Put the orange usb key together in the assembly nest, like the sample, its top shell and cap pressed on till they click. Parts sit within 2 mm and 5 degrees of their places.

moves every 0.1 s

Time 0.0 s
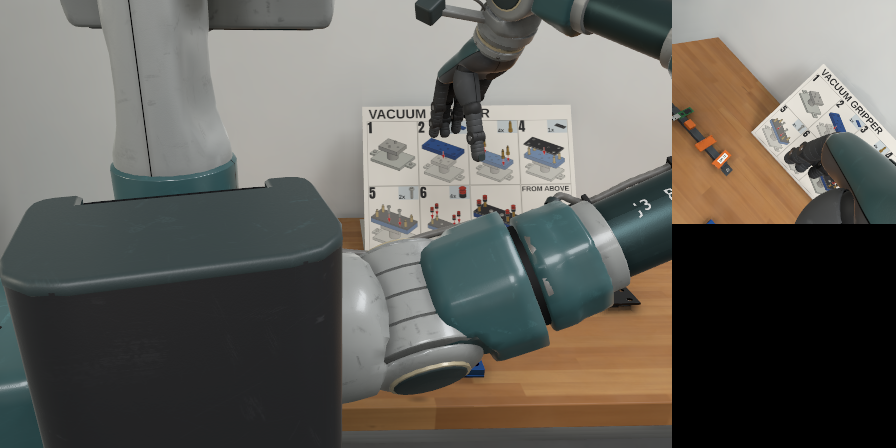C523 R538551441499600500475500597096t515488623i521606624m504606625r487607622l472604602e589526351

R499499499
R499497499
R499490499e501493500
R499481499e501484500
R499474499e500478500
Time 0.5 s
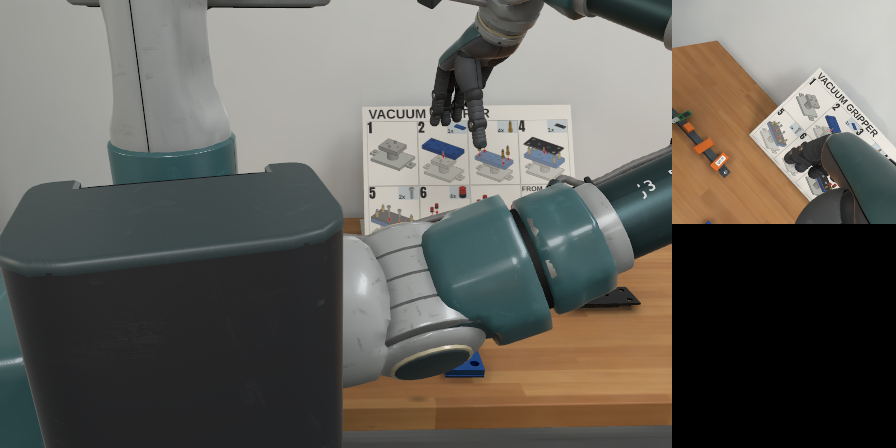C523 R538546441499600500475500597096t515488623i521606624m504606625r487607622l472604602e589523352

R499475499e500479500
R499476499e500480500
R499479499e501481501
R499481499e502482500
R499486499e503484500
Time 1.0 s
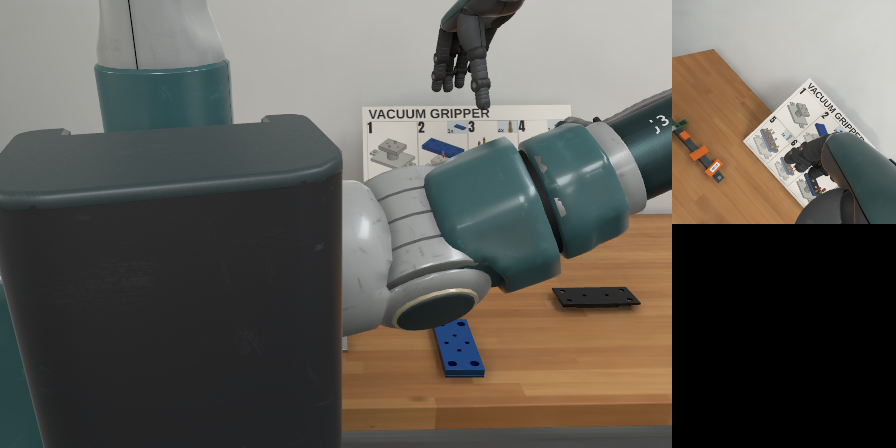C523 R538535441499600500475500597096t515488623i521606624m504606625r487607622l472604602e588511352

hold
hold
hold
hold
hold
B500502501
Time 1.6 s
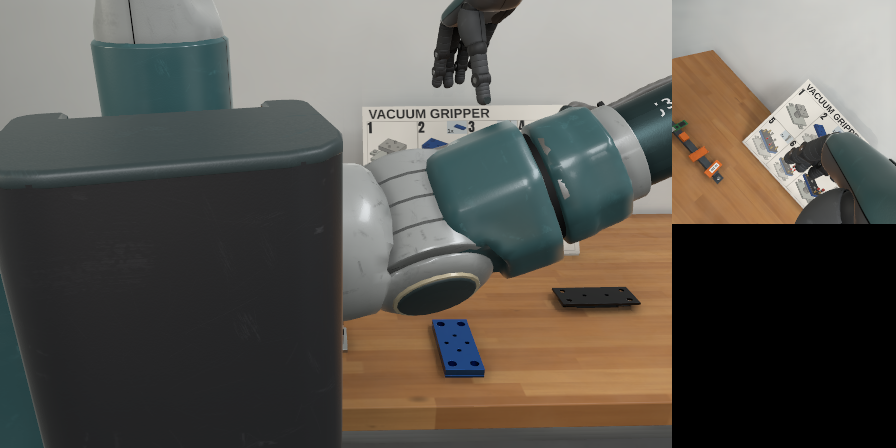C523 R538534441499600500475500597096t515488623i521606624m504606625r487607622l472604602e589509351

B501509504
B503521509
B506536515
B508548520
B509557524
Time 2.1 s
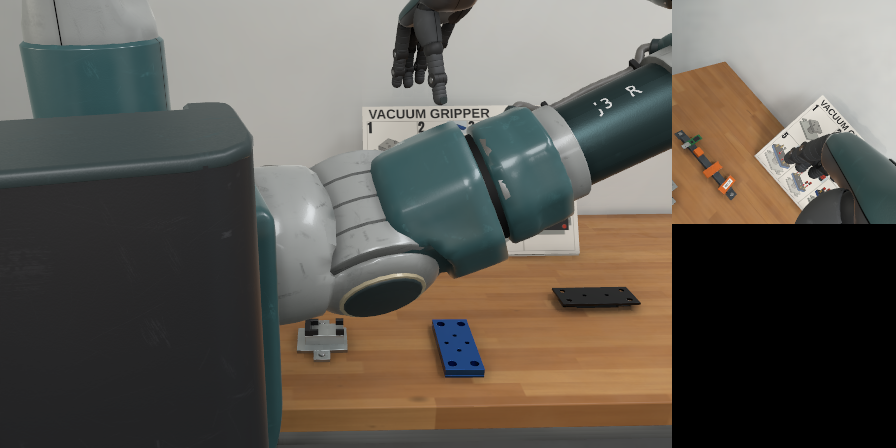C523 R525534441499600500472500596096t515488623i521606624m504606625r487607622l472604602e575508354

B509563527
B508565528
B508563527
B508558525
B507550522
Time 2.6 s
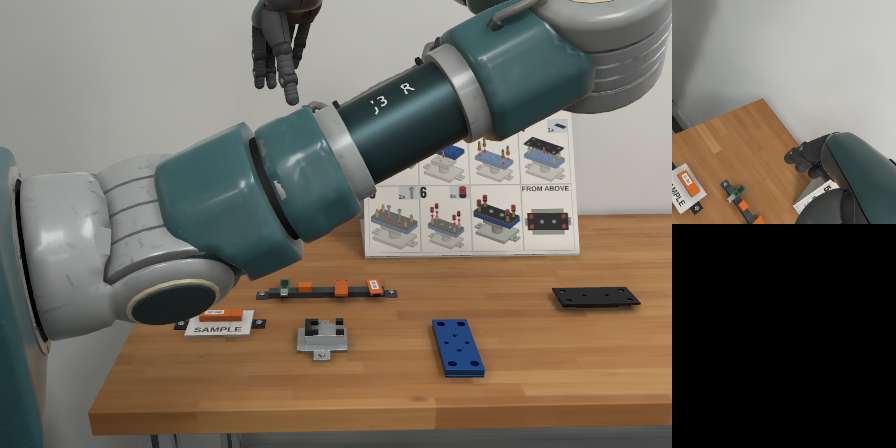C523 R480534441500600500463500593096t515488623i521606624m504606625r487607622l472604602e539509359

B506540517
B504528512
B502514506
hold
hold
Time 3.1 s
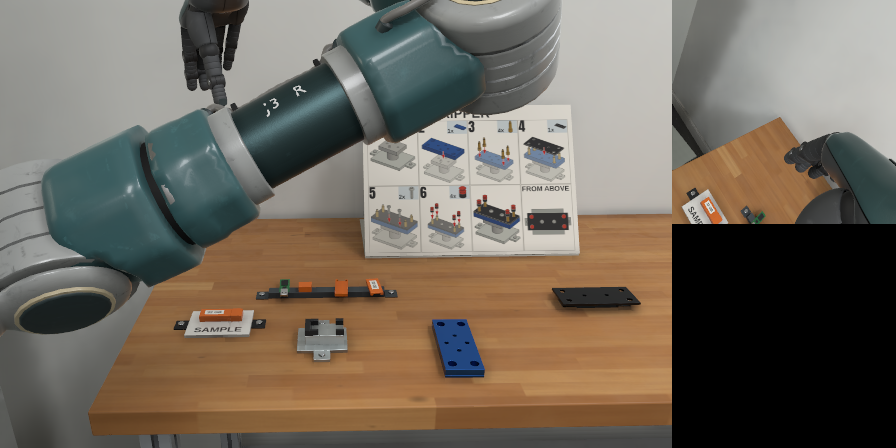C523 R459534439500600500459500591096t515488623i521606624m504606625r487607622l472604602e525509360

hold
hold
hold
hold
hold
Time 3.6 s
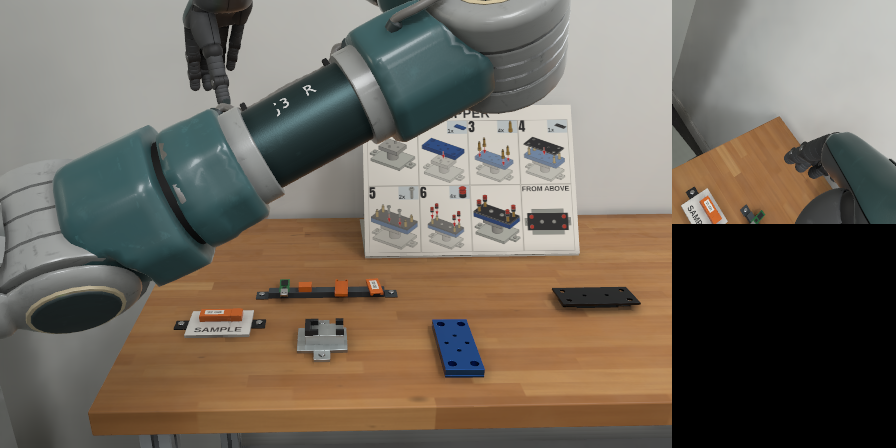C523 R460534439499600499459500591096t515488623i521606624m504606625r487607622l472604602e525509360

hold
hold
Ri499500500m500490500r500497501
Ri497500500m500466493r500476499l501488505
Ri495500500m501446471r501442481l505457504
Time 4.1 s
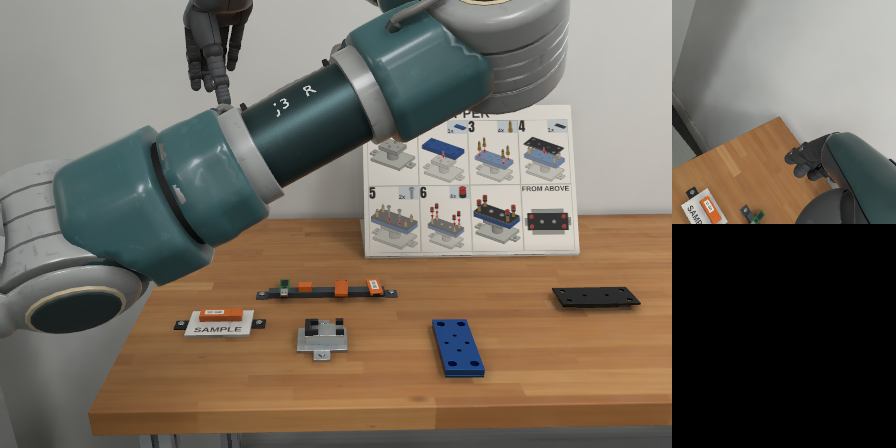C523 R460534439499600499459500591096t515488623i520606624m504599625r487604622l472604603e525509360

Ri495500500m502453457r502442455l507438480
Rm501476463r503465451l505453456
Rl502481459
Rm501498493l500499478
Rm501499495r500500495l501500494
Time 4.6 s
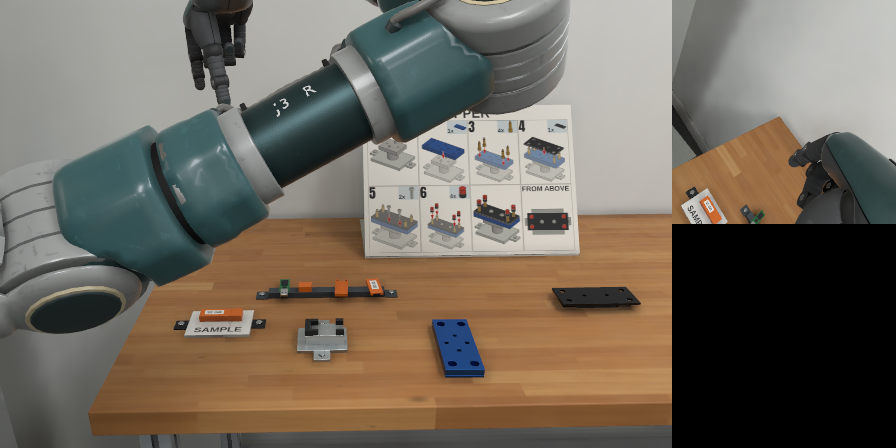C523 R460534439499600500459500591072t515488623i515605624m506544578r490539570l478538563e525509360

Rr500501496l501501497
Rm500500498l501500498
hold
Rl500500499
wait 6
R507509506500496500500t500503501i500492502
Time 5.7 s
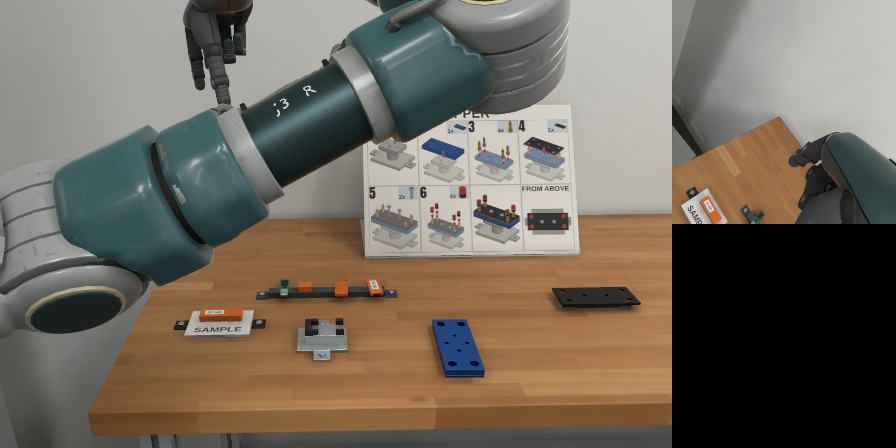C523 R460534439499600499459500591072t515488623i515605624m506543574r490540566l479539559e525509360

R516520513500490500500t500508502i500486502
R525529521500483500500t500511501i500484501
R529533524500478499500t500512500i500489500
R530534525500474499500t500510500i500490500
R529534524500472499500t500511500i500488500
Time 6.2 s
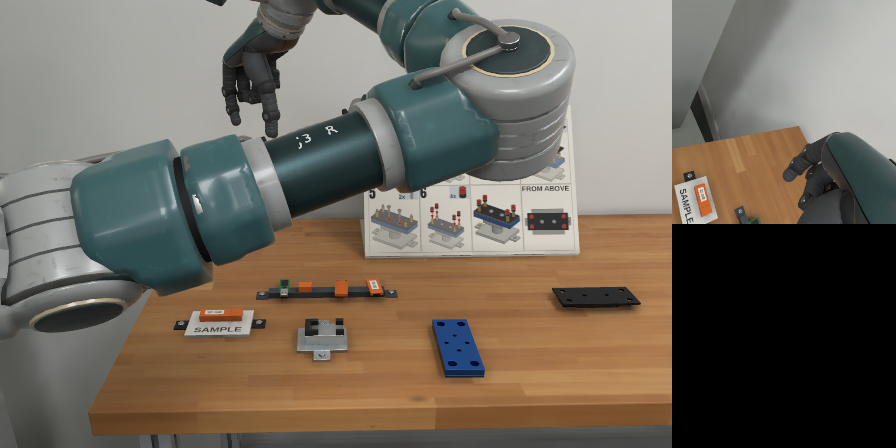C523 R473548450499600499433500574046t515503624i515585626m506543574r490540566l479539559e530525367

R529533523501471499500t500512500i500489500
R529532523501471499500t500510500i500488500
R530532523500471499500t500510500i500495500
R530533524500472499500t500509500i500495500
R531534525500474499500t500499500
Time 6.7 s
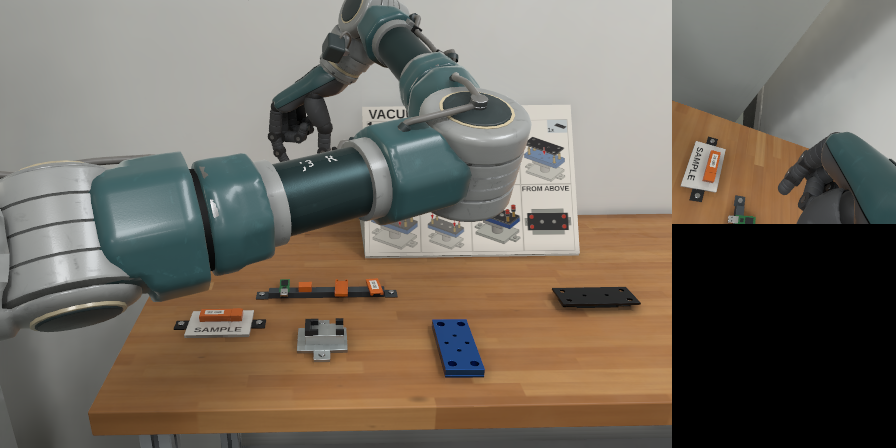C523 R486564462499600499407500536025t515518625i515571626m506543574r490540566l479539559e526541383

R531533525501476499500t500508498i501487497m500500499r500500499l500500499
R525527520500482499500t500502500i500499500m500501500r499500500l500500501
R517519513500488498500t500505500r499500500
R509509505t500507499i500496499m500500499r500500499l500500499
Rt500502500i500502500m500499500r501500500l501500500
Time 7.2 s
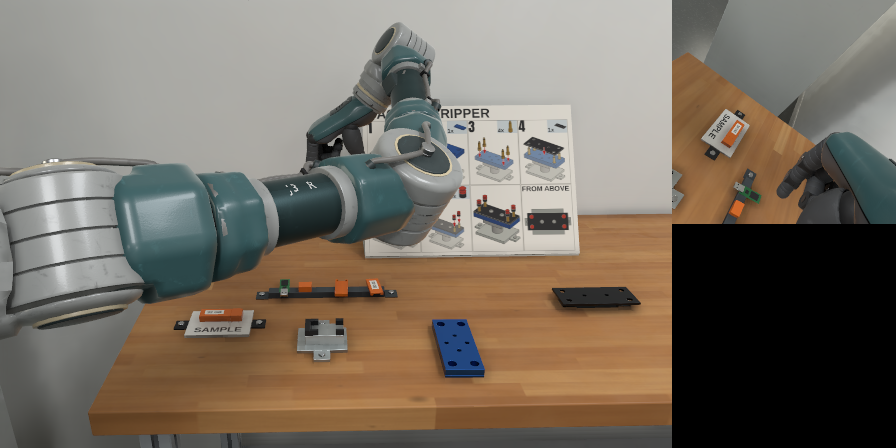C523 R499579474499600500400500504015t515525624i515566625m506544574r490540566l479539560e515553400

hold
Rm500500501l500500501
R500499499500500500500
Rt500499500
R500507499t500501500i500499500
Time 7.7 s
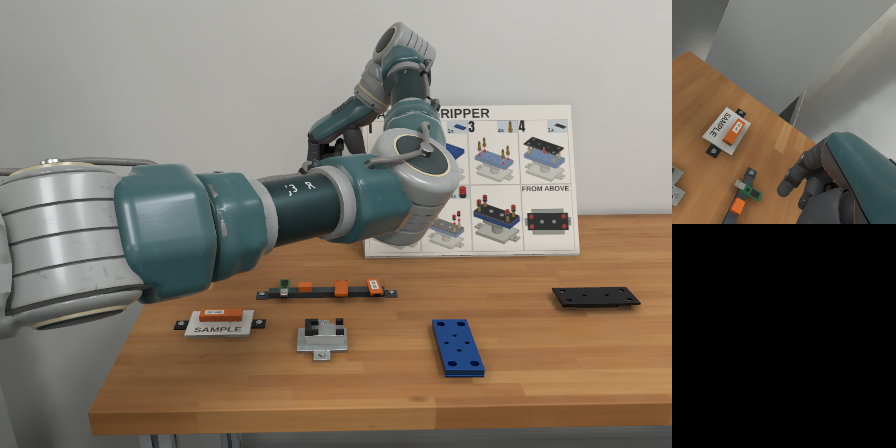C523 R499579474500600500400500504016t515525624i515569625m507543574r491540566l479539560e515553400

R501521501
R502537503
R502549505
R502556505
R502559504t500499500
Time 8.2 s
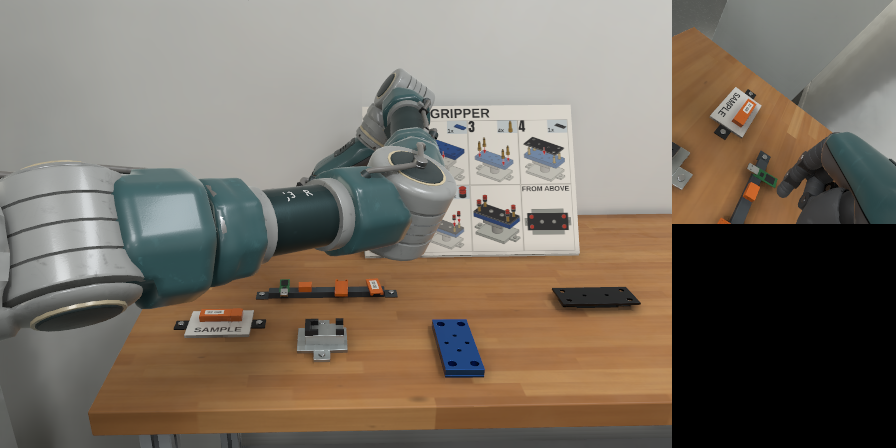C523 R501598477500600499400500504015t515526624i516568625m507543574r491540566l479539560e514559400

R501552502
R500538500
R500522499501500500500
R499509498
hold
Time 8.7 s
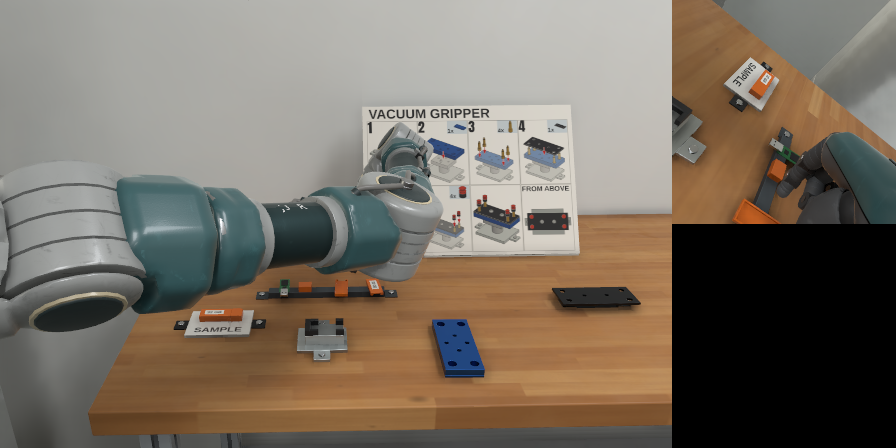C523 R501616478500600500400500504016t515525624i516568625m507543574r491540566l479539560e512565401

hold
hold
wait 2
R499498497
hold
hold
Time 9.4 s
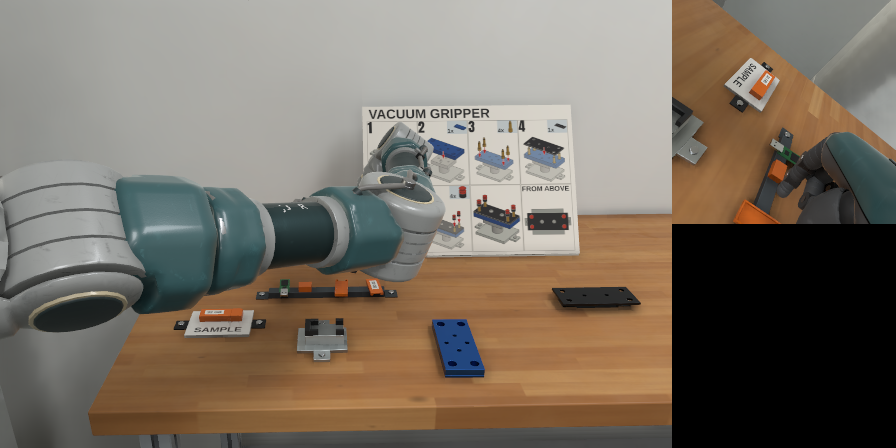C523 R501616477500600500400500505016t515525624i516568625m507543574r491540566l479539560e512565400

hold
R500505500
R500512501
R500516500
R499515499
R499511498
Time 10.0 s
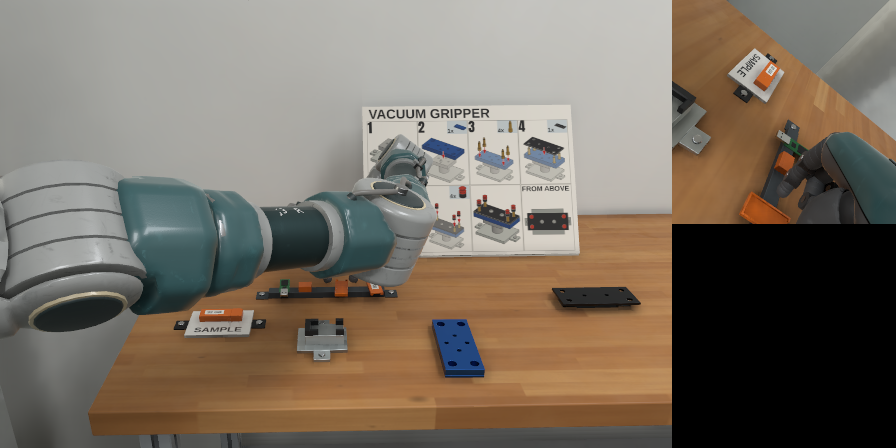C523 R501621478500600500400500505016t515525624i516568625m507543574r491540566l479539560e510567402

R499508498
hold
R499501498
hold
Ri499500500
hold
Ri499501500
R499500498
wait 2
Rt500505500i500496500
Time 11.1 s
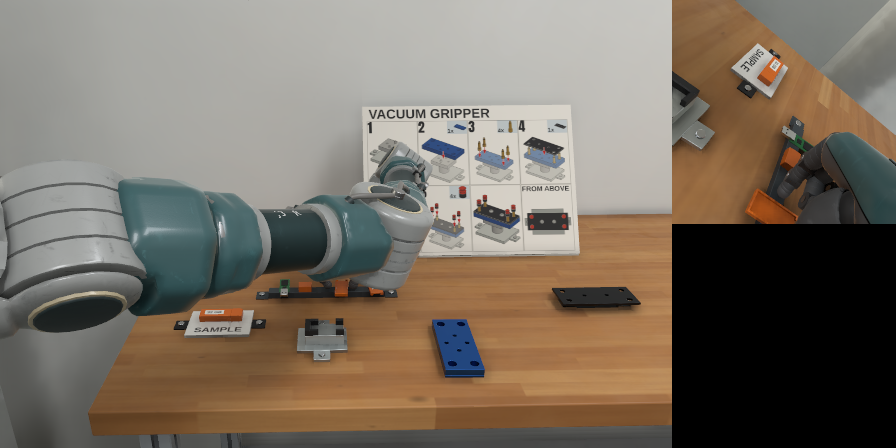C523 R501624478500600500400500505015t515525624i515568625m507543574r491540566l479539560e510568402

hold
Rt500505500i500495500
Rt500504500i501495500
Rt500504500i501495500
Rt500499500i500498500
Rt500504499i500495499m500500499r500500499l500500499
Rt500507498i501492498m500500497r500500497l501500497
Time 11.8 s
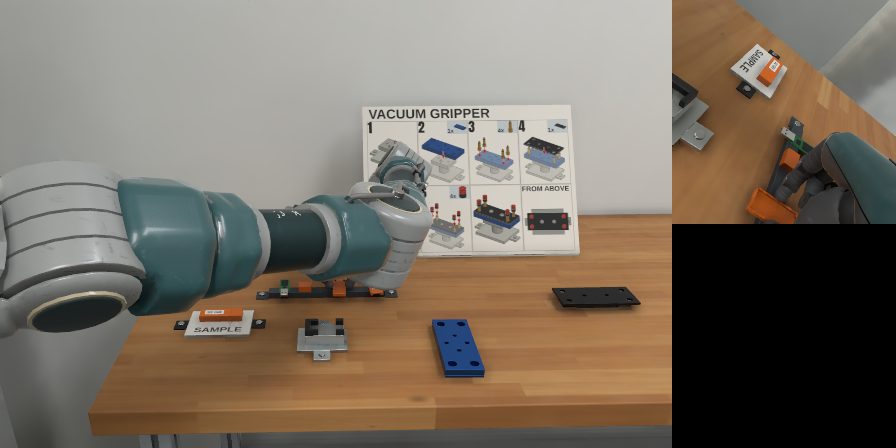C523 R501624478499600500400499505008t515531624i515564626m507543574r491540566l479539560e510568402

R500501498
Rt501508498i502492498m500500497r500500497l501500497
R500499498i501492498m500500497r500500497l500500497
R500497498m500500497
R500493498t501506499m500500497r499501498l500501498
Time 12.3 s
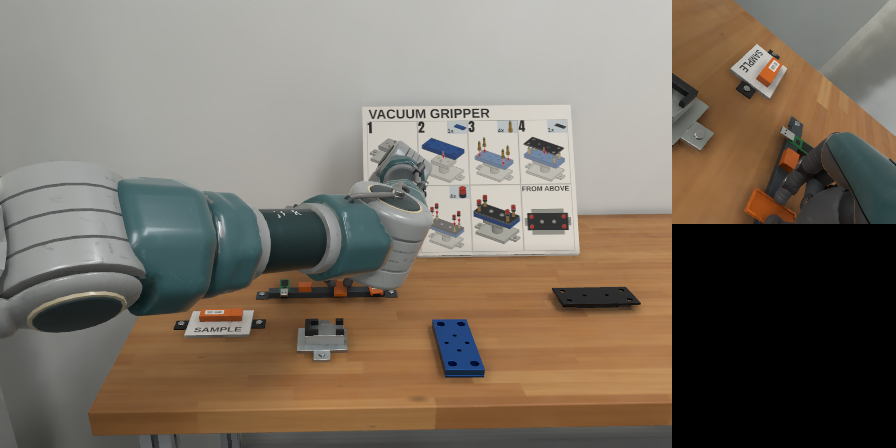C523 R501624478500600500400500505000t516536623i516558625m507543569r491540561l479539555e510568402

R499491497t500504499i501495498m500500497r499501498
R499487498t500504499m500500497l500501498
R499486497m500500497r500501498e502492501
R499488498r500501498l500501498
Rm500501498r500501498
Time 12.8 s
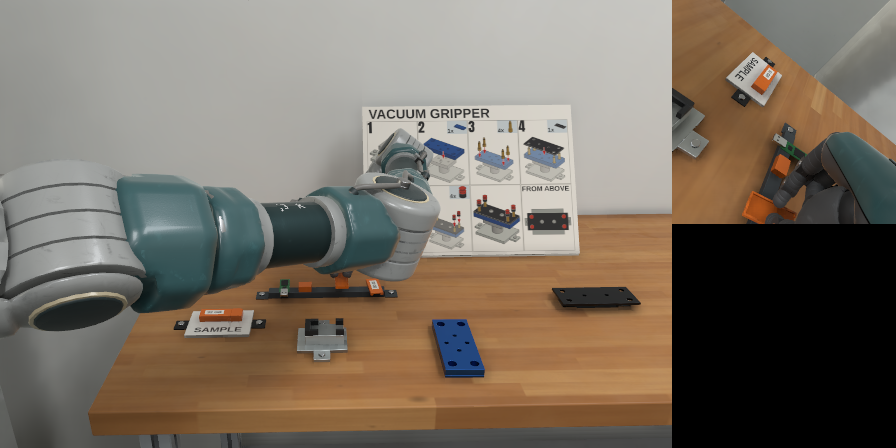C523 R502618478500600500400500505000t515536624i516557624m507544565r490541558l478541552e511565401

R499498498r500501498
Rl500501499
Rm500501499r500501499
R499496494500504500500
R497492486499509499500
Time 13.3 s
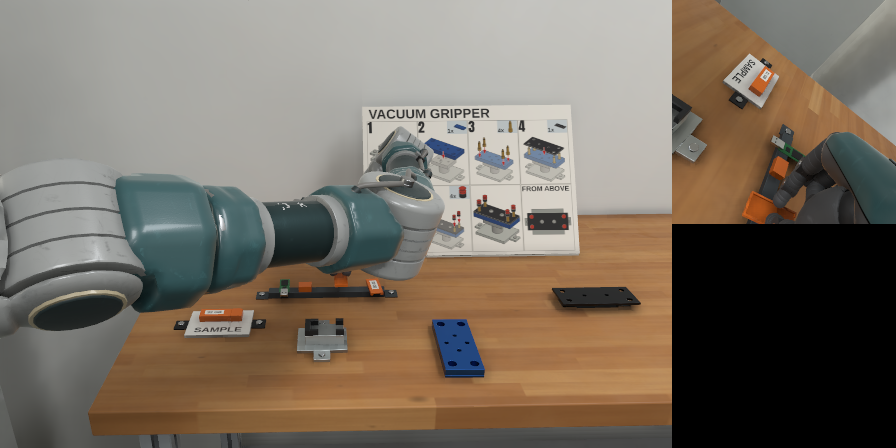C523 R501617477500600500400500508000t515536624i516557624m507545563r490543556l478542551e512564400

R497489479498518499500
R495490474497528499500
R494493474496536499500e525428464
R493496475495539500500e512427472
R495497477496540501500e503438478
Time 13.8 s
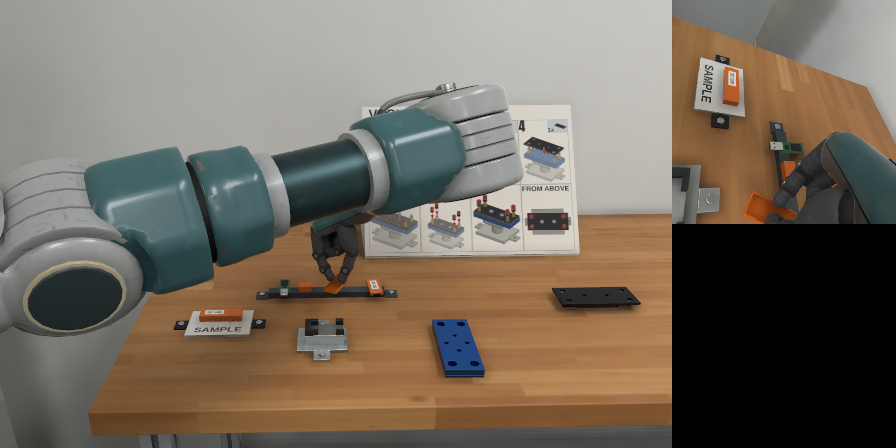C523 R499614467501600493415505553000t515536624i516557624m507546563r490543556l478542551e526537383

R497498478496540501500e497446482
R498498478495540501500e493453486
R497498478495539501500e489458492
R496498477496538502500e483456498
R496499476497538503500e475454507
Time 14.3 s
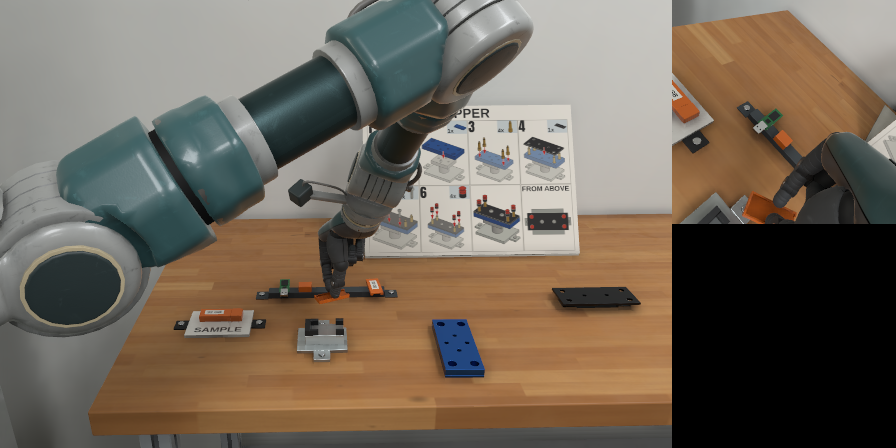C523 R498613454491599486475511596000t515536624i516557624m507546563r490543556l478542551e521511377

R496500475497533503500e472459512
R495501476498524502500e475470512
R495503478499514501500
R495506481499506501500
R496506486
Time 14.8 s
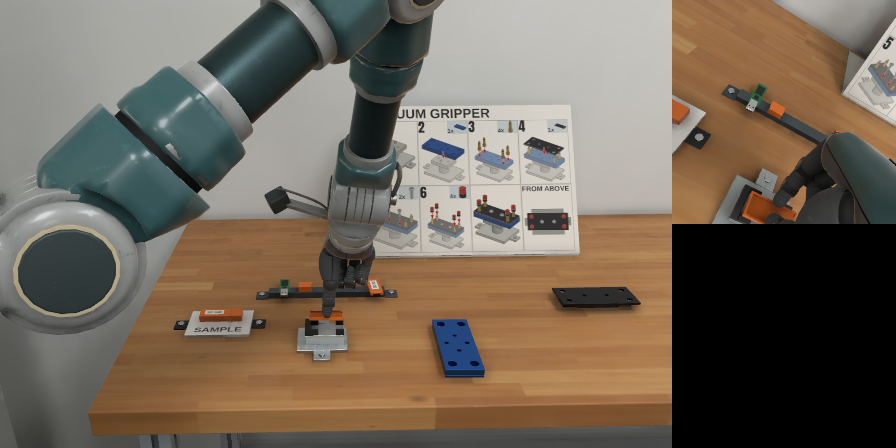C523 R496615444484598487505514599000t515536624i516557624m507546563r490543556l478542551e509496382

hold
R499500498
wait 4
R500499500
hold
hold
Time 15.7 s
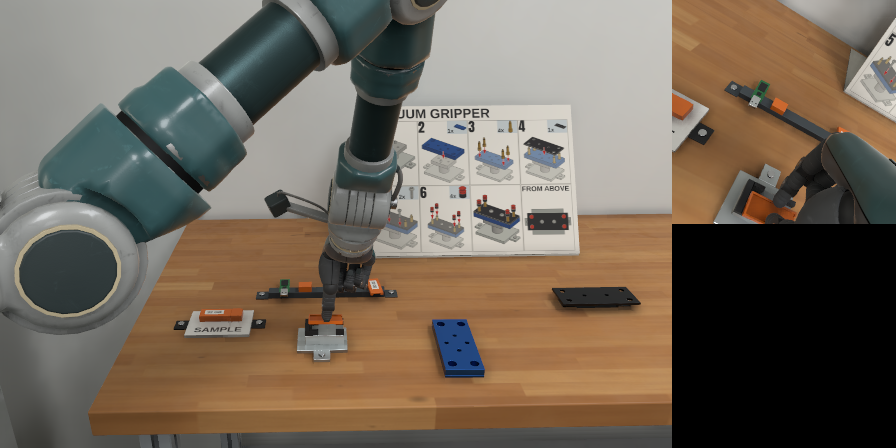C523 R496616443484598487505514599000t515536624i516557624m507546563r490543556l478542551e509496382

hold
R501504503501501500500
R502507506
R502508504
R500505501
R500503500
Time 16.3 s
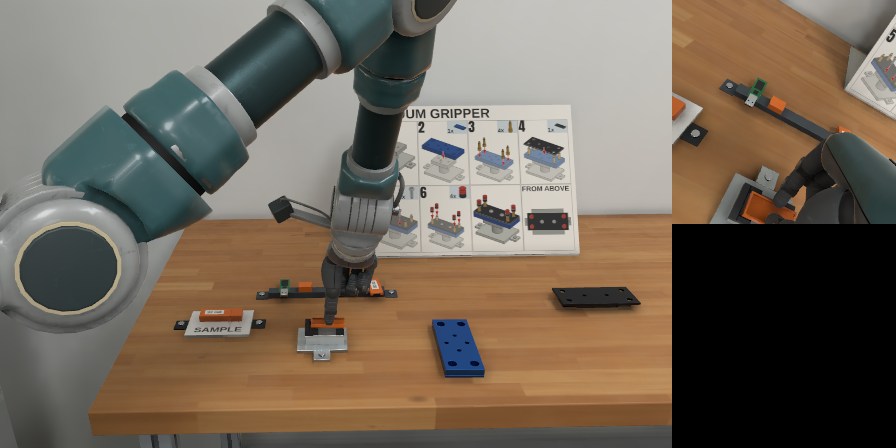C523 R497618445484598488506514599000t515536624i516557624m507546563r490543556l478542551e510498384

R499501500501500499500
R499501499504500499500
R498501498507500500500
R498502497509500500500
R498503497508500500500
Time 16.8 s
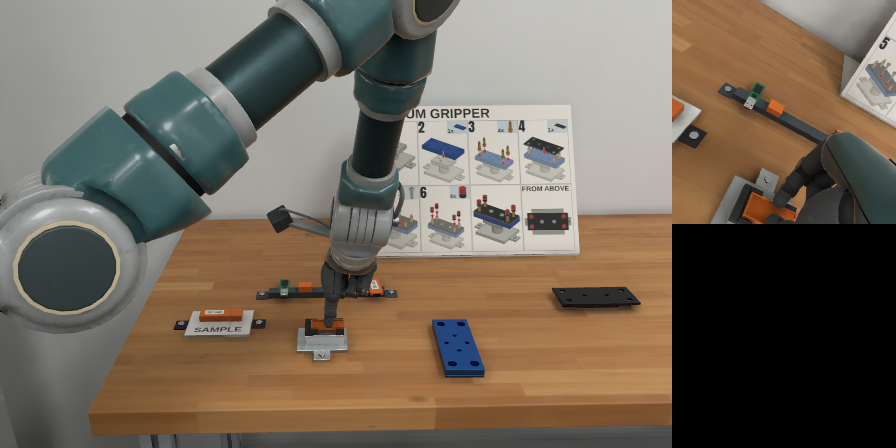C523 R496620445484599496506505600000t515536624i516556624m507546563r490543556l478542551e511499384

R498504497505500500500
R497503498
R498502499
hold
hold
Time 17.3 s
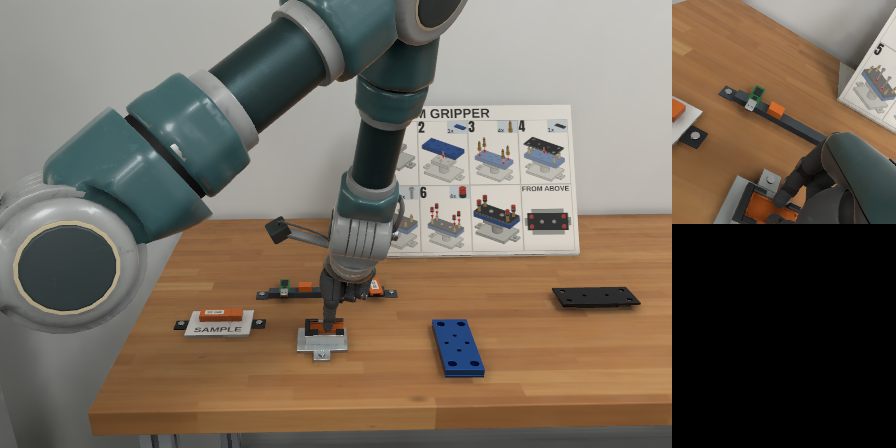C523 R496621445484599500506501600000t515536623i516557624m507546563r490543556l478542551e511500385

Rt501503499i500499500
Rt500493502i499510503m500499501
Rt500479504i498530504m500498504r500499502l501499501
Rt499464502i498540501m499499508r500499504l501498503
Rt499463499i500533497m499499509r500498507l501498506
Rt501473496i501520495m500500506r500499504l500499504
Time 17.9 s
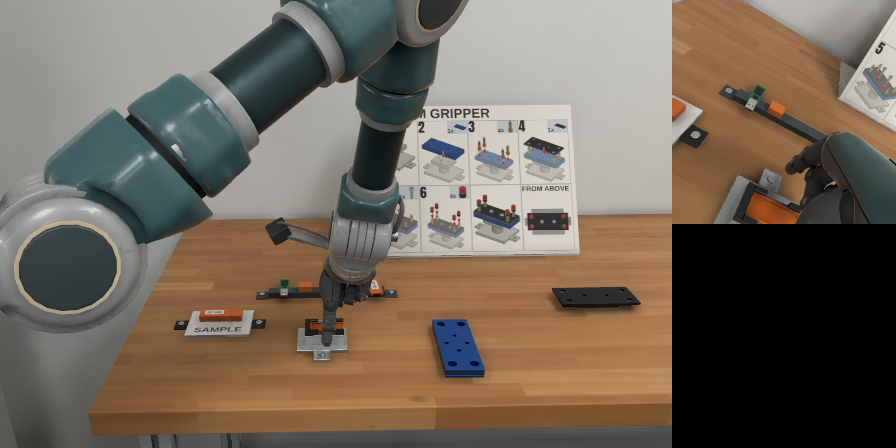C523 R496621445484599500506501600058t514499626i515600625m506543572r490541562l479540556e511501385

Rt501484497m500500504
Rr500500502l500500502
hold
Ri500504499r500500502
R499493500t500505501i500495500r500500502l500499502
R498483501t500511502i500489501
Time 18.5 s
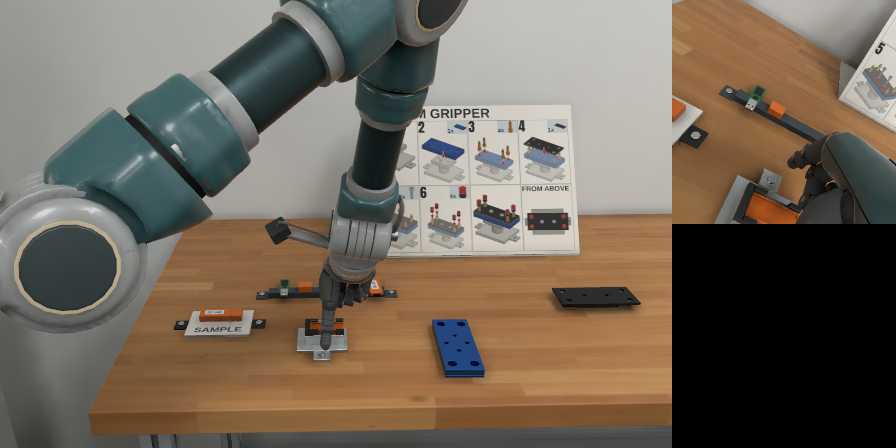C523 R496621445484599500506501600068t515489623i515602625m506544574r490540565l478539559e511500384

R496478505500505499500t500514501i500487499
R493481511500515498500t500512497i500488491
R489487516499522497500t500510492i500488484
R488493518499525497500t500511485i501490485
R491497514500522498500t500510486i501490492e438493543
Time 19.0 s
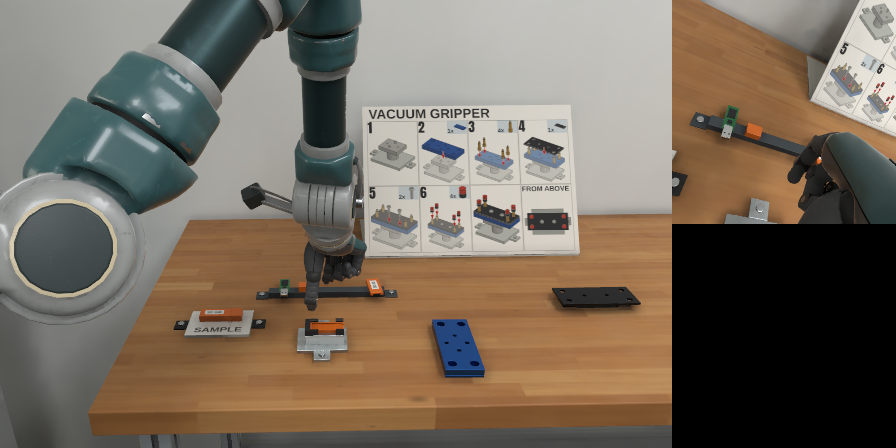C523 R492613452487599503532501595036t516510616i516578610m506544574r490540566l478539560e488489397

R496499506500512499500t501511490i501490497e462499526
Rt502511496i501494500
R501499498t501507499i501495500
Rt500502500
R499499500
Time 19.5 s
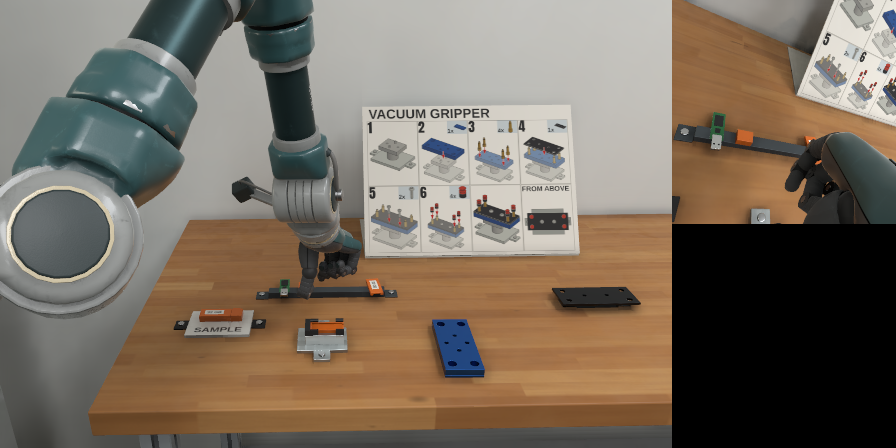C523 R491613453488599504542501591017t517524607i517568608m506544574r490540566l478539560e478488403

Rt500501500i500499500
Rt501504500
R499497500498500501500t500501499i500498499
R498492503493500504500t500505498i501494498m500500498r500500498l501501498
R497489506489499506500t500500499i500499499m500500499r500500501l501500500
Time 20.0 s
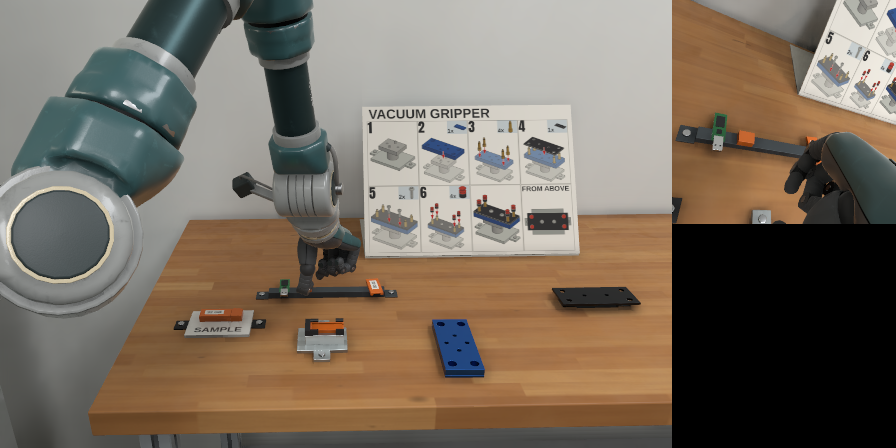C523 R490612454486599500542506591013t517526606i518565607m506543574r490540565l479539559e479487402

R496488508486499507500t500504499i500497499m500500499r500500499l500500499
R496489509486499507500t500500501i499503501m500500501r500500501l500500501
R495490511487500507500e523508491
R494491511488502506500e522511495
R495492511491506504500e512509501
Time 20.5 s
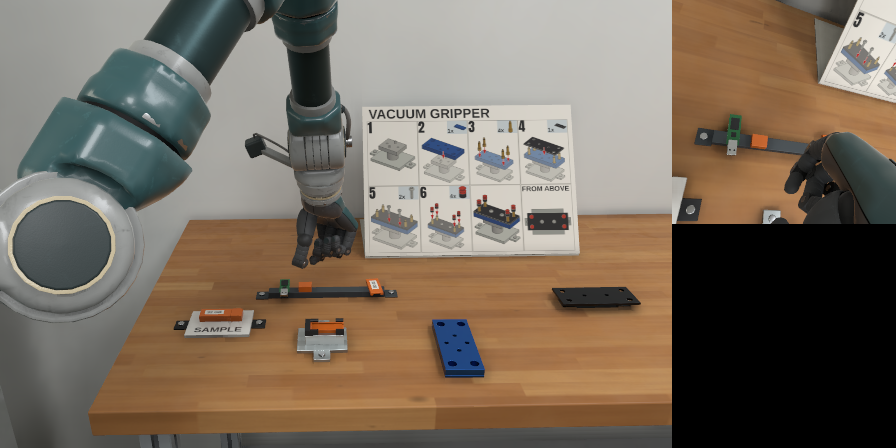C523 R487606459475594476540532586012t517528606i517566608m506543574r490540566l479539560e487488397

R493493511494511502500e497504508
R492495510496517499500e484501513
R492497510498521496500e473499517
R492500509499524494500e475501516
R492503509500525492500e485505514
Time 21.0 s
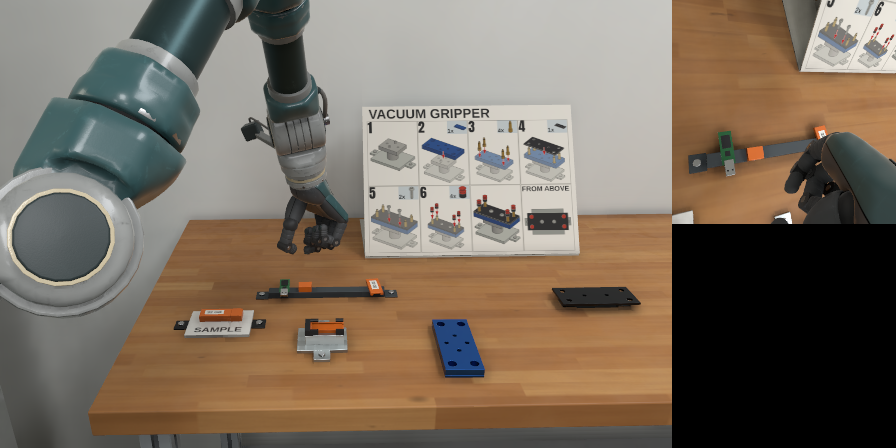C523 R483605464471593479564536568012t517528606i517566608m506543574r490540566l479539560e478488403

R493507509501527491500e493510514
R493510509502528490500e493514517
R493514509503529489500e492519521
R491516509503529487500e490523524
R492518508503528487500e489528526
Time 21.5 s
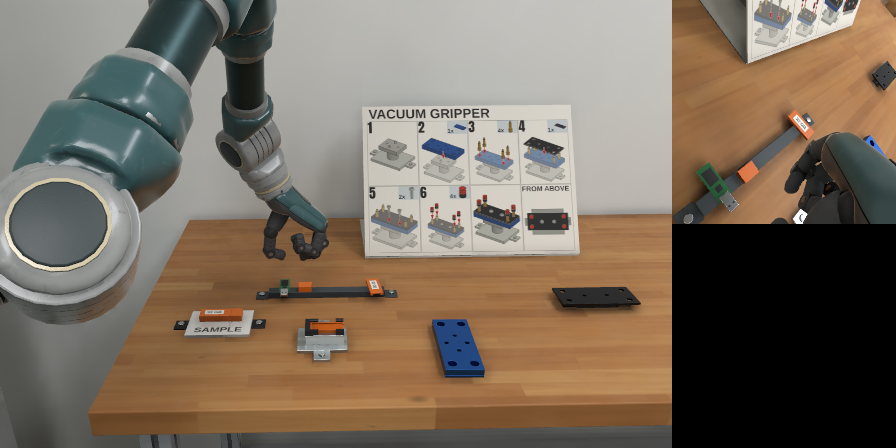C523 R479611470482598494594519529012t517528606i517566608m506543574r490540566l479539560e472495411

R492519507503525487500e489531525
R494519506502520488500e490533524
R495518505501515490500e492531520
R497515502500509494500e498524514
R498510500e503517508
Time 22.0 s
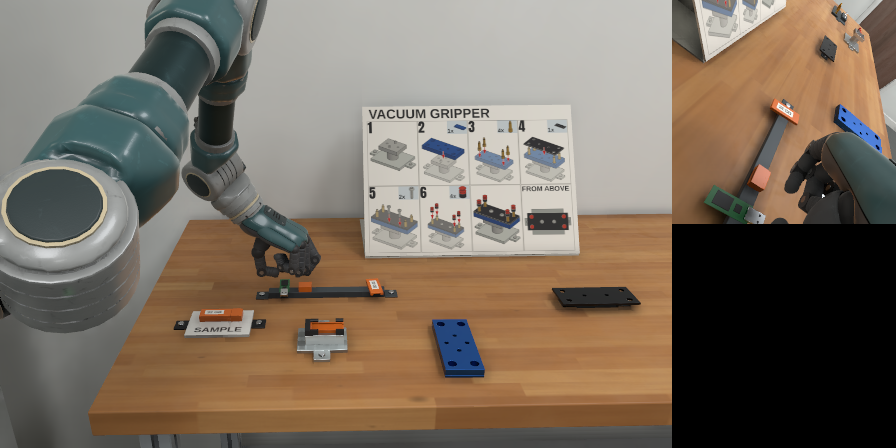C523 R477621473500600500600500497012t517528606i517566608m506543574r490540566l479539560e467509422

R499504499e503508503
R499501498500500500500e501504501
Re501503501
hold
R500501498
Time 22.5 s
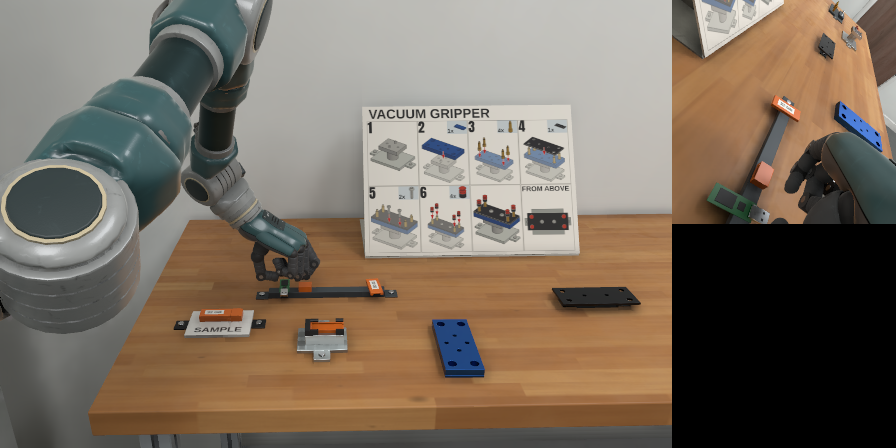C523 R477622473500600500600500496012t517528606i517566608m506543574r490540566l479539560e468510422

R498507498e505509503
R496514498500499500500e510516504
R497516498e512519504
R499515498e512519503
R499511499e509516503
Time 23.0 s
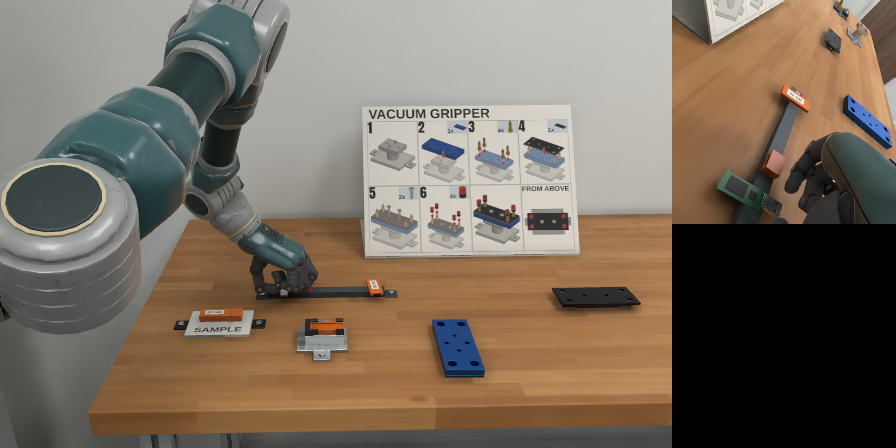C523 R476629473500600500600500497012t517528606i517566608m506543574r490540566l479539560e472517424

R499508499e507512502
R499504499
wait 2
Rt500501500
Rt501505500i501495500
Re505504499
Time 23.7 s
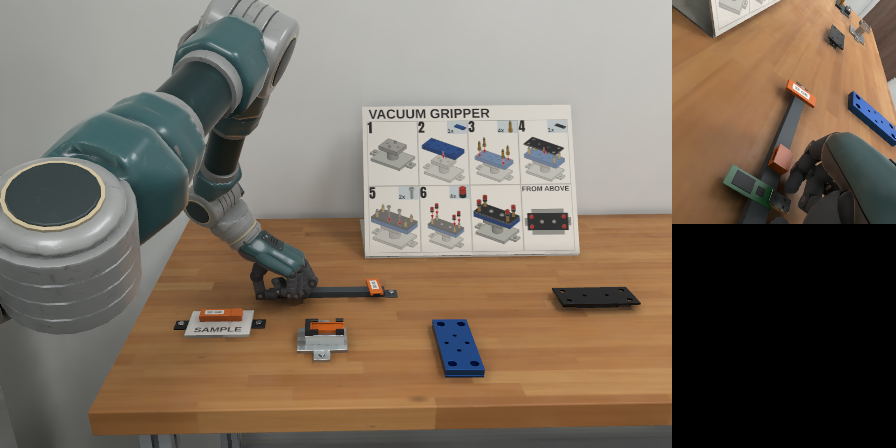C523 R476631473500600500600500497010t517529607i518565608m506543574r490540566l479539560e473519424

Rt500504500i500495500
Ri500495500
R499498499i501495500
Rt500502500i501495500
Ri500499500
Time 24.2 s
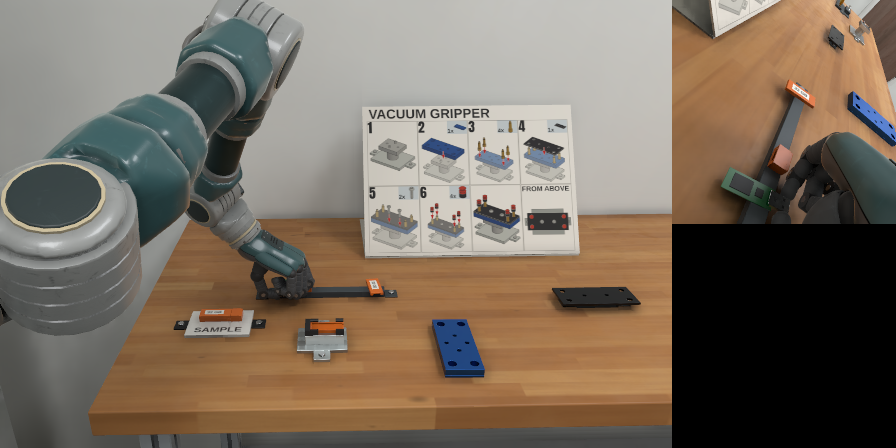C523 R476631473500600500600500497003t517533607i519558608m506543574r490540566l479539560e475520424

Rt500501499i500498499
Rt500502497i500497497m500500497r500500497l500500497
Rl501500497
Rt501504498i501496498m500500497r500500497
Rt501503500m500500497r500500497l501501498
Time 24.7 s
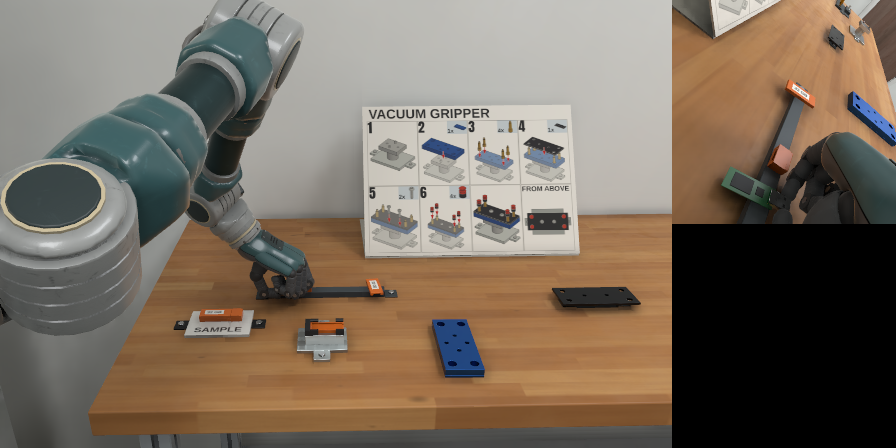C523 R476631473500600500600500497001t518534605i519557607m506543571r490540563l479539557e475520424

Rm500500497l500500498
Rt500503499m500500497r500500497l500500498
Rm500500497r500500497l500500498
hold
Rm500501498r499501498l500501499
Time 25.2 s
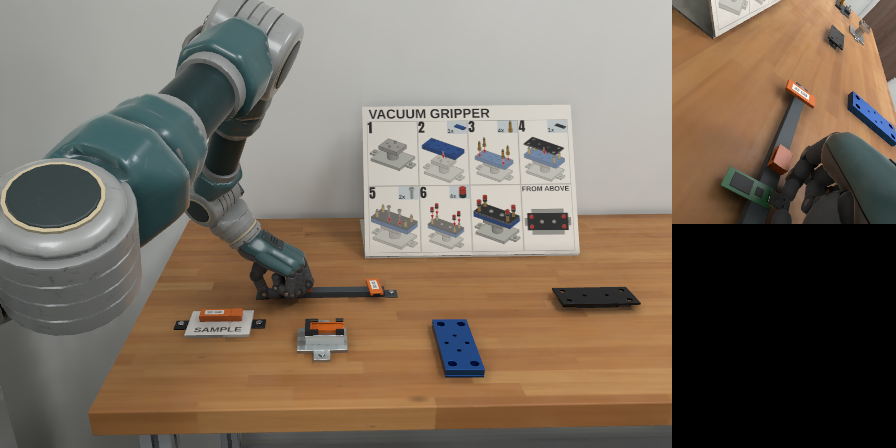C523 R476631473500600500600500497001t518534606i519557607m506544566r490540558l479540553e475520424

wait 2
Rm500500499r500502499l500501499
R499498498
R499495498e508503498
R500491499
R500489499
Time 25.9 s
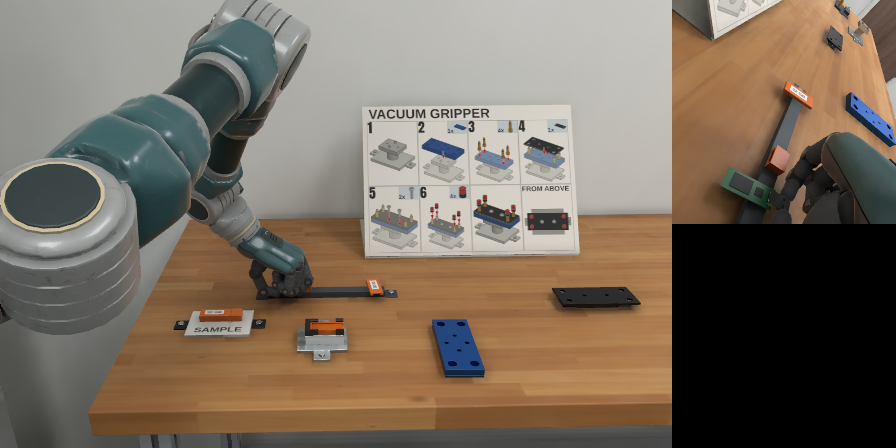C523 R476629473500600500600500497002t518534606i519557607m506544564r490543557l478541552e477520423

R499488499
R499487498
R500490499
R500494499
hold
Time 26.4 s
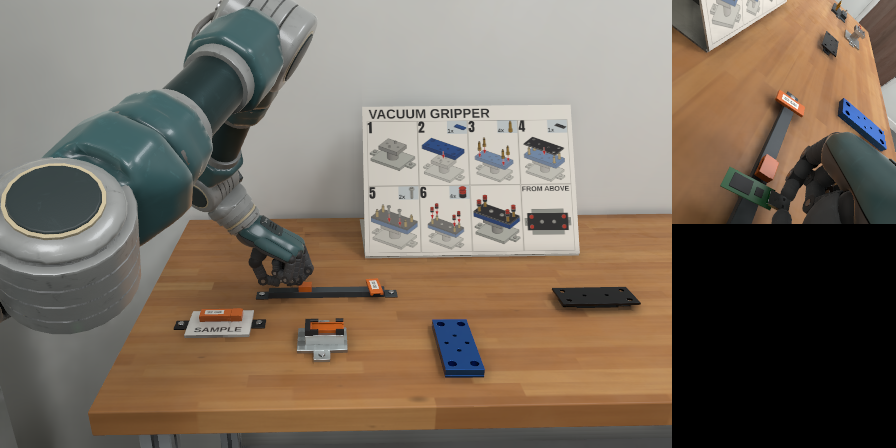C523 R476624473500600500600500497002t518534606i519557607m506544564r490543557l478541552e478517422

hold
R500498498500499500500
R505493492501495501500
R511487486501489501500
R516487479501479502500
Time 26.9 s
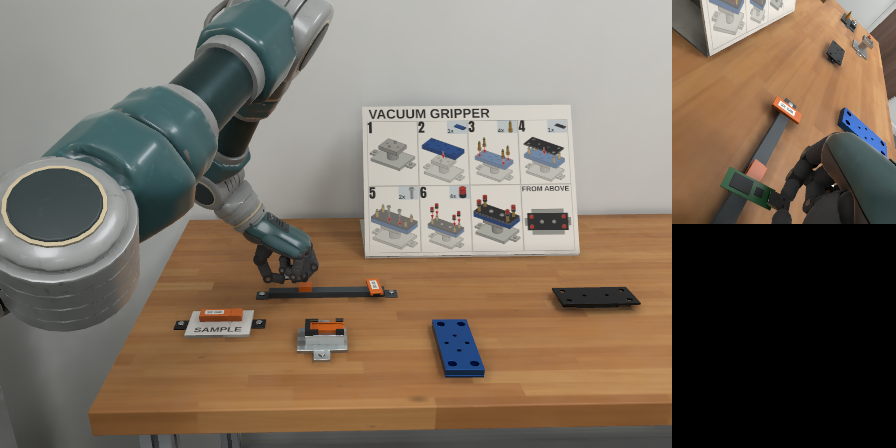C523 R479621470499600501600501508002t518534606i519557607m506544564r490543557l478541552e483513418

R518491477501469504500
R517496477501464505500
R515497479500463505500e541493460
R514499480500462504500e533492461
R514499481500462504500e525490464
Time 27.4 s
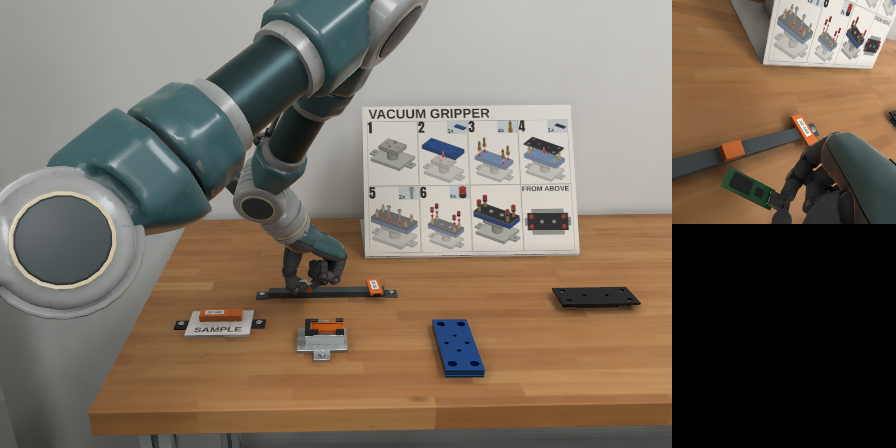C523 R489619460491600498574508567002t518534606i519557607m506544564r490543557l478541552e504507400

R514500480499462504500e517488468
R515500480498463504500e509486475
R518502479498464504500e503487482
R519503478498466504500
R518505477498474503500
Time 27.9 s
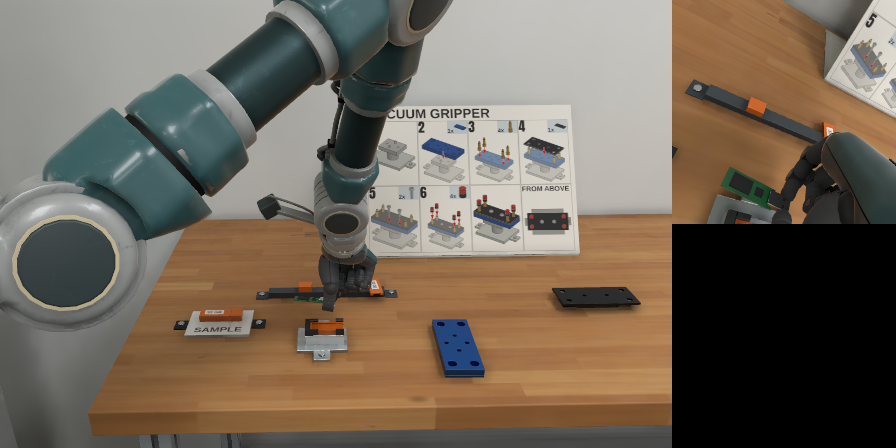C523 R499620450490599488519514597002t518534606i519557607m506544564r490543557l478541552e509501388

R516506479499484501500
R512509484499493500500
R508511489
R503508494500500500500
hold
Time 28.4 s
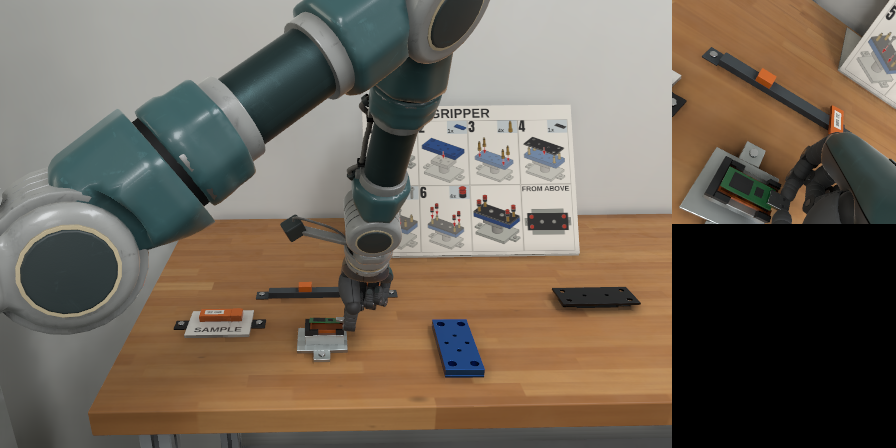C523 R504624444491599486509515598002t518534606i519557607m506544564r490543557l478541552e514504383

R499500498500500500500
hold
hold
hold
R502501500498501498500
R502503501496501497500
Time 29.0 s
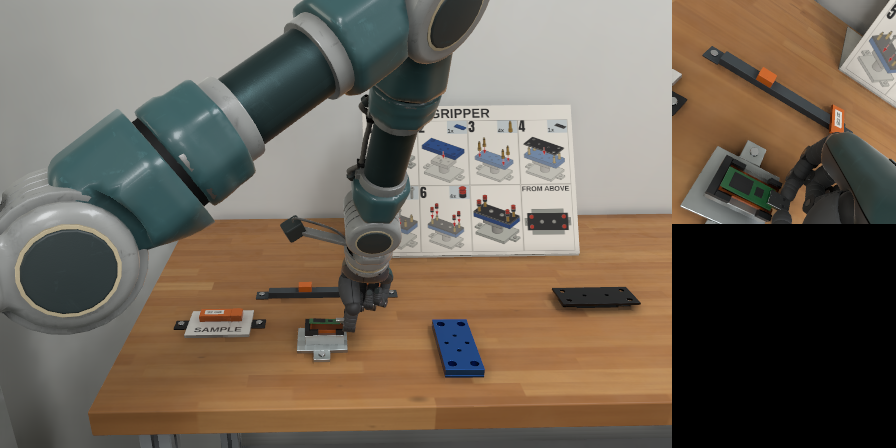C523 R504625444491598485509516598002t518534606i519557607m506544564r490543557l478541552e513503384

R501504501496501497500
R500504500
R501502499500499498500
R502500498500498496500
R501499499500499495500
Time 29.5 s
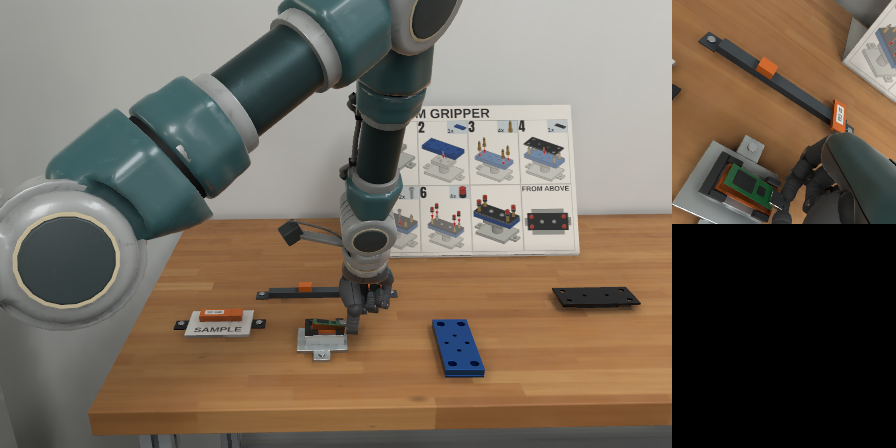C523 R505626445497598481510519598002t518534606i519557607m506544564r490543557l478541552e510503389

R499499499500500494500
R499499500501501496500
R499499500503503498500
R500499499505502499500
R499499499507500498500
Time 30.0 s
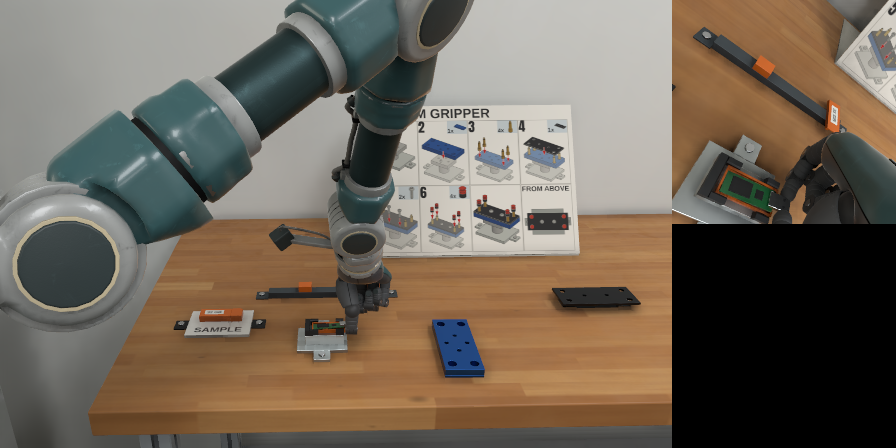C523 R506626445502599485513515598002t517534606i519557607m506544564r490543557l478541552e513504386

R498500499508499498500
R497501499508499499500
R497501499506498500500
R496500500504499500500
R497500500
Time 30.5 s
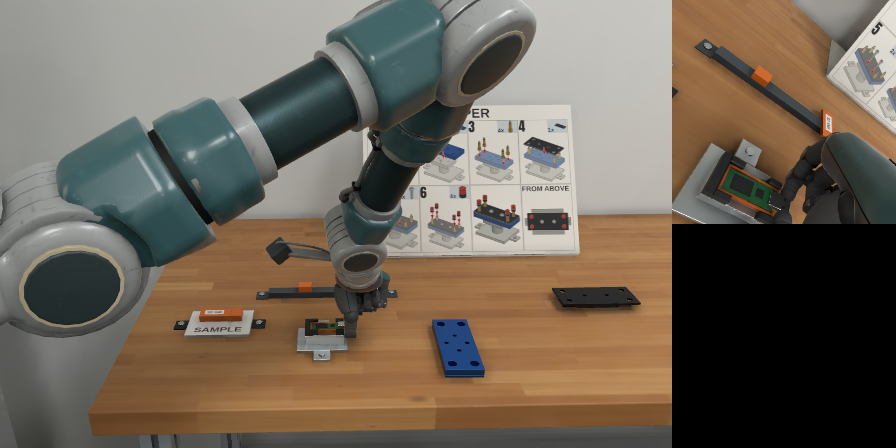C523 R505626445503600496511503599001t517534606i519557607m506544564r490543557l478541552e522511377

R498500500501500500500
hold
hold
Rt501503499i500498500
Rt500501500i500499500
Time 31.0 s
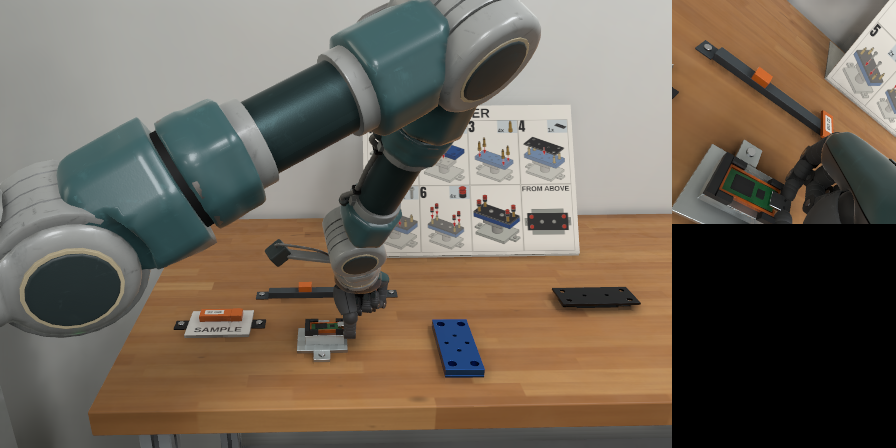C523 R505627445503600497511502599002t517534606i519557608m506544564r490543557l478541552e522512376

Rt500499500i500501500
R499499500
Rt500498500i500502499
Rt501497500i500503499
Rt500494501i499507500m500500502r500499501l500499501
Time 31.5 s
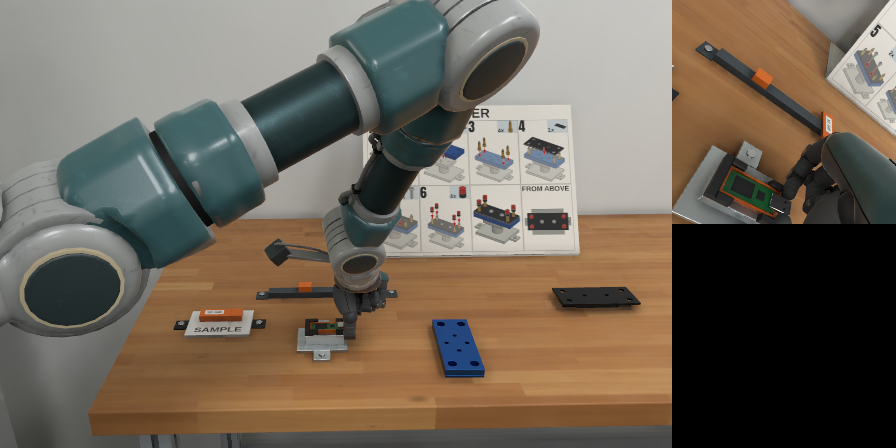C523 R505626445503600497511502599006t516531607i519559607m506544564r490543557l478541552e522512376

Rt501493501m500499505r500498503l501498503
Rm500499507r500498504l501498503
Rt501497499m500500506r500499506l501498503
Rm500500504l500500504
Ri500501500r500501503
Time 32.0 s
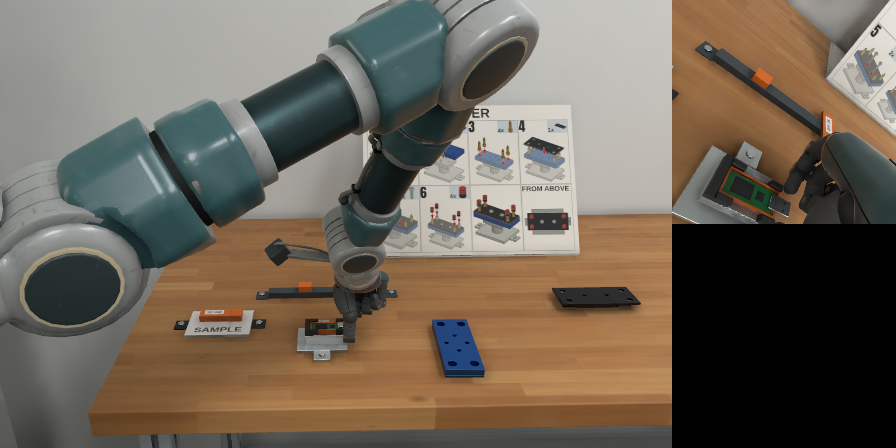C523 R505626445503600497511502599015t517524606i518565607m506544572r490540564l479539557e522512376

Rt501500499m500500502r500500502l500501503
Rt501501499
Rt501502499
R499497500t501498500i499503500r500500501
R501487502500502500500
R503477507500506500500
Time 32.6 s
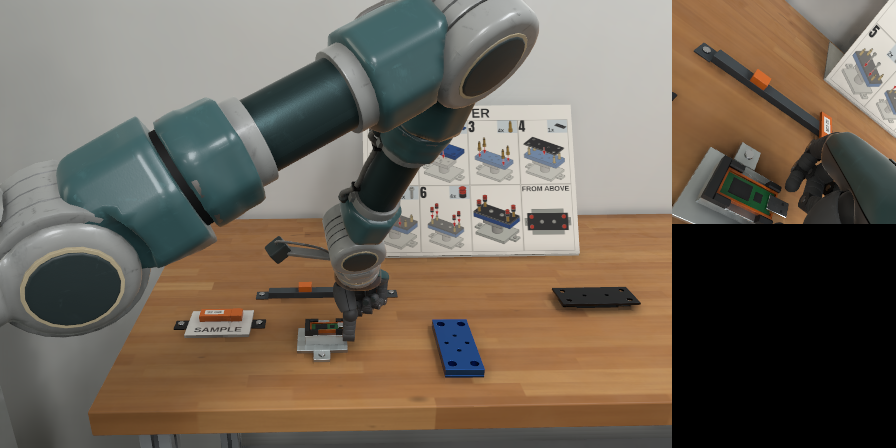C523 R505625446503600497512502599018t517523606i517568608m506544574r490540566l479539560e521510376

R506477516500516500500i500501500
R509485525501527500500t499501501
R511493528501533500500t499502501
R510497526501535500500e497515523
R509498524501536500500t500501500e500522522
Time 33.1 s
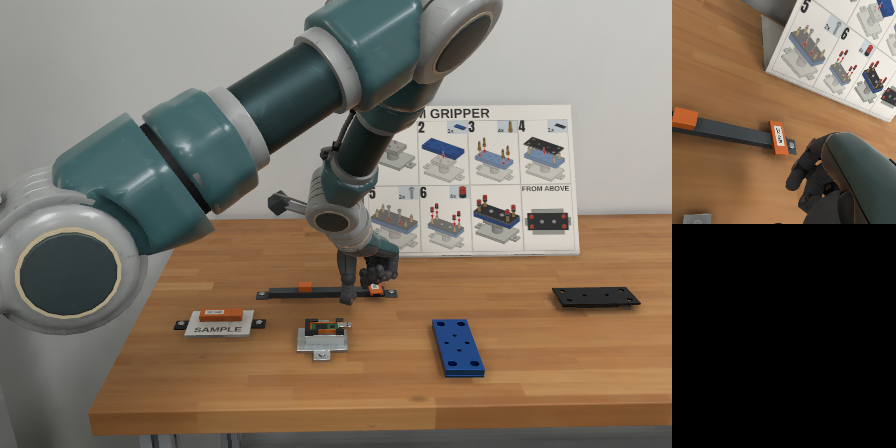C523 R509618458501600498555502584017t517524607i517569608m506544574r490540566l479540560e516508385

R508499524501536499500e504531520
R508500524501535499500e505538520
R509501523501534499500e502539521
R510502521501531499500e493529526
R510503520501528499500e479510534
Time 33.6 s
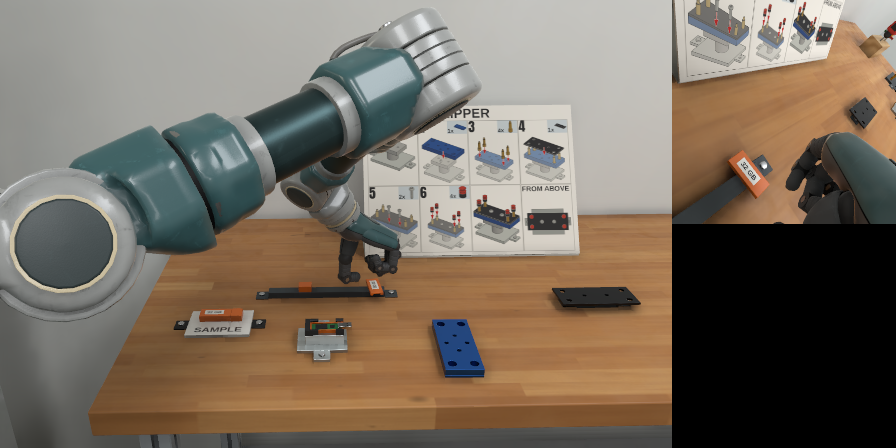C523 R513619470500600499593501536017t517524607i517569608m506544574r490540566l479540560e516524396

R507504520502523499500e470499538
R504508518501516499500e471500533
R504510512501509500500e480505523
R503506505501504500500e490505512
Re497503504
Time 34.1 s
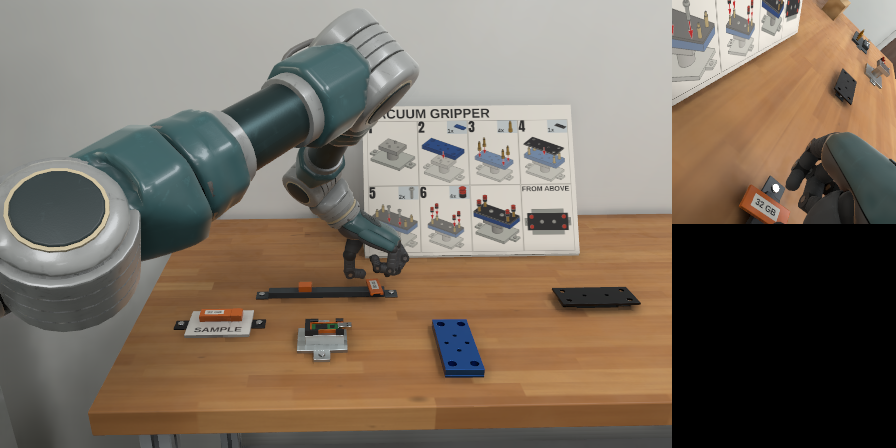C523 R515623479500600500599500511017t517524607i517569608m506544574r490540566l479540560e504525409

R499498499
hold
hold
R501501499
R502505499
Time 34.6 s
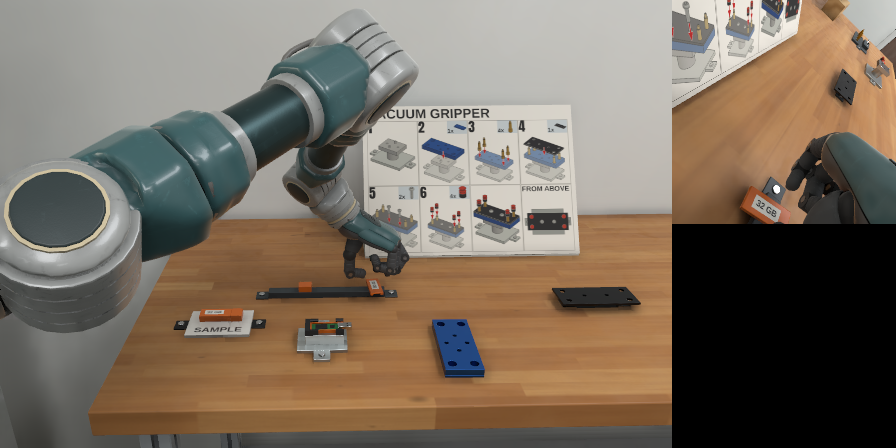C523 R515623479500600500599500511017t517524607i517569608m506544574r490540566l479540560e504525409

R501510499
R500512499
R500510499
R500506498
R499502498
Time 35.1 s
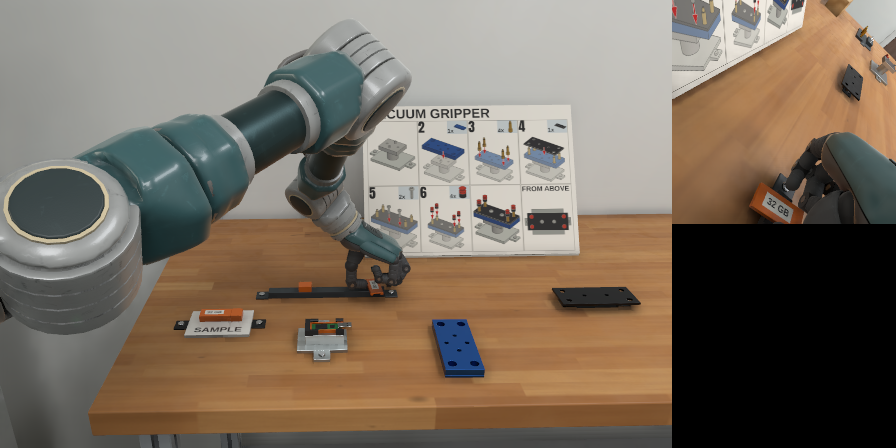C523 R516628479500600500599500511017t517524607i517569608m506544574r490540566l479540560e502527411

hold
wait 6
Rt500504500i500496500
Ri500495500
Rt500504500i500495500
Ri500495500
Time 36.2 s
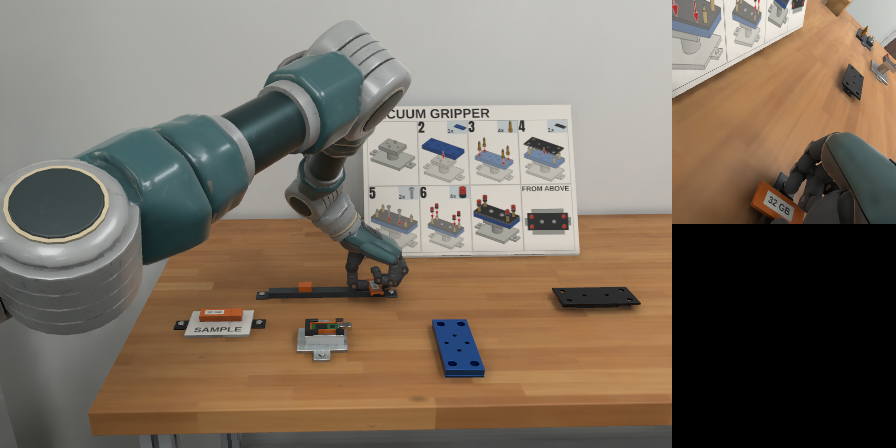C523 R516629479500600500599500511012t517528607i517566608m506544574r490540566l479540560e502528411

Rt500502500i500495500
Rt501502500i501495500
Rt500499499i500499499
Rt500502498i500497498m500500498r500500498l500500498
Rt500503498m500500497r500500497
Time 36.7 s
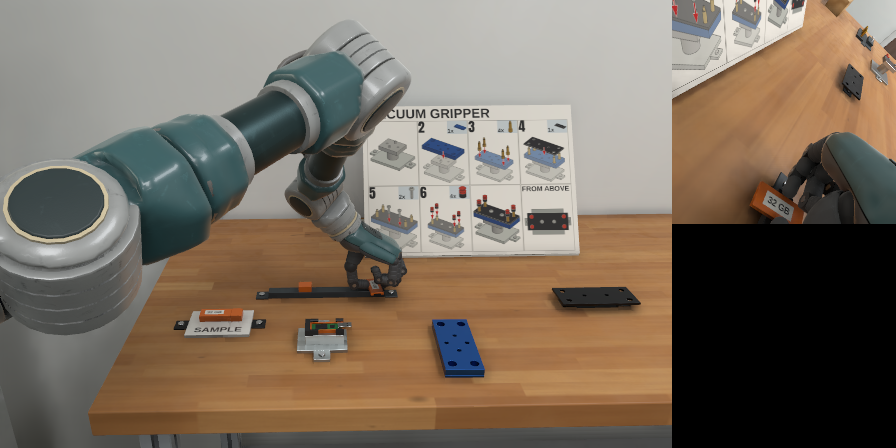C523 R516629479500600500599500511009t517529606i518562608m506544574r490540566l479540559e502528411

Rt501505498i501496498m500500497r500500497l501500497
R500498498t500504498i501494498m500500497r500500497
R500495498m500500497r500500497l501501498
R499492498m500500497r500500497l500500498
R499490498
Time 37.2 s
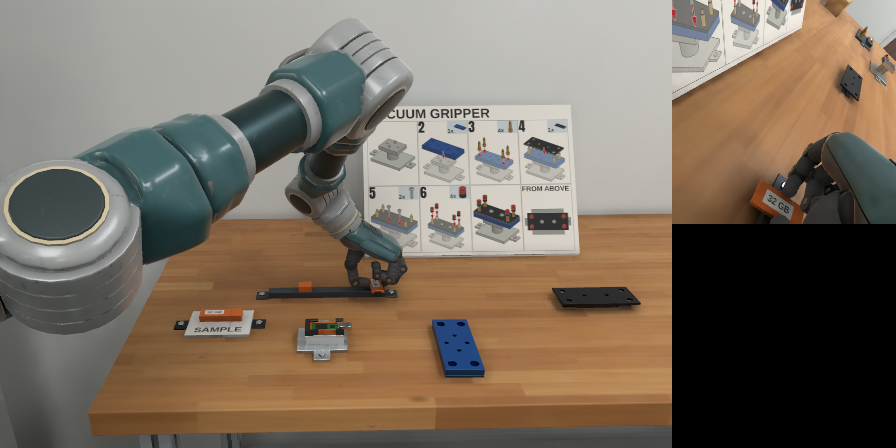C523 R516628479500600500599500511008t518530607i518562608m506544569r490540561l479540556e503527410

R500489498m500500497r500500497l500500498
R500487499
R499488499m500500497r500501498l500501498
hold
R499497498m500501498r499501498l500501498
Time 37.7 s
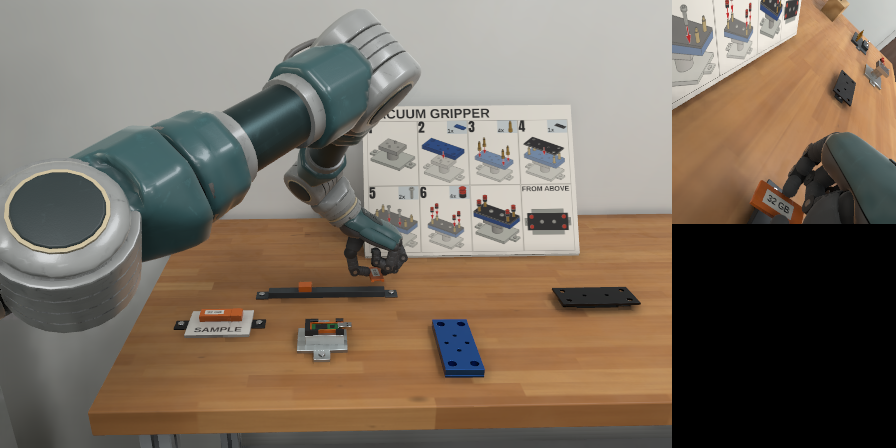C523 R516622479500600500599500511008t518530607i518562608m506544565r490541558l479541553e504525408

hold
hold
R495494491500495500500m500501499r500502499
R490489483500488501500
R487489478500479501500
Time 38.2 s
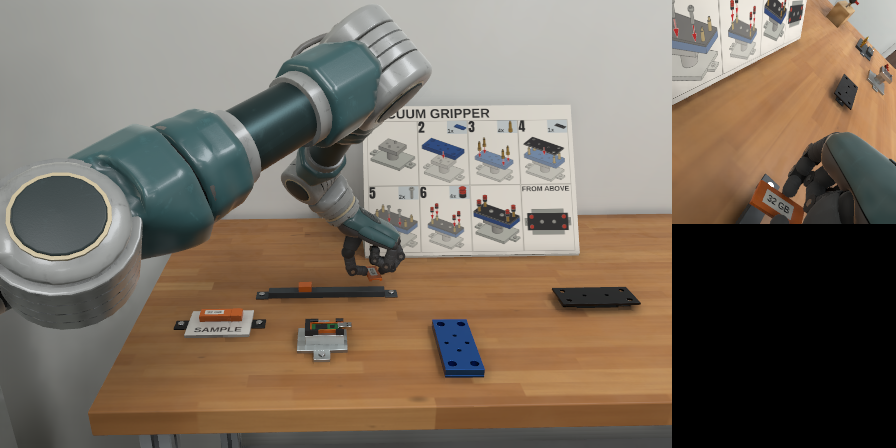C523 R514620476500600500598500519009t518530607i518562608m506545563r490543556l478541551e508523404

R486493477500472502500e523492468
R485497478500467502500e517486469
R485497478500465502500e510480473
R486498478500464502500e504475476
R488498478499463503500e499473481
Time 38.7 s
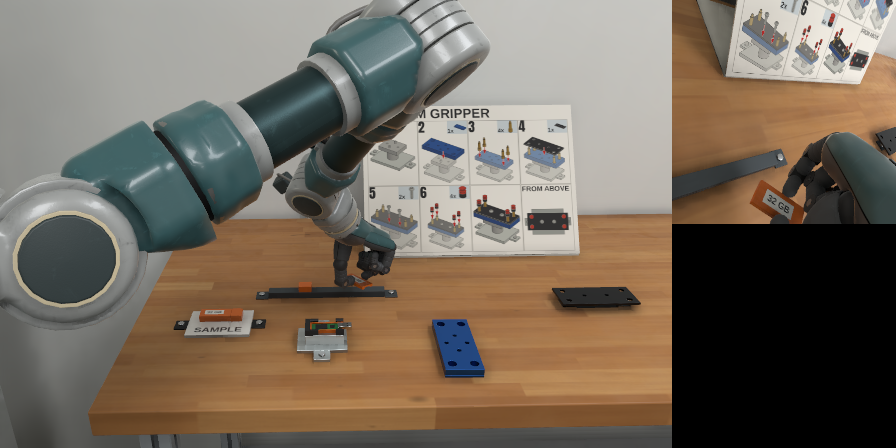C523 R508618465497600499572502569009t518530607i518562609m506545563r490543556l478541551e516514389

R488499477499463503500e497476483
R488499478499464503500
R486500476499465502500
R485500475499466502500
R485502475499473502500
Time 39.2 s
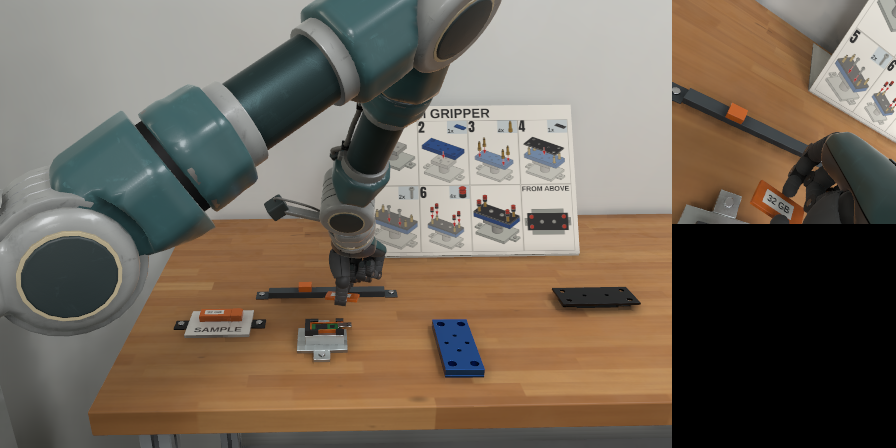C523 R502618453496600494516506599009t518530607i518563609m506545563r490543556l478541551e516504381

R486503477499482501500
R488506481499491501500
R490508485
R494506491500499500500
R497502496
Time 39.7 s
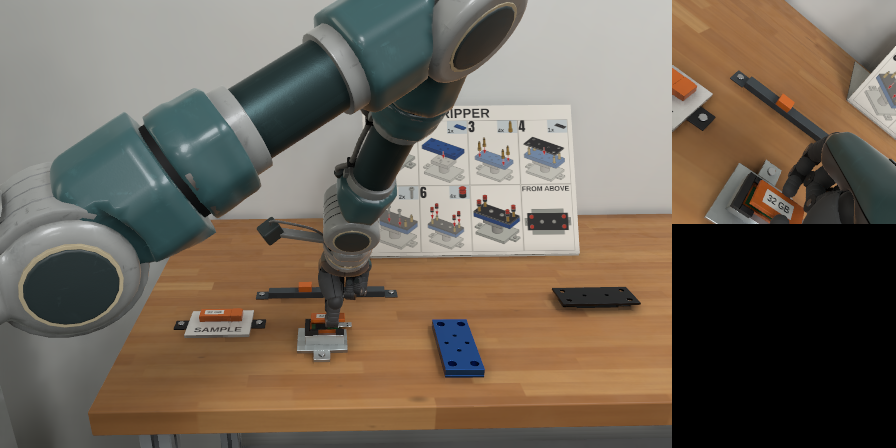C523 R497621444496600493498507600009t518530607i518563609m506545563r490543556l478541551e519506376

R499500498500500500500
hold
hold
hold
Rt499503498i502493496
hold
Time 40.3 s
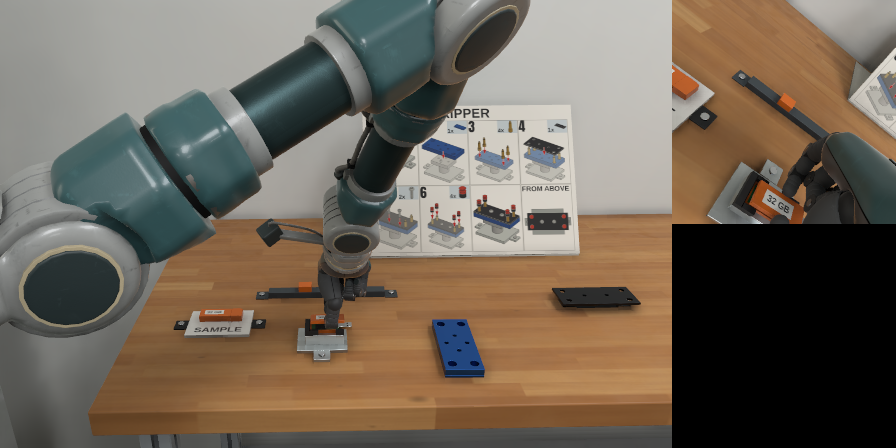C523 R497621444496600493498507600009t518530607i518562608m506545563r490543556l478541551e519507376

R500499500
hold
R500500499
hold
hold
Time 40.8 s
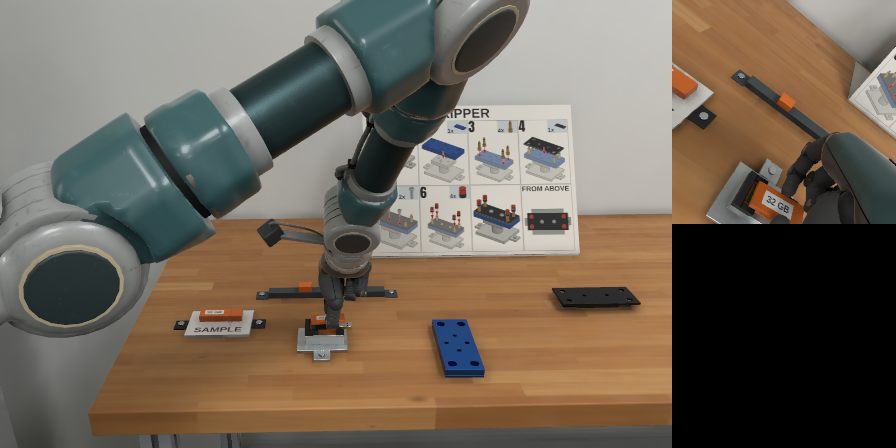C523 R498621444496600493498507600009t518530607i519562608m506545563r490543556l478541551e519507376

R499501500499504500500
R499504500498507500500
R499505500498505500500
R500503500
R500502500
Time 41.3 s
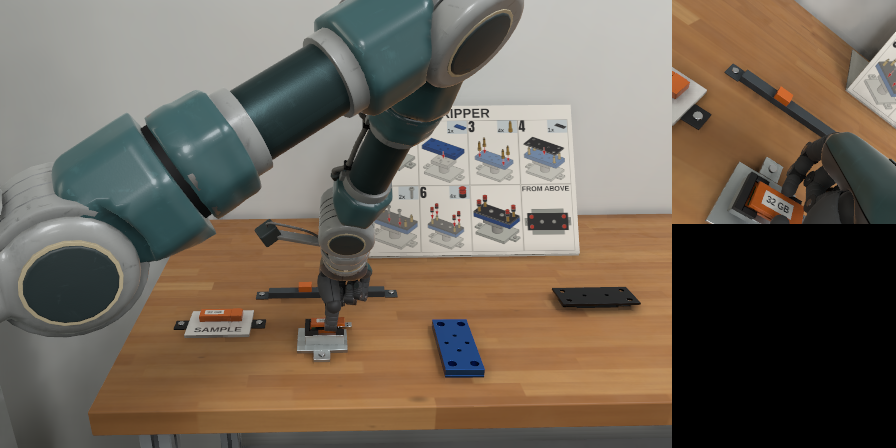C523 R498623445496599491505510599009t518530607i519562608m506545563r490543556l478541551e519507378

R499501500502500500500
R499500500505500500500
R498500498508500500500
R498500498509500499500
R498501499507500499500
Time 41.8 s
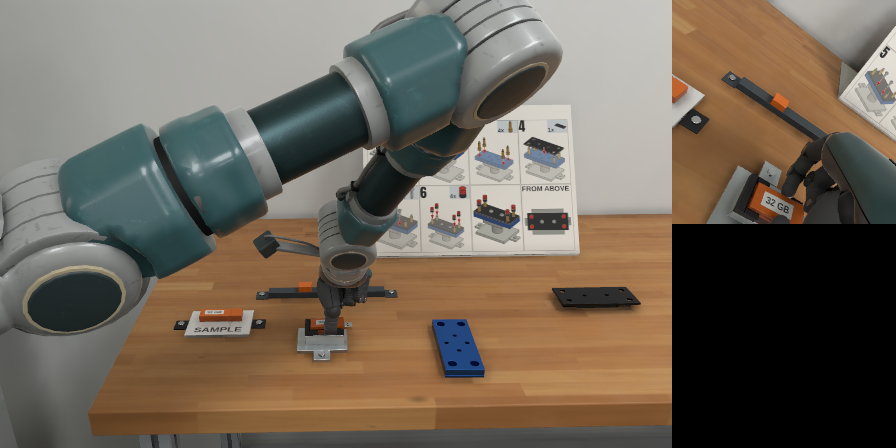C523 R498623445496600501505499600009t517530607i519562608m506545563r490543556l478541551e525514371

R498501499
hold
hold
hold
R498503499t500505498i500492496m500499501r500500501
R498506499t501512494i502486492m500499502r500500502l500500501
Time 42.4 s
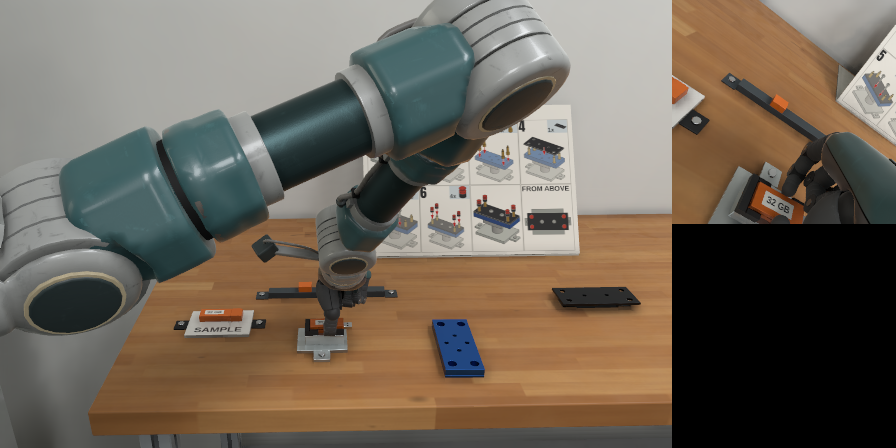C523 R497624445496600503505498600009t517530607i519562608m506545563r490543556l478541551e526516369

R499509499t503519490i504479487
R499512500t503521490i504478486m500501500r499500500
R498513500i504478486m500500499r500500499l501500499
R498514500t503521489i504478487
Rm500500499
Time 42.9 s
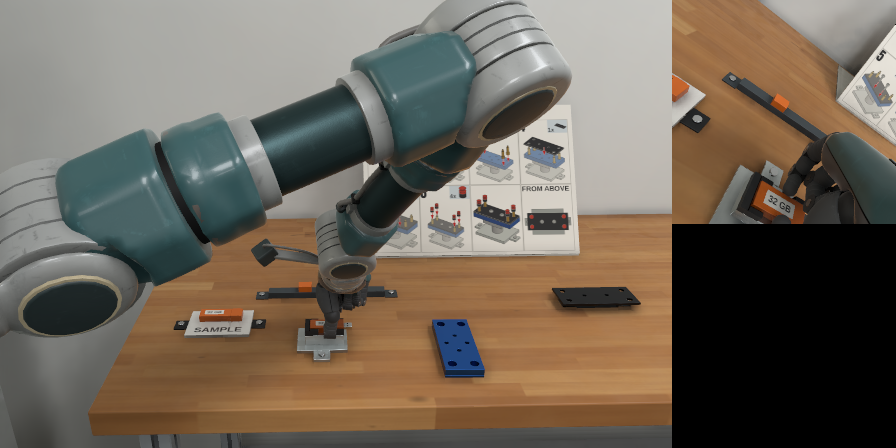C523 R497625445496600504505496600009t517530605i518563607m506545564r490543557l478541551e527518370

R499513500
R499509500
R499504500
R499500500
R498496500
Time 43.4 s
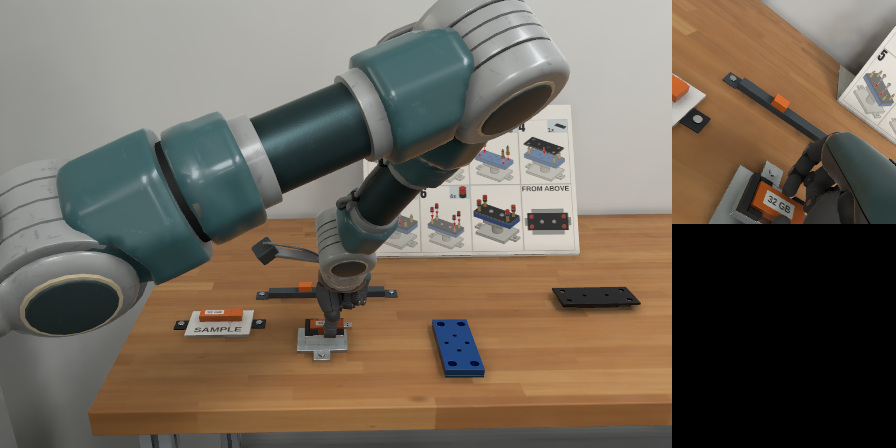C523 R497624445496600503505498600009t517530606i518562608m506545563r490543556l479541551e526517370

R498495500
R498495500
R499497499
R499498499t503522487r500501499l500501500
hold
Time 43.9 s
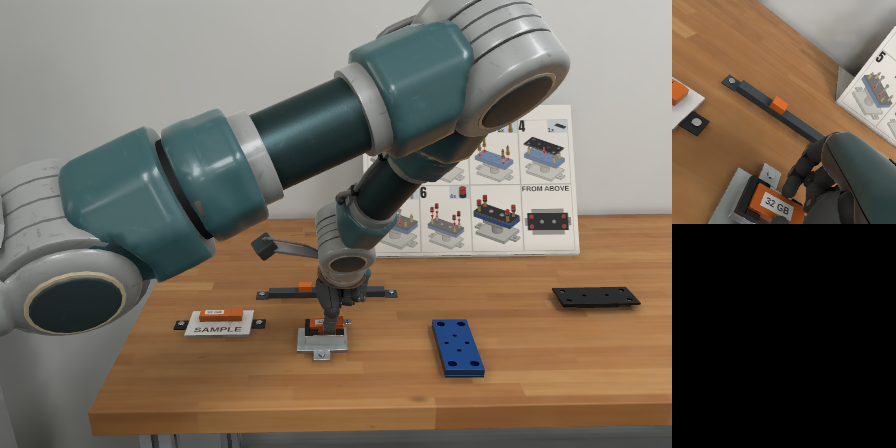C523 R497623445496600503505498600009t517530608i518562609m506545563r490543556l478542551e526516369

hold
R499502500
R499504500
hold
R499501499
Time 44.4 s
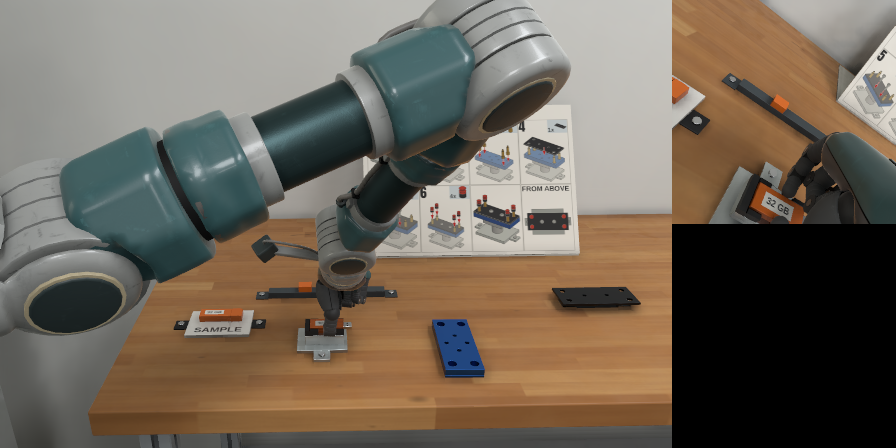C523 R497624445496600503505498600009t517530608i518562609m506545563r490544556l478542551e526516369

hold
hold
Rt501512494i502489494
Rt500499500i500499500
Ri500501500
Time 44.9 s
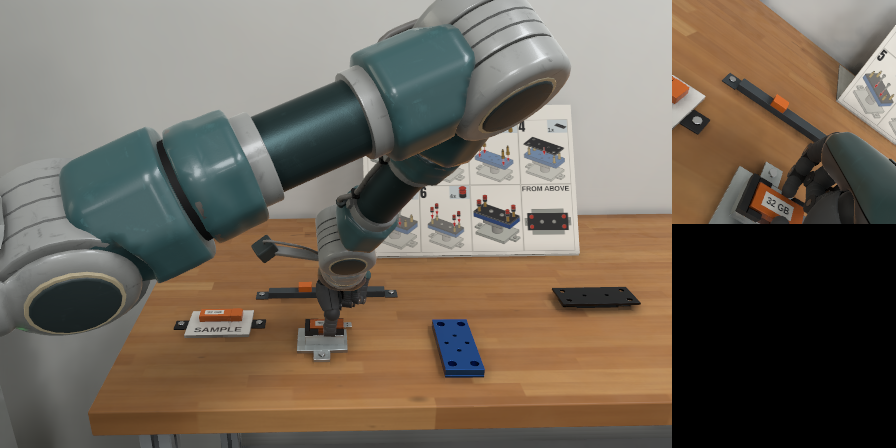C523 R497624445496600503505498600009t517530608i518562609m506545563r490544556l478542551e526516369

Rt500498500i500502500
Rt500497500i500503500
Rt500497500i500503500
Rt500495500i499506499m500499505r500500503l500500502
Rt500497499m500498507r500498506l501498505
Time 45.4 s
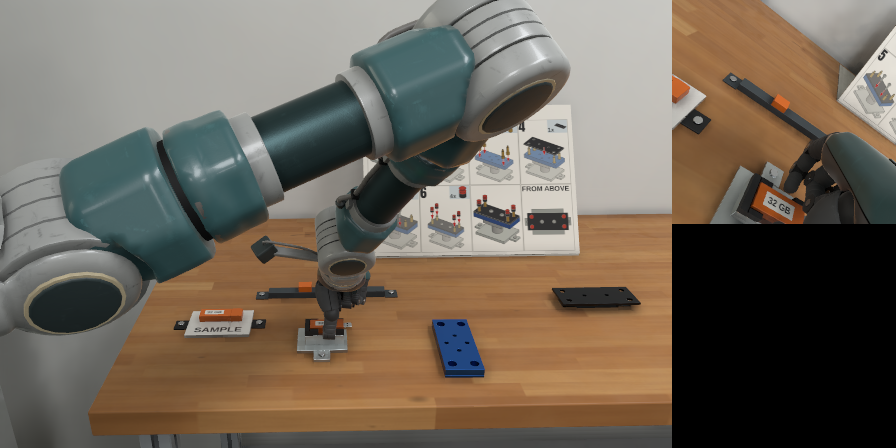C523 R497624445496600503505498600017t517524607i518568608m506544566r490543558l478542552e526517369

Rt500499499m500498507r500496505l501497505
Rm500500506r500498505l501498504
Rr500500503l500500503
Rr500500503l500500502
Rm500500501l500500502
Rr500500502
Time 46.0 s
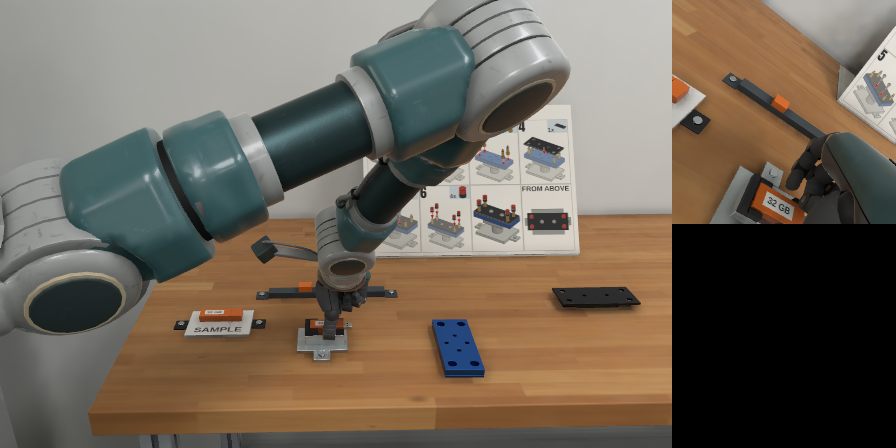C523 R497624445496600503505498600018t517524606i517570608m506543574r490540565l479539559e526517369

Rr500500501
R499493502500501500500
R498482507500504500500
R495479515500513500500
R492486523500525499500e498507518
R490494528499534499500e503528525
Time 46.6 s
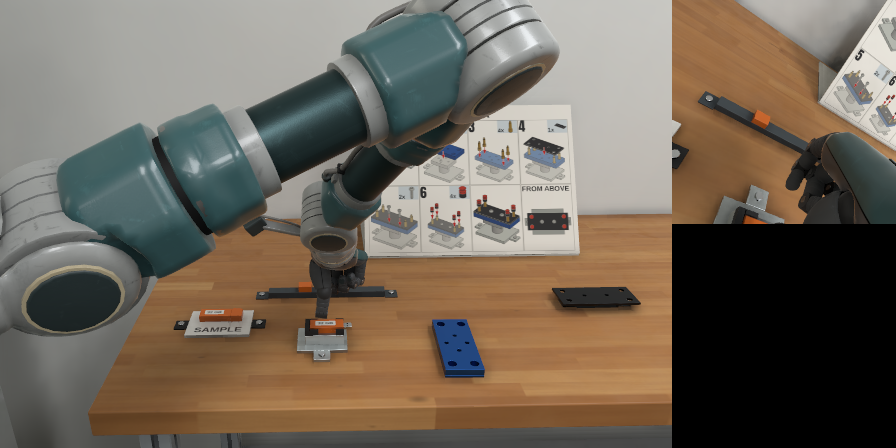C523 R495617451497600503523497597018t517524606i517570608m506543574r490540566l479539559e525515373

R491498528499539499500e506547527
R491500526499540499500
R492500525499540499500
R492500525499540499500
R492501525499540499500
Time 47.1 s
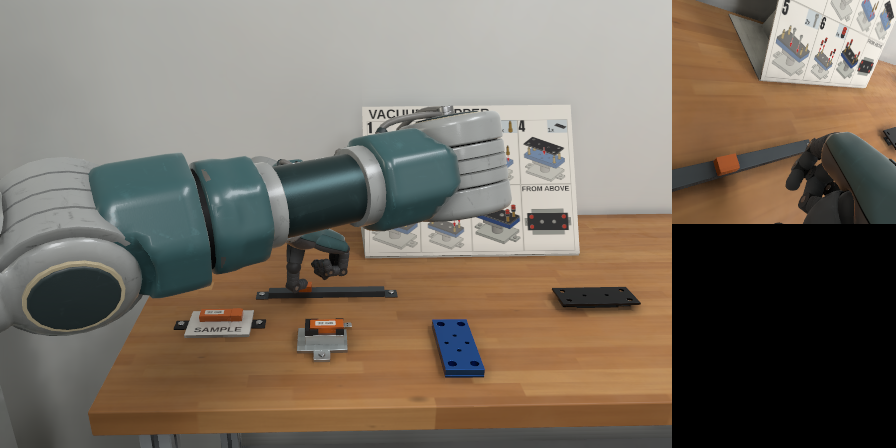C523 R491617464499600502581500559018t517524606i517570608m506543574r490540566l479539559e524548387

R491503526499540499500
R490504528499539499500
R489507526500532499500
R491511520500521499500
R495510512500511499500
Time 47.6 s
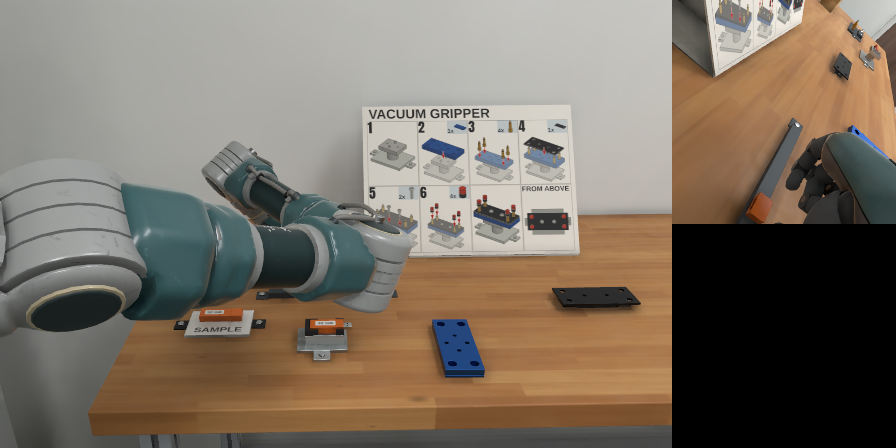C523 R486621476499600500600501504018t517524606i517570608m506543574r490540566l479539559e503577404

hold
R499500500501501499500
hold
hold
R503503496
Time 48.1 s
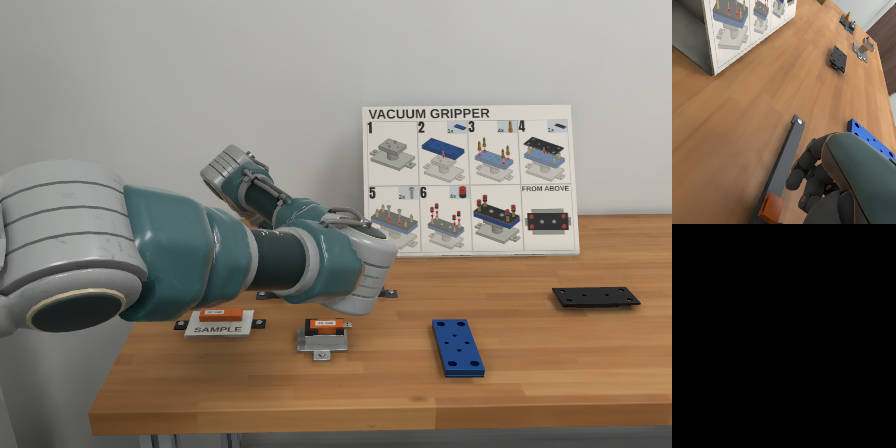C523 R486623477500600500600500500018t517524606i517570608m506543574r490540566l479539559e501579405

R505506494
R505510494
R501512497
R499512499e500501499
R499509499
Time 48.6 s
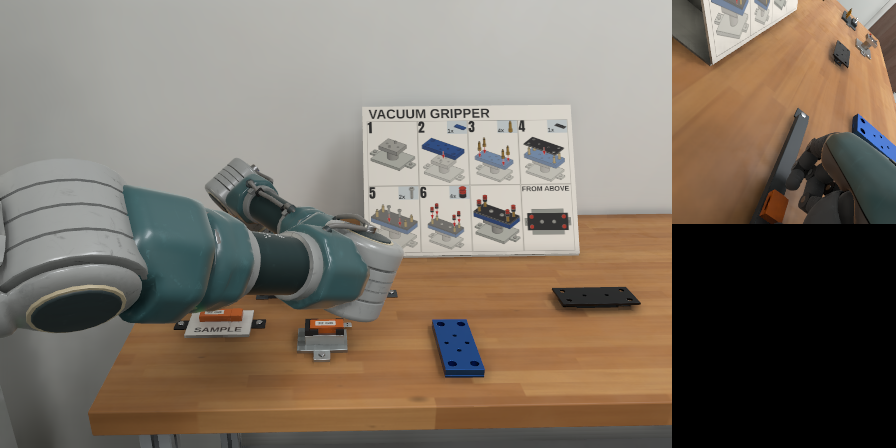C523 R487628476500600500600500500018t517524606i517570608m506543574r490540566l479539559e502580404

R500504499
hold
hold
Rt500503500i500497500
Rt501505500i501495500
hold
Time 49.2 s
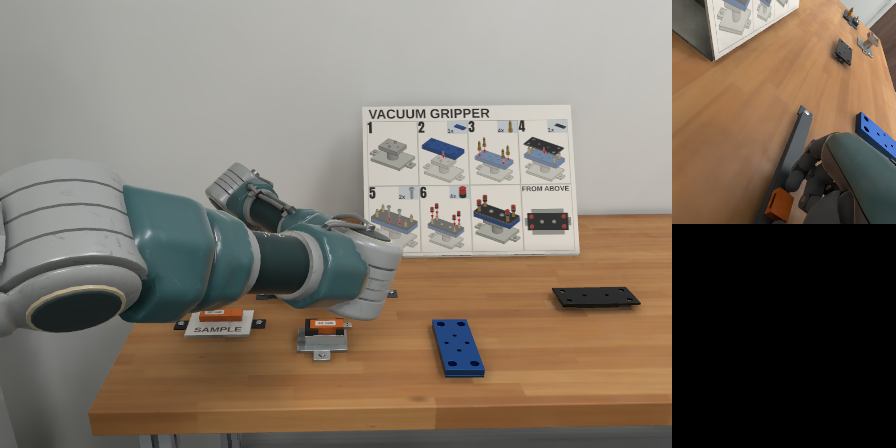C523 R487629476500600500600500500014t517526607i517567608m506543574r490540566l479539559e502580404

Ri500495500
Rt500502500i500495500
Rt500501500i500498500
Rt500503498i501496498m500500499r500500499l500500499
Rt501509495i502491494m500500497r500500497l500500497
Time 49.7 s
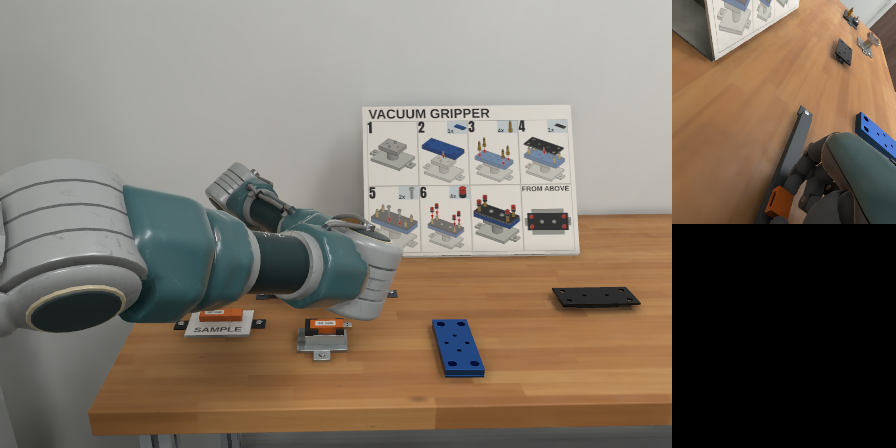C523 R487629476500600500600500500009t518529607i518563608m506543574r490540566l479540559e502580404

Rt501514493i503487492
Rt501513494m500500497r500500497l501501498
Rt501515493i502484492m500500497r500500497l501501498
R499496499m500500497l501501498
R499493499m500500497r500500497l500500498
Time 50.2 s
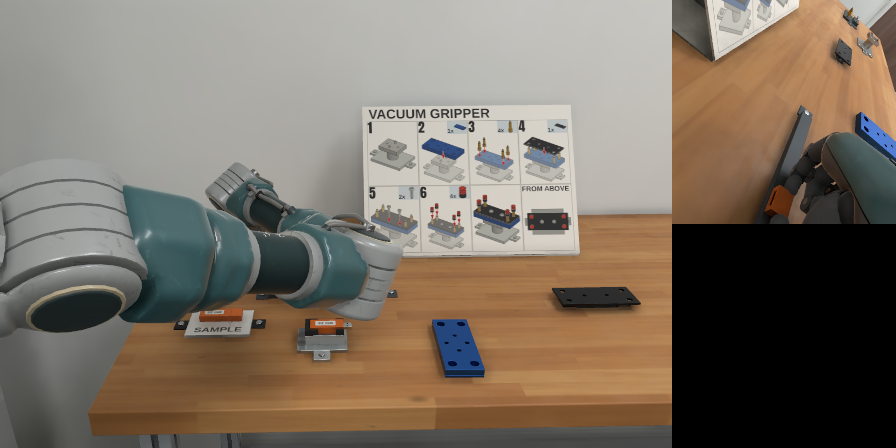C523 R487629476500600500600500500008t518530607i518562608m507543568r491540561l479541555e502580404

R500490499
R500489498m500500497r499501497l500500498
R500487498
R500487499
R500491499m500501498r500501498l500501498
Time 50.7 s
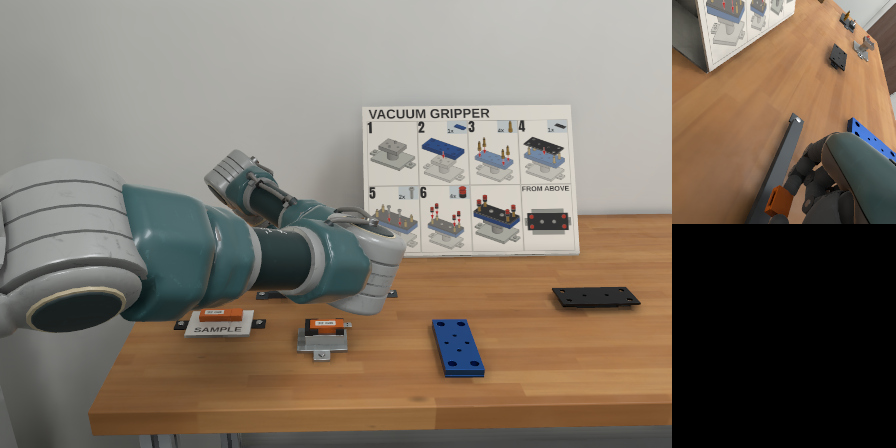C523 R488624476500600500600500500008t518530607i518562608m507543565r490541558l479541552e503578404

hold
hold
hold
R505495491500495500500
R512491482500488500500
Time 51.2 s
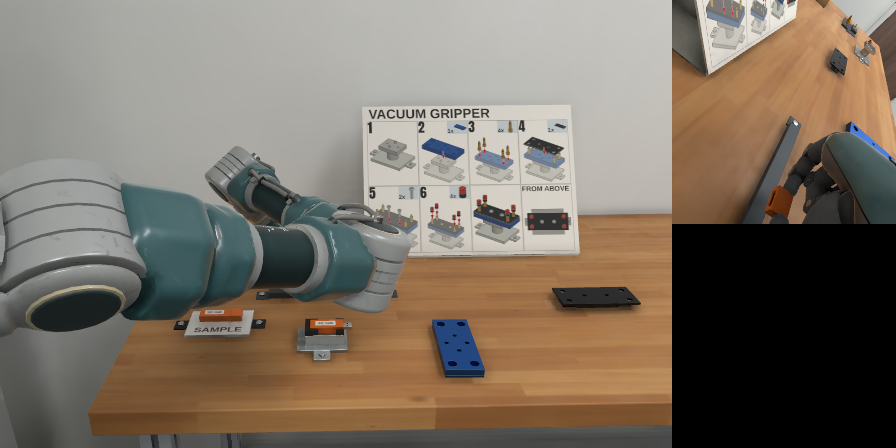C523 R489622474500600500600500505008t518530607i518562608m507544563r490542556l478542551e505577403

R518491475500478500500
R519494473500468500500
R518497474500463500500
R515497476499461500500
R513498477499461500500e511403475
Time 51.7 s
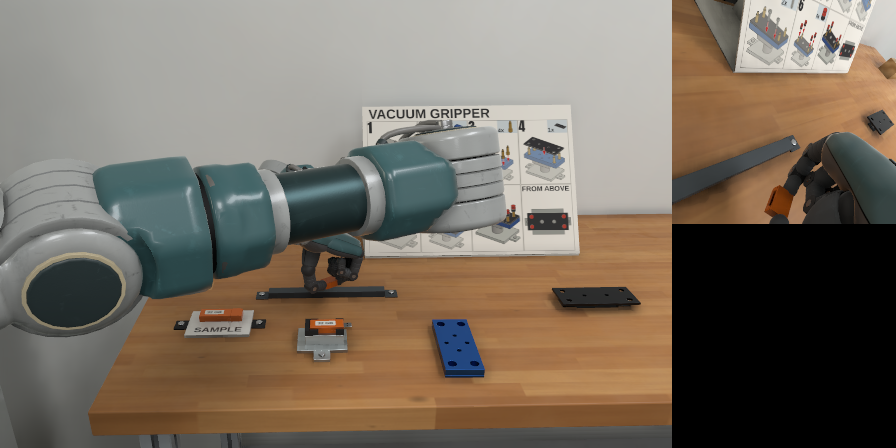C523 R499619463502600501580498560008t518530607i518562608m507544563r490542556l478542551e525547386

R514498477499461501500e499412477
R516499476500461501500
R517499476500461501500
R517500475500462501500
R518500474500464501500
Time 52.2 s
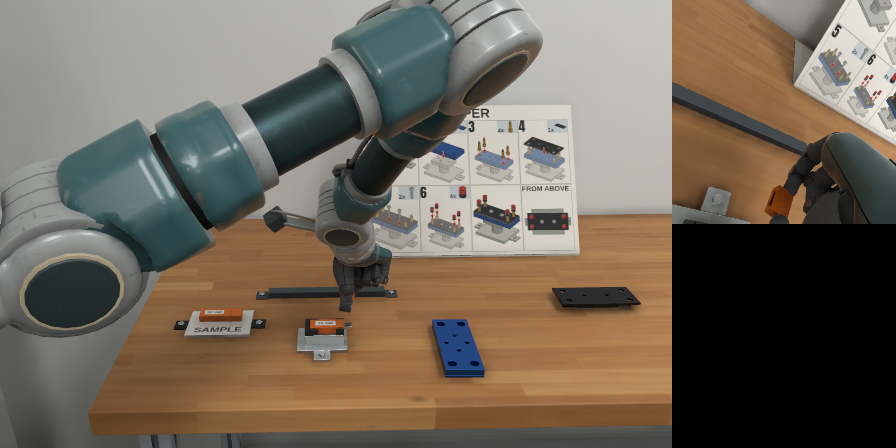C523 R506619453501600501529499596008t518530607i518562608m507544563r490542556l478542551e523513375

R517504474500473501500
R513508477500483501500
R504513485500492501500
R498515493
R496511498
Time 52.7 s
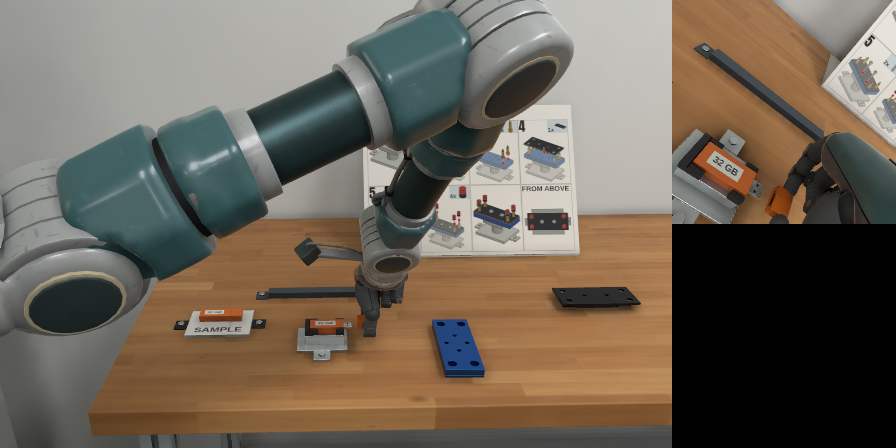C523 R511625444500600501501499600008t518530607i518562608m507544563r490542556l478542551e526513368

hold
hold
hold
R498500500500500499500
R496500500500500498500
R495499500
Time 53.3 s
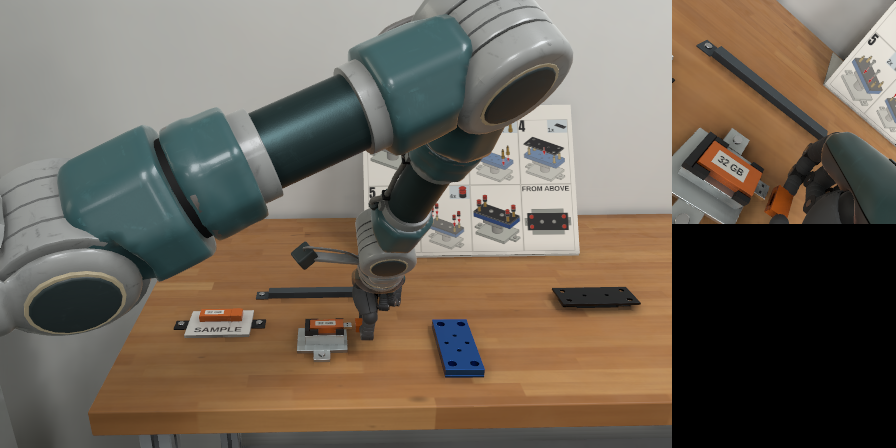C523 R511625444501600501501499600008t518530607i518562608m507544563r490542556l478542551e526515368

R495499500
R496499499
R497500499
R498500500
R498501500
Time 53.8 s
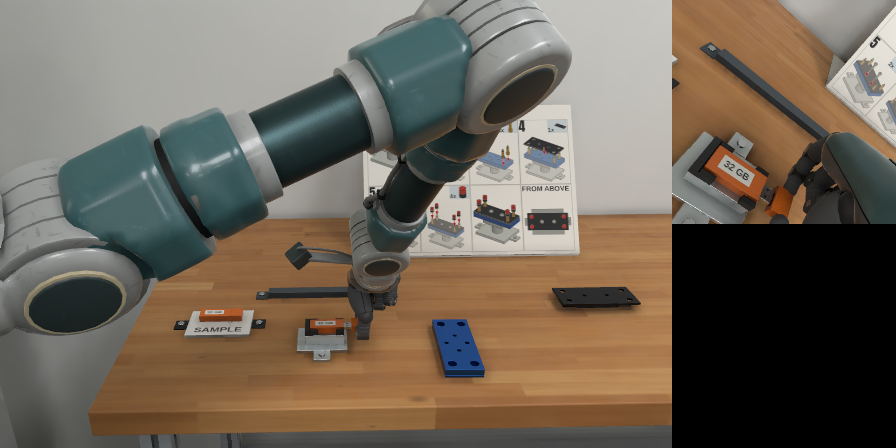C523 R509625445501600501501499600008t518530607i518562608m507544563r490542556l478542551e526515369

R497501500
hold
R496499499
R497498499
hold
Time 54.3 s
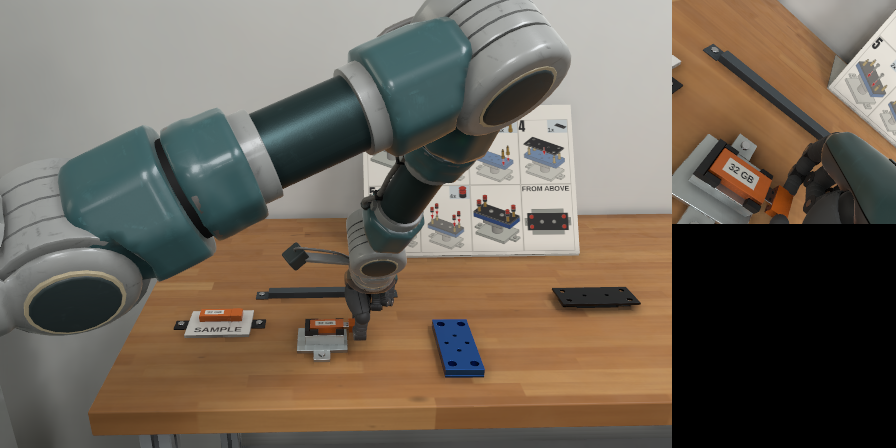C523 R508625445501600501501499600008t518530607i518562608m507544563r490542556l478542551e526515369

hold
hold
R498500499501501499500
R497500499
R496499499
R496499499500500499500
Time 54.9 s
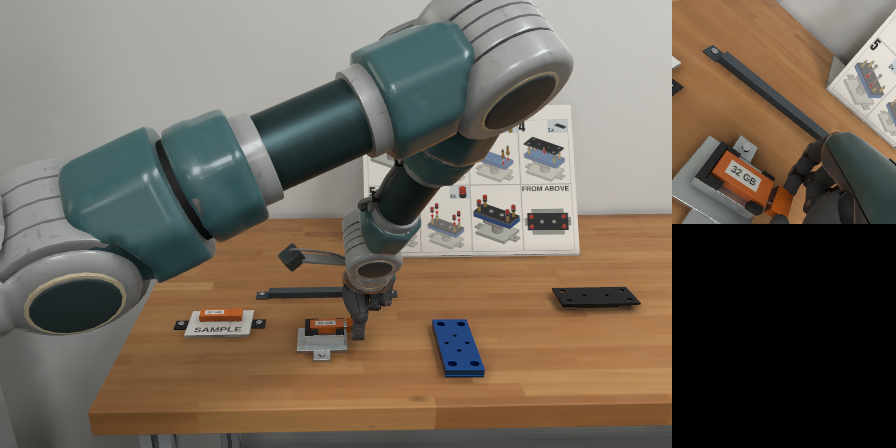C523 R508626445502600502502498600008t518530607i518562608m507544563r490542556l478542551e526516368

hold
hold
hold
Rt500508497i502491496r500501500
Rt499500500i500499500r500500499
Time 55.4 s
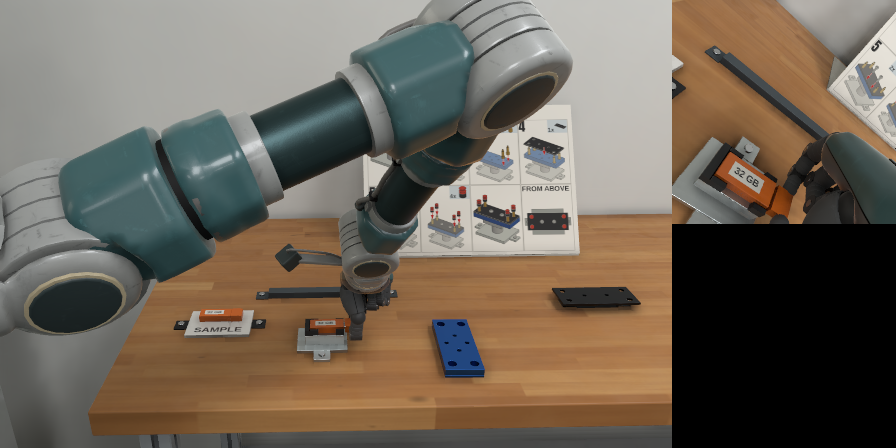C523 R507625445503600501502498600008t518530607i518562608m507544563r490542556l478542551e526516369

Rt500499500i500501500r500499500
Rt500498500i499502500r500499500
Rt500497500i499502500
Rr500501500
Ri500502500m500500501r500500501l500500501
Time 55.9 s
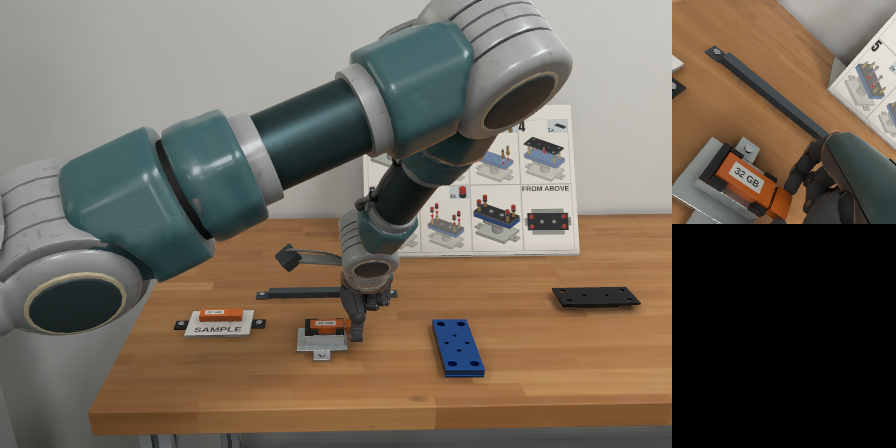C523 R507625444503600501502498600013t518527607i517565609m507544563r490542556l478542551e526516369

Rt500501499i500501499m500499505r500499504l501497503
R501499499m500500506r500499507l501498505
R504499499m500500506l500499503
R507500497500505501500m500500506r500499503l500500502
R507500495499513502500r500500502l500500502
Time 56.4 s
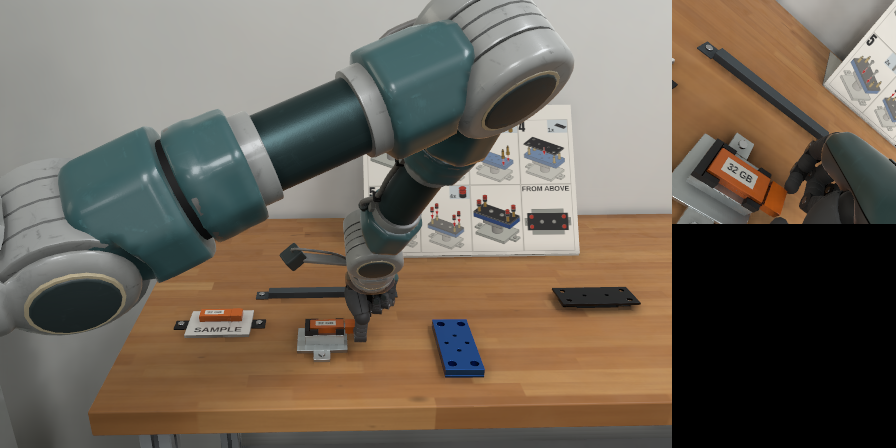C523 R509626444502600501507499600012t518528606i517566608m507544572r490540563l479539556e526516368

R505500491499515502500m500500503r500500502
R501500488r500500502l500500502
R499500489500503500500r500500502l500500502
hold
R499500498500500500500l500500502
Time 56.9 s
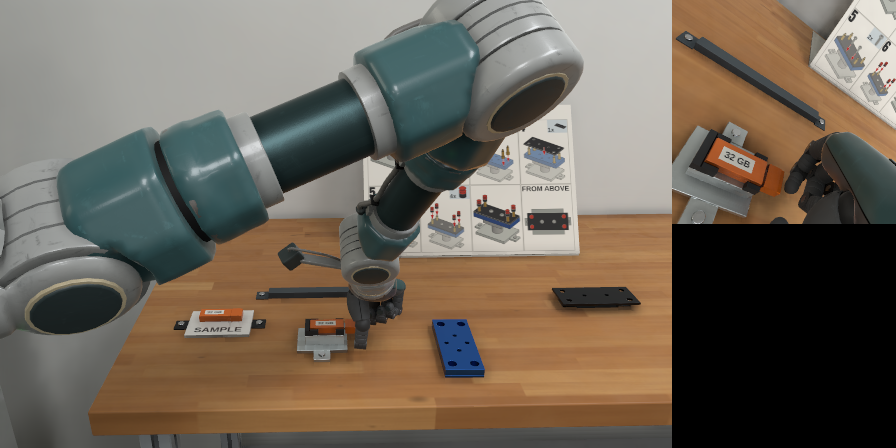C523 R510626440500600500518500598012t518528606i517566608m507544574r490540566l478539558e527516365

hold
hold
R498499499
R495499499l501500500
R492499499
R489500500
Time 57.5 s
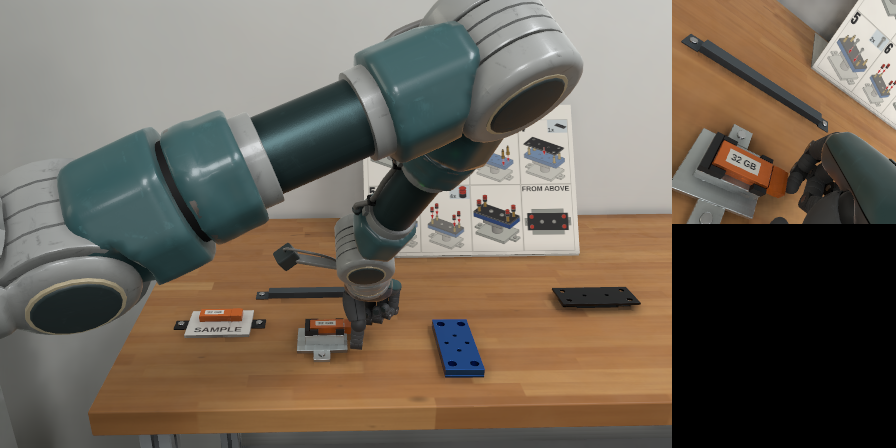C523 R508626440500600500518500598012t518528606i517566608m507544574r490540566l479539560e527516366

R489500500
R489500500
hold
R491500500i500498499
Ri501497499
hold
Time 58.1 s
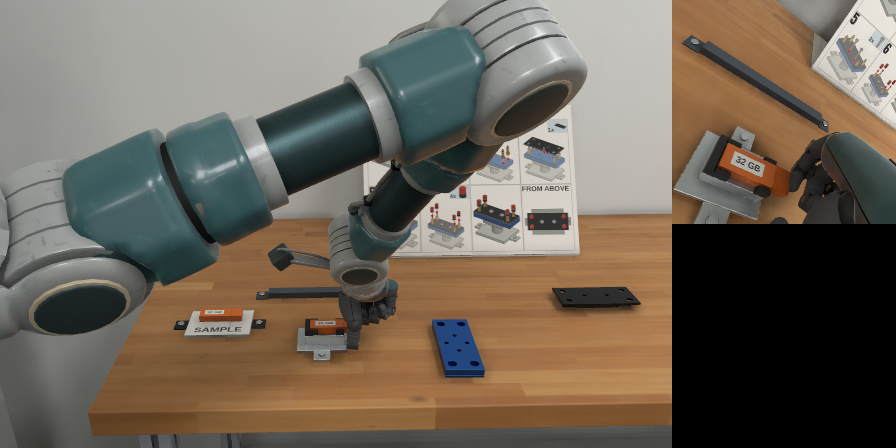C523 R507626440501600500520499598013t518528606i517568608m507544574r490540566l479539560e527516366

R496500500i501496499
R500500500
R504501499
R507501499
R506500499i500498499
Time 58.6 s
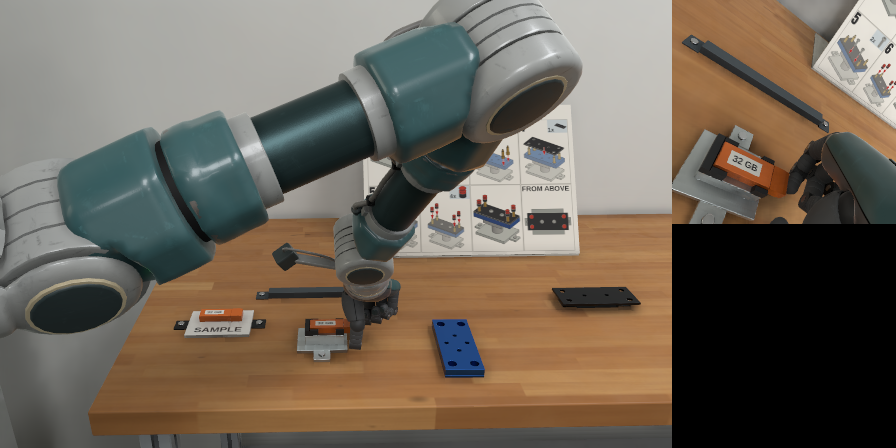C523 R509626440500600500518500598012t518528606i518565608m507544574r490540566l479539560e527516366

hold
Ri500501500
hold
hold
Ri500501500
R497500500
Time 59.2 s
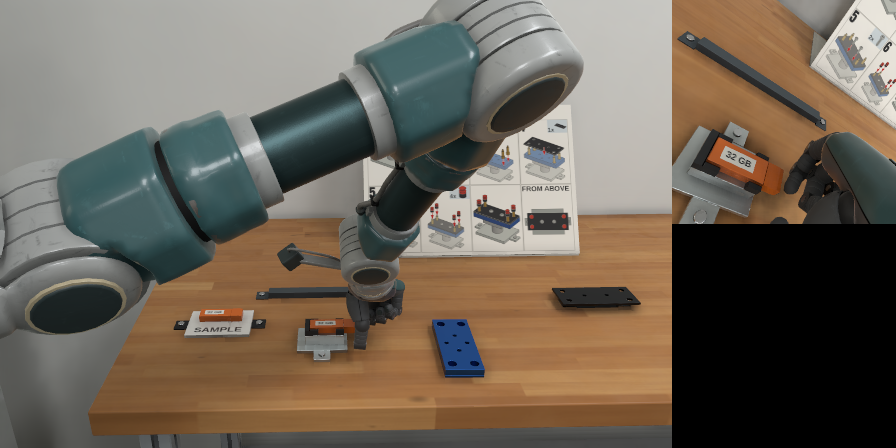C523 R510626440500600500518500598012t518528606i518565607m507544574r490540566l479539560e527516365

R492500500
R488499500
R488499500
R488499500
R489500500i500499500
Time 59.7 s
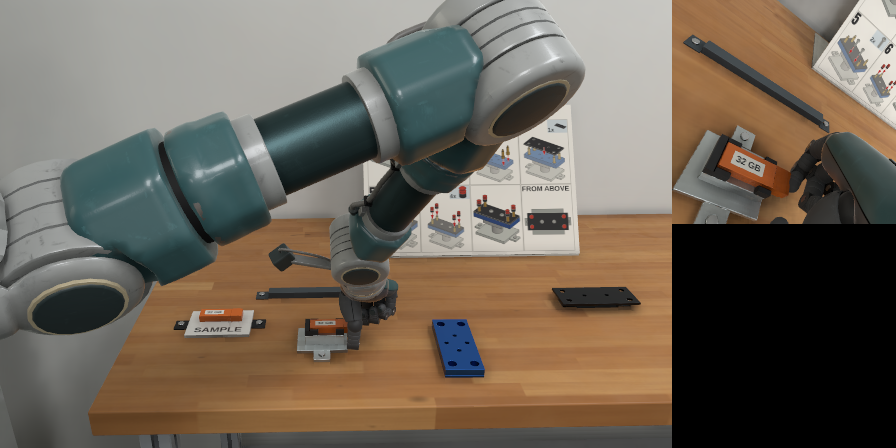C523 R507626440501600500519500598013t518528606i517568608m507544574r490540566l479539560e527516366

hold
Ri500497499
hold
R492500500i501496499
R496500500
R500500500
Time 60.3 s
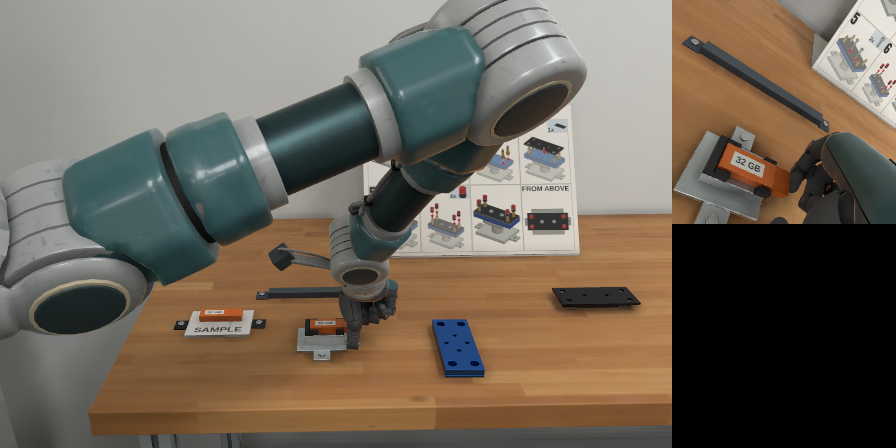C523 R507626440501600500519500598013t518528606i517568609m507544574r490540566l479539560e527516366

R505500500i501496498
R508500499
R506500499
R503500499i500501500
Ri499502501
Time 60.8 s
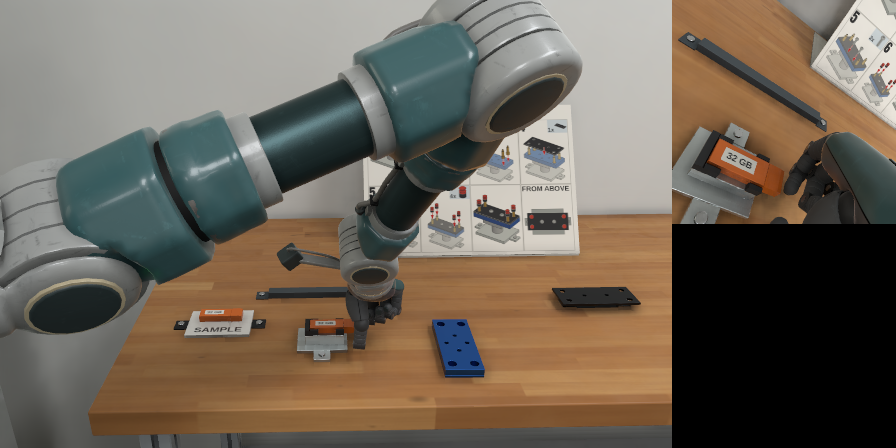C523 R510626440500600500518500598011t518528606i518565607m507544574r490540566l479539560e527516365

hold
R500498500t499497500i499504500
R502491500t499495500i499505500
R504482499
R504472498i500502500
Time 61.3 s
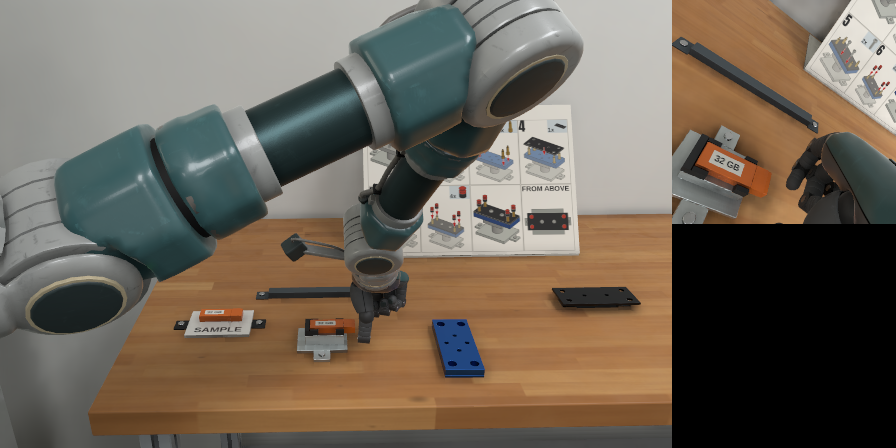C523 R511621440500600500518500598019t517523606i517570608m507544574r490540566l479539560e526512364

R503467498
R502469499
R501476500
R500483500
R499488499
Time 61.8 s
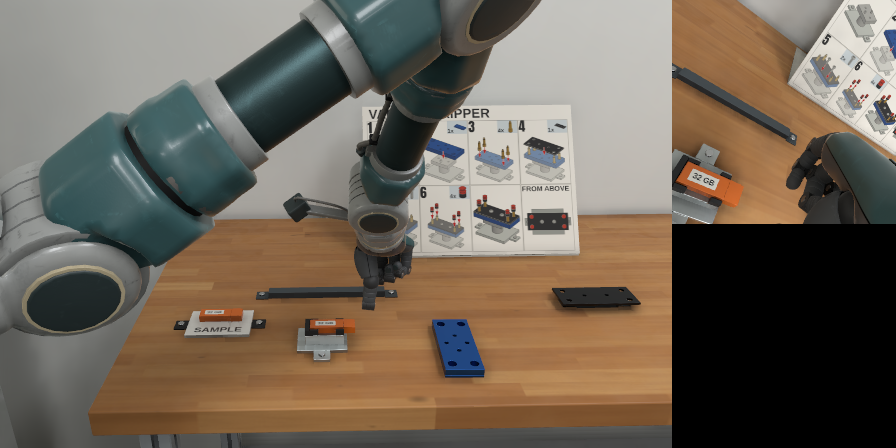C523 R512608440500600500518500598019t517523606i517571607m507544574r490540566l479539560e519499362

R499493499
hold
hold
hold
hold
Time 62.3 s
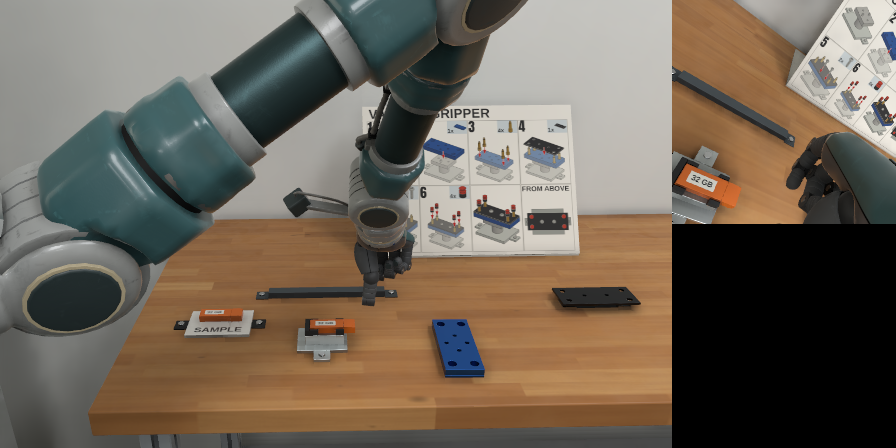C523 R512607440500600500518500598019t517523606i517571607m507544574r490540566l479539560e518497362

R499499499
hold
hold
hold
hold
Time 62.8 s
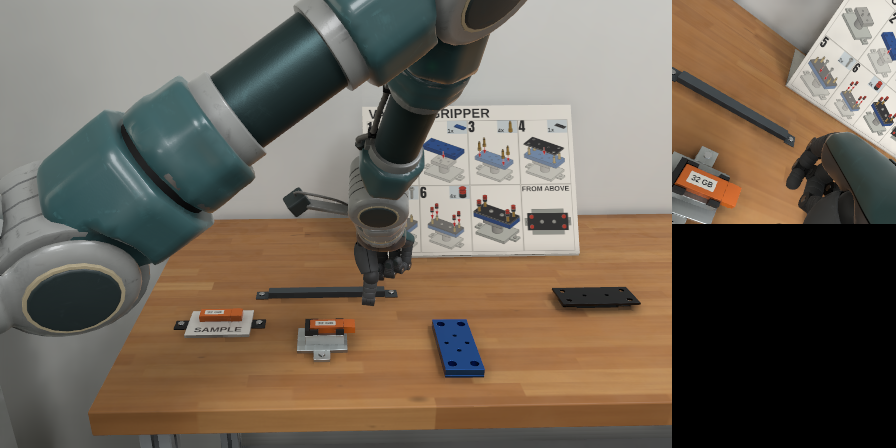C523 R512607440500600500518500598019t517523606i517571607m507544574r490540566l479539560e518497362

done
